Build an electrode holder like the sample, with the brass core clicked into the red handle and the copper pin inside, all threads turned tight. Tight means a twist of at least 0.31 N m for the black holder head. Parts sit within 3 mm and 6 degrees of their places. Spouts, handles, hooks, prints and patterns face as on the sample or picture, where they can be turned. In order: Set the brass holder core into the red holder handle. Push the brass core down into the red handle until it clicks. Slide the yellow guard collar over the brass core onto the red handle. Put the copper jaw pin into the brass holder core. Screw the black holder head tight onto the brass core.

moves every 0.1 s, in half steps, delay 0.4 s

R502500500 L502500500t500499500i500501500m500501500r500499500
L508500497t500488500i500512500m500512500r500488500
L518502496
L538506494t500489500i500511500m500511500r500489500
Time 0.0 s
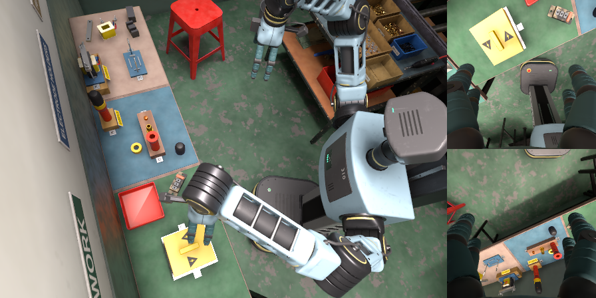C567 R543650385500600500489500401112t519434631i519566631m481566631r481434631e605632411 L504666277500600501511499599112t519566631i519434631m481434631r481566631e570637247

R504498498 L559510492t500489500i500511500m500511500r500489500e532488440
L581514490t500489500i500511500m500511500r500489500e544492421
L599518488t500489500i500511500m500511500r500489500e545502407
L605518487t500489500i500511500m500511500r500489500e545510411
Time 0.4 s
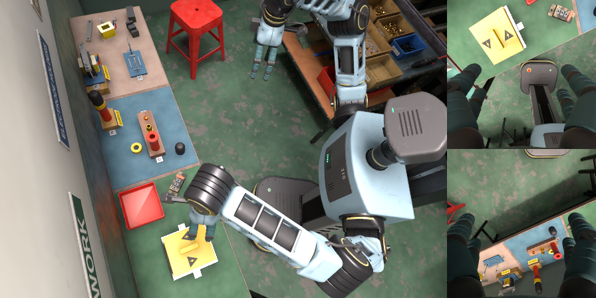C567 R543650386500600500489500401112t519434631i519566631m481566631r481434631e605632411 L506666276500600500511500599093t519554631i519445631m481445631r481555631e572636245

L599518488t500489500i500511500m500511500r500489500
L581514490t500490500i500511500m500511500r500489500
L558510494t500495500i500504500m500504500r500496500
L536506496t500497500i500505500m500505500r500495500e508510477
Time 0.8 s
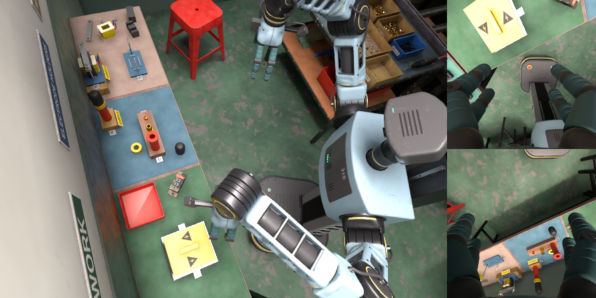C567 R543650385500600500489500401112t519434631i519566631m481566631r481434631e605632411 L518669275499600501511500599071t519542631i519456631m481456631r481544631e578634234

Lt500497499i500505499m500505499r500495499e499508488
L508500499t500492498i500512498m500512498r500488498
Lt500497499i500505499m500505499r500495499
Lt500502500i500499500m500499500r500501500
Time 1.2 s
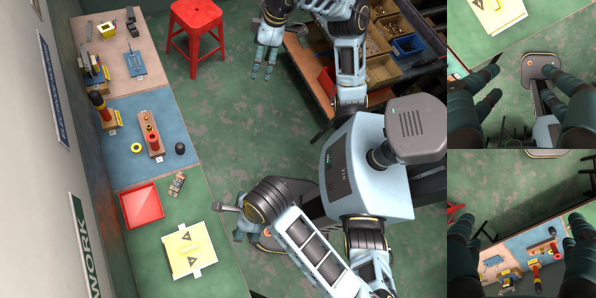C567 R543650385500600500489500401112t519434631i519566631m481566631r481434631e605632410 L532671273499600501511499599050t519532631i519466632m481466632r481535632e585637222

hold
Lt500503501
hold
hold
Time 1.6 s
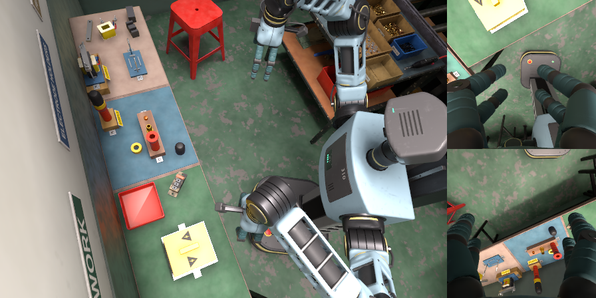C567 R543650385500600500489500401112t519434631i519566631m481566631r481434631e605632411 L532671273500600501511499599038t519527630i519473630m481473630r481527630e584637221

L504498500
hold
hold
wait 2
R502492500 L502494500
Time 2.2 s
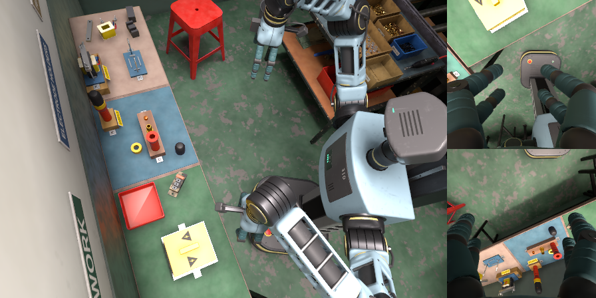C567 R543650385500600500489500401112t519434631i519566631m481566631r481434631e605632411 L533671273500600501511499599045t519531631i519469631m481469631r481531631e585637221

R502478500e498482498 L502480500e498482502
R502460500e498464498 L502460500e498464502
R504448500e498448498 L502446500e498448502
R504444500e498446498 L504442500e498446502
R504452500e498448502 L502450500e498448500
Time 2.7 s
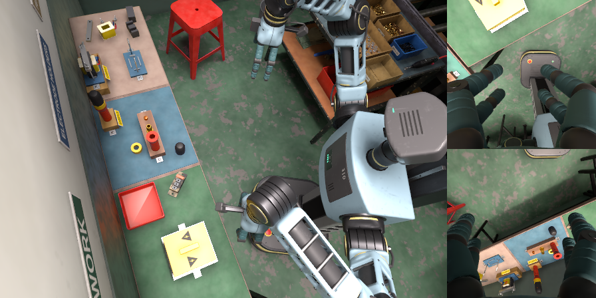C567 R543649385500600500489500401112t519434631i519566631m481566631r481434631e605632410 L533671273500600501511499599045t519531631i519469631m481469631r481531631e585637221

R502468500e498464502 L502468500e498462498
hold
L502496500
hold
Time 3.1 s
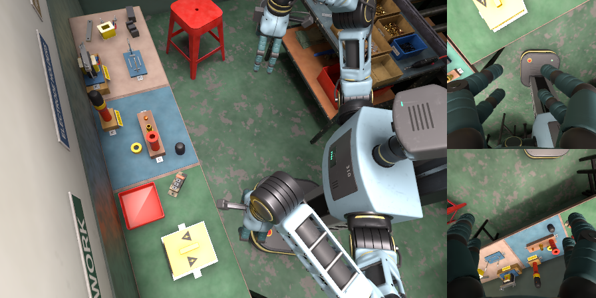C567 R543640385500600500489500401112t519434631i519566631m481566631r481434631e605622410 L533661273500600501511499599045t519531631i519469631m481469631r481531631e585628221

hold
hold
B504498504
B512494514
B523489527
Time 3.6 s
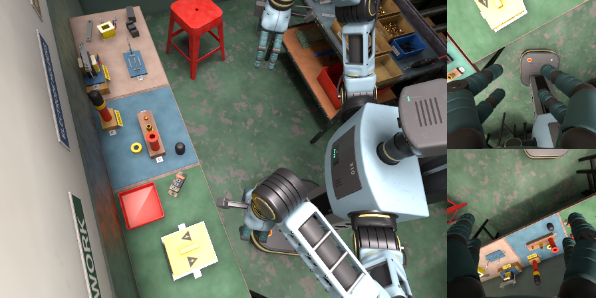C567 R543638385500600500489500401112t519434631i519566631m481566631r481434631e605620411 L533660273500600501511499599045t519531631i519469631m481469631r481531631e585625221

B533484540
B542480551
B550478559
B555476564
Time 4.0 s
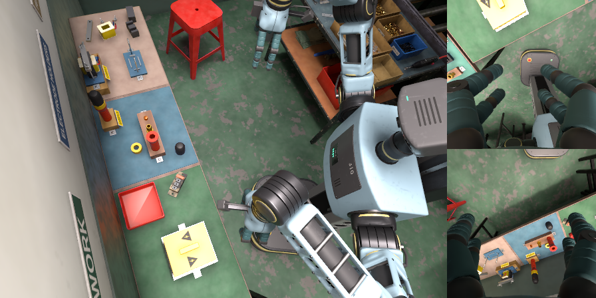C567 R537638384499600500493500400112t519434631i519566631m481566631r481434631e597620412 L531659271499600501507499600045t519531631i519469631m481469631r481531631e584625222

B557475567
B557475568
B555476565
B550478559
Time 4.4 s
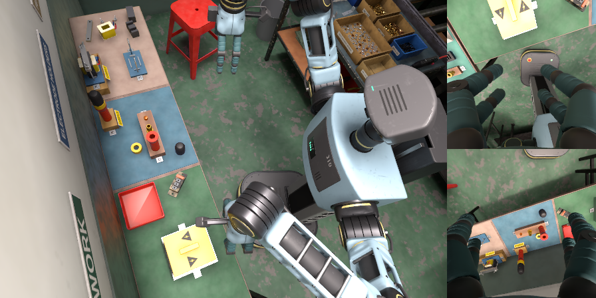C567 R511638378500600500507500400112t519434631i519566631m481566631r481434631e572620414 L521659266500600501493499600045t519531631i519469631m481469631r481531631e582625224

B543480552
B535484542
B525488530
R508496499 B514493517
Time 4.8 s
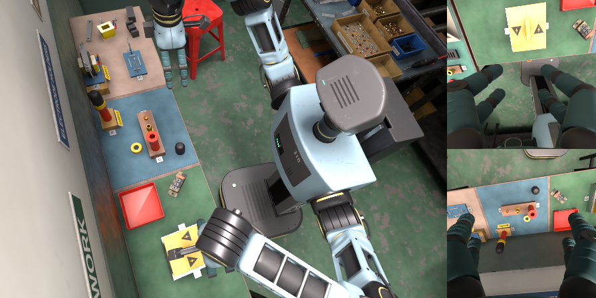C567 R477638364500600500527500404112t519434631i519566631m481566631r481434631e531620411 L509660256500600501474499596045t519531631i519469631m481469631r481531631e577625226

hold
hold
hold
hold
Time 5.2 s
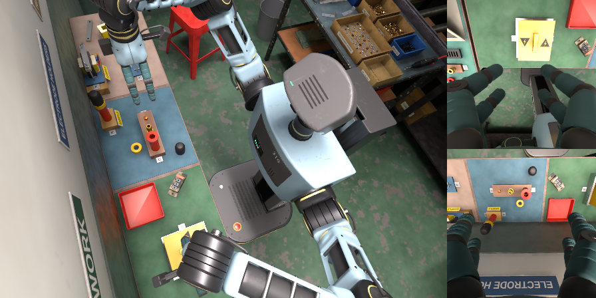C567 R459638352500600500538500407112t519434631i519566631m481566631r481434631e503620404 L503660248500600501462499593045t519531631i519469631m481469631r481531631e575625227

hold
hold
hold
hold
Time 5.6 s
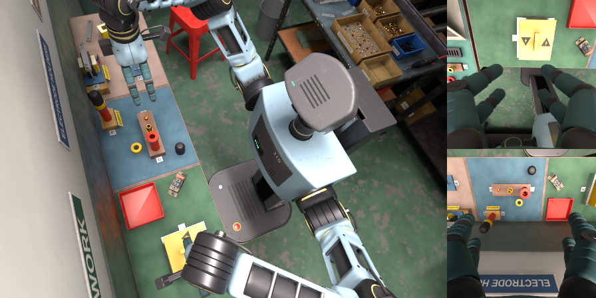C567 R461638352500600500538500407112t519434631i519566631m481566631r481434631e503620404 L505659248499600501463499593045t519531631i519469631m481469631r481531631e575625227

hold
hold
hold
R500512502500492500500t500511500i500490500m500490500r500510500
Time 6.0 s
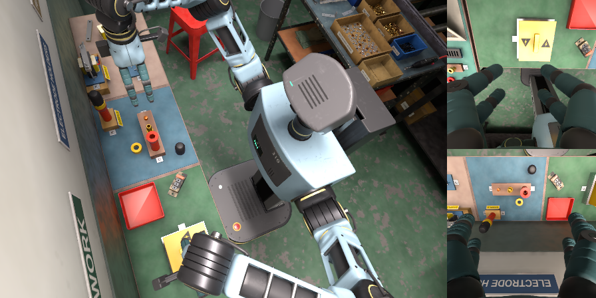C567 R460638352500600500538500407112t519434631i519566631m481566631r481434631e503620403 L504660248500600501462499593045t519531631i519469631m481469631r481531631e574625227

R500524504500482500500t500512500i500488500m500488500r500512500
R501542508500470500500t500511500i500489500m500489500r500511500
R497554508500460500500t500510499i500490499m500490499r500510499
R497562508500454500500t500511500i500489500m500489500r500511500
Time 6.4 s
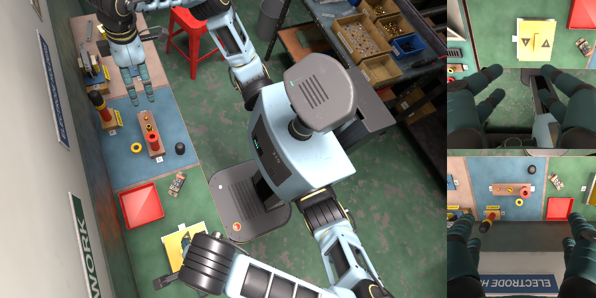C567 R460638352500600500538500407112t519434631i519565631m481565631r481435631e503620403 L504660248500600501462499593045t519531631i519469631m481469631r481531631e574625227

R495564509500454500500t500511500i500489500m500489500r500511500
R497564510500454500500t500512500i500489500m500489500r500511500
R497564510500454500500t500512500i500489500m500489500r500511500e481536532
R497564508498452500500t500512500i500489500m500489500r500511500
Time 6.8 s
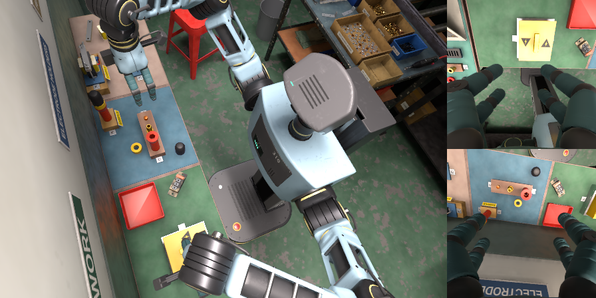C567 R459647353500600500557500418082t519452631i519550631m481550631r481450631e501623408 L504660248500600501462499593045t519531631i519469631m481469631r481531631e574625227

R497564508500452500500t500512500i500489500m500489500r500511500
R495564509500452500500t500511500i500488500m500488500r500512500
R497564508500454500500t500506500i500488500m500488500r500512500
R497564508500454500500t500504500i500494500m500494500r500506500
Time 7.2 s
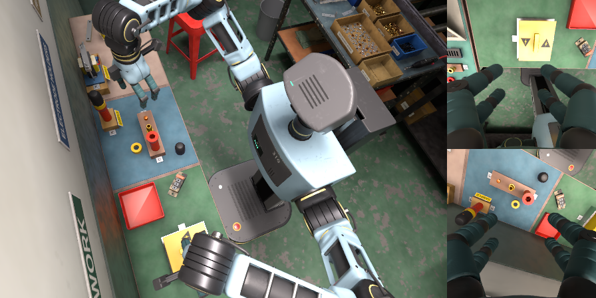C567 R458658354500600500577500436055t519467631i519537631m481537631r481463631e499629414 L504660248500600501462499593045t519531631i519469631m481469631r481531631e574625227

R497564508500454500500i500498499m500498499r500502499
R497564510500454500500t500506499i500493498m500493498r500507498
R495564509498454500500t500501500i500498500m500498500r500502500e488536519
R497564508498452500500t500499500e488536519
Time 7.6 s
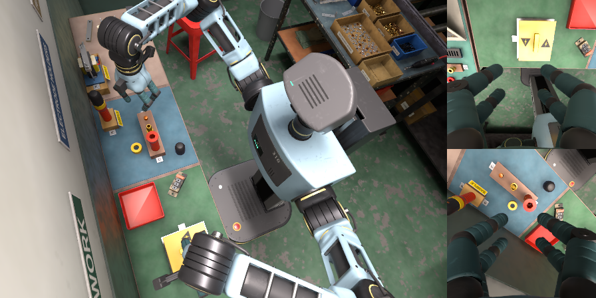C567 R457668355500600500590500456033t519476631i519526632m481526632r481474632e497633417 L504660248500600501462499593045t519531631i519469631m481469631r481531631e574625227

R495564509500452500500e488536517
R497564508500452502500
R497564508500454502500
R497564508500454500500
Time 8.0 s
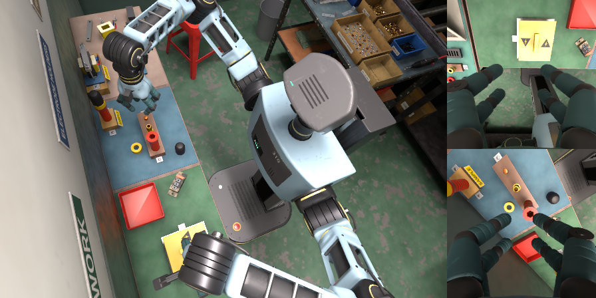C567 R456680357501600500599499486027t519479631i519522631m481522631r481478631e495640422 L504660248500600501462499593045t519531631i519469631m481469631r481531631e574625227

R497562508500454500500
R497556508500460500500
R499544506500468500500
R498526504500480502500
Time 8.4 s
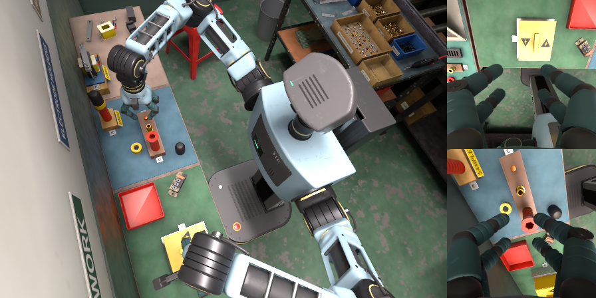C567 R455691358500600500599500513029t519477631i519523631m481523631r481477631e494645424 L504660248500600501462499593045t519531631i519469631m481469631r481531631e575625227

hold
hold
R502500500500500500500
hold
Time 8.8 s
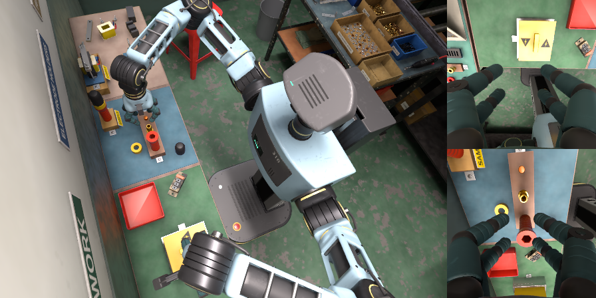C567 R454699359500600500595500532029t519477631i519523631m481523631r481477631e493647425 L504660248500600501462499593045t519531631i519469631m481469631r481531631e575625227

hold
R506510501
R508524501
R512552501
R510574499e493528507
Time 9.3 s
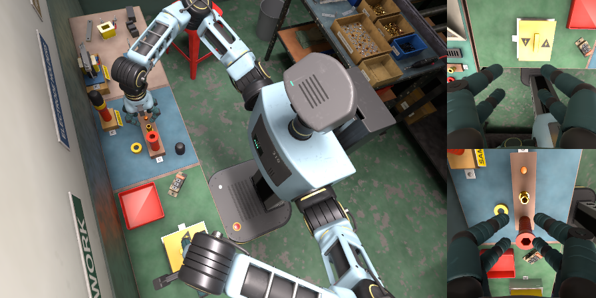C567 R454700359500600500594500535029t519477631i519523631m481523631r481477631e493648425 L504660248500600501462499593045t519531631i519469631m481469631r481531631e575625227

R510592499
R506596499
R504584500e491508495
R502566502e493502493
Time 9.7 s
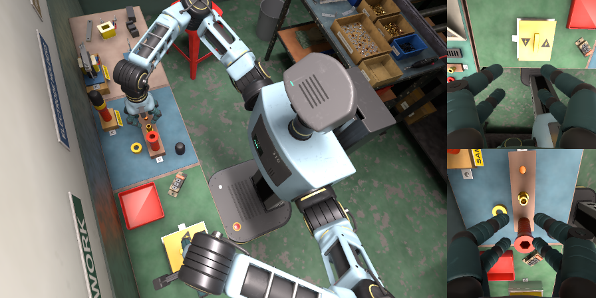C567 R455704360500600500594500534029t519477631i519523631m481523631r481477631e493649426 L504660248500600501462499593045t519531631i519469631m481469631r481531631e574625227

R502546502
R504534502
R502522500
R502510500
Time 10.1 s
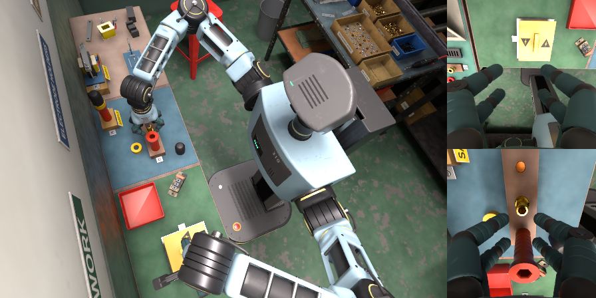C567 R456719359500600500594499534029t519477631i519523631m481523631r481477631e491653426 L504660248500600501462499593045t519531631i519469631m481469631r481531631e574625227

hold
hold
hold
hold
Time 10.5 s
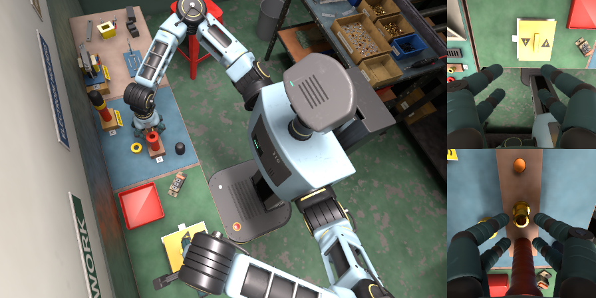C567 R456727359500600500594500535029t519477631i519523631m481523631r481477631e490653425 L504659248500600501462499593045t519531631i519469631m481469631r481531631e574625227

hold
R502498500
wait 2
Rt500505500i500494500m500494500r500506500
hold
Rt500505500i500494500m500494500r500506500
Rt500505500i500494500m500494500r500506500
Rt500505500i500494500m500494500r500506500
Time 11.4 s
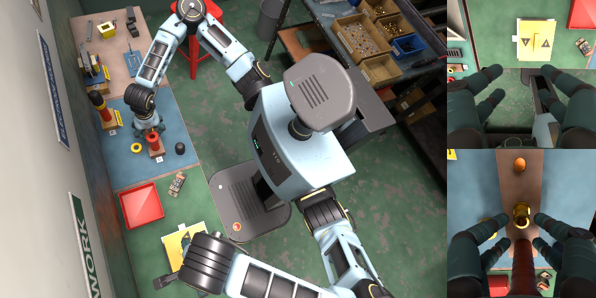C567 R456727359500600500594500534027t519478631i519522631m481522631r481478631e491653425 L504660248500600501462499593045t519531631i519469631m481469631r481531631e574625227

Rt500501500i500499500m500494500r500506500
Rm500494500r500506500
Rm500494500r500506500
Rm500494499r500506499
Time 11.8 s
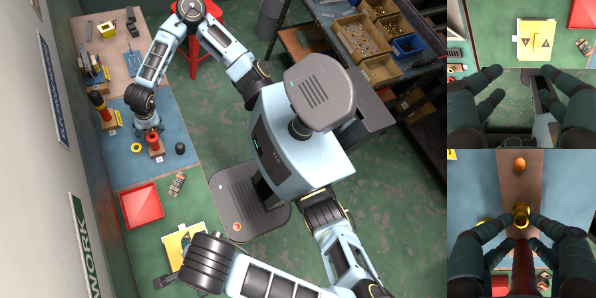C567 R456727359500600500594500534016t519484631i519516632m481515631r481485631e491653425 L504660248500600501462499593045t519531631i519469631m481469631r481531631e574625227

Rt500502499i500497499m500498499r500502499
Rt500507497i500488496m500492496r500508496
Rt500510496i500484493m500488493r500512493
Rt500508497i500487495m500491495r500509495
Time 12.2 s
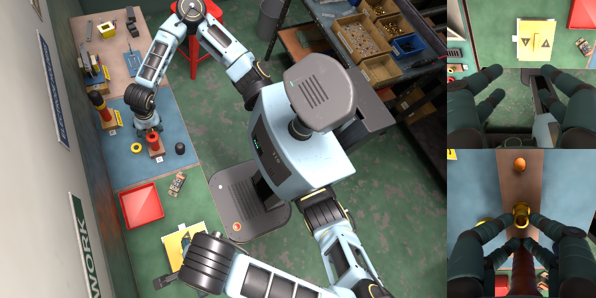C567 R456727359500600500594500534017t519483632i519517632m481508631r481492631e491653425 L504660248500600501462499593045t519531631i519469631m481469631r481531631e574625227

Rm500491496r500509496
hold
Rt500508497i500487495m500490496r500510496
Rt500509497m500490495r500510495
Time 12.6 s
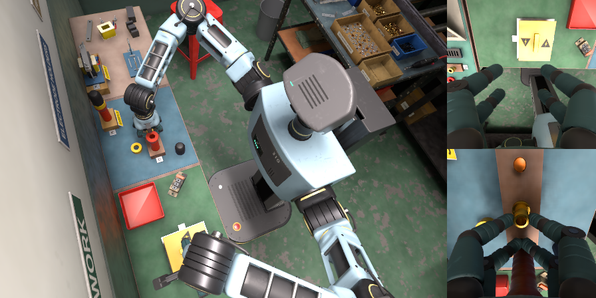C567 R456727359500600500594500534013t519485631i519514631m481506630r481494630e491654425 L504660248500600501462499593045t519531631i519469631m481469631r481531631e574625227

Ri500486495m500489495r500511495
R502496500i500485494
R502486500t500509497m500488494r500512494
R502474500t500510497
R502458500i500484493
R502446500t500510496i500483492m500487493r500513493
R504426502t500511496i500482492m500486493r500514493
R502410500498500500500t500513495i500479491m500484491r500516491
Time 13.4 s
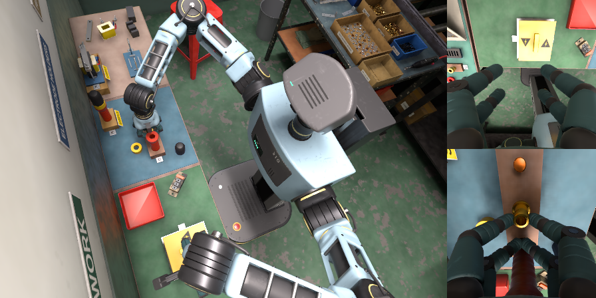C567 R456726359500600500594500534013t519485631i519515631m481506630r481494630e491653425 L504660248500600501462499593045t519531631i519469631m481469631r481531631e574625227

R504390500t500514494i500477489m500481489r500519489
R505382493498500502500t500515493i500476488m500480488r500520488e509470493
R515390468e500462476
R526412441
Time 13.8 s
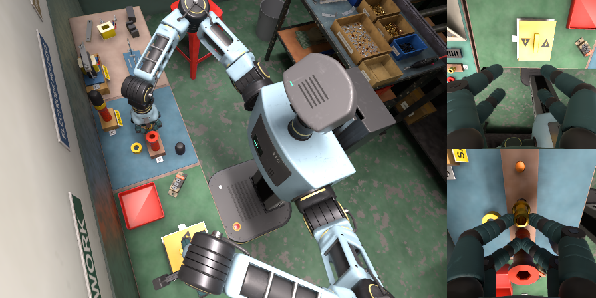C567 R456716360500600500594500534013t519486631i519514631m481506630r481494630e492651426 L504660248500600501462499593045t519531631i519469631m481469631r481531631e574625227

R536446420500500502500
R538478414
R530502435
R520516460498500500500
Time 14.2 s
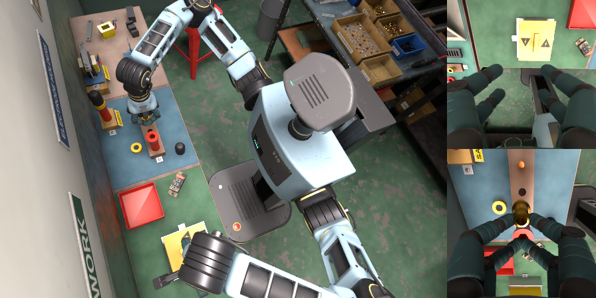C567 R457698357499600499594502534012t519486630i519514631m481505630r481495630e494646426 L504659249500600501462499593045t519531631i519469631m481469631r481531631e574625227

R510516483
hold
hold
hold
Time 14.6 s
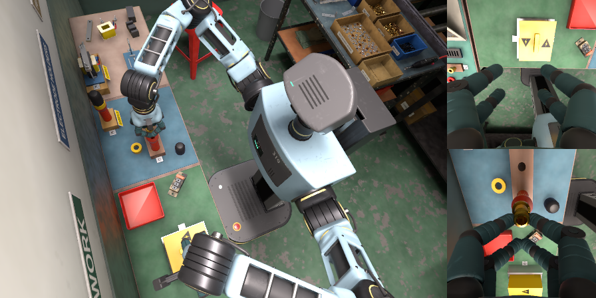C567 R462694344498600499594502534012t519486630i519514631m481505630r481495630e492639417 L504660248500600501462499593045t519531631i519469631m481469631r481531631e574625227

hold
R500500500498500496500
R500502500495500490500
R500504500495500488500
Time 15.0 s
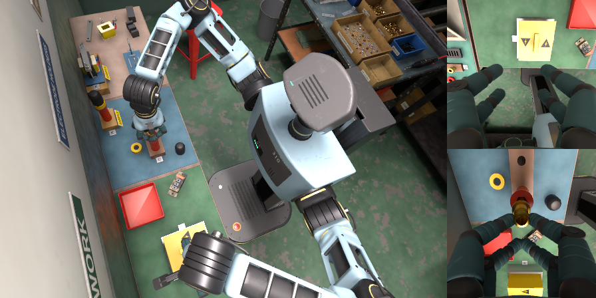C567 R463696343498600498594502534012t519486630i519514631m481505630r481495630e491638415 L504660248500600501462499593045t519531631i519469631m481469631r481531631e575625227

R500506500
R502510500
R502512500
R502512502
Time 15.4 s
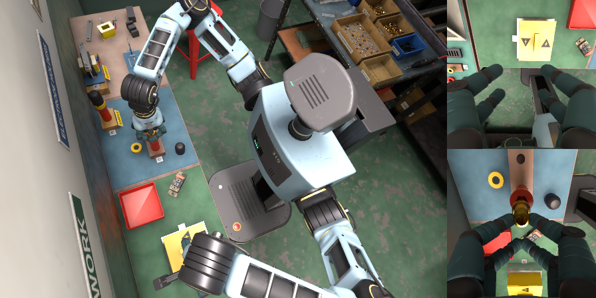C567 R463696343501600497594500534012t519486630i519514631m481505630r481495630e491639415 L504660248500600501462499593045t519531631i519469631m481469631r481531631e575625227

R502512502
R502498500
hold
hold
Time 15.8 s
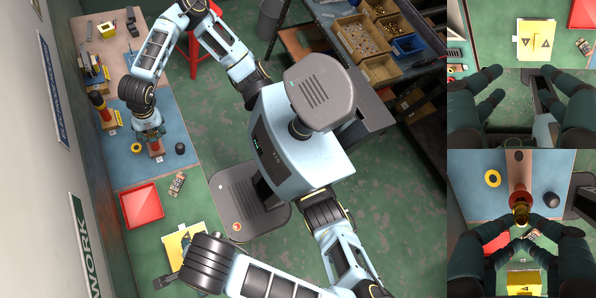C567 R463698342504600496594498534012t519486630i519514631m481505630r481495630e490640416 L504659248500600501462499593045t519531631i519469631m481469631r481531631e575625227

hold
hold
R502498502
hold
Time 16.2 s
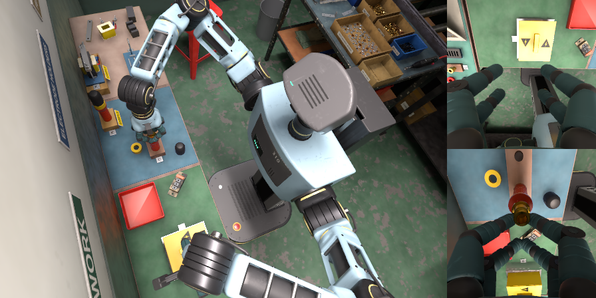C567 R463698342504600496594498534011t519487630i519514631m481505630r481495630e490640415 L504660248500600501462499593045t519531631i519469631m481469631r481531631e574625227

hold
R502496502500496500500
R504492502500492500500
R504490502500482500500
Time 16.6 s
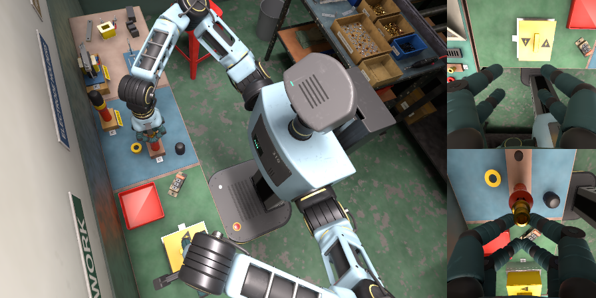C567 R463698342504600496594498534011t519487630i519514631m481505630r481495630e491640415 L504659248500600501462499593045t519531631i519469631m481469631r481531631e575625227

R506492503500472500500t500513495i500475488
R509496505500464500500
R509496505500460500500
R509496505500462500500
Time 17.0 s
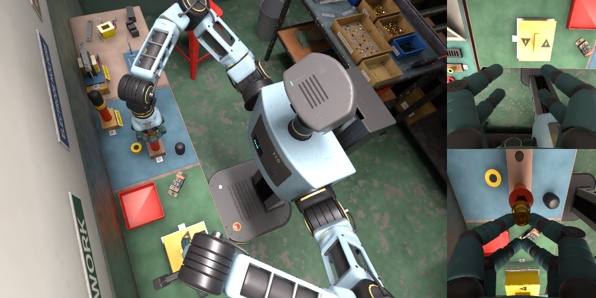C567 R463697343504600496593498537011t519487630i519514631m481505630r481495630e491640416 L504660248500600501462499593045t519531631i519469631m481469631r481531631e575625227

R506496503500468500500
R504498502500478500500
hold
R502498502
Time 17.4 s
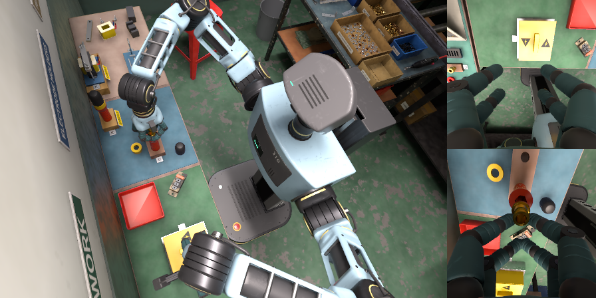C567 R464696343505600497582498557011t519486630i519513631m481505630r481495630e491640416 L504660248500600501462499593045t519531631i519469631m481469631r481531631e575625227

hold
hold
hold
R502500500502508502500
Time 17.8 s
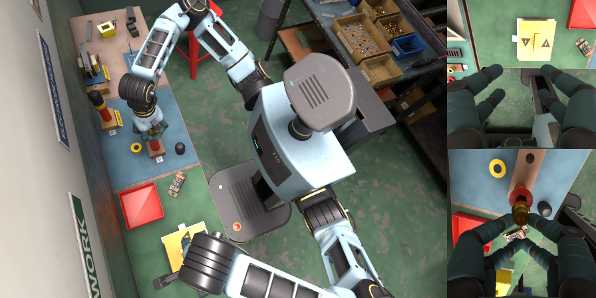C567 R464696344505600497576498565011t519486630i519513631m481505630r481495630e490640416 L504660248500600501462499593045t519531631i519469631m481469631r481531631e575625227

R500500498506516503500
R500500496511524507500e494490482
R498500496513532509500
R497502494513536509500
R497502494513538509500
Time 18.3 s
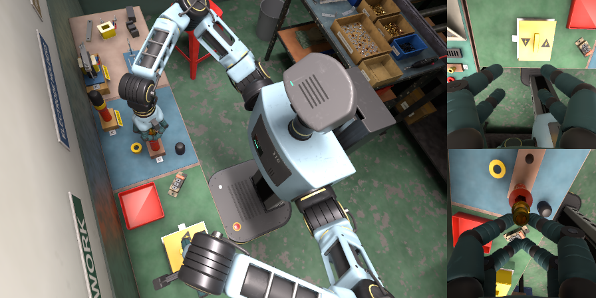C567 R464696344504600498578498562011t519486630i519513631m481505630r481495630e491640416 L504660248500600501462499593045t519531631i519469631m481469631r481531631e575625227

R498502496513532509500
R500500496511526507500
hold
R502500500
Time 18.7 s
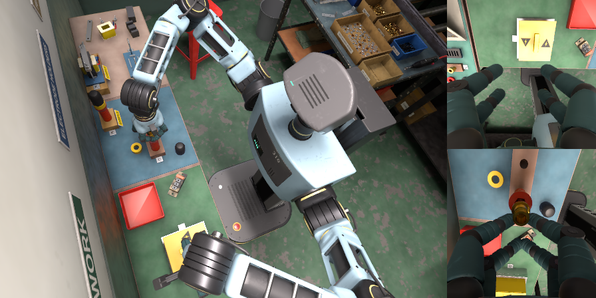C567 R463697343500600505589497545011t519486630i519513631m481505630r481495630e490637412 L504660248500600501462499593045t519531631i519469631m481469631r481531631e575625227

R502500502500502502500
hold
hold
hold
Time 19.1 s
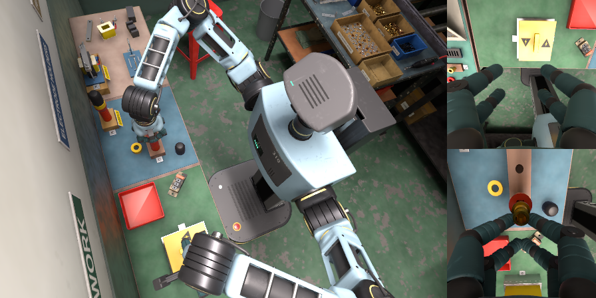C567 R463697342498599510594498535011t519486630i519513631m481505630r481495630e490635409 L504660248500600501462499593045t519531631i519469631m481469631r481531631e575625227

R502498500502500500500
R502500500504500502500
R502504500506500503500
R502506500
R502510500
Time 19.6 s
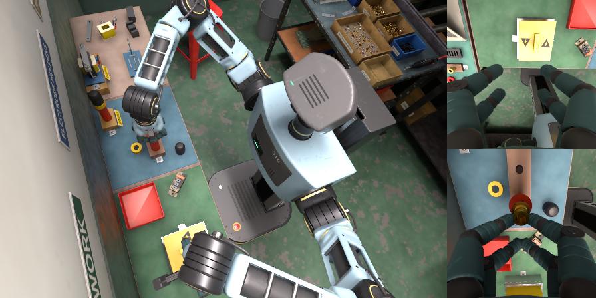C567 R463697343498599510594499535011t519486630i519513631m481505630r481495630e490635409 L504660248500600501462499593045t519531631i519469631m481469631r481531631e575625227

R502510500500500500500
R502512500
R502512502
R502512502
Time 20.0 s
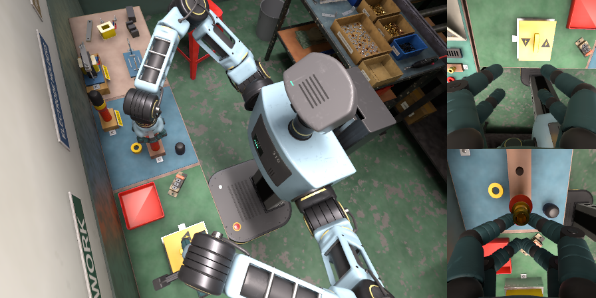C567 R463698342496599513594499534011t519486630i519513631m481505630r481495630e490635407 L504660248500600501462499593045t519531631i519469631m481469631r481531631e575625227

R502512502
R502512500
R502512500
R502510500
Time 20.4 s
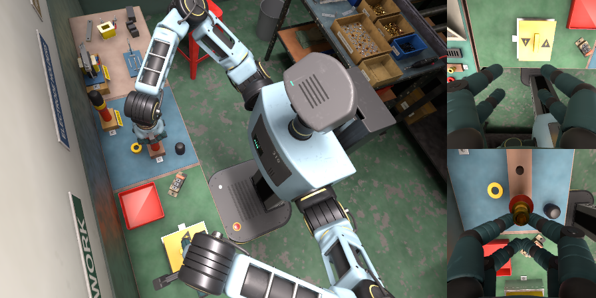C567 R463700342497599513594499534011t519486630i519513631m481505630r481495630e489635407 L504660248500600501462499593045t519531631i519469631m481469631r481531631e575625227

R502510502
R502508502
hold
hold
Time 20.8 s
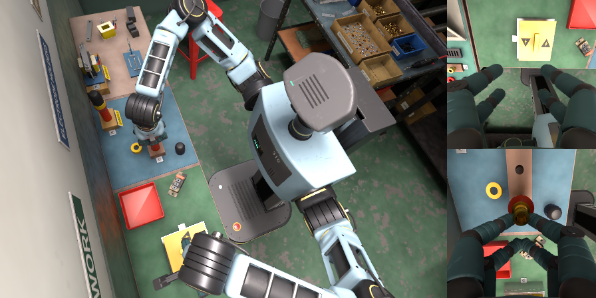C567 R463703342497599513594499534011t519486630i519513631m481505630r481495630e489636407 L504660248500600501462499593045t519531631i519469631m481469631r481531631e575625227

hold
R502500500t500511496i500481491m500485492r500515492
Rt500504499i500493498m500495498r500505498
Rt500499500i500501500m500501500r500499500
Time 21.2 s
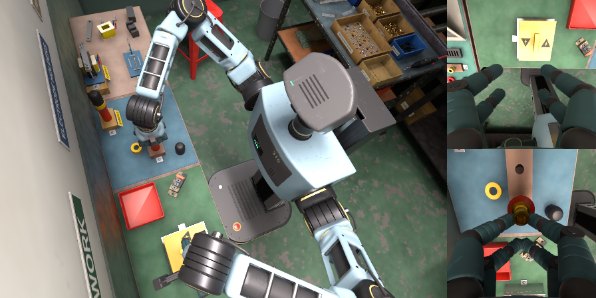C567 R463704342497599513594499534011t519486630i519513631m481505630r481495630e489636407 L504660248500600501462499593045t519531631i519469631m481469631r481531631e575625227

Rt500497500i500503500m500503500r500497500
Rt500495500i500505500m500505500r500495500
Rt500492500i500507499m500511500r500489500
Rt500495500i500504500m500511501r500489501
Rt500499500m500509501r500491501
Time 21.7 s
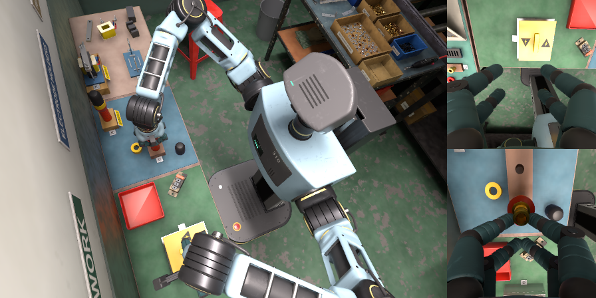C567 R463704342497599513594499534015t519485631i519515632m481507630r481493630e489636407 L504660248500600501462499593045t519531631i519469631m481469631r481531631e575625227

hold
hold
R502498502m500502500
R500496504494500499500r500499500
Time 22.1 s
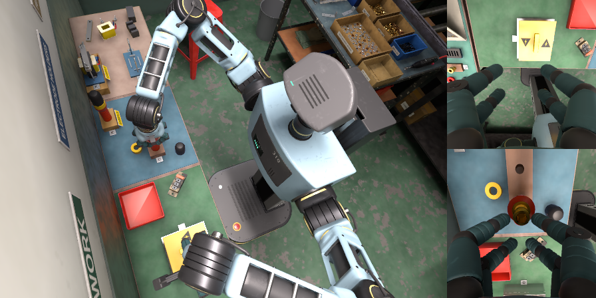C567 R463704342497599513594499534027t519478631i519521631m481517631r481483631e489636407 L504660248500600501462499593045t519531631i519469631m481469631r481531631e575625227

R499494506485500495500
R499494508479500494500
R499494510479500494500e504528542
R499494508486500497500
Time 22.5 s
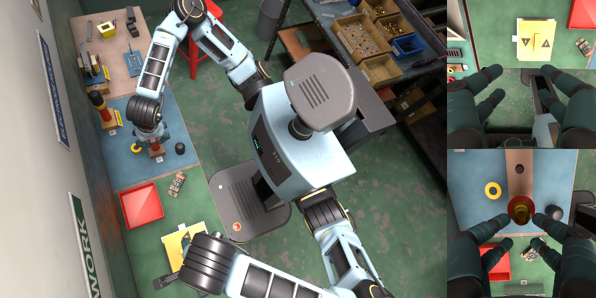C567 R463704342497599512594499534025t519479631i519521631m481520631r481480631e489636407 L504660248500600501462499593045t519531631i519469631m481469631r481531631e575625227

hold
hold
hold
Rt500504500i500494500m500495500r500505500
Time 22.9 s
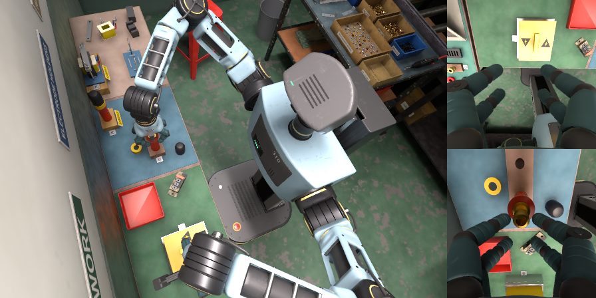C567 R463704343500600502594500534025t519479631i519521631m481521631r481480631e490639413 L504660248500600501462499593045t519531631i519469631m481469631r481531631e575625227

R502500500
Rt500504500i500494500r500505500
Rt500504500i500494500m500495500r500505500
Rt500499500i500499499m500495500r500505500
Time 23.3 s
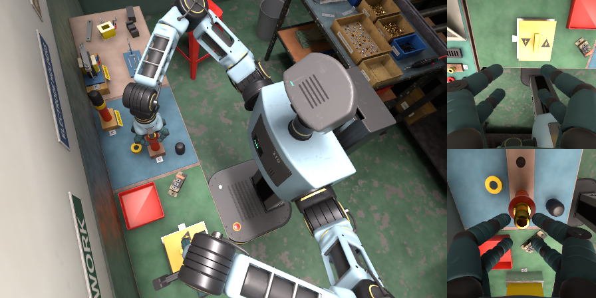C567 R462703343500600500594500535025t519479631i519521631m481521631r481480631e490640415 L504660248500600501462499593045t519531631i519469631m481469631r481531631e575625227

Rt500499500i500500499r500505500
R502500500m500495500r500505500
Rm500495500r500505500
Rm500495500r500505500
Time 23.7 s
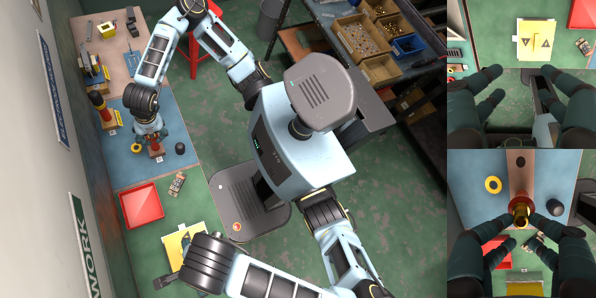C567 R462703343500600500594500535016t519483631i519516632m481515631r481486631e490640414 L504660248500600501462499593045t519531631i519469631m481469631r481531631e575625227

Rm500495500r500505500
Rm500497500r500502500
Rt500512496i500482493m500484491r500516491
Rt500523489i500466481m500469478r500531478
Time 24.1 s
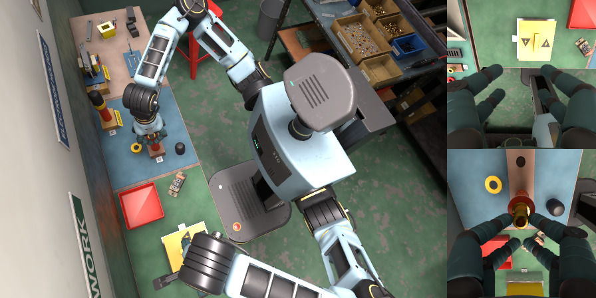C567 R462703343500600500594500534018t519482631i519516631m481509631r481492631e490640414 L504660248500600501462499593045t519531631i519469631m481469631r481531631e575625227

Rt500530483i500458469m500461466r500539465
Rt500526485i500462473m500464471r500536470
Rt500521490i500468480m500470479r500530478
Rt500514494i500476487m500478486r500523486
Rt500512496i500479490m500481489r500519489
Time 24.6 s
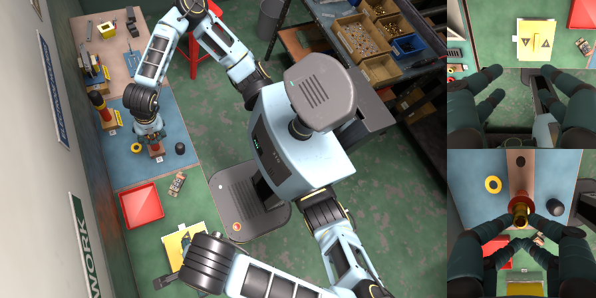C567 R462703343500600500594500535012t519485630i519513630m481505630r481495630e490640414 L504660248500600501462499593045t519531631i519469631m481469631r481531631e575625227

hold
hold
hold
R504502500
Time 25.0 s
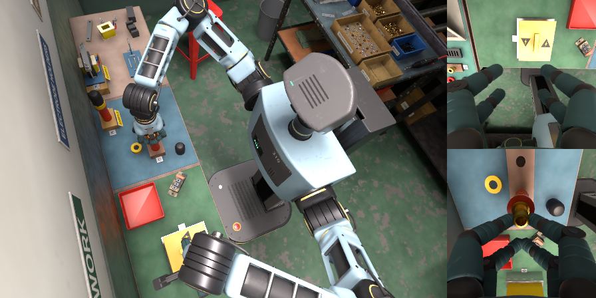C567 R462703343500600500594500535012t519485630i519514630m481505630r481495630e490640414 L504660248500600501462499593045t519531631i519469631m481469631r481531631e575625227

R504506500
R504510500
R502514502t500515493i500477488m500478487r500522486
R502516502t500518492i500473485m500474483r500526483
R502518502t500520490i500469482m500471480r500530479
R502518502t500522489i500466478m500467476r500533475
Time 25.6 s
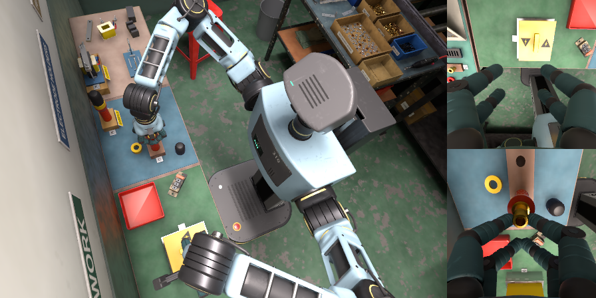C567 R463704343500600500594500534012t519485630i519513630m481505630r481495630e490640414 L504659248500600501462499593045t519531631i519469631m481469631r481531631e575625227

R502518502t500524487i500463474m500464471r500536470
R500522504t500526485i500460470m500462467r500539466
R498520504498500498500t500520488i500470476m500461466
Ri500473479r500539465
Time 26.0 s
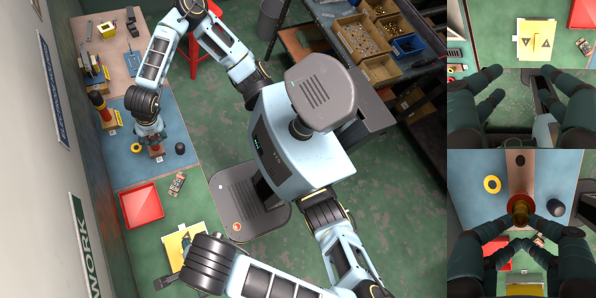C567 R463705343499600500594500535010t518486629i519512630m481505630r481495630e489640414 L504660248500600501462499593045t519531631i519469631m481469631r481531631e574625227

R501506506t500495505i500508507m500499501r500500501
hold
Rt500497504i500505505
Rt501500503i500506503
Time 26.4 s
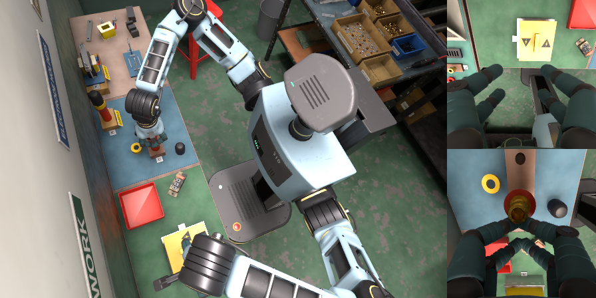C567 R463708342500600500594500535000t518494626i519501624m481505630r481496630e489641414 L504660248500600501462499593045t519531631i519469631m481469631r481531631e574625227

Rt501500502
Rt501501502
Rt501499501i500493498m500492497r500508497
Rt501510495i500475487m500475485r500526485
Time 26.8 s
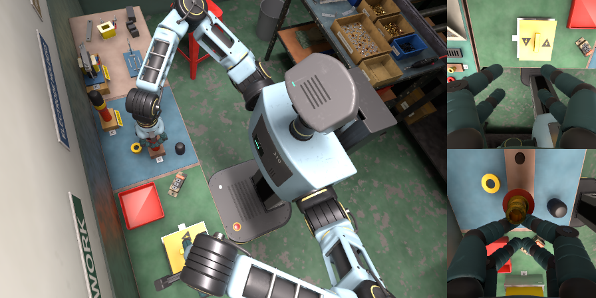C567 R463707343500600500594500535000t518493629i519507631m481507632r481493632e489641414 L504660248499600501462499593045t519531631i519469631m481469631r481531631e574625227

Rt501519487i500461472m500462470r500539470
R501510508t500524482i500457464m500458462r500542462
R501512506t500523484i500459465
R499514508m500459463
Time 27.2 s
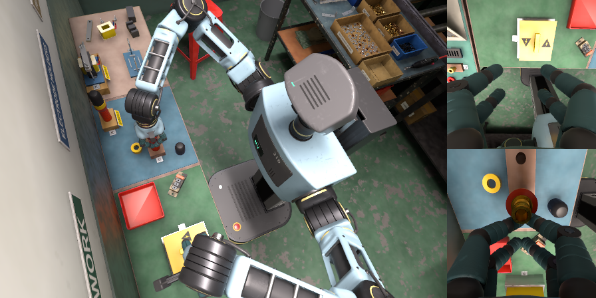C567 R463707342500600500594500535000t518497629i519510631m481506632r481493632e489641414 L504660248499600501462499593045t519531631i519469631m481469631r481531631e574625227

R499516508
hold
Rt501521486
R497516506
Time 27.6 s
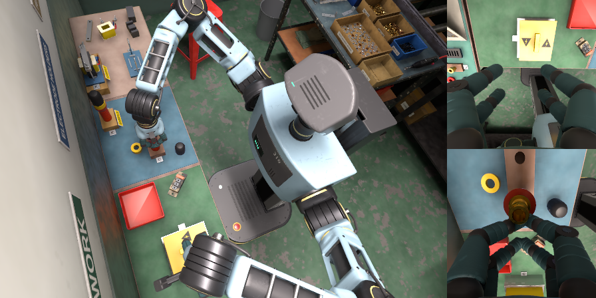C567 R463708342500600500594500535000t518499627i519507631m481505631r481495631e489641414 L504660248499600501462499593045t519531631i519469631m481469631r481531631e574625227

R497514508
hold
hold
R497506510t501520487i500460466m500459464r500541464
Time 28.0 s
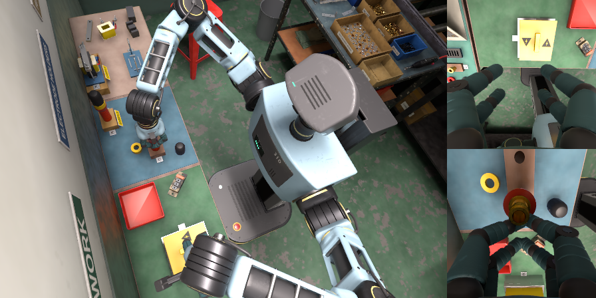C567 R463708342500600500594500535000t518499626i519508631m481505631r481495631e489641413 L505660248499600501462499593045t519531631i519469631m481469631r481531631e574625227

R497498510t501510493i500470478m500471477r500529477
Rt501490502i500496495m500498495r500502495
Rt501475505i500517500m500520500r500480500
R497498508t501475505i500520501m500522501r500478501
Rt501475504m500520502
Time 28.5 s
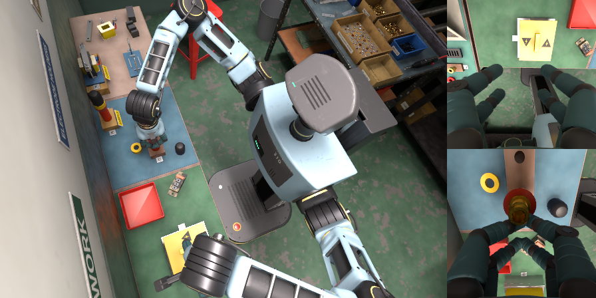C567 R463708342500600500594500535000t518499626i519508631m481505631r481495631e489641413 L504660248499600501462499593045t519531631i519469631m481469631r481531631e574625227

Rt500487501
Rt500497500
Rt500502500
Rt500503500
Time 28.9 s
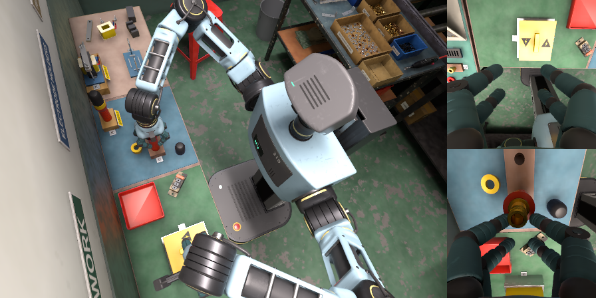C567 R463708343500600500594500534028t519477631i519521631m481520631r481479631e489641414 L504659248500600501463499593045t519531631i519469631m481469631r481531631e574625227

hold
hold
hold
R502488502
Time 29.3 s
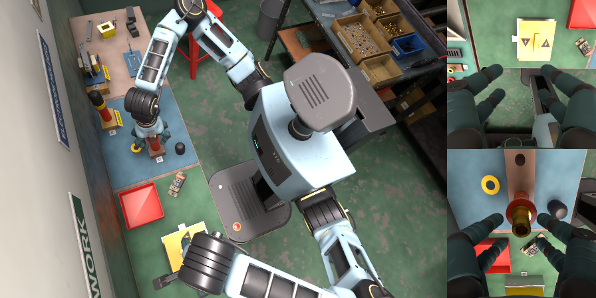C567 R463708343500600500594500534040t519471631i519527631m481527631r481473631e489641414 L504659248500600501462499593045t519531631i519469631m481469631r481531631e574625227

R502472502
R502446502
R498428500500498500500e508486497
R488432503500490500500
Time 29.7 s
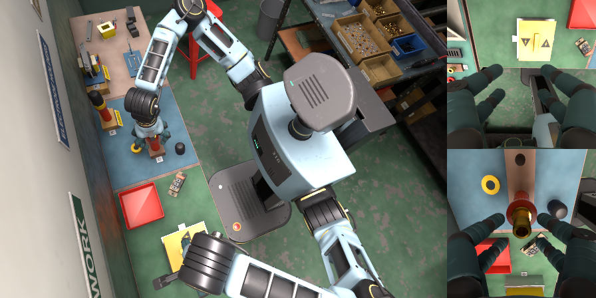C567 R463708343500600500594500535039t519472631i519527631m481527631r481473631e489641414 L504659248500600501462499593045t519531631i519469631m481469631r481531631e575625227

R477450506500478500500
R465474510500466500500
R457490510500460500500
R455498511500456500500
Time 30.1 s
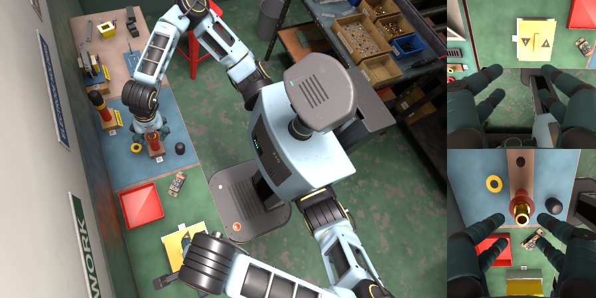C567 R462699343500600500594500535039t519472631i519527631m481527631r481473631e490639415 L504659248500600501462499593045t519531631i519469631m481469631r481531631e575625227

R453502511500454502500
R455508513500454502500
R459512512500454502500
R465518510500454502500
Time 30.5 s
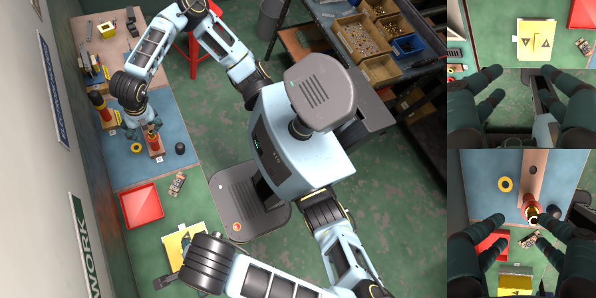C567 R456695345501600500585500552039t519472631i519527631m481527631r481473631e490639414 L504660248500600501462499593045t519531631i519469631m481469631r481531631e574625227

R471522507500454502500e485520493
R477528506500454502500e485522495
R482532506500454500500e486524497
R488540505500454500500
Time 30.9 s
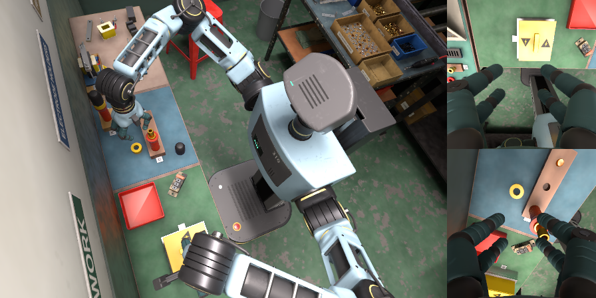C567 R448696347501600500566500575039t519472631i519527631m481527631r481473631e488641412 L504660248500600501462499593045t519531631i519469631m481469631r481531631e575625227

R492544503500454500500
R498548500500454502500
R500550500500454502500e496506496
R502552500500454500500e496506496
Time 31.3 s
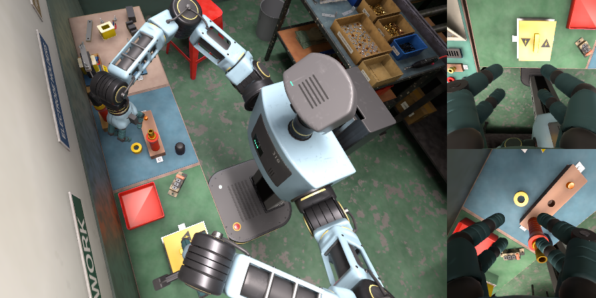C567 R444702348501600500543500590039t519472631i519527631m481527631r481473631e485645412 L504659248500600501462499593045t519531631i519469631m481469631r481531631e575625227

R502552502500454500500e496508496
R502552502500454500500e493508495
R502552502498454500500e495504492
R502552500498454500500
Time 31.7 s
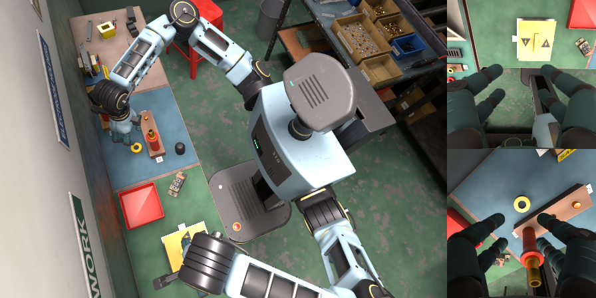C567 R443709348500600500521500598039t519472631i519527631m481527631r481473631e484647412 L504660248500600501462499593045t519531631i519469631m481469631r481531631e575625227

R502552500498454500500
R502552500500454502500
R502552502500454502500e493506489
R502546502500460502500e493504487
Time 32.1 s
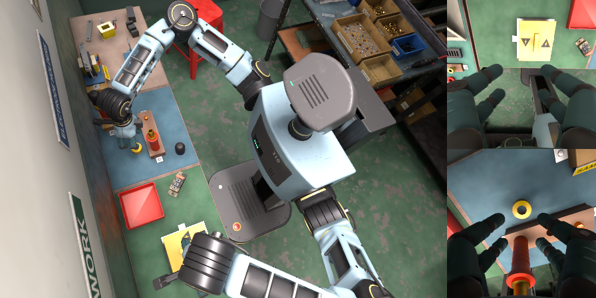C567 R443720348501600500490500600039t519472631i519527631m481527631r481473631e484648411 L504660248500600501462499593045t519531631i519469631m481469631r481531631e575625227

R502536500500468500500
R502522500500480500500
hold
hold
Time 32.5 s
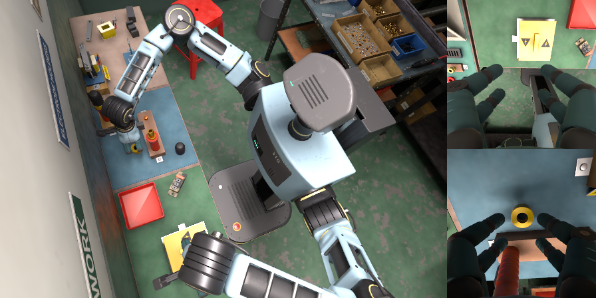C567 R443728348500600500464500593039t519472631i519527631m481527631r481473631e482650409 L504660248500600501462499593045t519531631i519469631m481469631r481531631e575625227

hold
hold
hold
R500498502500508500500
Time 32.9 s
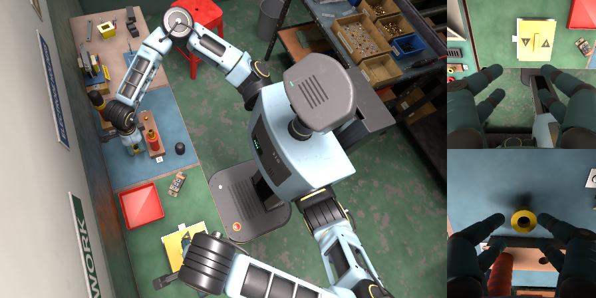C567 R443731348500600501456500590039t519472631i519527631m481527631r481473631e482650408 L504660248500600501462499593045t519531631i519469631m481469631r481531631e575625227

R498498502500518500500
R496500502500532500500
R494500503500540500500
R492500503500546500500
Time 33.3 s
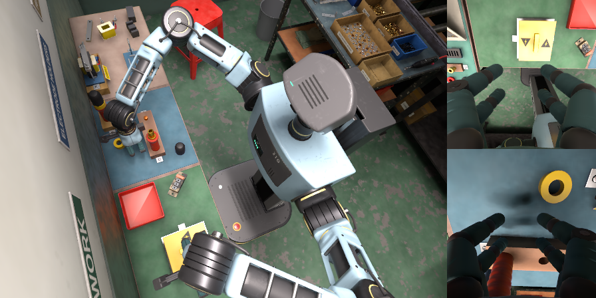C567 R443731348500600500456500590039t519472631i519527631m481527631r481473631e482650408 L504660248500600501462499593045t519531631i519469631m481469631r481531631e575625227

R492500503500548500500
R492500503500548502500
R492500503500546502500
R490500503500546502500
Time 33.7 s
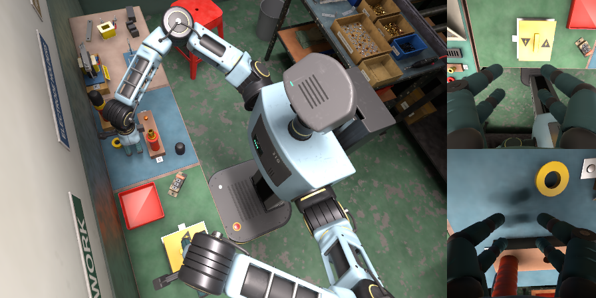C567 R442731348500600500473500596039t519472631i519527631m481527631r481473631e482650408 L504660248500600501462499593045t519531631i519469631m481469631r481531631e575625227

R490500503500548500500
R492500505500548500500
R492498503500548500500e498502496
R492500503500546500500
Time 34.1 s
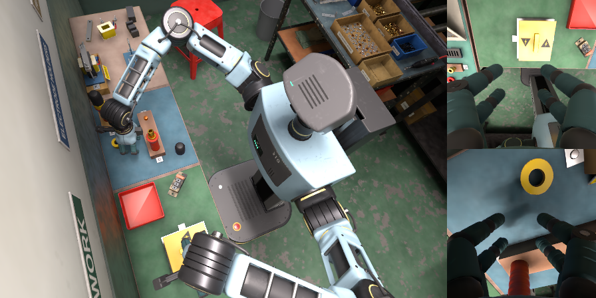C567 R440732348500600500504500600039t519472631i519527631m481527631r481473631e482649407 L504660248500600501462499593045t519531631i519469631m481469631r481531631e575625227

R492500503500546500500
R492500505500546500500
R492500505500548502500
R492500503500548502500
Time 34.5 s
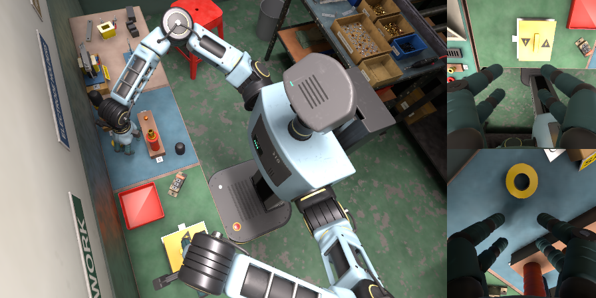C567 R439732349500600500528500596039t519472631i519527631m481527631r481473631e481648406 L504660248500600501462499593045t519531631i519469631m481469631r481531631e575625227

R492500503500548500500
R492500503500546500500
R492500503500546500500
R492500503500546500500
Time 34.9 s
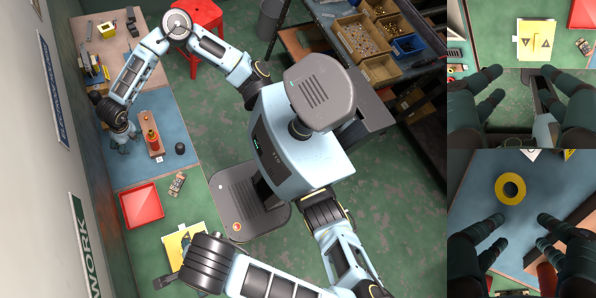C567 R437732350500600500556500583039t519472631i519527631m481527631r481473631e481648405 L504660248500600501462499593045t519531631i519469631m481469631r481531631e575625227

R492500503500548500500
R492500503500548500500e497502494
R492500505500548502500e497502494
R492500505500546500500e497502494
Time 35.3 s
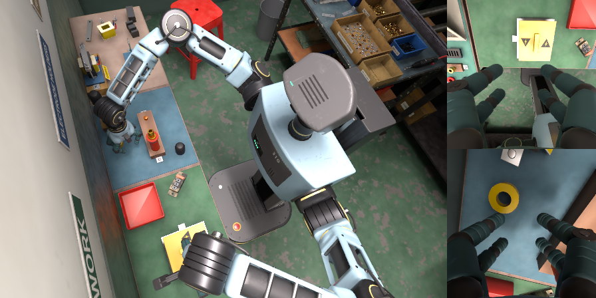C567 R435732350500600500574500567039t519472631i519527631m481527631r481473631e481647404 L504660248500600501462499593045t519531631i519469631m481469631r481531631e575625227

R492500505500546500500e497500492
R492500503500546500500
R492500503500548502500
R492500503500548502500
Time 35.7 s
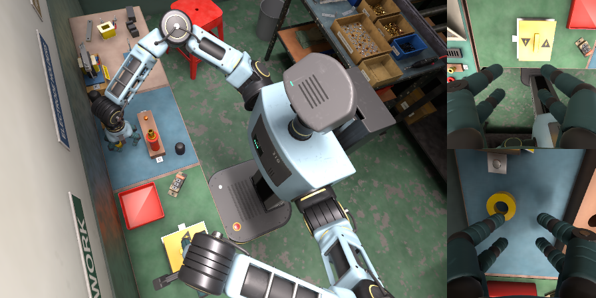C567 R434733350500600500590500543039t519472631i519527631m481527631r481473631e481647403 L504660248500600501462499593045t519531631i519469631m481469631r481531631e575625227

R492500503500548500500
R492500503500546500500
R490500503500546500500
R492500503500546500500
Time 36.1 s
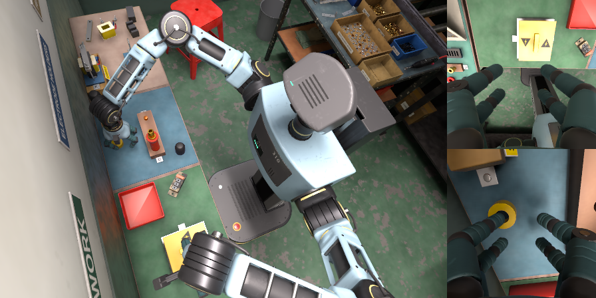C567 R432733351500600500599500517039t519472631i519527631m481527631r481473631e481647402 L504660248500600501462499593045t519531631i519469631m481469631r481531631e575625227

R492500503500548500500e496508496
R492500503500548500500e494516503
R494502503500548500500e494516503
R494502505500546500500
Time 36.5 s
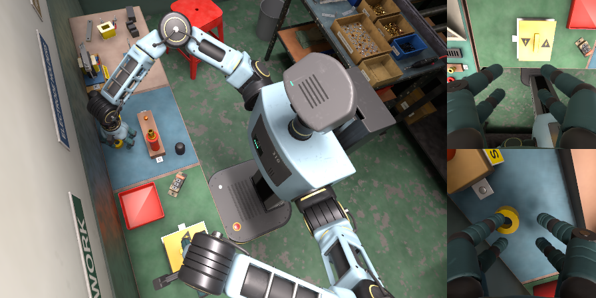C567 R430733351500600500599500490039t519472631i519527631m481527631r481473631e481646400 L504660248500600501462499593045t519531631i519469631m481469631r481531631e575625227

R494504503500546502500
R494510503500538502500
R494516503500530500500
R496524502500518500500
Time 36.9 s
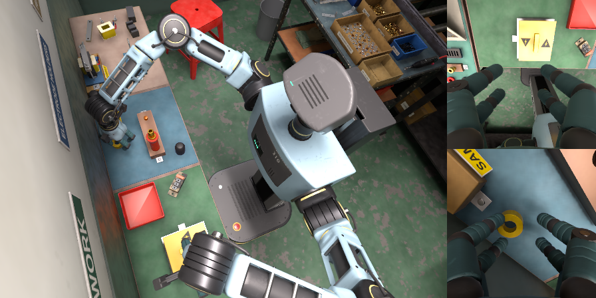C567 R429733352500600500593500462039t519472631i519527631m481527631r481473631e480647400 L504660248500600501462499593045t519531631i519469631m481469631r481531631e575625227

R498528502
R500522502r500499500
hold
hold
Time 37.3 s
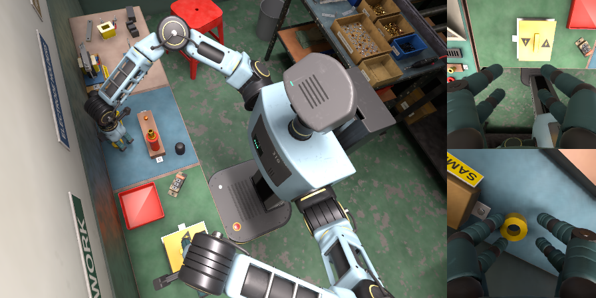C567 R427735352500600500582500443039t519472631i519527631m481527631r481473631e480648399 L504660248500600501462499593045t519531631i519469631m481469631r481531631e575625227

hold
hold
R502490500
R502484500
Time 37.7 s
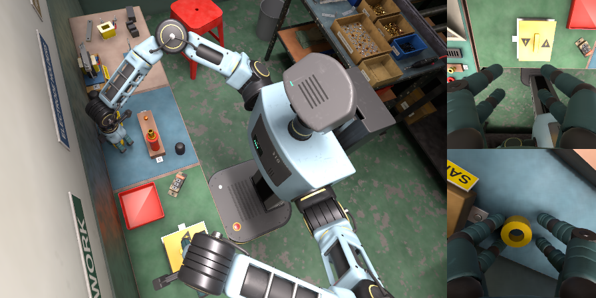C567 R427739352500600500581500441039t519472631i519527631m481527631r481472631e479649398 L504660248500600501462499593045t519531631i519469631m481469631r481531631e575625227

R502470500
R502462500
R502462500
R502470502
R502482502
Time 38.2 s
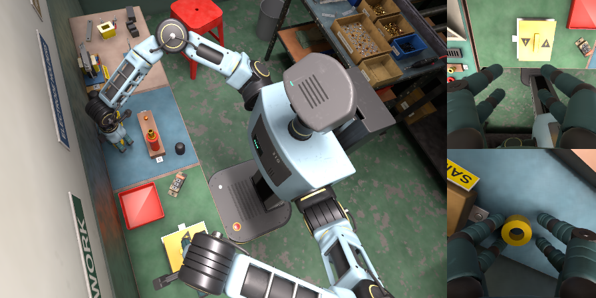C567 R427737352500600500581500442039t519472631i519527631m481527631r481472631e479648398 L504660248500600501462499593045t519531631i519469631m481469631r481531631e575625227

hold
hold
hold
R498506502
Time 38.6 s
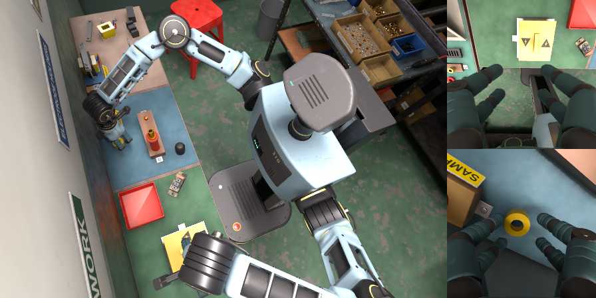C567 R427732352500600500581500442039t519472631i519527631m481527631r481472631e480646399 L504660248500600501462499593045t519531631i519469631m481469631r481531631e575625227

R494514505
R492526505
R494532503
R498534502
R500528500
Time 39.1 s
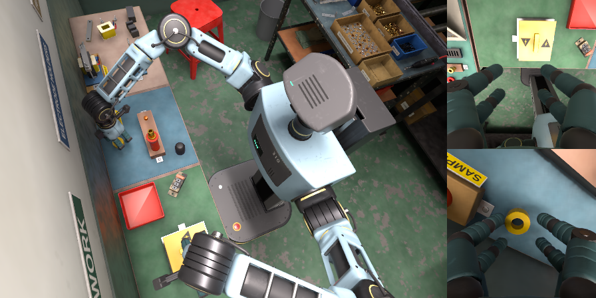C567 R427731352500600500581500442039t519472631i519527631m481527631r481472631e480646399 L504660248500600501462499593045t519531631i519469631m481469631r481531631e575625227

hold
R502508500
hold
hold
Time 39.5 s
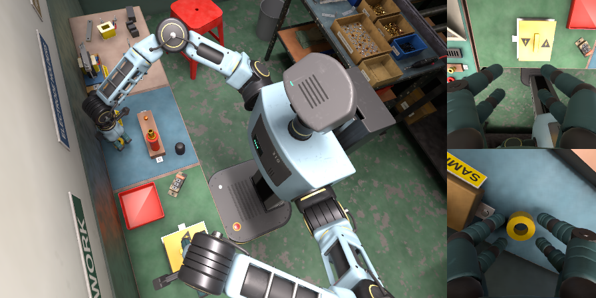C567 R426737353500600500581500442039t519472631i519527631m481527631r481472631e479649397 L504660248500600501462499593045t519531631i519469631m481469631r481531631e575625227

R502498502
hold
Rt500506500i500495500m500495500r500506500
hold
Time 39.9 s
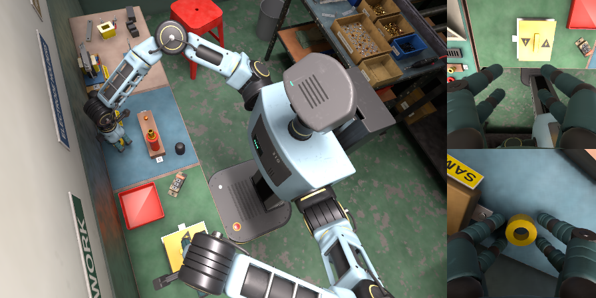C567 R426739353500600500581500442039t519472631i519527631m481527631r481472631e478649397 L504660248500600501462499593045t519531631i519469631m481469631r481531631e575625227

Rt500506500i500495500m500495500
Rt500506500i500495500m500495500r500506500
Rt500506500i500495500m500495500r500506500
Rt500506500i500495500m500495500r500506500
Rt500506500i500495500m500495500r500506500
Rt500503499i500497499m500496499r500504499
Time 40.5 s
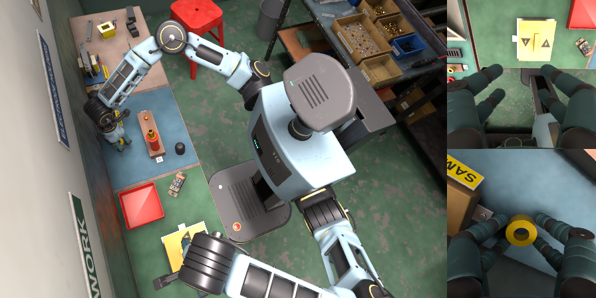C567 R426739353500600500581500442028t519478631i519522631m481523631r481478631e478649397 L504660248500600501462499593045t519531631i519469631m481469631r481531631e575625227

Rt500507497i500489496m500489496r500511496
Rt500511494i500482492m500481492r500517492
Rt500511495i500483493m500482493
Rt500507497i500487495m500486495r500512495
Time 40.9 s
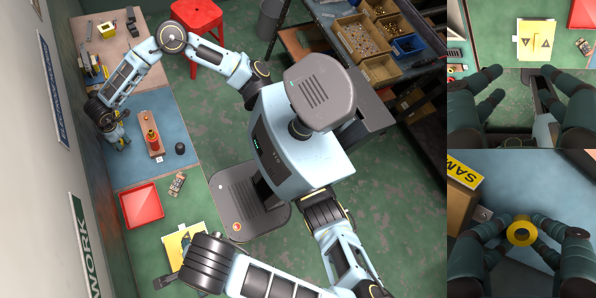C567 R426739353500600500581500442019t519484632i519519632m481519632r481482632e478649397 L504660248500600501462499593045t519531631i519469631m481469631r481531631e575625227

hold
Rt499507498
hold
hold
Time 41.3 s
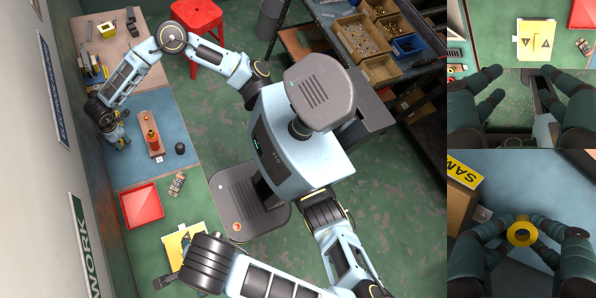C567 R426739353500600500581500442016t519485630i519517630m481518631r481485631e478649397 L504660248500600501462499593045t519531631i519469631m481469631r481531631e575625227

R502488500
R502474500
R502446500
R502422502e513476513
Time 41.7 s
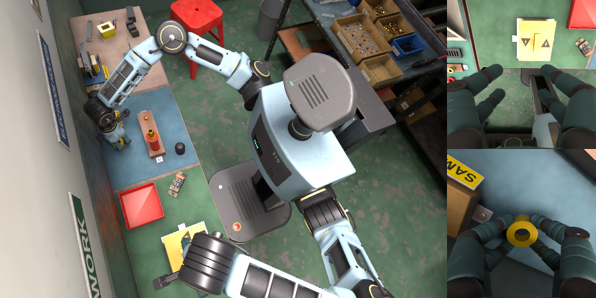C567 R426739353500600500581500442017t519485631i519517630m481518631r481484631e478649397 L504660248500600501462499593045t519531631i519469631m481469631r481531631e575625227

R502398500e518472516
R504384500t500508497i500486495r500513495e516478520
R504376500t500510496i500484494m500484493r500515494e516476517
R508374501t500511496i500482493m500482493r500517493
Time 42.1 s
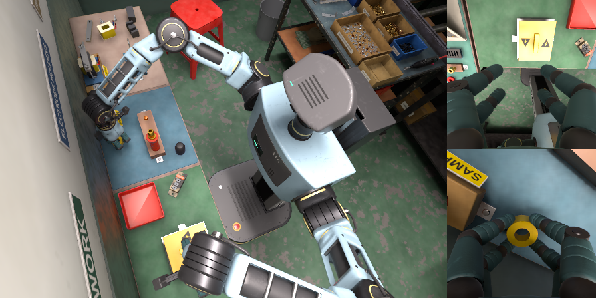C567 R425732353500600500581500442017t519485631i519517630m481518631r481484631e480646398 L504660248500600501462499593045t519531631i519469631m481469631r481531631e575625227

R524378500m500481492r500518492
R546386495e524472522
R575410490e530476535
R599438488e533480545
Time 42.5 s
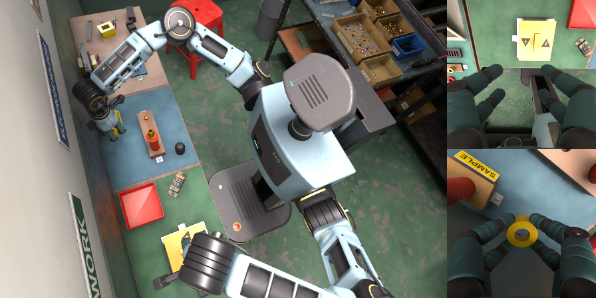C567 R426712353499600500581500442016t519485630i519517630m481517631r481484631e483642402 L504659248500600501462499593045t519531631i519469631m481469631r481531631e575625227

R615466486e535480547
R623486486
R617498486
R603504488
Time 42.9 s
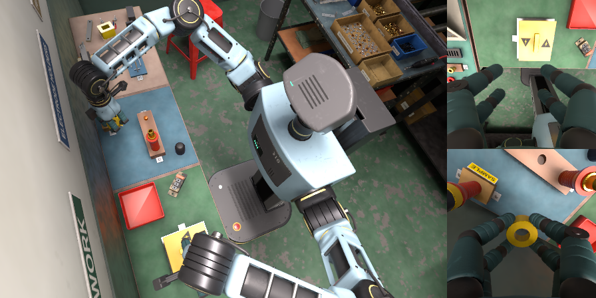C567 R436696351499600500581501442016t519485630i519517630m481517631r481484630e489636408 L504660248500600501462499593045t519531631i519469631m481469631r481531631e575625227

R574512493
R546518495
R522518498
R510510499t499507497i500487495m500487495r500512495
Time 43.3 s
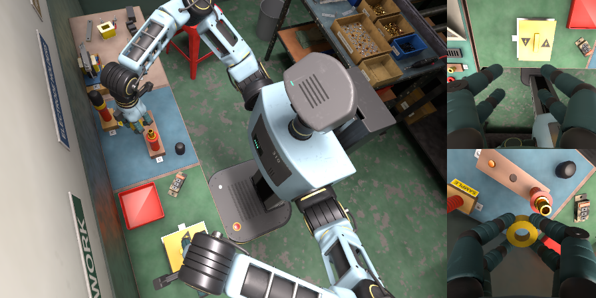C567 R455694349499600500581501442016t519485630i519517630m481517631r481484630e495634415 L504660248500600501462499593045t519531631i519469631m481469631r481531631e574625227

hold
hold
Ri501488495
hold
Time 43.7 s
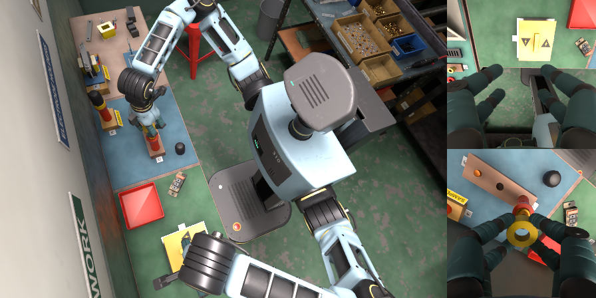C567 R460696348499600500581501442016t519485630i519517630m481517631r481484630e496634416 L504660248500600501462499593045t519531631i519469631m481469631r481531631e574625227

R502500500
R504504500
R504506500
R504510500
R502512500
R502514500
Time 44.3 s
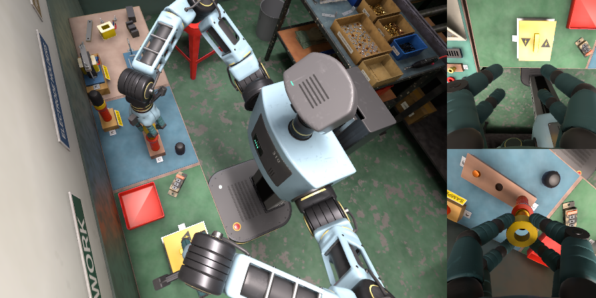C567 R461697348500600500581500442016t519484630i519517630m481517631r481484631e495634416 L504660248500600501462499593045t519531631i519469631m481469631r481531631e575625227

R502514500
R502512500
R502512502
R502512502
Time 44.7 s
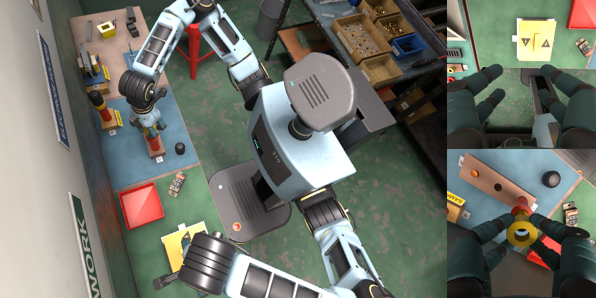C567 R461698348500600500581500442016t519484630i519517630m481517631r481484631e495634416 L504660248500600501462499593045t519531631i519469631m481469631r481531631e575625227

R502514502
R502514500
R502514500
R502512500e494510501
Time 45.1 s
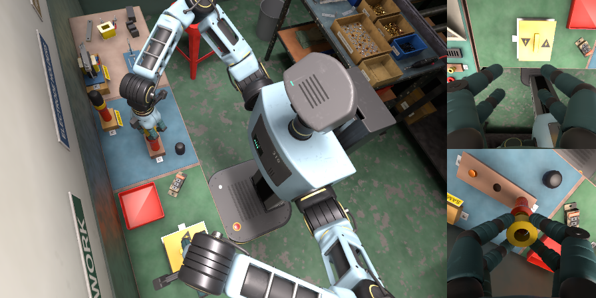C567 R461701348500600500581500442016t519484630i519517630m481517631r481484631e495634416 L504660248500600501462499593045t519531631i519469631m481469631r481531631e575625227

R502512502
R502512502
R502514502
R502514500
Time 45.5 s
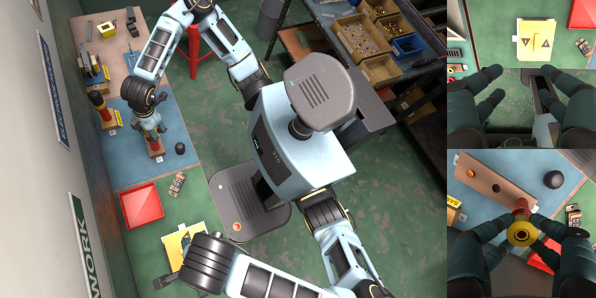C567 R461703348500600500581500442016t519484630i519517630m481517631r481484631e494635416 L504660248500600501462499593045t519531631i519469631m481469631r481531631e575625227

R502514500
R502512500
R502510500
hold
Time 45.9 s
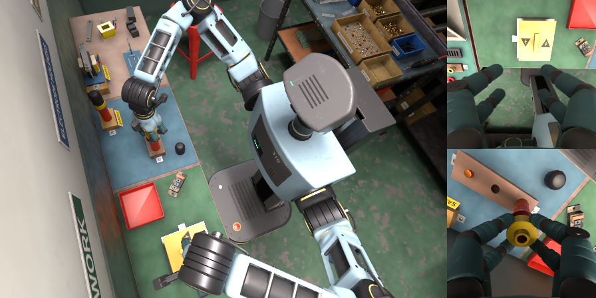C567 R461706348500600500581500442016t519484630i519517630m481517631r481484631e493636416 L504659248500600501462499593045t519531631i519469631m481469631r481531631e574625227

hold
hold
hold
Rt500504499i500494498m500493498r500507498
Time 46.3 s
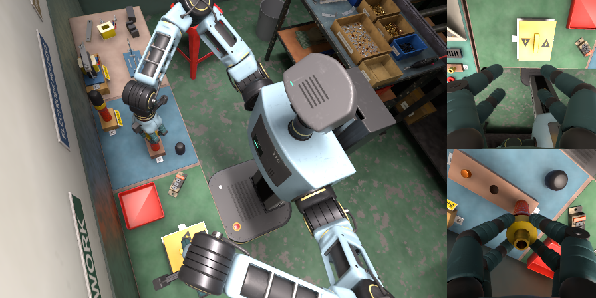C567 R461708348500600500581500442016t519484630i519517630m481517631r481484631e493637416 L504660248500600501462499593045t519531631i519469631m481469631r481531631e574625227

Rt500499500i500499500m500499500r500499500
Rt500498500i500502500m500502500r500498500
Rt500496500i500504500m500504500r500496500
Rt500495500i500506500m500506500r500495500
Rt500494500i500507500m500506500r500494500
Ri500503500m500503500r500496500
Rr500498500
hold
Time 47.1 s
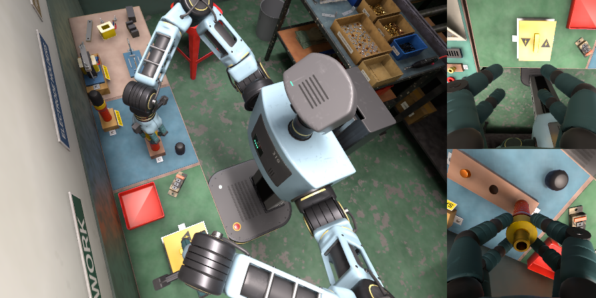C567 R461708348500600500581500442023t519481630i519520630m481520631r481480631e493637416 L504660248500600501462499593045t519531631i519469631m481469631r481531631e574625227

hold
R502492502
R502480502
R500456502
R500430504
R488424525
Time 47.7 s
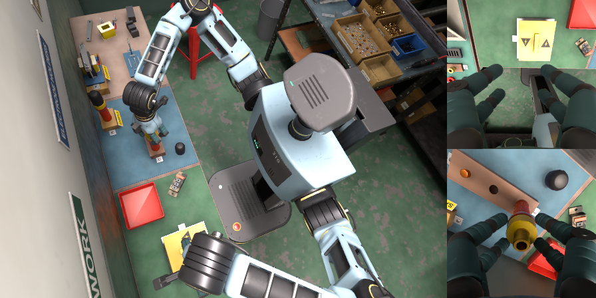C567 R461708348500600500581500442032t519476630i519524631m481524631r481476631e493637416 L504660248500600501462499593045t519531631i519469631m481469631r481531631e574625227

R470442559e516512537
R453472589
R441500610
R443532608
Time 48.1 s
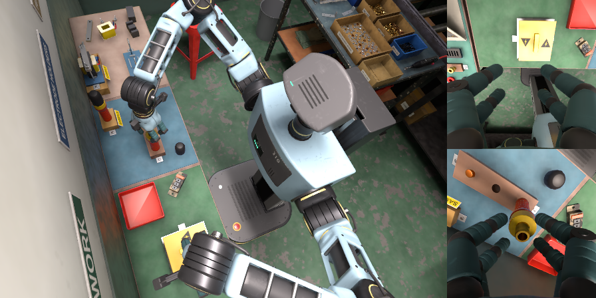C567 R461702348500600500581500442032t519476630i519524631m481524631r481476631e494635416 L504660248500600501462499593045t519531631i519469631m481469631r481531631e574625227

R451566593
R466598566
R482620538e488548517
R492624517e482542506
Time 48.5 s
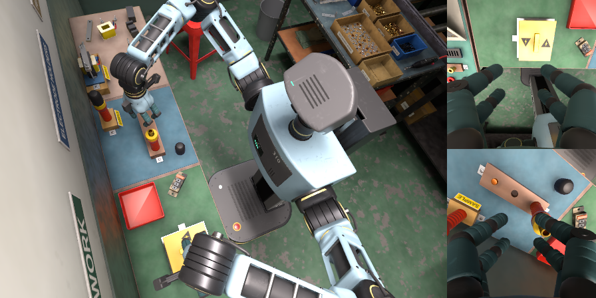C567 R453696363500600499581499442032t519476630i519524631m481524631r481476631e498641426 L504660248500600501462499593045t519531631i519469631m481469631r481531631e575625227

R499616506
R502598502
R504574500
R504552500
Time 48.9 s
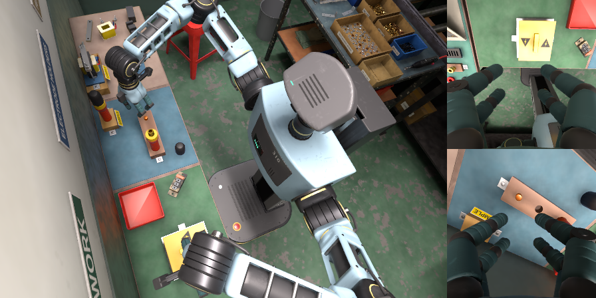C567 R447712373500600500581499442032t519476630i519524631m481524631r481476631e497649430 L504659248500600501462499593045t519531631i519469631m481469631r481531631e575625227

R504538500
R502526500
hold
hold
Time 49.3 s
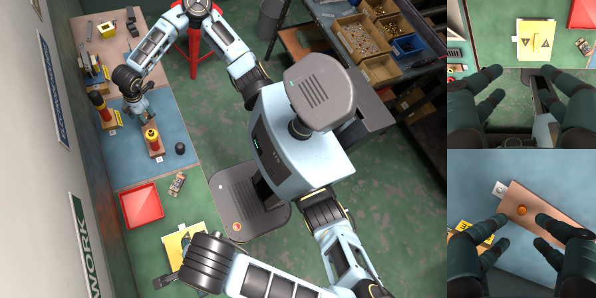C567 R446726374500600500581500442032t519476630i519524631m481524631r481476631e495651429 L504659248500600501462499593045t519531631i519469631m481469631r481531631e575625227

hold
hold
Rt499504500i500496500m500495500r500505500
hold
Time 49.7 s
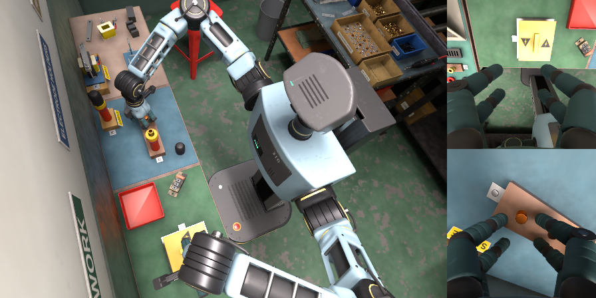C567 R446732374500600500581500442032t519476630i519524631m481524631r481476631e494652429 L504660248500600501462499593045t519531631i519469631m481469631r481531631e574625227

Rm500495500
Rt500504500i500496500m500495500r500505500
Rm500495500r500505500
Rt500503500i500496500m500495500r500505500
Rt500503501i500496501m500495500r500505500
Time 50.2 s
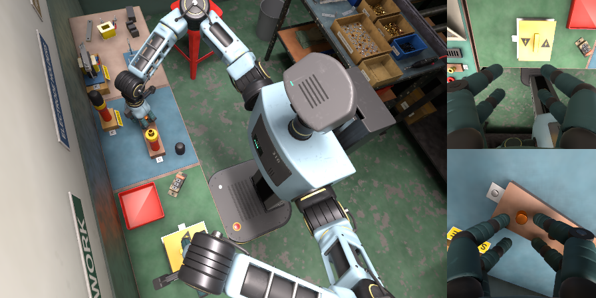C567 R446732374500600500581500442025t518479630i519521631m481520631r481480631e494652429 L504660248500600501462499593045t519531631i519469631m481469631r481531631e574625227

Rt500503501m500495500r500505500
Rt500504500i500496500m500495500r500505500
Rt500505500i500495500m500495500r500505500
Rt500505500i500495500m500495500r500505500
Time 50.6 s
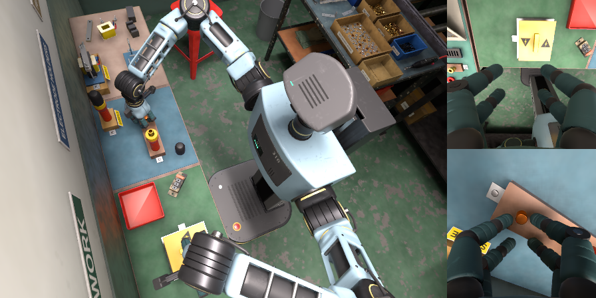C567 R446732374500600500581500442019t518483630i519518631m481515631r481485631e494652429 L504660248500600501462499593045t519531631i519469631m481469631r481531631e574625227

Rt501500500i500499500m500495500r500505500
Rt500499499i500500499m500495500r500505500
Rt500505498i500492497m500496498r500504498
Rt500511497i500486495m500490495r500510495
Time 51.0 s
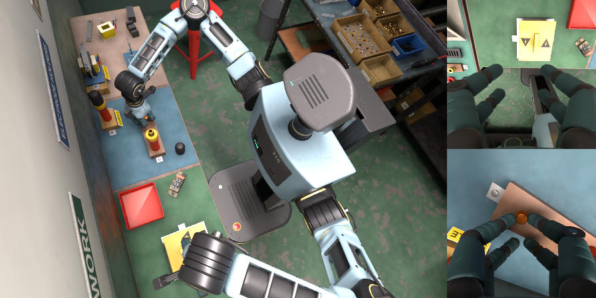C567 R446732374500600500581500442011t518487632i519514632m481509631r481491631e494652429 L504660248500600501462499593045t519531631i519469631m481469631r481531631e574625227

Rt500514495i500481492m500485491r500515491
Rt500512495m500486492r500514492
hold
Rr500513493
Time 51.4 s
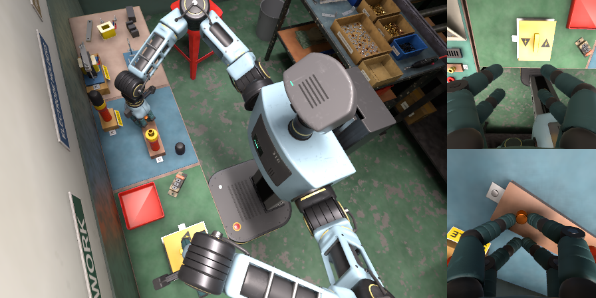C567 R446732374500600500581500442010t519487631i519514631m481506631r481494631e494652429 L504660248500600501462499593045t519531631i519469631m481469631r481531631e574625227

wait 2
R502486500
R502472500
R502450500
R504432500
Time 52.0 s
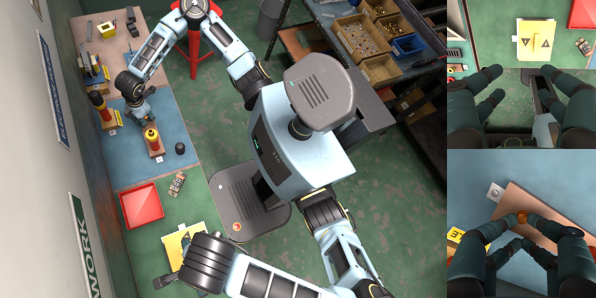C567 R446732374500600500581500442009t519489631i519514631m481505630r481494630e494652429 L504660248500600501462499593045t519531631i519469631m481469631r481531631e574625227

R502404502
R504384500e517478504
R504368496
R507366487
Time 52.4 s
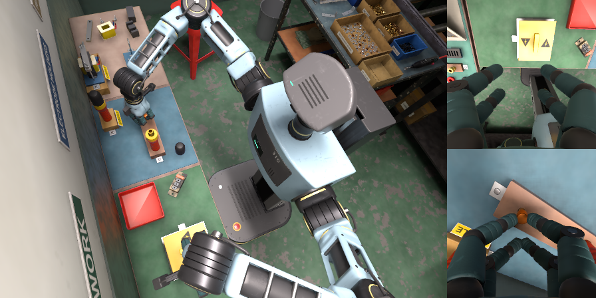C567 R446725374500600500581500442009t519489631i519514631m481505630r481494630e495651430 L504660248500600501462499593045t519531631i519469631m481469631r481531631e574625227

R515374464
R526392437
R539426406
R547460387e479450432
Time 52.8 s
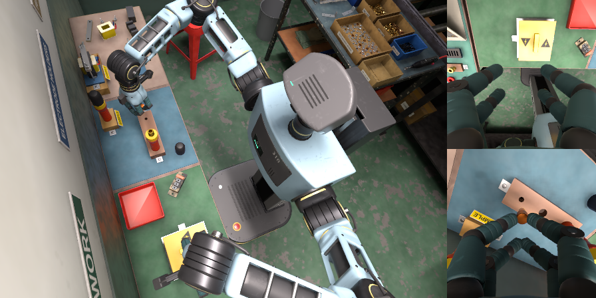C567 R447705373500600500581500442009t519489631i519514631m481505630r481494630e498646430 L504659249500600501462499593045t519531631i519469631m481469631r481531631e574625227

R549486383
R543500391
R532510420498502498500
R521518452
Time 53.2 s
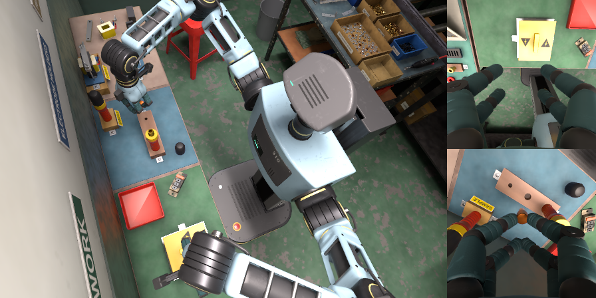C567 R452691360499600500581501442009t519489631i519514631m481505630r481494630e498636421 L504659248500600501462499593045t519531631i519469631m481469631r481531631e574625227

R512518479
hold
hold
hold
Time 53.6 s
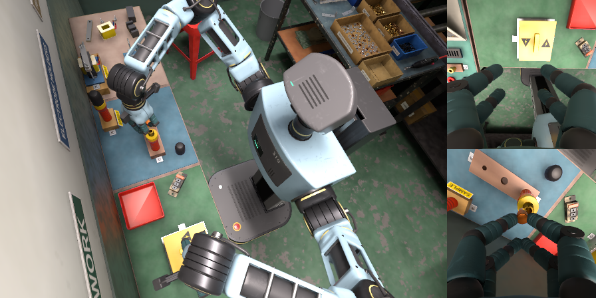C567 R457692345500600501581500441009t519489631i519514631m481505630r481494630e495631412 L504660248500600501462499593045t519531631i519469631m481469631r481531631e574625227

hold
hold
R502502500
R502506500
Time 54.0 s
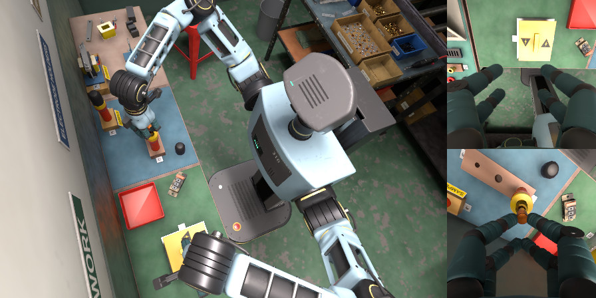C567 R458693344500600500581500441009t519489631i519514631m481505630r481494630e494632411 L504660248500600501462499593045t519531631i519469631m481469631r481531631e575625227

R502508502
R502510502
R502510502
R502512500
R502512500
R502512500
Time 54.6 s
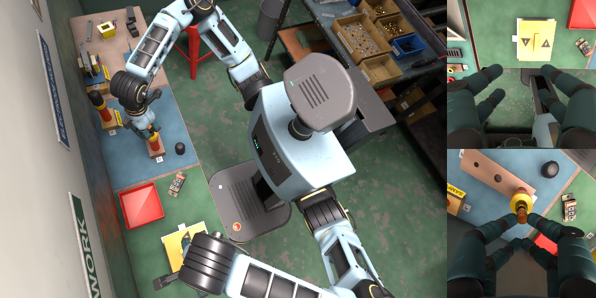C567 R458694344500600500581500441009t519489631i519514631m481505630r481494630e494632411 L504660248500600501462499593045t519531631i519469631m481469631r481531631e575625227

R502512502
R502512502
R502510502
R502508500
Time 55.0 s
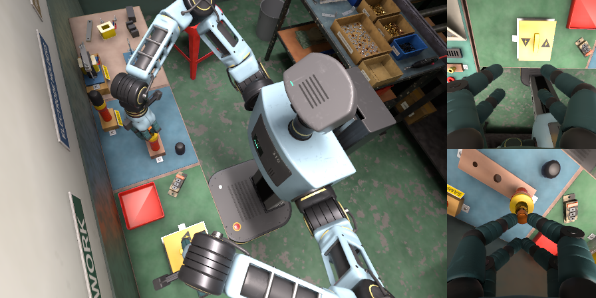C567 R458696344500600500581500441009t519489631i519514631m481505630r481494630e494632411 L504660248500600501462499593045t519531631i519469631m481469631r481531631e575625227

hold
hold
hold
R502500502t500508497i501486494m500490495r500510495 L499504508500502504500
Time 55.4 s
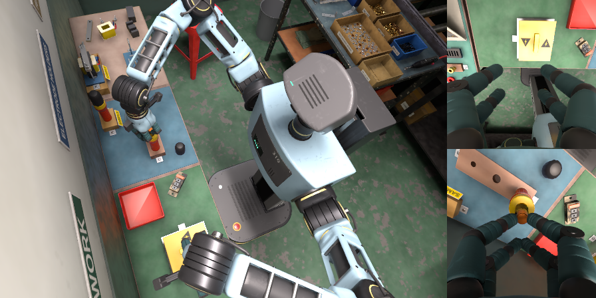C567 R458698344500600500581500441009t519489631i519514631m481505630r481494630e493633411 L504660248500600501462499593045t519531631i519469631m481469631r481531631e575625227

Rt500503499i500495498m500497498r500503498 L492512519501506510500
Rt500499500i500501500m500501500r500499500 L483522534502510518500e498518484
R502498502t500497500i500503500m500503500r500497500 L477530547505514526500e500524478
R502488500t500495500i500505500m500505500r500495500 L472536557505516532500
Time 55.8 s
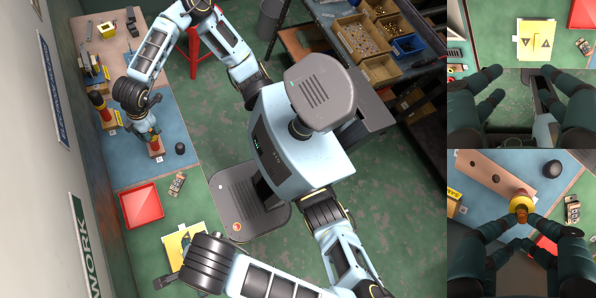C567 R458699344500600500581500441009t519489631i519514631m481506630r481494630e493633411 L504660249499600501463499593045t519531631i519469631m481469631r481531631e575625227

R506474501t500483499i500517499m500519500r500481500 L470540561506518536500
R526460503t500486500i500513500m500518501r500482501e511494513 L468542565506518538500
R553456509500502500500t500491500i500508500m500515501 L469542567508518537500
R586470513500506500500i500501500r500493500 L469542567508520537500
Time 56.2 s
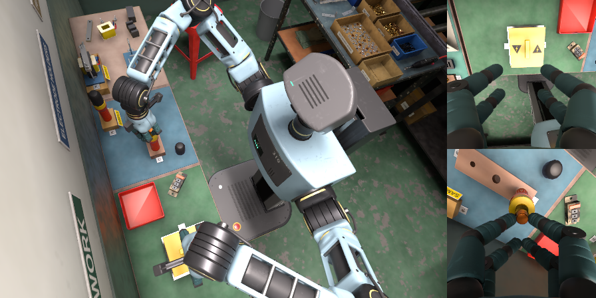C567 R458699344501600500581500441014t519486631i519516632m481508630r481492630e493633411 L501664254489599502468495595045t519531631i519469631m481469631r481531631e575627225

R608494517500508500500 L469544567508520537500
R614530519500510500500r500498500 L469544567506520538500
R602562518500512500500e516514535 L469544569506520538500e494508497
R572592513500512498500e496520519 L469544569506520538500
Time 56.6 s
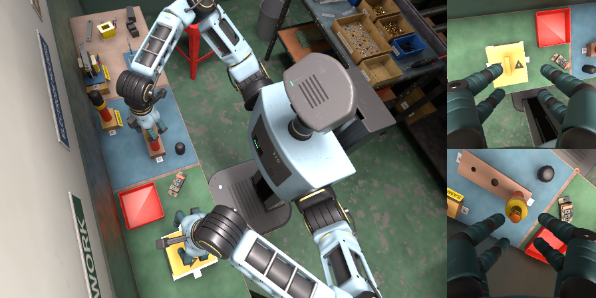C567 R465692345500600500580500440040t519472631i519528631m481526631r481474631e497631415 L494671266467594508482486597045t519531631i519469631m481469631r481531631e575631222

R541614508500510498500e480522500 L469544569506520538500
R519618504500508498500e470520485 L471542567506518536500
R510612501500508498500e468518477 L474540563505518534500
R506586501 L481532550505514528500
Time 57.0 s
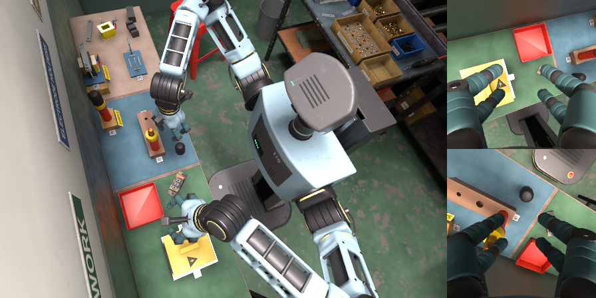C567 R480698347499600500577501436040t519472631i519528631m481527631r481473631e501632420 L488678276451586514495481598045t519531631i519469631m481469631r481531631e574632221

R504558502500504500500 L488524539504512522500
R504530502
hold
L502500504
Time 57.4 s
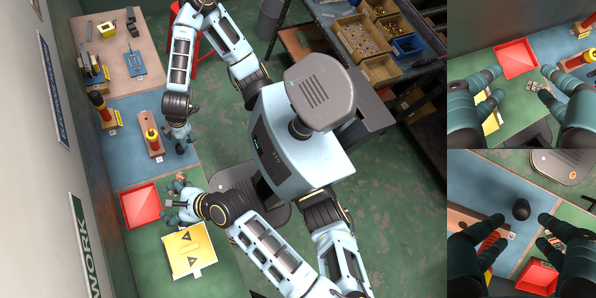C567 R483718348500600500573500432040t519472631i519528631m481527631r481473631e497635419 L483685287437575522509479597045t519531631i519469631m481469631r481531631e571632222

hold
hold
L502500500
R502504500
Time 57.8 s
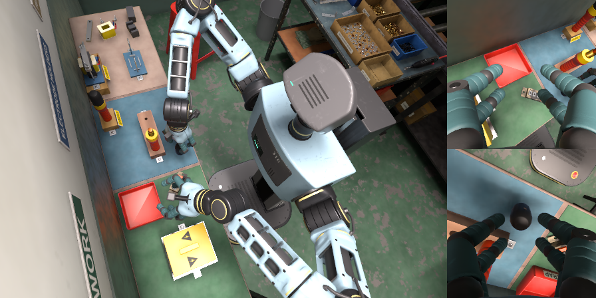C567 R484723348500600500572500431040t519472631i519528631m481527631r481473631e494636417 L481687291433570525514478597045t519531631i519469631m481469631r481531631e569632223

R502512500
R500522500
R500530502
R500536502
R502538502
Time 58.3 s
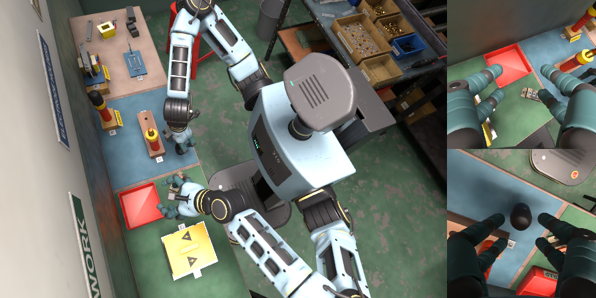C567 R484724348500600500572500431040t519472631i519528631m481527631r481473631e494636416 L481687291433570526514478597045t519531631i519469631m481469631r481531631e569632223

R502536500
R502530500
R502522500
hold
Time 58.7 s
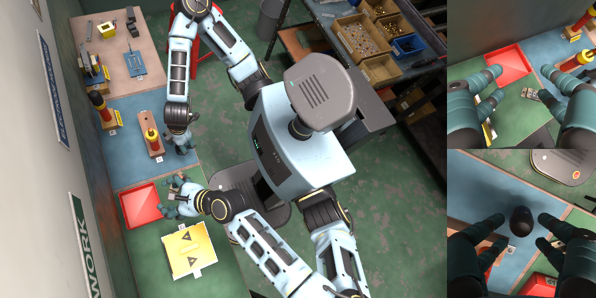C567 R483729348500600500572500431040t519472631i519528631m481527631r481473631e493637415 L481687291433570526514478597045t519531631i519469631m481469631r481531631e569632223

hold
hold
hold
Rt500505500i500494500m500494500r500505500
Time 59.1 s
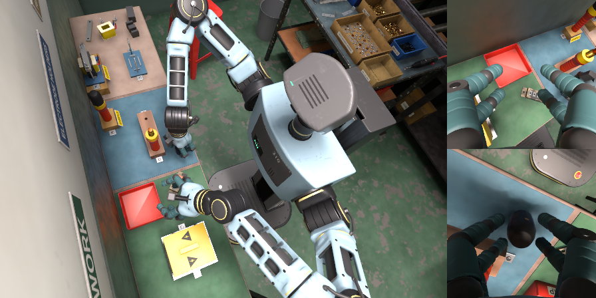C567 R483734348500600500572500431040t519472631i519528631m481527631r481473631e490638412 L481687291433570526514478597045t519531631i519469631m481469631r481531631e569632223

hold
Rt500505500i500494500m500494500r500505500
Rt500505500i500494500m500494500r500505500
Rt500505500i500494500m500494500r500505500
Rt500505500i500494500m500494500r500505500
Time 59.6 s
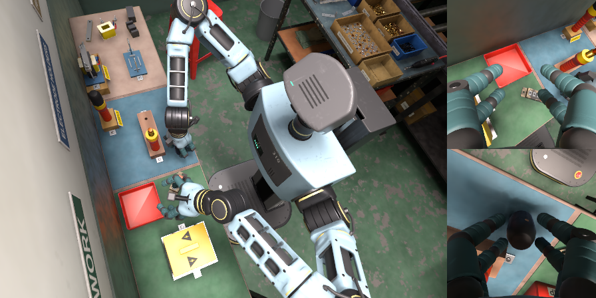C567 R484734348500600500572500431033t519475631i519524631m481524631r481476631e490638412 L481687291433570526514478597045t519531631i519469631m481469631r481531631e569632223

Rt500505500i500494500m500494500r500505500
Rt500505500i500494500m500499500r500505500
Rt500504498i500493497m500492497r500506498
Rt500512495i500481491m500480491r500518492
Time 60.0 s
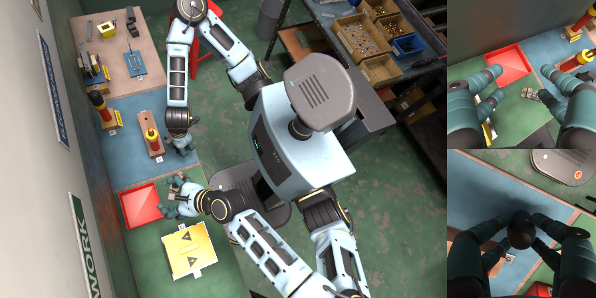C567 R484734348500600500572500431021t519481631i519518631m481518632r481481631e490638412 L481687291433570526514478597045t519531631i519469631m481469631r481531631e569632223

Rt500519491i500471484m500469483r500528485
Rt500520490i500470483m500469482r500529484
Ri500472484m500471483
Rt499518492
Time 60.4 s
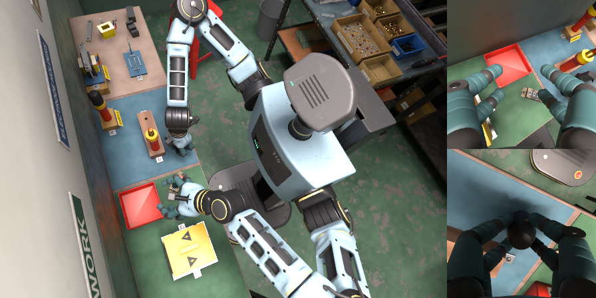C567 R484734348500600500572500431015t519484631i519515631m481515631r481484631e490638412 L481687291433570526514478597045t519531631i519469631m481469631r481531631e569632223

Ri500472484
hold
hold
R502486500 L499504508501502506500
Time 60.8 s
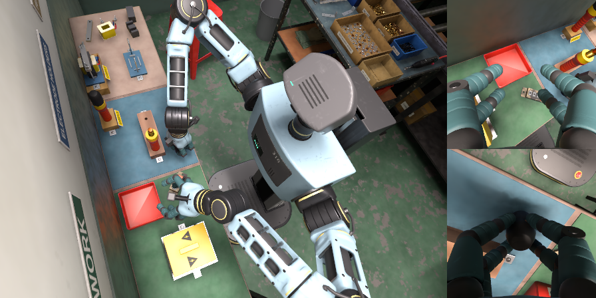C567 R484734348500600500572500431011t520486629i519513630m481514630r481485630e490638412 L481687291433570526514478597045t519531631i519469631m481469631r481531631e569632223

R502470500 L498512516503504510500
R502442500 L493522531504508516500
R500416500498498500500e530490535 L492530541504512522500
R500390500500480500500e534492541 L489538553503514526500
R500374500500456500500e534494541 L490542559505516530500
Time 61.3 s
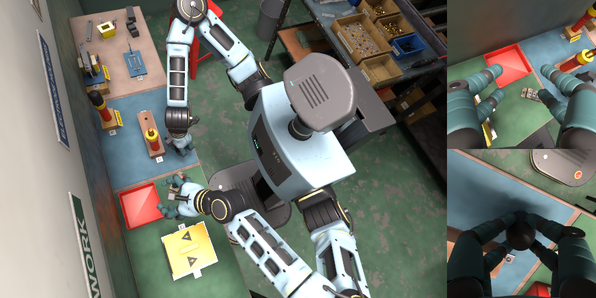C567 R484734348500600500572500431011t520486629i519513630m481514630r481485630e490637412 L481687291433569526514478597045t519531631i519469631m481469631r481531631e569632223

R502368500500420500500e529498533 L488544563505518532500
R502368500500394500500e521500524 L488544563507518533500
R496378500500388500500e511500513 L490542559505516532500
R490392499502394500500e504498504 L493538555507516529500e439602492
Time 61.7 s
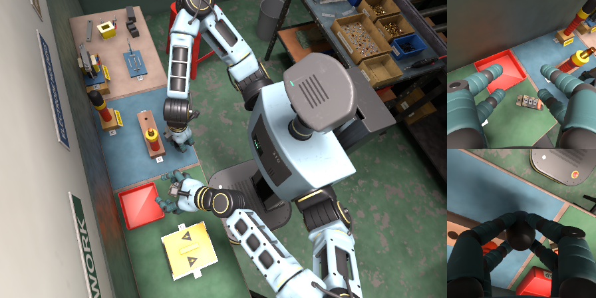C567 R483722348500600499574500433010t520486629i519513630m481514630r481485630e495636418 L479691298427561531522479595045t519531631i519469631m481469631r481531631e563634223

R484410500502404500500 L497534553507514525500e452656483
R474440499502422500500e495498492 L500526544506512520500e475710474
R466464497500438500500e489502489 L499522532504508516500e503750486
R462482498500450500500 L498518524501508514500e534770515
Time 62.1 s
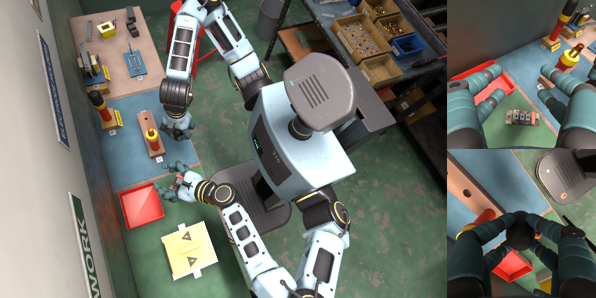C567 R483698348500600499599500485010t520486629i519513630m481514630r481485630e500636423 L477700309421546540536482592045t519531631i519469631m481469631r481531631e548649222

R460488498500454500500 L498518518501506514500e562776554
R460490500500454502500 L498520516501504512500e586770600
R456492500500450502500 L497524514503504514500e616756655
R452496499500442502500 L495532513503504514500e639722703
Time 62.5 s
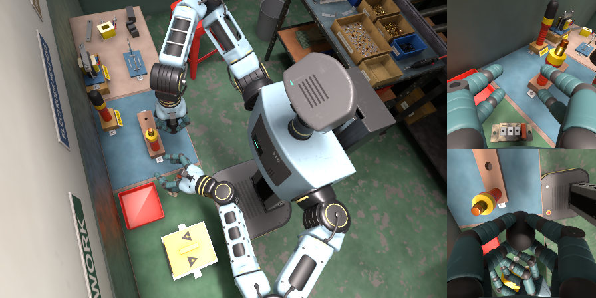C567 R478688348500600500596500530010t520486629i519513630m481514630r481485630e498636422 L476704318419536547545484588045t519531631i519469631m481469631r481531631e546686220

R448500499500434500500 L495538515504504516500e632658694
R448502499500428500500 L496540519502504518500e600588637
R456506498500412502500 L495544533502506524500e567538572
R470514497500394502500 L497546549503512528500e546518536
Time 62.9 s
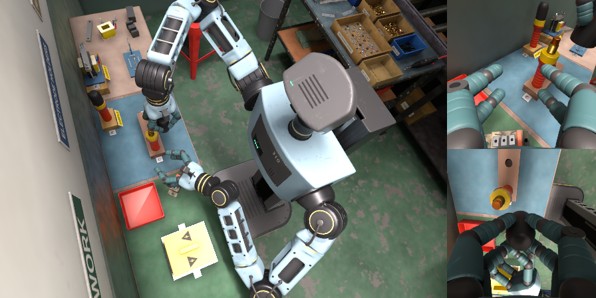C567 R472687348501600500586500552010t520486629i519513630m481514630r481485630e496637420 L476705322419530551549486586045t519531631i519469631m481469631r481531631e555719233

R486516497500378502500 L496550559505516532500e535510527
R496510500498370500500 L494550563505516532500e521508526
R500502500498368500500 L488542558505512526500e505506530
R502498500498368500500 L481532550504508518500e489504533
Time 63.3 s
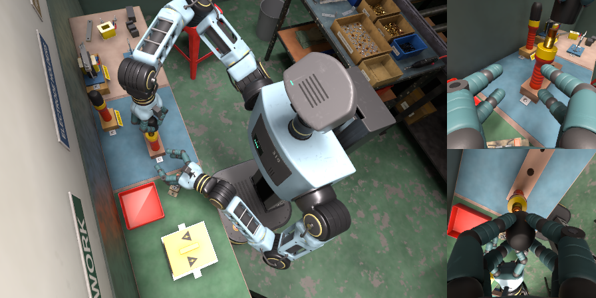C567 R462687348501600500551500586010t520486629i519513630m481514630r481485630e492639417 L474712326418519555554491584045t519531631i519469631m481469631r481531631e575739259

R502498500500368502500 L472520543501506510500e478502540
R504498500500368502500e500500498 L466514540e472502545
R502498500500368502500 L463510536500502502500e471500549
R504498498500370500500 L465506534e473498549
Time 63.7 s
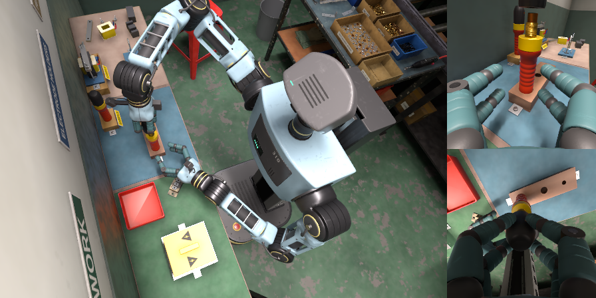C567 R460689348501600500489500599010t520486629i519513630m481514630r481485630e490642418 L473719335421506561561498579045t519531631i519469631m481469631r481531631e578740263

R504496498500386500500 L471504527e476496541
R504498498500408500500e502494498 L474502523
R502498500500440500500 L483502516
hold
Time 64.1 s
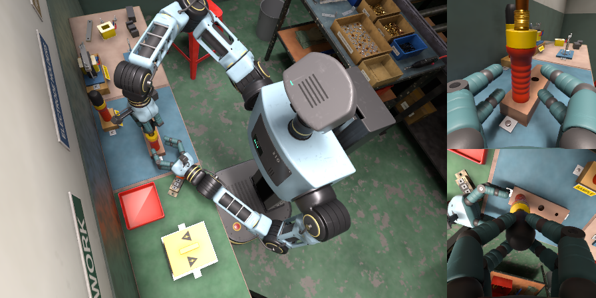C567 R460689348500600500417500556010t520486629i519513630m481514630r481485630e490643418 L466723343422502563563500578045t519531631i519469631m481469631r481531631e572741272

hold
hold
hold
R504498498500500500500
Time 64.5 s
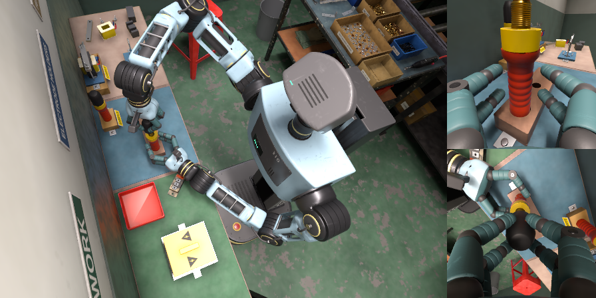C567 R460689348500600500401500511010t520486629i519513630m481514630r481485630e490643418 L462723347422502563563500578045t519531631i519469631m481469631r481531631e570740276

hold
L504498498
R506498497
hold
L502498498
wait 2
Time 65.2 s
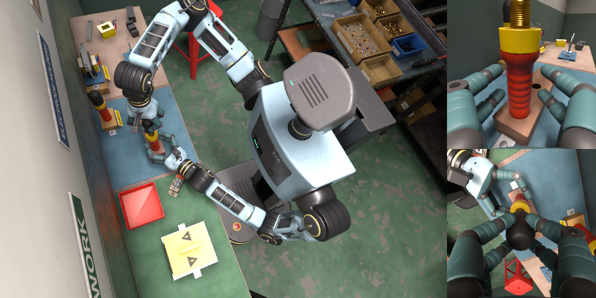C567 R460689348500600500400500506010t520486629i519513630m481514630r481485630e490643418 L462723347422502563563500578045t519531631i519469631m481469631r481531631e569740276

Lt500498500i500502500m500502500r500498500
R502500500 Lt500489498i500515497m500515497r500485497
R502504500 Lt500498500i500503500m500503500r500497500
R504508502 Lt500487497i500518495m500518495r500482495
R504510500 Lt500502500i500496501m500497501r500504501
R504510500 Lt500502501
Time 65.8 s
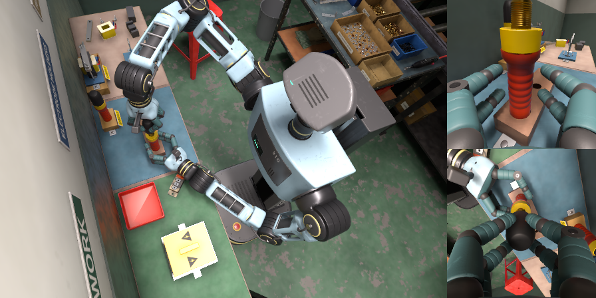C567 R461689348500600500400500507010t520486629i519513630m481514630r481485630e490643418 L462723347422502563563500578043t519530631i519470631m481470631r481530631e569740276

R502510500 Lt500506502i500493502m500494502r500506502
R502510500 Lt500503501i500496501m500497501r500503501
R502510500 Lt500501500i500499500
R504510498
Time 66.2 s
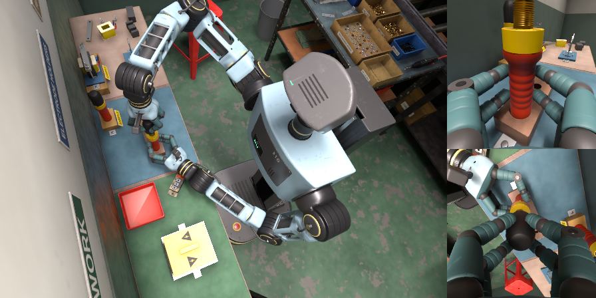C567 R461691348500600500400500506010t520486629i519513630m481514630r481485630e490643418 L462723347422502563563500578029t519523630i519478630m481477630r481523630e569740276

R504510498
R504512498
R502512500
R502512500
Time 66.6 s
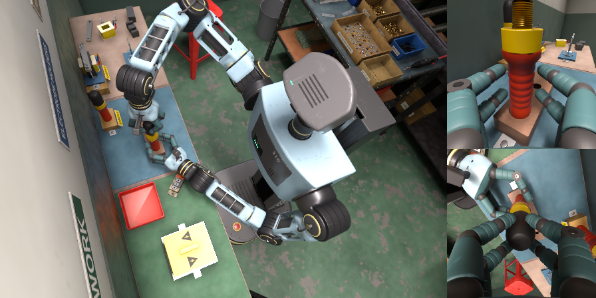C567 R461693348500600500400500507010t520486629i519513630m481514630r481485630e490644418 L462723347422502563563500578038t519527631i519473631m481473631r481527631e569740276

R502510500
R504510500
R504510500
hold
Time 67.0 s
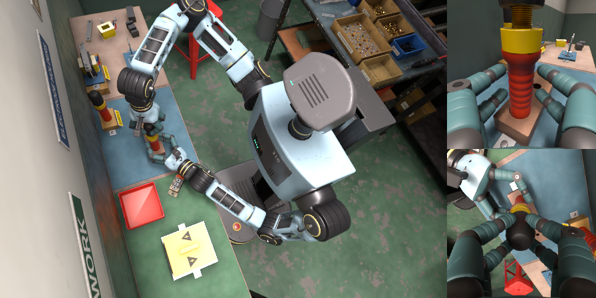C567 R461695348500600500400500506010t520486629i519513630m481514630r481485630e490644418 L462723347422502563563500578037t519527631i519474631m481473631r481527631e569740276

hold
Lt500496500i500503501m500504500r500496500
R504500498t499522488i500466476m500464476r500535477 Lt500495500i500504501m500505500r500495500
R504500498500502500500t498523487i500464475m500463474r500537476 Lt500495500i500504500m500506500r500495500
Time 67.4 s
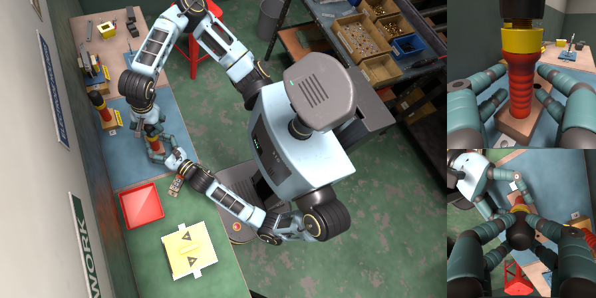C567 R461697348500600500400500507010t520486629i519512630m481514630r481485630e490645419 L462723347422502563563500578037t519527631i519474631m481473631r481527631e569740276

R504500498500504500500i500464474m500462474r500537475 Lt500495500i500506500m500506500r500495500
R504500500500514500500t498522488 Lt500495500i500506500m500501500r500495500
R504500500500528500500 Lt500499500r500498500
R504500500500566500500 Lt500490496i500516494m500518493r500484494
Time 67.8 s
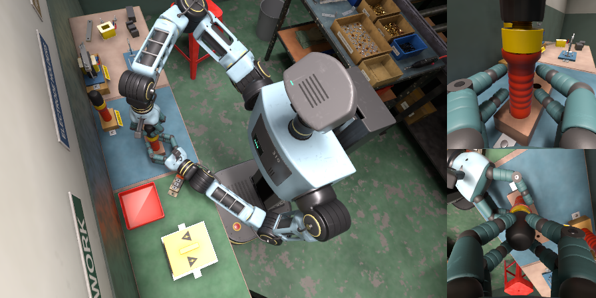C567 R461697348500600500400500507010t520487629i519512630m481513630r481485630e489645419 L462723347422502563563500578032t519524631i519475631m481476631r481525631e569740276

R502500500500604500500 Lt500479490i500531484m500535483r500469485
R502500500498632500500e506488497 Lt500471485i500542473m500544473r500459475
R502500498498644500500 Li500540474
R504500498500646500500 Lt500473487
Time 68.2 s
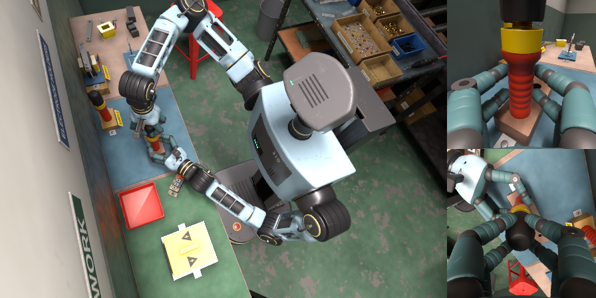C567 R461698348500600501401500517008t520488629i519512629m481513630r481485630e490644418 L462723347422502563563500578026t519521631i519479632m481476632r481521631e569740276

R504500498500648500500e508484495 Lr500461476
R502500498500648502500 Li500540474
R502500498500648502500
R502500498500646502500e510480495
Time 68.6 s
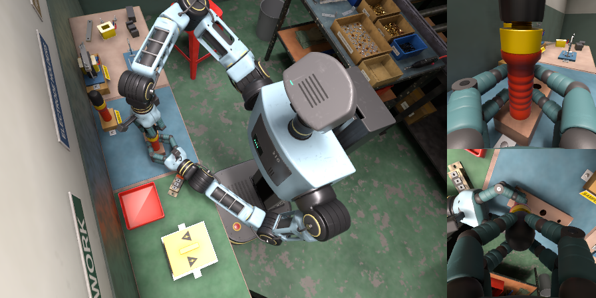C567 R461698348501600500439500579008t520488629i519512629m481513630r481485630e491641418 L461723347422502563563500578022t519519630i519480631m481479631r481519631e569740276

R502500498500646502500
R502500500500646502500
R500500500500648502500e513476491
R502500500500648500500
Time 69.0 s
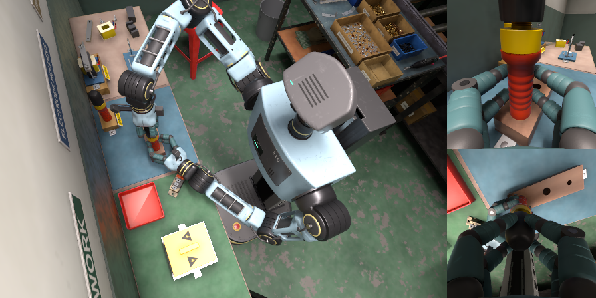C567 R461698348501600500509500600008t520488629i519512629m481513630r481485630e492639417 L461723347422502563563500578022t519519630i519480631m481479631r481519631e569740276

R500500498502648500500
R502500500502648500500e515474484
R500500500502646502500e507486491
R502500500502646502500e505492493
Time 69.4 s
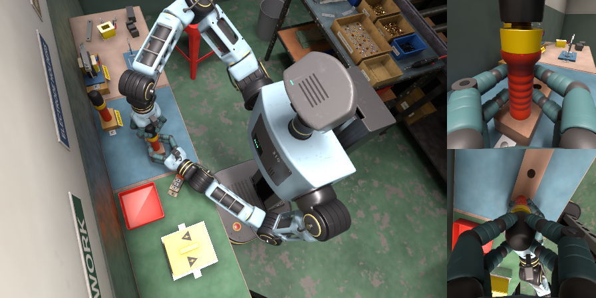C567 R461698348501600499581500559008t520488629i519512629m481513630r481485630e495635416 L461723347422502563563499578022t519519630i519480631m481479631r481519631e569740276

R502500500502646500500e500498496
R502500500502648500500e500498496
R502500500502648500500e498500496
R502500500502648500500
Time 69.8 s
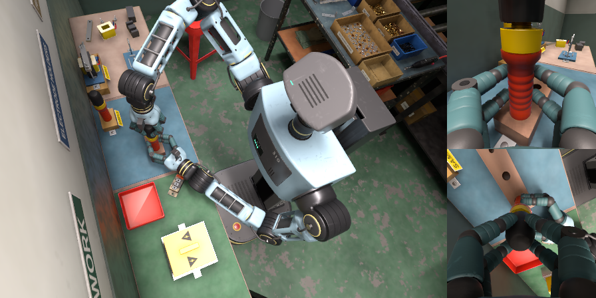C567 R461698348500600499595499467008t520488629i519512629m481513630r481485630e497631415 L461723347422502563563500578022t519519630i519480631m481479631r481519631e569740276

R502500500502640500500
R502500500502600500500e509482487
hold
R502500502500518500500
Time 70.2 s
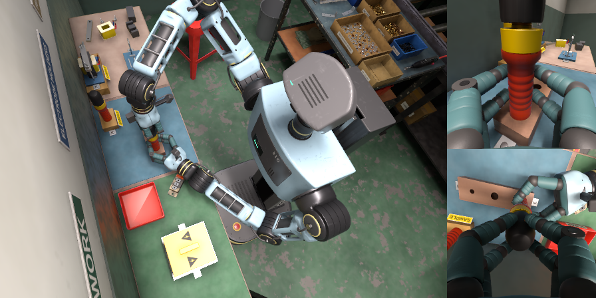C567 R461698348500600499547499412008t520488629i519512629m481513630r481485630e497630414 L461723347422502563563500578022t519519630i519480631m481479631r481519631e569740276

hold
hold
hold
R504498498500500500500
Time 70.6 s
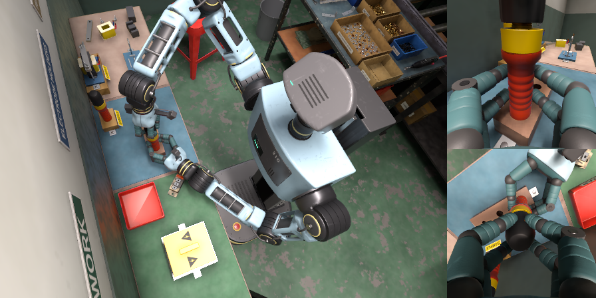C567 R461698348500600500485500401008t520488629i519512629m481513630r481485630e499627412 L461723347422502563563500578022t519519630i519481631m481479631r481519631e569740276

hold
hold
R502498500
R504498500500500500500
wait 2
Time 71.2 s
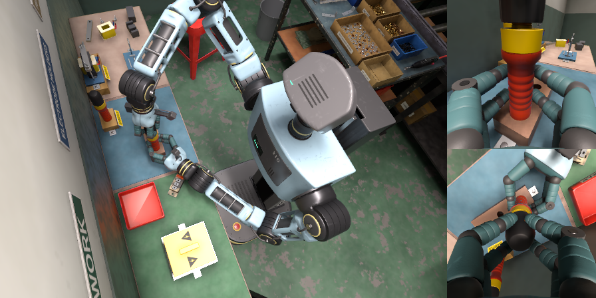C567 R461698348499600499483499401008t520488629i519512629m481513630r481485630e499627413 L461723347422502563563500578022t519519630i519481631m481479631r481519631e569740276

hold
R502500500502498500500t499515493i500474485m500472484r500528485
R502500500502496500500t500505499i500492497m500491497r500509497
R502500500502494500500t500499500i500501500m500501500r500499500
R502500500502486498500t499497500i500503500m500503500r500497500
R502502500500448500500t499495500i500506500m500506500r500495500
R502500500500402500500t499488501i500512500m500512500r500490500
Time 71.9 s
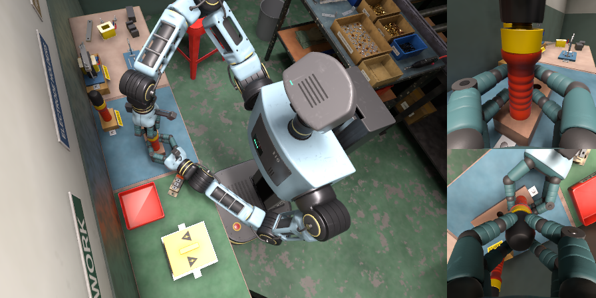C567 R461698348499600500483499401008t521488629i519512630m481513630r481485630e499627413 L461723347422502563563500578022t519519630i519481631m481479631r481519631e569740276

R502500500500366500500t499485502i500514501m500513500r500489501e480534518
R504498500500352500500t498490501i500512500m500508500r500494500
R504498500500348500500t499497501i500504500m500502500r500498500
R504498500500348500500i500499500e481532512
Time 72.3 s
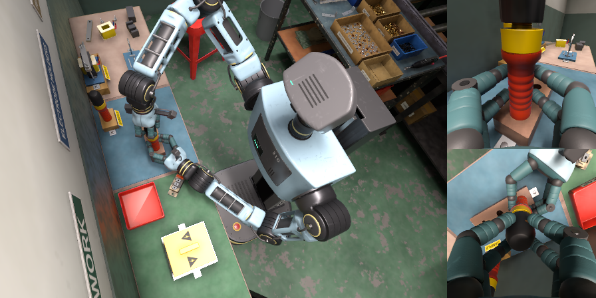C567 R461698348500600500500500400018t520484629i519517630m481518631r481480630e498629413 L461723347422502563563500578022t519519630i519481631m481479631r481519631e569740276

R504500498500348500500
R502500498500348502500
R502498498500348502500e485526508 Lt500474488i500540473r500461475
R504498500500348502500
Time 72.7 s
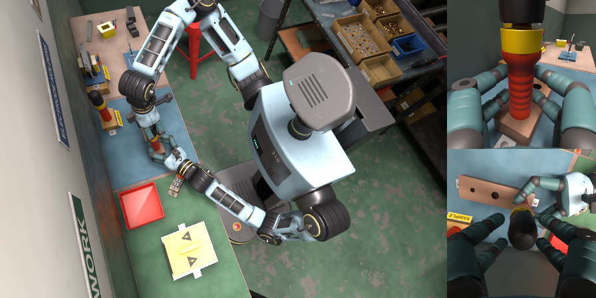C567 R461698348500600500575500434041t519472631i519529631m481527631r481473631e495634416 L461723347422502563563500578022t519519630i519481631m481479631r481519631e569740276

R504498500500348500500
R504498500500346500500e486524505
R504498498500346500500
R504498498500348500500
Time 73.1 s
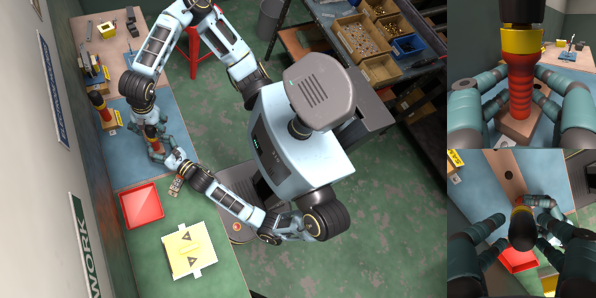C567 R461698348500600500600500505038t519473631i519527631m481527631r481473631e493638417 L461723347422501563563500578022t519519630i519481631m481479631r481519631e569740276

R502500500500348500500e490520503
R502498500500348500500
R504498500500348500500
R504498498498348500500
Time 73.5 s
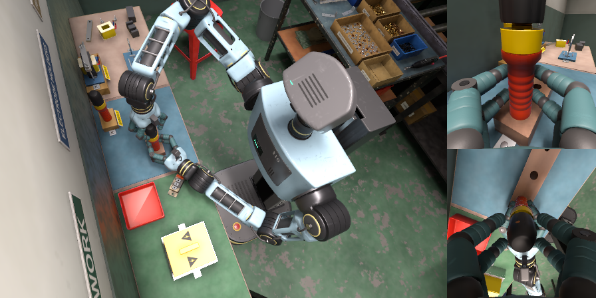C567 R461698348501600500549500587037t519473631i519526631m481527631r481473631e491642418 L461723347422501563563500578022t519519630i519481631m481479631r481519631e569740276

R504498498498348500500
R502498500500346500500
R502498500500346500500
R504500500500346500500e502498500
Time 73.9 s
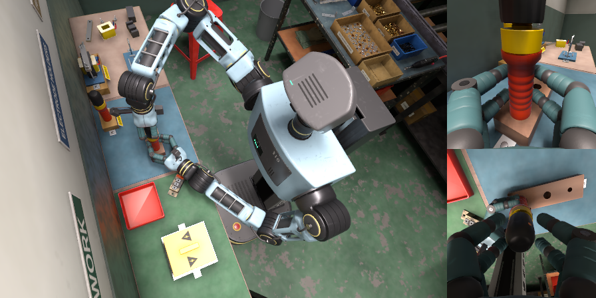C567 R461698348501600500464500593037t519473631i519526631m481527631r481473631e490644418 L461723347422501563563500578022t519519630i519481631m481479631r481519631e569740276

R504500498500348500500
R504498498500348500500
R504498498500348500500
R502498500500356500500e492516503
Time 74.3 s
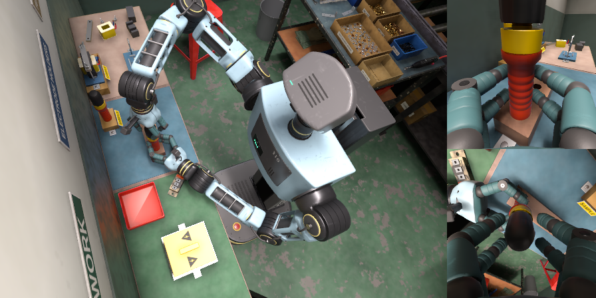C567 R461698348500600500409500541037t519473631i519526631m481527631r481473631e489645419 L461723347422501563563500578022t519519630i519481631m481479631r481519631e569740276

R502498500500396500500
R502498500500444500500
R504498498
hold
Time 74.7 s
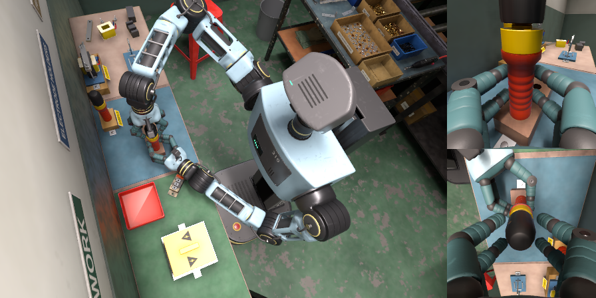C567 R461698348500600500416500446037t519473631i519526631m481527631r481473631e489646419 L461723347422501563563500578022t519519630i519481631m481479631r481519631e569740276

hold
hold
Rt500505500i500496500m500496500r500504500
R504498500500502500500
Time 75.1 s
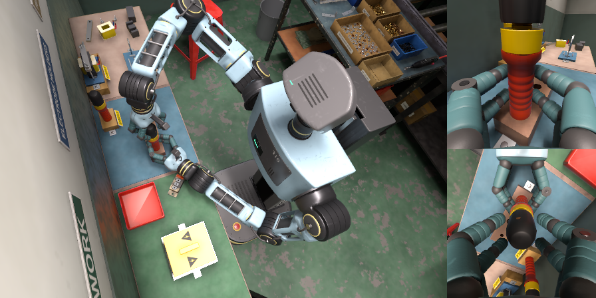C567 R461698348500600500439500420037t519473631i519526631m481527631r481473631e488647419 L461723347422501563563500578022t519519630i519481631m481479631r481519631e569740276

R504498500500504500500t500505500m500496500r500504500
Rt500505500i500496500m500496500r500504500
R504498498500504500500t500505500i500496500m500496500r500504500
R502498498500506502500t500505500m500496500r500504500
R502498498500512502500t500505500i500496500m500496500r500504500
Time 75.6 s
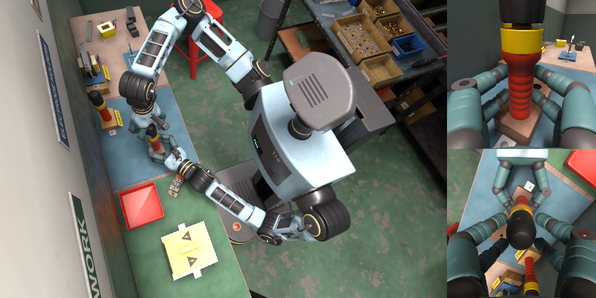C567 R461698348500600500439500421030t519477631i519524631m481524631r481476631e488647419 L461723347422501563563500578022t519519630i519481631m481479631r481519631e569740276

R502500500500522500500t499500500i500499501m500496501r500504501
R504500500500560500500i500501500m500496500r500504500
R504500500500602500500m500496500r500504500
R502498498500634502500m500495500r500505500e504490498
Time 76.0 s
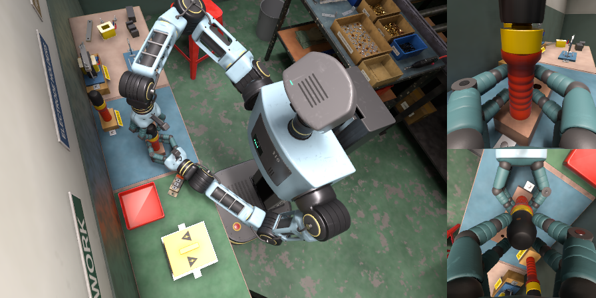C567 R461698348500600500437500422023t519481631i519520631m481520631r481480631e488647419 L461723347422501563563500578022t519519630i519481631m481479631r481519631e569740276

R502498498500646500500m500495500r500505500
R502498498500650500500t500505499i500495499m500495499r500504499
R504498498500652500500t500513496i500484495m500486494r500513494
R504498498500652502500t501520492i500474489m500477487r500522488e508484497
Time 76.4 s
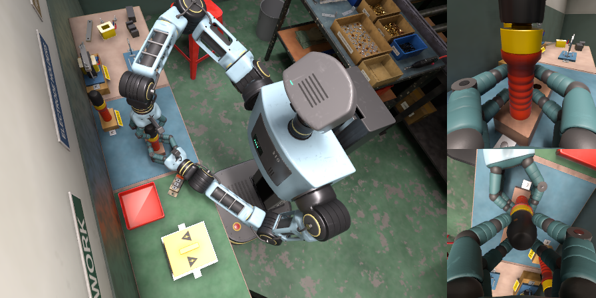C567 R461698348500600500417500444024t518480632i519521631m481516631r481484631e489646419 L461723347422501563563500578022t519519630i519481631m481479631r481519631e569740276

R502498498500652502500t500521490i500473487m500475485r500524486
R502496500500650502500t500520491m500478487 Lt500475489i500541473
R502496500500650500500m500480488r500521488
R502496500500650500500i500473487r500520489e509480493
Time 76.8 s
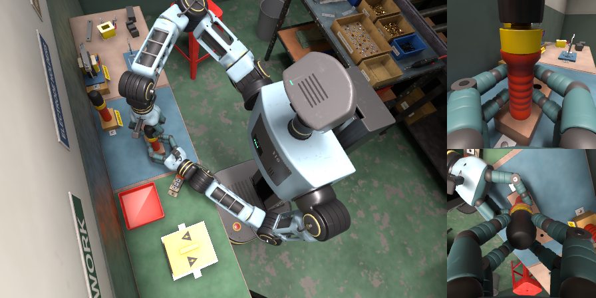C567 R461698348501600500407501536021t518481631i519519631m481511631r481489630e491642418 L461723347422501563563499578022t519518630i519480631m481479631r481519631e569740276

R502496498500652500500m500480489
R502496498502652500500e509480491
R502496498500652500500
R502496500500652500500
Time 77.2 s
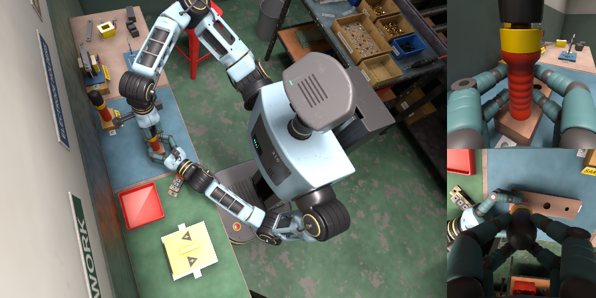C567 R461698348501600500468500595020t519482631i519518630m481509629r481491629e492639418 L461723347422502563563499578022t519519630i519480631m481480631r481519631e569740276

R502496500500652502500e513474491
R502496500502650500500
R502496500502650500500
R502496500500650500500e511482491
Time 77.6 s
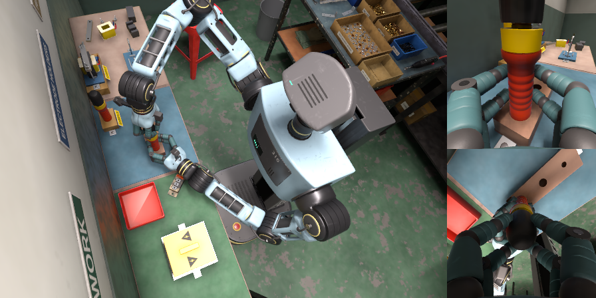C567 R461698348501600500552500585020t519482631i519518630m481509629r481491629e494635416 L461723347422502563563499578022t519519630i519481631m481480631r481519631e569740276

R502496500500652502500e508490495
R502496500500652502500e500502500
R502496500500652500500e500500498
R504496500500650500500e498500500
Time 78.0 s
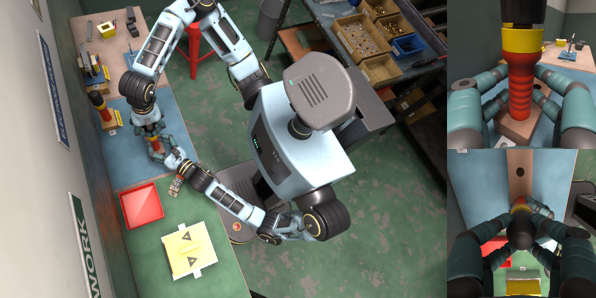C567 R461698348501600500597499525020t519482631i519518630m481509629r481491629e496632415 L461723348422502563563500578022t519519630i519481631m481480631r481519631e569740276

R504496500500650500500i501473486m501480489r501519490
R504496500500650500500e511480487
R504496500500644500500
R504496500500604500500
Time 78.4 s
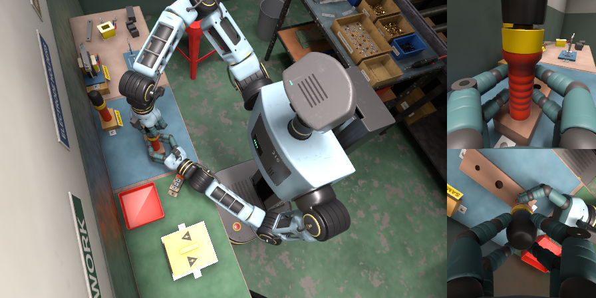C567 R461699348500600500581500441020t519482631i519518630m481509629r481491629e497631414 L461723347422502563563500578022t519519630i519481631m481480631r481519631e569740276

hold
hold
Ri501472486m501481490r501519490
hold
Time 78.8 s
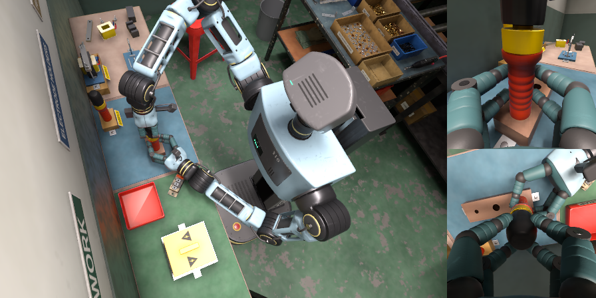C567 R461699348500600500499500400020t519482631i519518630m481509629r481491629e500627412 L462723347422501563563500578022t519519630i519481630m481480631r481519631e569740276

hold
hold
hold
R502494500i501472486m501481490r501518491
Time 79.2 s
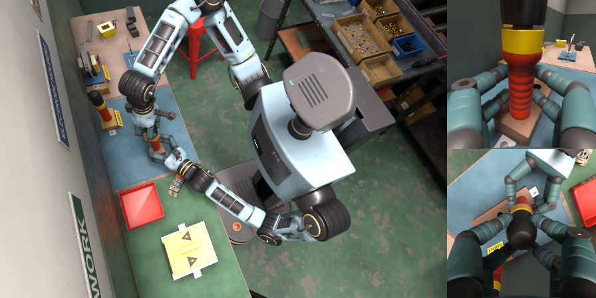C567 R461699348500600499484500401020t519482631i519518630m481509629r481491629e500626412 L462723347422501563563500578022t519519630i519481630m481480631r481519631e569740276

Ri501472486m501481490r501518491
Ri501472486m501481490r501518491
R504494500i501472486m501481490r501519490
Ri501472486m501481490r501518490
Ri501472485m501481490r501518490
Ri501472485m501481490r501518490
R504492498t499510496i501485494m501490495r501510495
R504492498502498502500t500501500i500500501m500501500r500501500
R504492498502496502500t500498500i500502500m500502500r500498500
Rt500496500i500504500m500503500r500496500
R504494498500470500500t500491500i500508499m500513500r500486500
R504496498500424500500t500490500i500509500m500516501r500483501e483524514
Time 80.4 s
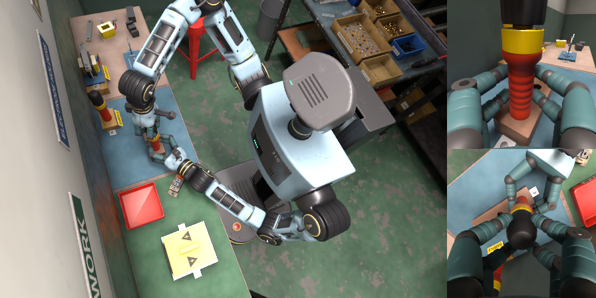C567 R461698348500600500484500401021t519482631i519519630m481510630r481491629e500626412 L462723347422501563563500578022t519519630i519481630m481480631r481519631e569740276

R504498500500380500500t500496500i500504500m500515500r500487501
R504500500500358500500i500500501m500506500
R504500500500350500500i500498500m500501500r500498500
R504498498500348500500e477536514
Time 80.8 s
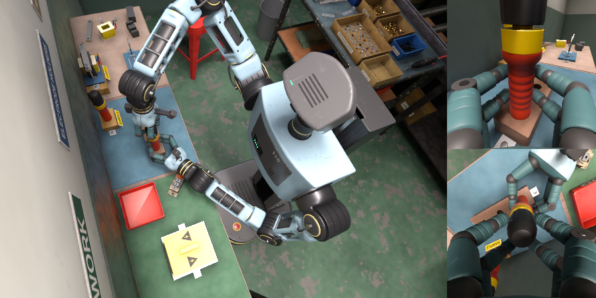C567 R461697348500600500501500400037t519474631i519527631m481521630r481479630e500627412 L462723347422501563563500578022t519519630i519481630m481480631r481519631e569740276

R502498498500348500500
R502498500500348500500
R504500500500348500500
R504498498500348502500e485528510
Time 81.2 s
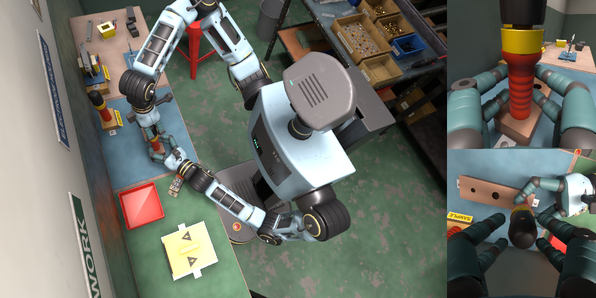C567 R461698348500600500567500426038t519473631i519527631m481527631r481473631e497631415 L461723347422501563563500578022t519519630i519481630m481480631r481519631e569740276

R504498498500348502500
R502498500500346502500
R502498500500346500500e486524505
R504498500500348500500
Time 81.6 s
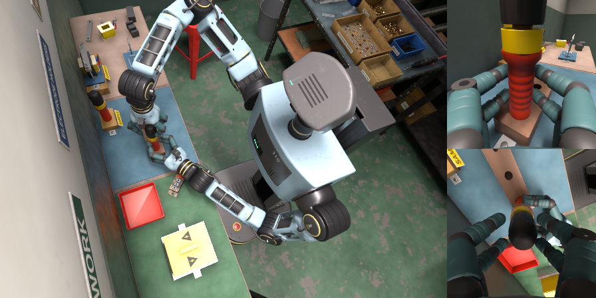C567 R461698348500600500599500516037t519473631i519527631m481527631r481473631e493637417 L461723347422501563563500578022t519519630i519481630m481480631r481519631e569740276

R504500498500348500500
R504500498500348500500e490522503
R504498498500348500500
R504498500500348500500
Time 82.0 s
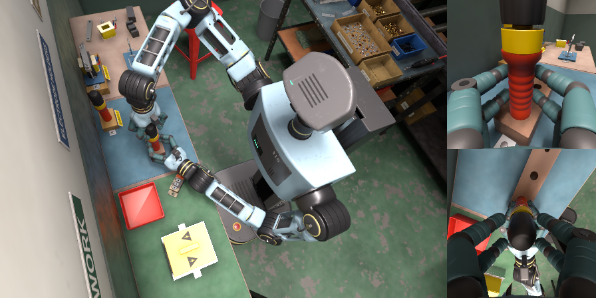C567 R461697348500600500558500581037t519473631i519527631m481527631r481473631e492640418 L461723347422501563563500578022t519519630i519481630m481480631r481519631e569740276

R502498500500348500500
R502498500500348500500
R502498500500346500500
R504498498500346500500
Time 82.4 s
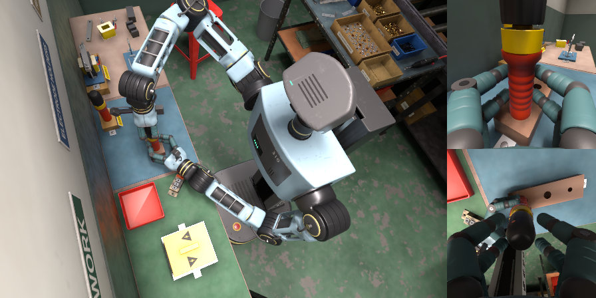C567 R461698348501600500464500593037t519473631i519527631m481527631r481473631e490644418 L461723347422501563563500578022t519519630i519481630m481480631r481519631e569740276

R504500498500348500500e500498500
R504498498500348500500
R504498498500348500500
R504498500500348500500
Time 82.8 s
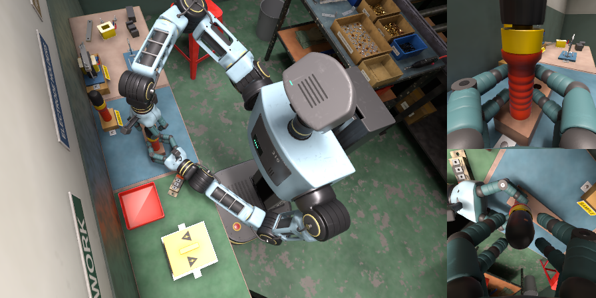C567 R461698348500600501405500531037t519473631i519527631m481527631r481473631e489645419 L461723347422501563563500578022t519519630i519481630m481480631r481519631e569740276

R502498500500374500500
R502498500500420500500
hold
hold
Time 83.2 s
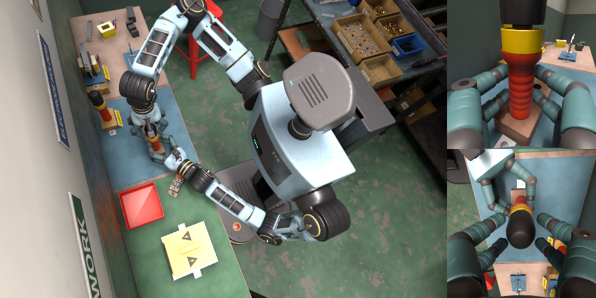C567 R461698348500600500410500455037t519473631i519527631m481527631r481473631e489645419 L461723347422501563563500578022t519519630i519481630m481480631r481519631e569740276

hold
hold
hold
hold
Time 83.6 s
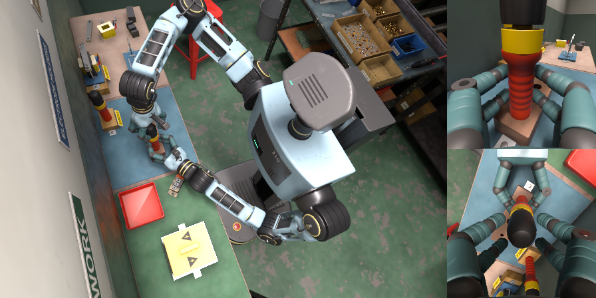C567 R461698348500600500439500420037t519473631i519527631m481527631r481473631e489646419 L461723347422501563563500578022t519519630i519481630m481480631r481519631e569740276

R504500498
hold
hold
R502502498500502500500t499505500i500496500m500496500r500504500
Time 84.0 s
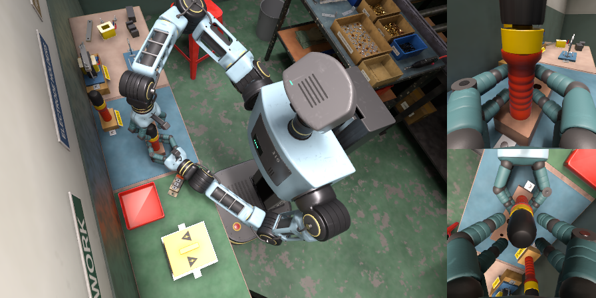C567 R461698348500600500440500420037t519473631i519527631m481527631r481473631e489646419 L461723347422501563563500578022t519519630i519481630m481480631r481519631e569740276

R502504498
R502502498500504500500t500505500i500496500m500496500
R504500500500504500500t500505500i500496500m500496500r500504500
R504498500500504500500t500504500i500496500m500496500r500504500
R504498500500506500500t500505500i500496500m500496500
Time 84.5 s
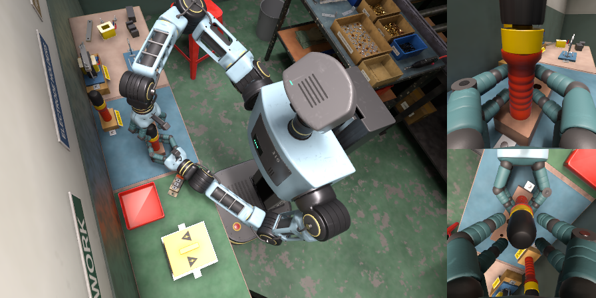C567 R461698348500600500439500421033t519476631i519525631m481525631r481475631e489646419 L461723347422501563563500578022t519519630i519481630m481480631r481519631e569740276

R502498498500510500500t500499500i500496500m500496500r500504500
R502498498500522502500t500499500i500501500m500496500
R502500498500560502500i500501500m500496501r500504501e500498498
R504500500500602500500m500496501r500504501
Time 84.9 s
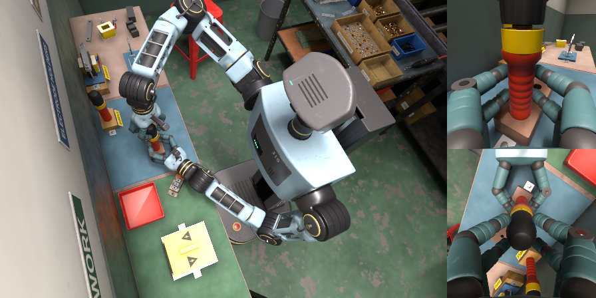C567 R461698348500600500437500422024t519481631i519521631m481520631r481479631e489646419 L461723347422501563563499578022t519519630i519481631m481480631r481519631e569740276

R504498500500634500500m500496500r500504500
R504498498500646500500m500495500r500499500e506486497
R504498498500650500500t500505498i500493498m500493497r500506497
R502498498500652500500t500513496i500482494m500484493r500517493
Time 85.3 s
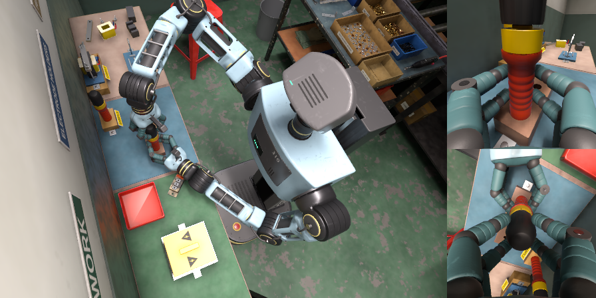C567 R461699348500600500423500437025t519479631i519520631m481516631r481483631e489646419 L461723347422501563563499578022t519519630i519481630m481480631r481519631e569740276

R502498498500652500500t500519492i500473488m500476486r500527486e506486495
R502496498500652502500t500520492i500475488m500475486r500526486
R504496498500650502500r500524487
R502496500500650502500t499517493i500475488m500477487e510480495
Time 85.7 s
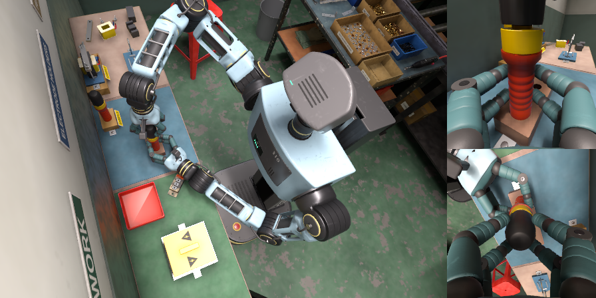C567 R461699348501600500401501515023t519480631i519518630m481512631r481486630e490643418 L461723347422501563563499578022t519519630i519481631m481480631r481519631e569740276

R504496498500650500500
R502496498500652500500
R502496498500652500500e511478491
R502496500500652500500
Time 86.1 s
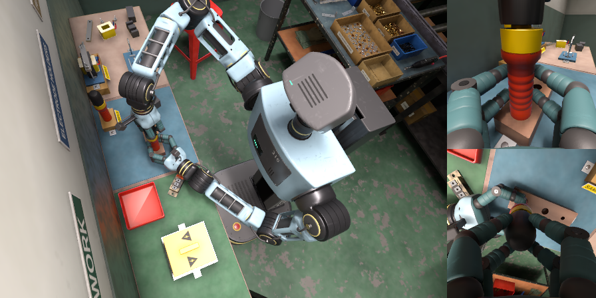C567 R461699348500600500448500586018t519482630i519516630m481510630r481489630e492640418 L461723347422502563563499578022t519519630i519481631m481480631r481519631e569740276

R502496500500652500500
R502496500500652500500e513474487
R502496498502650500500
R502496498502650500500e509480489
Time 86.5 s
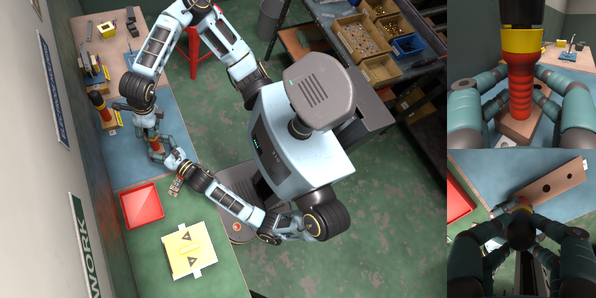C567 R461699348501600500522500598018t519482630i519516630m481510630r481489630e494637417 L461723347422502563563499578022t519519630i519481631m481480631r481519631e569740276

R502496500502650500500e507486491
R502496500500652502500e504496498
R502496500500652502500e504494498
R502496500500652502500e500500500
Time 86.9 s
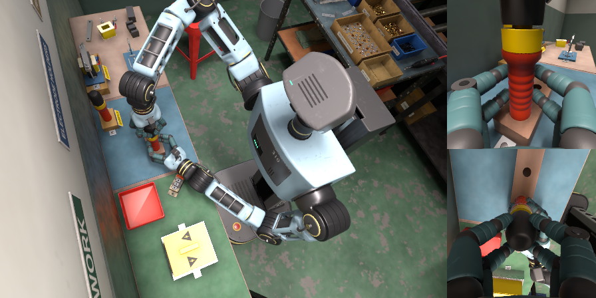C567 R461699348501600500594500535018t519482630i519516630m481510630r481489630e497631414 L461723347422502563563500578022t519519630i519481631m481480631r481519631e569740276

R502496500500650500500e500498498
R502496500500650500500i500474487e498502500
R502496500500650500500
R504496500500644500500e509484489
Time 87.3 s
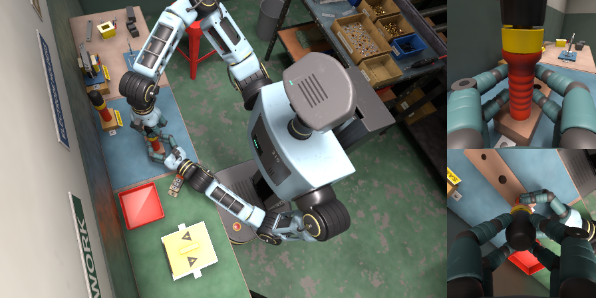C567 R461699348500600500587500450018t519482630i519516630m481510630r481489630e497630414 L461723347422502563563500578022t519519630i519481630m481480631r481519631e569740276

R504496500500602500500
R504496500500556500500
Lt500475489r500460474
Rt499512496i501482492m501484493r501515493
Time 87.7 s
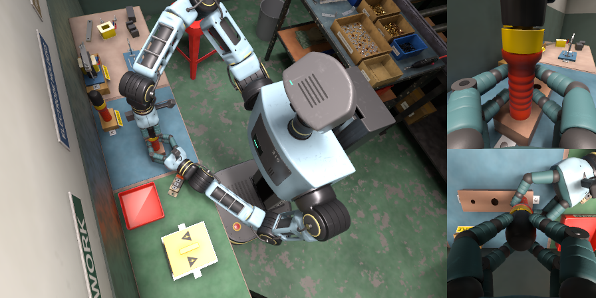C567 R461699348500600500518500402018t519482630i519516630m481510630r481489630e498629413 L461723347422502563563500578022t519519630i519481630m481480631r481519631e569740276

Rt499511496i501482492m501485493r501515493
Ri501482492m501485493r501515493
Ri501482492m501484492r501515493
hold
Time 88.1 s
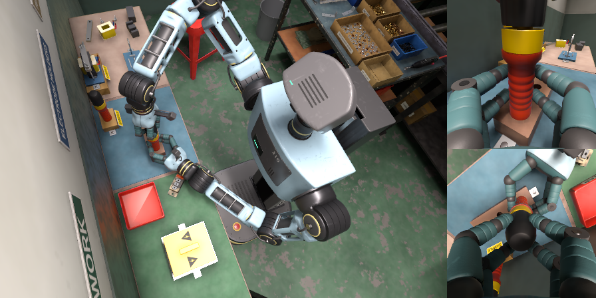C567 R461699348500600500484500401018t519482630i519516630m481510630r481489630e499628413 L461723347422501563563500578022t519519630i519481630m481480631r481519631e569740276

R504494500
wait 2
R504492500t499509497i501486494m501488494r501511495
R504490500502498502500t500503499i500495498m500496498r500504498
R504490500502496502500t500499500i500501500m500501500r500499500
R504492498500486500500t500497500i500503500m500503500r500497500
R504494498500446500500t500495500i500504500m500504500r500495500
R504496500500402500500t500491500i500508500m500514500r500486500
R504498500500368500500t499493500i500508500m500516500r500486500e480534516
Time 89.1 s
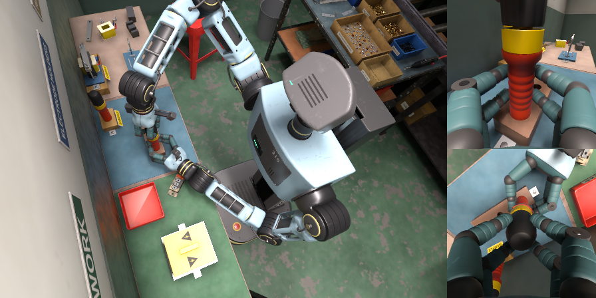C567 R461699348500600500484500401021t519481630i519519630m481512630r481488630e499628413 L461723347422501563563500578022t519519630i519481630m481480631r481519631e569740276

R504500500500352500500t499497501i500504501m500515500r500491501
R502498500500348500500i500501500m500505500
R502498498500348502500m500499500e481532512
R504498498500348502500t500501500
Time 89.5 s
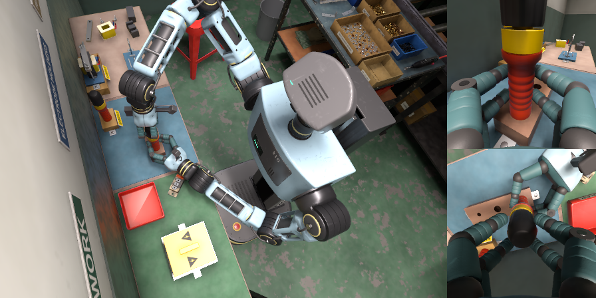C567 R461698348500600500529500404037t519473631i519526631m481523631r481477630e497630414 L461723347422501563563500578022t519519630i519481630m481480631r481519631e569740276

R504500498500348502500
R504500500500348500500e485526508
R504498500500348500500
R504498500500348500500e484526506
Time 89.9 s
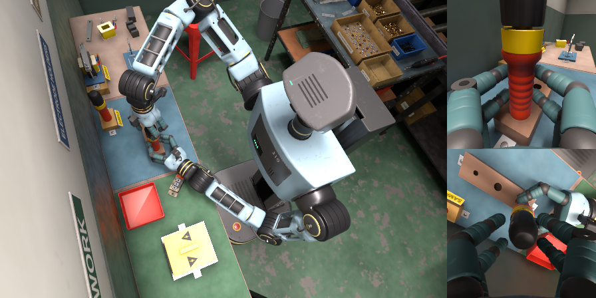C567 R461698348500600499588500452038t518473631i519527631m481528631r481473631e495635416 L461723347422501563563500578022t519519630i519481630m481480631r481519631e569740276

R504498498500346502500
R502498498500346502500
R502498498500348500500e488522501
R502498500500348500500
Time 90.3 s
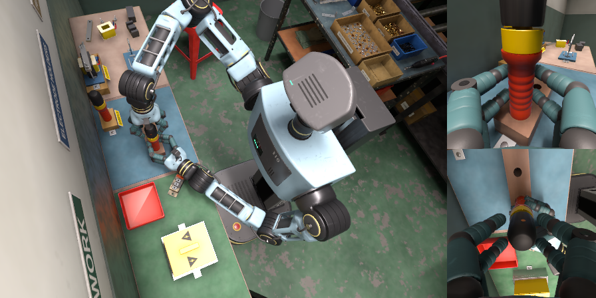C567 R461698348501600499588500547037t518473631i519527631m481527631r481473631e492640418 L461723347422501563563500578022t519519630i519481630m481480631r481519631e569740276

R504498500500348500500
R504498500500348500500e492518503
R504500498500348500500
R504500498500348500500e496506498
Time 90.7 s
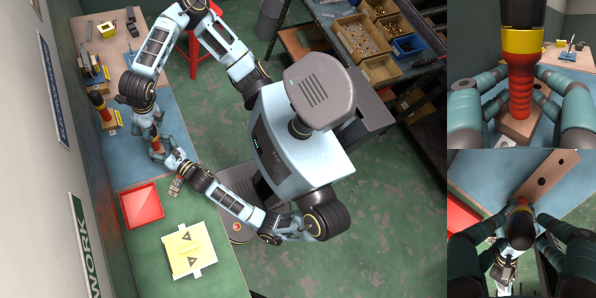C567 R461698348501600500519500598037t518473631i519527631m481527631r481473631e490643418 L461723347422501563563500578022t519519630i519481630m481480631r481519631e569740276

R504498500500346500500
R504498500498346500500
R502498500500346500500e500498498
R502498498500348500500
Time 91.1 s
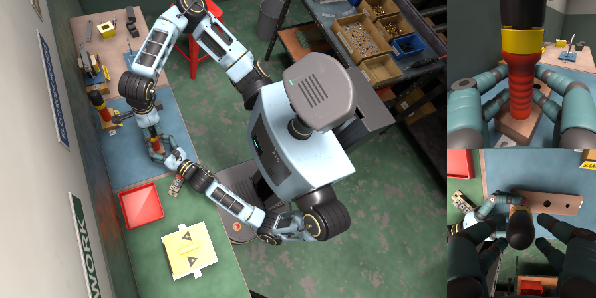C567 R461698348501600500436500577037t518473631i519527631m481527631r481473631e489645418 L461723347422501563563500578022t519519630i519481630m481480631r481519631e569740276

R502498498500348500500
R504498498500348500500
R504498500500356500500
R504498500500396500500
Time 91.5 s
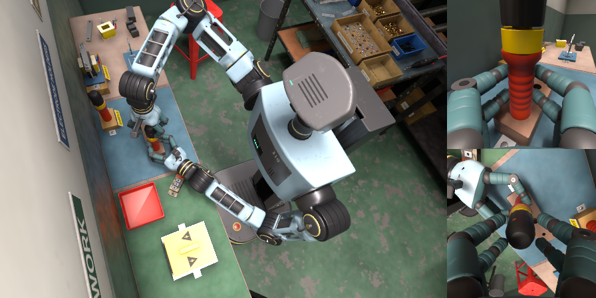C567 R461698348500600500400500509037t518473631i519527631m481527631r481473631e489646419 L461723347422501563563500578022t519519630i519481630m481480631r481519631e569740276

R504498500500444500500
hold
hold
hold
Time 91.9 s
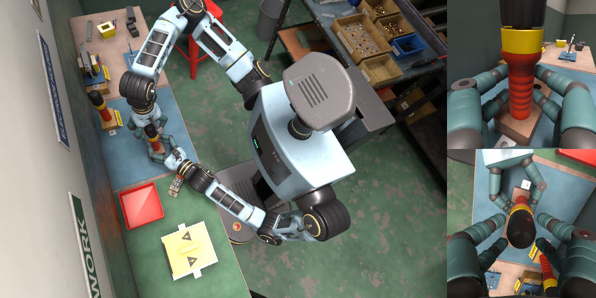C567 R461698348500600500433500426037t518473631i519527631m481527631r481473631e489646419 L461723347422501563563500578022t519519630i519481630m481480631r481519631e569740276

hold
hold
R502500498
hold
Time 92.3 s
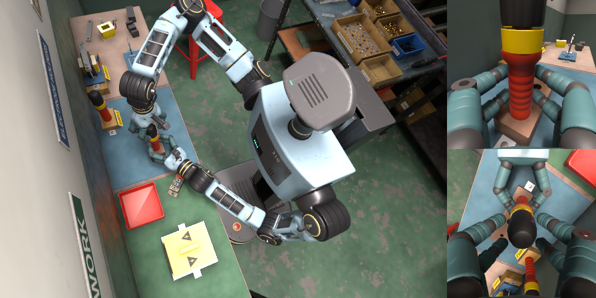C567 R461698348500600500439500420037t518473631i519527631m481527631r481473631e489646419 L461723347422501563563500578022t519519630i519481630m481480631r481519631e569740276

hold
hold
R504500498t500505500i500496500m500496500r500505500
R504500498500502500500e496508500
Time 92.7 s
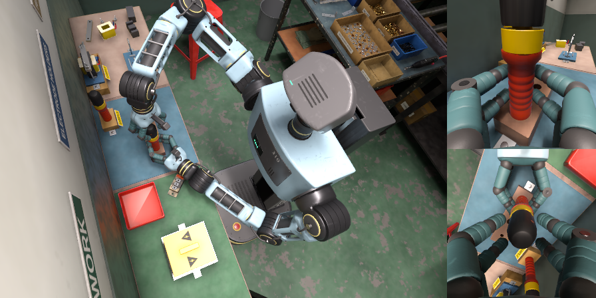C567 R461698348500600500439500421037t518473631i519527631m481527631r481473631e489646419 L461723347422501563563500578022t519519630i519481630m481480631r481519631e569740276

R504500498500504500500t500505500i500496500m500496500r500505500
Rt500505500i500496500m500496500r500505500
R504498500500504500500t500505500i500496500m500496500r500505500
R504498500500506500500t500506500i500496500m500496500r500505500
R504498500500512500500t500500499i500496501m500496501r500505500
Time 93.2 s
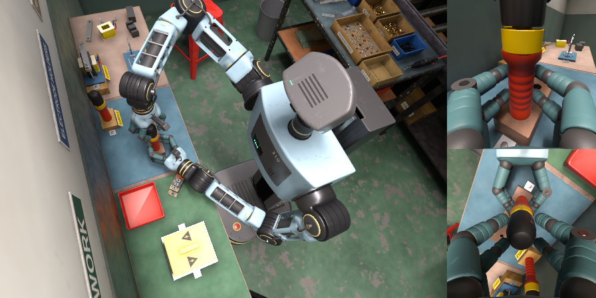C567 R461698348500600500438500421029t518478631i519523631m481524631r481478631e488647419 L461723347422501563563500578022t519519630i519481630m481480631r481519631e569740276

R502498498500522502500i500496500m500496500r500505500
R502498498500560502500i500501500m500495500r500505500
R502498498500602500500m500495500r500500499
R502498498500634500500t500499501m500495500r500499500e504488498
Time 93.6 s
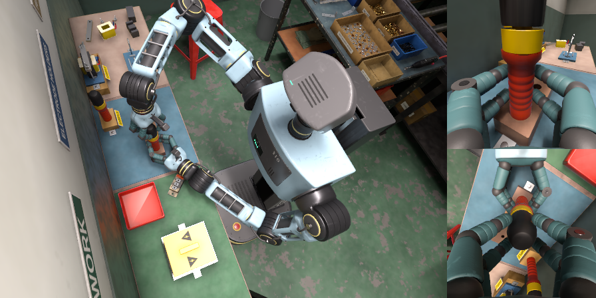C567 R461698348500600500436500423022t518482632i519520631m481520631r481482631e488647419 L461723347422501563563499578022t519519630i519481630m481480631r481519631e569740276

R504498498500646500500i500499500m500499500r500501500
R504498500500650500500t500507498i500488496m500491496r500513496
R504498500500652500500t500515494i500477491m500480490r500523490e506488497
R502498498500652500500t500520491i500472486m500474485r500528484
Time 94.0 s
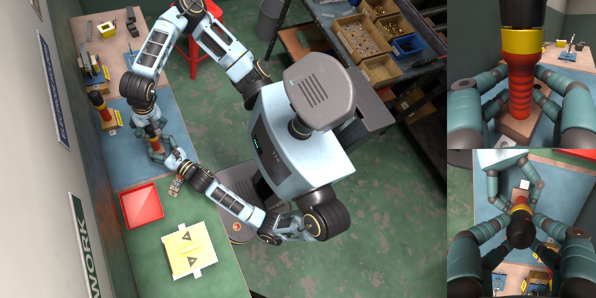C567 R461698348500600500408500462025t518479631i519520631m481515631r481485631e489645419 L461723347422501563563499578022t519519630i519481630m481480631r481519631e569740276

R502498498500652502500m500476487
R502498498500650502500t500517493r500524486
R504496498500650502500i500474487m500478488e510480495
R502496498500650500500
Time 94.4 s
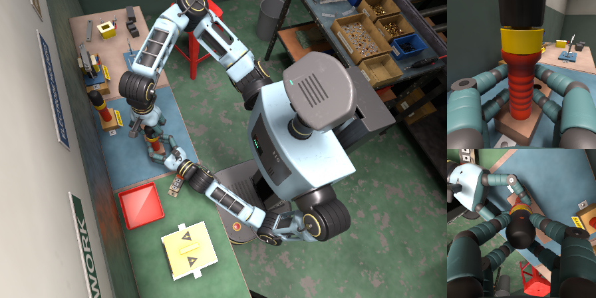C567 R461699348501600500411501546019t519481630i519516630m481510629r481489630e490643418 L461723347422501563563499578022t519519630i519481631m481480631r481519631e569740276

R502496498500652500500
R502496498500652500500e509480491
R502496498500652500500
R502496500500652500500
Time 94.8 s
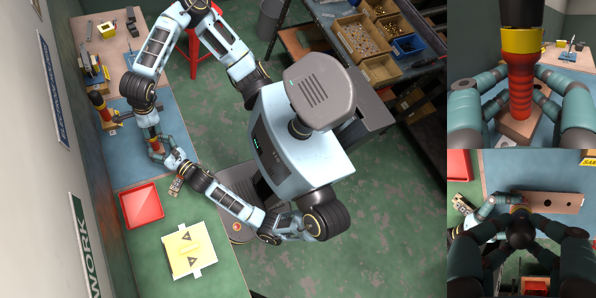C567 R461699348500600500468500595018t519482630i519516630m481510629r481490630e492640418 L461723347422501563563499578022t519519630i519481631m481480631r481519631e569740276

R500498500500652500500
R502498500502650500500e515472488
R502496500502650502500
R502496500502650502500e507484491
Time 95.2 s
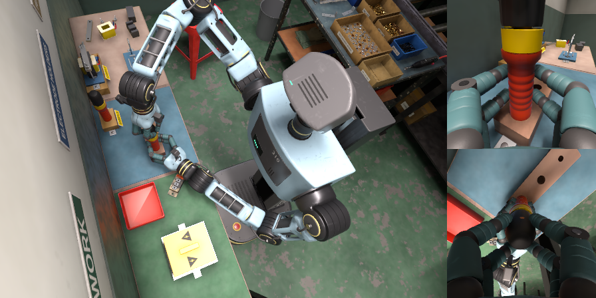C567 R461699348501600499562500579018t519482630i519516630m481510629r481490630e494636416 L461723347422502563563499578022t519519630i519481630m481480631r481519631e569740276

R502498500500652502500e507488493
R502498500500652500500e502498498
R502496500500652500500e504494496
R502496500500652500500e498500498
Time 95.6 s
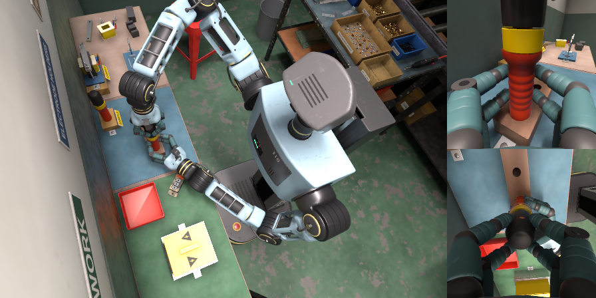C567 R461699348500600500600500503018t519482630i519516630m481510629r481490630e497631414 L461723348422502563563500578022t519519631i519481630m481480631r481519631e569740276

R502496500500650500500e502494496
R504498500500650500500
R504496500502642500500
R504496500502602500500e513478485
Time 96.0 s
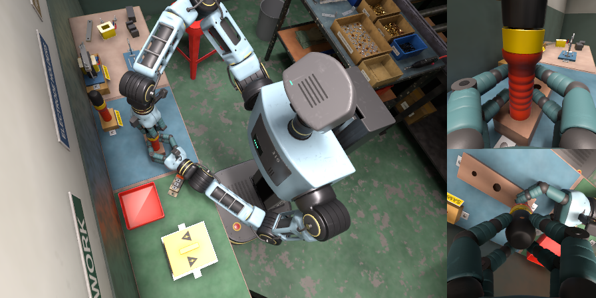C567 R461699348500600500566500425018t519482630i519516630m481510629r481490630e497630414 L461723347422502563563500578022t519519631i519481630m481480631r481519631e569740276

R502496500500556500500t499516494i501473486m501479489r501523487
hold
Rt499511497i501481492m501487494r501516493
Ri501481492m501487494r501515493
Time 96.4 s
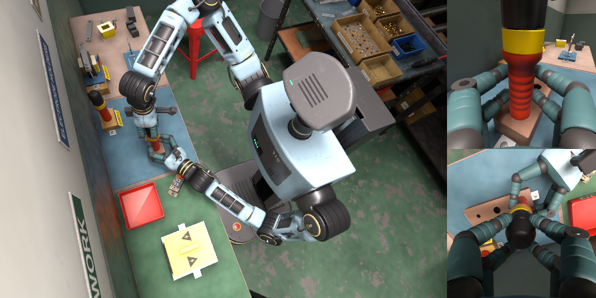C567 R461699348500600500492500400018t519482630i519516630m481509629r481490629e499627412 L462723347422501563563500578022t519519631i519481630m481480631r481519631e569740276

R504496498502500502500i501481492m501487494r501515493
Ri501480491m501487494r501516492
R504498500i501480491m501487494r501516492
Ri501480491m501487494r501516492
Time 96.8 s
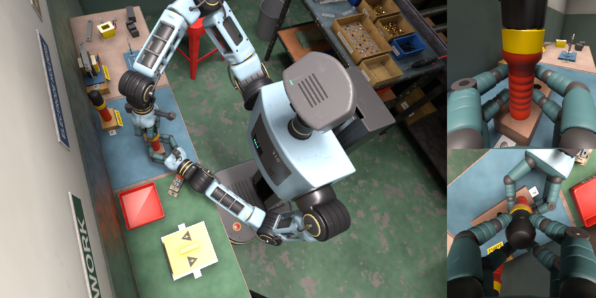C567 R461699348500600499483499401019t519481630i519517630m481510629r481490630e500627412 L461723347422501563563500578022t519519631i519481630m481480631r481519631e569740276

Rt499506498i501490496m501493497r501508496
R504498500500498500500t500499500i500500501m500499500r500499500
R504498500500496500500t500498500i500502500m500502500r500498500
R504498500500494500500t500496500i500504500m500504500r500496500
R504498500500470500500t500492500i500508500m500513500r500486500 Li500539474r500460473
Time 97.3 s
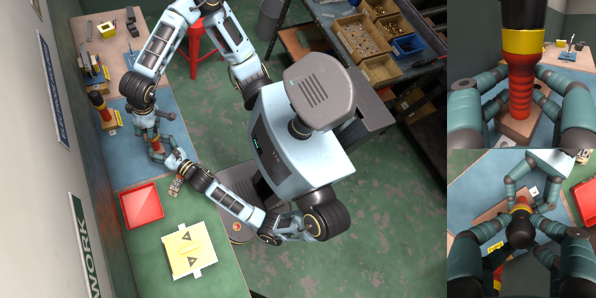C567 R461699348500600500483500401020t519481630i519517630m481510630r481490630e500626412 L462723347422501563563500578022t519519631i519481630m481480631r481519631e569740276

R504498500500428500500t499490500i500509500m500516500r500483500
R504498498500390500500t499496500m500514500r500484500
R504498498500366500500t499501500i500502500m500506500r500494500e478534516
R502498498500360500500r500500501
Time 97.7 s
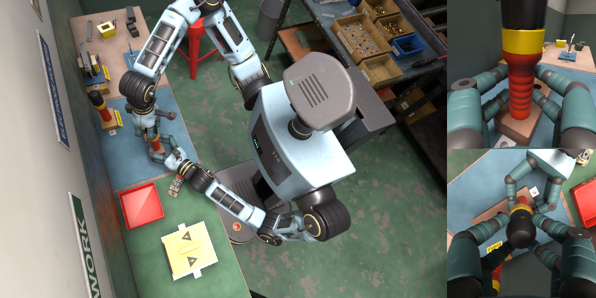C567 R461699348500600500489500401029t519477631i519522631m481515630r481485630e499627412 L462723347422501563563500578022t519519630i519481630m481480631r481519631e569740276

R502498500500358500500m500499501
R502498500500356500500e481532512
R504498500500356502500r500501500
R504500498500356502500
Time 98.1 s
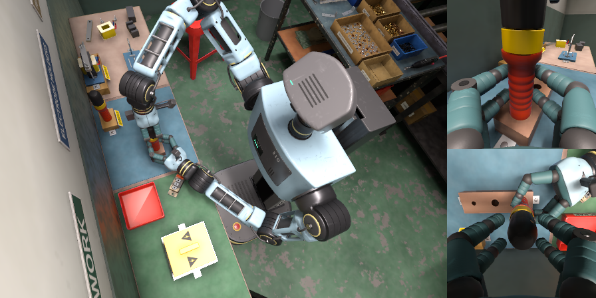C567 R461699348500600500555500416038t518473631i519527631m481527630r481472631e497631415 L461723347422501563563500578022t519519630i519481630m481480631r481519631e569740276

R504498498500356502500
R504498498500356500500e484526506
R504498498500356500500
R504500500500358500500
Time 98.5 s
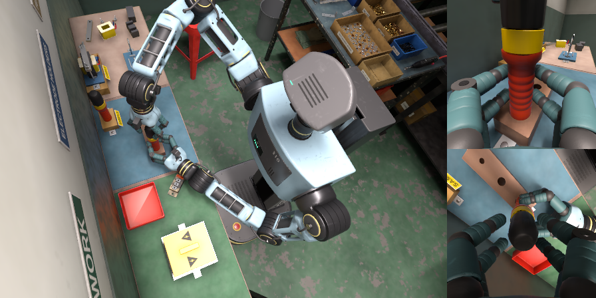C567 R461699348500600500597500474037t518474631i519527631m481527631r481473631e494635416 L461723347422501563563500578022t519519630i519481630m481480631r481519631e569740276

R502500500500358500500e488522505
R504498500500356500500
R502498498500356500500
R502498500500356500500e490520503
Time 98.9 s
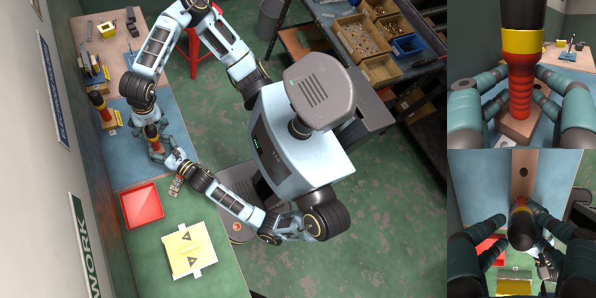C567 R461699348500600500578500563037t518474631i519527631m481527631r481474631e492640418 L461723347422501563563500578022t519519630i519481630m481480631r481519631e569740276

R504498498500356500500
R504498500500356500500
R504498500500356500500e492518503
R504498498498358500500e498508504
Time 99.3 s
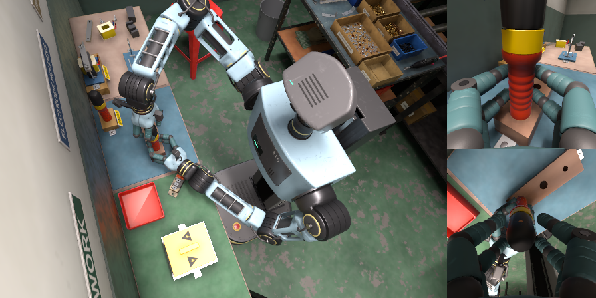C567 R461699348501600500506500600037t518474631i519527631m481526631r481474631e490643418 L461723347422501563563500578022t519519630i519481630m481480631r481519631e569740276

R504500498498358500500
R502498498500356500500
R502498500500356500500
R502498500500382500500e502494498
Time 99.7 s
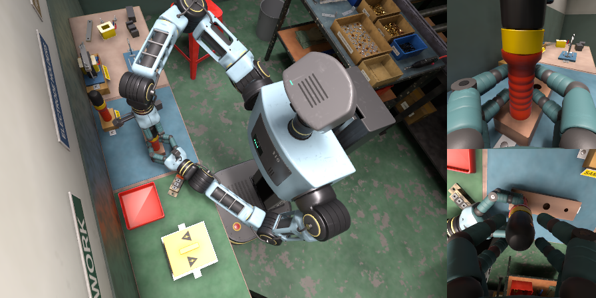C567 R461699348500600500430500571037t518474631i519527631m481526631r481474631e489645419 L461723347422501563563500578022t519519630i519481630m481480631r481519631e569740276

R504498500500426500500
hold
R504498498
hold
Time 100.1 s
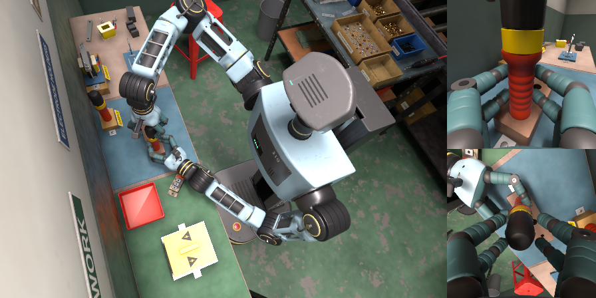C567 R461699348500600500400500507037t518474631i519527631m481526631r481474631e489646419 L461723347422501563563500578022t519519630i519481630m481480631r481519631e569740276

hold
Rt500504500i500495500m500495500r500505500
R504500498500502500500
R504500498500504500500t500504500m500495500r500505500
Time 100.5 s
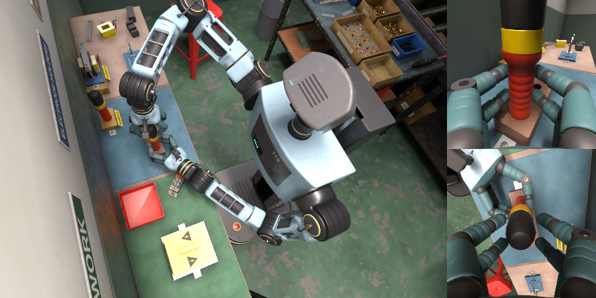C567 R461699348500600500401500484037t518474631i519527631m481526631r481474631e490645419 L461723347422501563563500578022t519519630i519481630m481480631r481519631e569740276

Rt500504500i500495500m500495500r500505500
R504498500500506502500t500504500i500496500m500495500r500505500
R504498500500506502500t500504500i500496500m500495500r500505500
R504498500500510500500t500504500i500496500m500495500r500505500
R502498500500522500500t500499500i500496500m500495500r500505500
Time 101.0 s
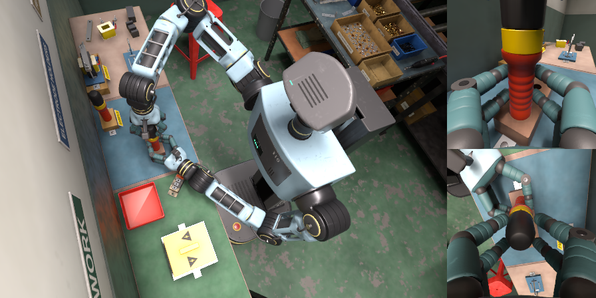C567 R461699348500600500401500485028t518478631i519522631m481522631r481478631e490645418 L461723347422501563563500578022t519519630i519481630m481480631r481519631e569740276

R502498498500558500500t501500500i500499500m500499500r500501500
R502498498500600500500t500512495i500483493m500482492r500518492
R504498498500628500500t500524489i500468483m500467481r500532481e506486495
R504498500500640500500t500530484i500460473m500460471r500541471
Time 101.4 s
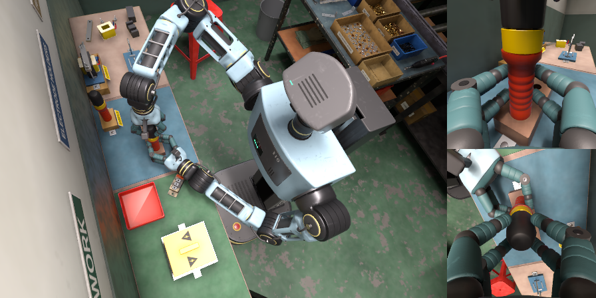C567 R461699348500600500401500490021t518481631i519518631m481517631r481483631e490644419 L461723347422501563563499578022t519519630i519481630m481480631r481519631e569740276

R504496500500644502500t500529484i500460471m500461471r500540470
R502496500500646502500m500461470e508482495
R502496498500646500500t498524486m500462471
R502496498500646500500
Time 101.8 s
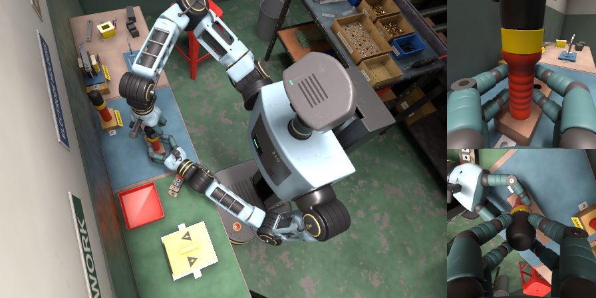C567 R461699348501600500410501544015t519484630i519515630m481512630r481487630e491642418 L461723347422501563563499578022t519519630i519481630m481480631r481519631e569740276

R502496498500646500500
R502496498502644502500e511478491
R502496498502644502500
R502496498500644502500
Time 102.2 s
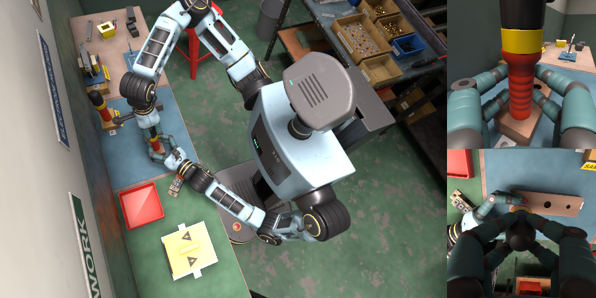C567 R461699348501600500473500596010t521487628i519514630m481511629r481487630e492639417 L461723347422501563563499578022t519519630i519481630m481480631r481519631e569740276

R502496500500646502500
R502496500500646500500e515472488
R502496500500646500500e511480491
R502496500502642500500e505490493
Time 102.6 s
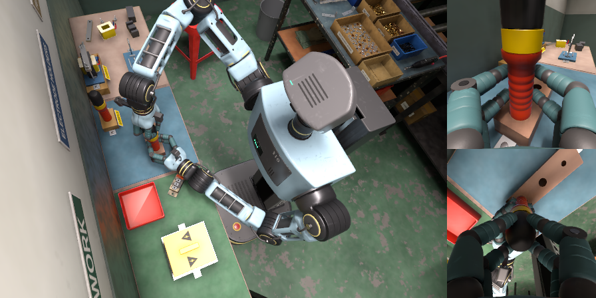C567 R461699348501600500553500585010t521488628i519514630m481511630r481487630e495635416 L461723347422501563563499578022t519519630i519481630m481480631r481519631e569740276

R502496500502628502500e504494496
R502496500502610502500e498502500
R502496500500590502500
R502496500500572500500
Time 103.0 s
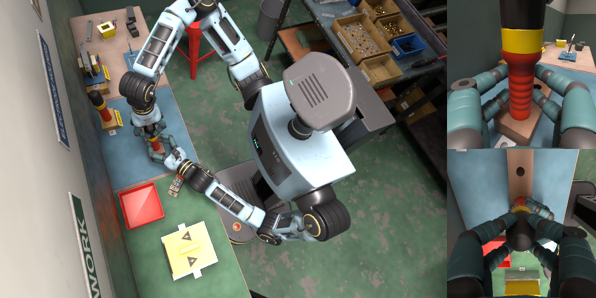C567 R461699348501600499596500526010t521488628i519514630m481511630r481487630e497631415 L461723347422502563563499578022t519519630i519481630m481480631r481519631e569740276

R504496500500558500500e502496496
R504496500502546500500e496504498
R502496500502540500500e492510503
R502496500502538500500
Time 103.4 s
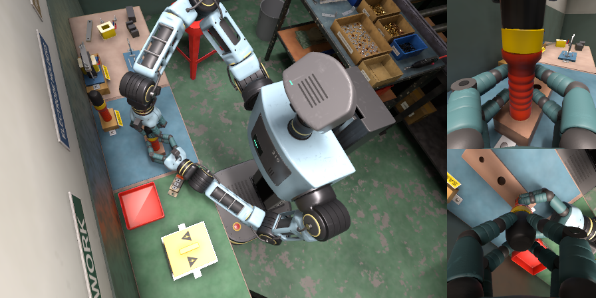C567 R461699348500600499592500460010t521488628i519514630m481511629r481487630e497631414 L461723347422502563563500578022t519519630i519481630m481480631r481519631e569740276

R502496500500538500500
R504496500500540500500
R504496500500538500500
R504496500502538500500e502496496
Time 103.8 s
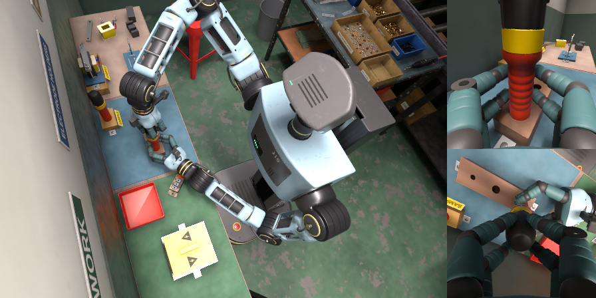C567 R461699348500600500573500432010t521488628i519514630m481511629r481487630e497631414 L461723347422502563563500578022t519519630i519481630m481480631r481519631e569740276

R504494500502538500500e496504500
R504494500502538500500e492512503
R502496500500538500500
R504496500500538500500
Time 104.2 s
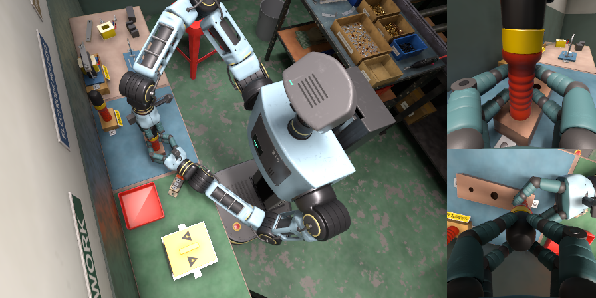C567 R461699348500600499558499419010t521488628i519514630m481511629r481487630e497630414 L461723347422502563563500578022t519519631i519481630m481480631r481519631e569740276

R504494500500538500500
R504494500502538500500
R504494498502538500500 Li500539475r500460472
R504496500502540500500e501494494
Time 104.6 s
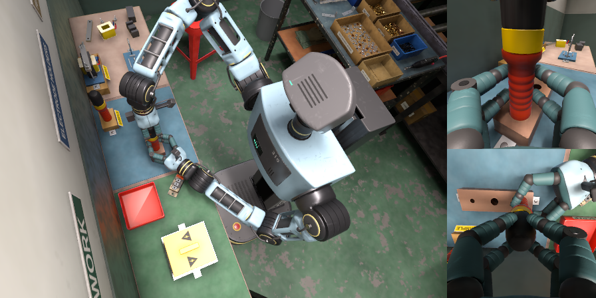C567 R461699348500600499536499407010t521488628i519514630m481511629r481487630e497631414 L461723347422502563563500578022t519519631i519481630m481480631r481519631e569740276

R504496500500540500500
R504496500500538500500t498521488i500465476m500466475r500536475
R504494500500538500500t498524486i500462472m500463471r500539471
R504494500500536500500t498522488i500464475m500465474r500537474
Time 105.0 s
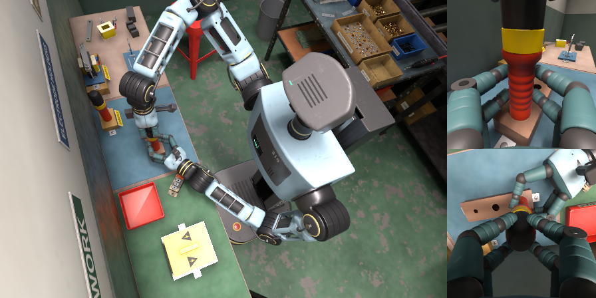C567 R461699348500600500518500402010t521488628i519514630m481511629r481487630e498630414 L461723347422502563563500578022t519519631i519481630m481480631r481519631e569740276

R504494500502526500500t498517492i500471483m500472482r500530482
Ri500470482m500471482r500531481
Rt498520489i500466478m500467477r500535477
Rt498518491i500470481m500470481r500531480
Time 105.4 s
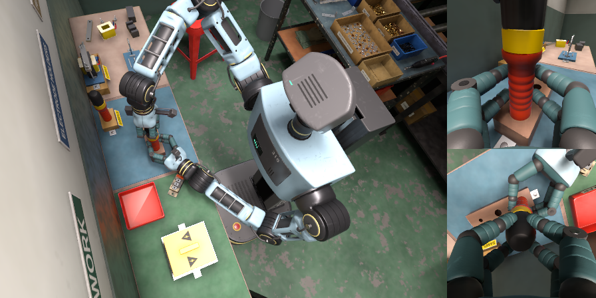C567 R461699348500600499495500400010t521488628i519514630m481511629r481487630e499629413 L461723347422501563563500578022t519519630i519481630m481480631r481519631e569740276

Rt498520489i500466478m500467477r500535476
Rt498523487i500463474m500464473r500538472
Rt498520489i500466478m500467477r500535477
R504494498500498502500t499508496i500482491m500484491r500518490
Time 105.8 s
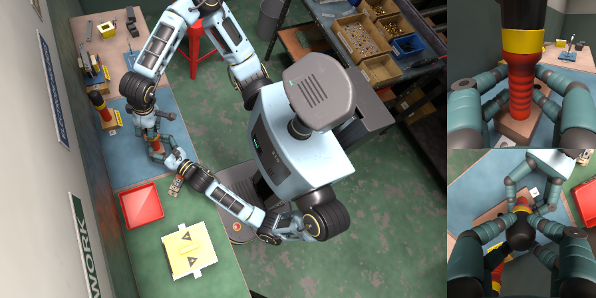C567 R461699348500600500484500401010t521487629i519514630m481511629r481487630e499627412 L461723347422501563563500578022t519519631i519481630m481480631r481519631e569740276

Rt499492502i500504500m500507500r500495500
R504494500500496500500t499487502i500513501m500515501r500487501
R502496500500472500500t499486502i500514501m500516501r500486501
R502496500500432500500t498489501i500513501m500515501r500486501
R502500498500396500500t499497501i500505501m500506501r500495501e479528514
R504500498500376500500i500501500m500501500r500499500
R504500498500370500500t500502500i500498500m500498500r500502500
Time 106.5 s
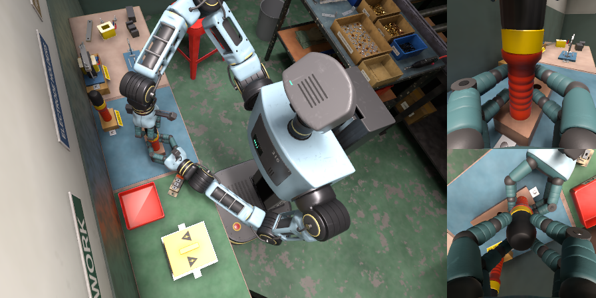C567 R461699348500600500488500401031t520476631i519523631m481522630r481478631e499628413 L461723347422501563563500578022t519519630i519481630m481480631r481519631e569740276

R504498500500368500500e481530514
R504498500500368500500
R504498500500368500500
R502498498500366502500e487526507
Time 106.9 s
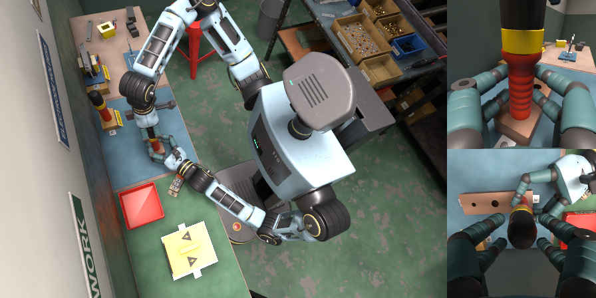C567 R461699348500600500550500414039t519473631i519528631m481528631r481472631e496632415 L461723347422501563563500578022t519519630i519481630m481480631r481519631e569740276

R504498498500366502500
R502498498500368500500
R504498500500368500500
R504498500500390500500e488520505
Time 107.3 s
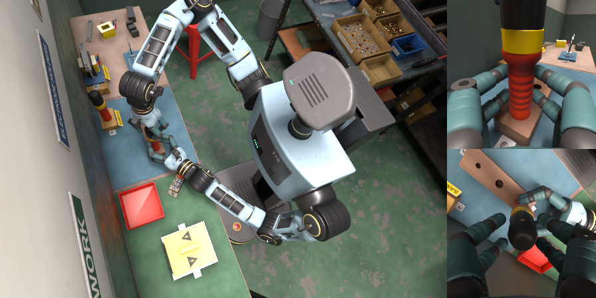C567 R461699348500600500596499473037t519473631i519527631m481527631r481473631e494636417 L461723347422501563563500578022t519519630i519481630m481480631r481519631e569740276

R504498500500430500500
hold
hold
hold
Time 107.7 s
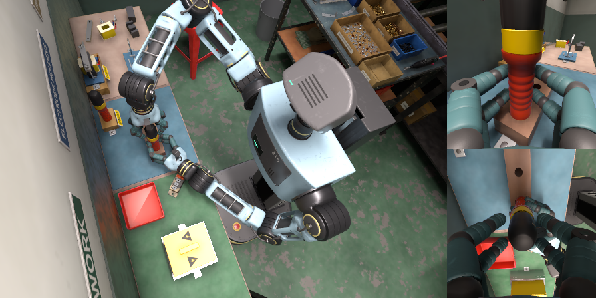C567 R461699348501600500592500539037t519473631i519527631m481527631r481473631e492639417 L461723347422501563563500578022t519519630i519481630m481480631r481519631e569740276

hold
R504500498500502502500t500505500i500495500m500495500r500505500
hold
R504500498500504502500t500505500i500495500r500505500
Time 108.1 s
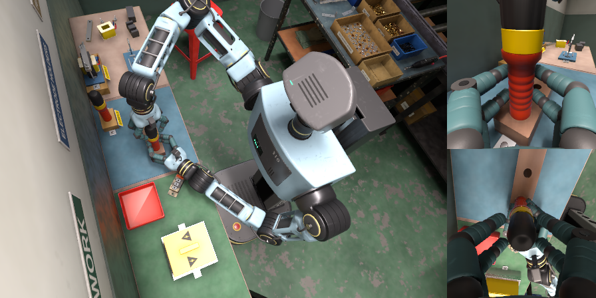C567 R461699348501600500582499558037t519473631i519527631m481527631r481473631e491641418 L461723347422501563563500578022t519519630i519481630m481480631r481519631e569740276

R502498498500504500500t500505500i500495500m500496500r500505500
R502498500500506500500t500505500i500495500m500496500r500505500
R502498500500506500500t500505500i500495500m500496500r500505500
R504498500500510500500t500505500i500495500m500496500r500505500
R504498498500516500500t500505500i500495500m500496500r500501500
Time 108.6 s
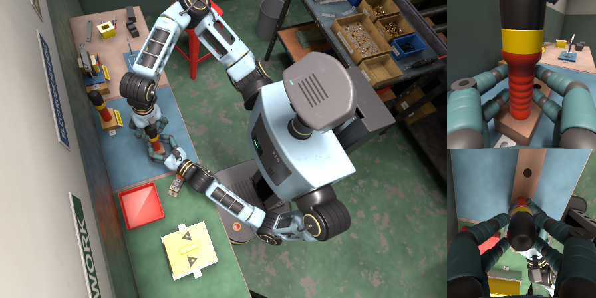C567 R461699348500600500583500556026t519479631i519521631m481522631r481479631e492641418 L461723347422501563563500578022t519519630i519481630m481480631r481519631e569740276

R504498498500526500500t500505500i500495500m500501500
R504498498500534500500t500506498i500491497m500490497r500511496
R504498500500540500500t500517491i500475487m500473487r500528486
R504498500500542500500t500522487i500467480m500465481r500534480
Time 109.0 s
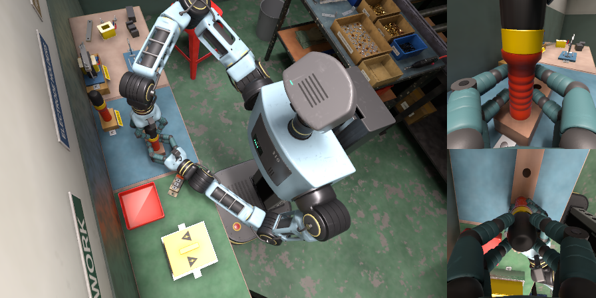C567 R461699348500600500586500552016t519485631i519517631m481519631r481482632e492640418 L461723347422501563563500578022t519519630i519481630m481480631r481519631e569740276

R504498498500544502500t499520489i500469481m500467482r500532482
R504496498500544502500m500468482r500533481
R502496498500544502500i500469481m500468481r500533480
R502496500502542500500t498519489i500466477m500464477r500537476e500498496
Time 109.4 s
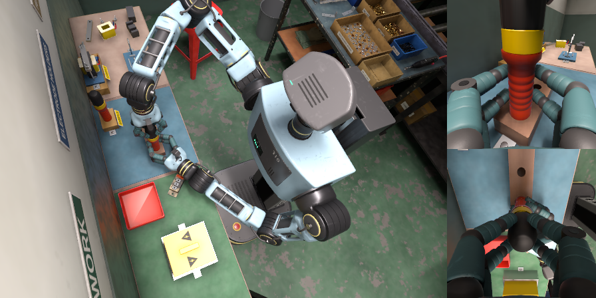C567 R461699348501600500595500533007t520490629i519513630m481516630r481485631e492639418 L461723347422501563563499578022t519519630i519481630m481480631r481519631e569740276

R502496500502542500500t499522486i500463473m500461473r500540471
R502496498502542500500t499523485i500461471m500459471r500542469
R504496498500544500500
R504496500500542500500
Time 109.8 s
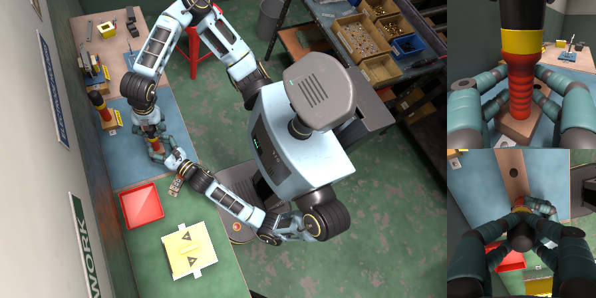C567 R461699348500600499600500508005t520491628i519512630m481516630r481485630e493638417 L461723347422501563563499578022t519519630i519481630m481480631r481519631e569740276

R504496500500534502500t498521487i500462471
R502496500502526502500
R502496498502520502500
R502496498502518500500
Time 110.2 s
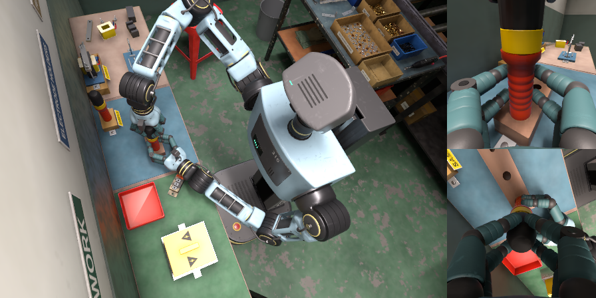C567 R461699348500600499599499484002t521493627i519511630m481515630r481485630e493637417 L461723347423501563563499577022t519519630i519481630m481480631r481519630e569740275

R504498500500494500500 L504498498500500500500
hold
hold
Lt500477490m500542472r500461473
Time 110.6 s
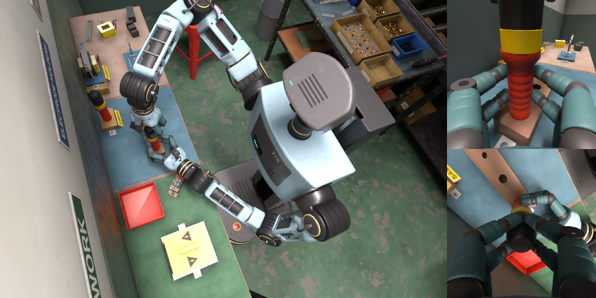C567 R461699348500600499596500473002t521493627i519511630m481515630r481485630e494636417 L461723347423501564564499577022t519518630i519480631m481479631r481518630e569740275

hold
R504498498500498500500t498517490i500466476m500464476r500538474 Lt500488496i500523491m500524490r500478490
R504498498500490500500t499501498i500485491m500482491r500519490 Lt500499500i500499500m500500501r500499500
R502498500502488500500t499481503i500511500m500508500r500492499 Lt500502500i500498500m500498500r500502500
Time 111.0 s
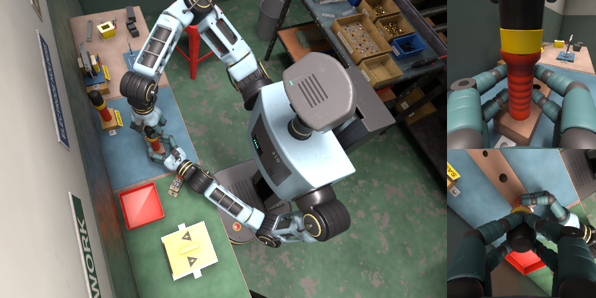C567 R461699348500600499597500477002t521494627i519511630m481515630r481485630e494637417 L461723347423501564564499577022t519518630i519480631m481479631r481518630e568740274

R502498500502490502500t499474504i500521501m500518501r500483500 L502498500t500504500i500496500m500496500r500504500
R502494500t499473503i500525501m500521501r500482500 L506498497t500511500i500491500m500491499r500510500
R504484498t498485501i500519501m500516501r500485501 L513496491t500517500i500486500m500485499r500517500
R504466498500500500500t499496500i500507500m500506500r500494500 L526494479t500513500i500489500m500489499r500513500
R504444498t499501500 L543492466t500506500r500508500
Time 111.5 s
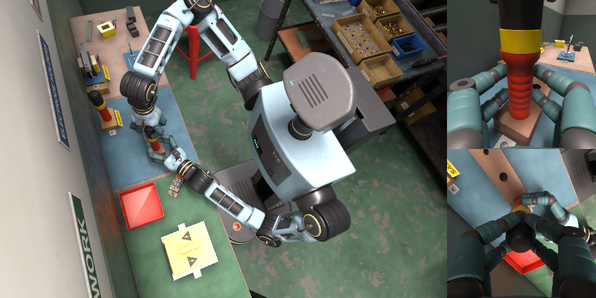C567 R461699348500600499598500481014t520485629i519515629m481517630r481481630e494637417 L462723347423501564564499577027t519521630i519477631m481476632r481521631e569740275

R504428500t500502500i500498500m500499500r500501500 L558490454m500499500
R502420500e509484493 L565488449
R502426500m500499500 L560490454
R502442498 L545492463
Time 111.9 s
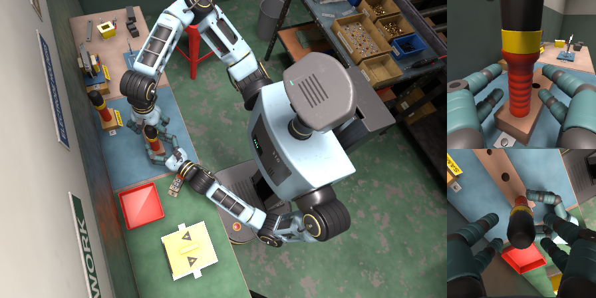C567 R461696348500600499598500483054t519465631i519535631m481534631r481466631e495635417 L464723345423502564564499577054t519536630i519466631m481464631r481534631e572741273

R502464498 L528494477
hold
hold
hold
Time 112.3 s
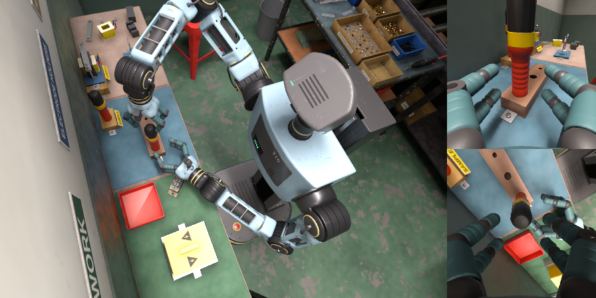C567 R461685348500600499598500482051t519466631i519534631m481534631r481467631e496633416 L473721338423502564564499577055t519536631i519464631m481464631r481536631e580742268

hold
hold
R504498500
hold
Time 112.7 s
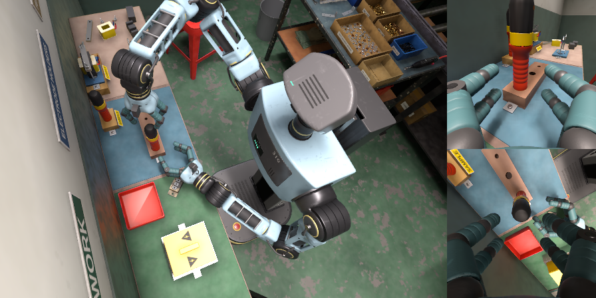C567 R461681348500600499598500483051t519466631i519533631m481534631r481467631e497632416 L476721335423502564564499577055t519536631i519464631m481464631r481536631e583742265

hold
hold
hold
hold
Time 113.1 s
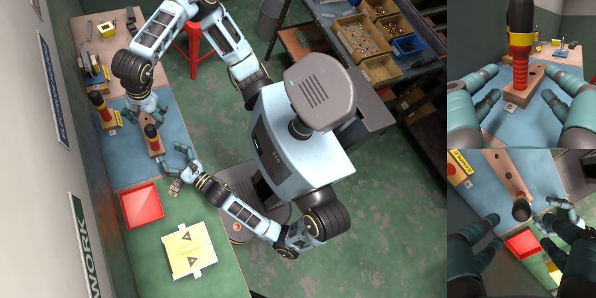C567 R461681348500600499598500483051t519466631i519533631m481534631r481467631e497632416 L476721336423501564564499577055t519536631i519464631m481464631r481536631e583742265

hold
hold
hold
hold
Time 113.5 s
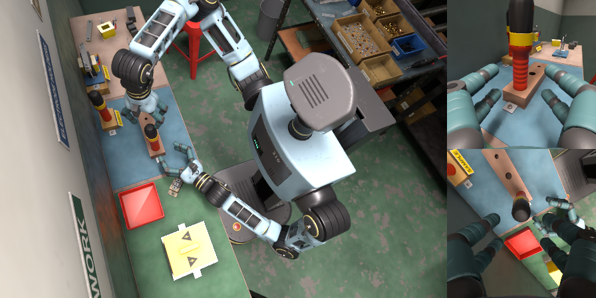C567 R461680348500600499598500483051t519466631i519533631m481534631r481467631e497632416 L476721336423501564564499577055t519536631i519464631m481464631r481536631e583742265

done
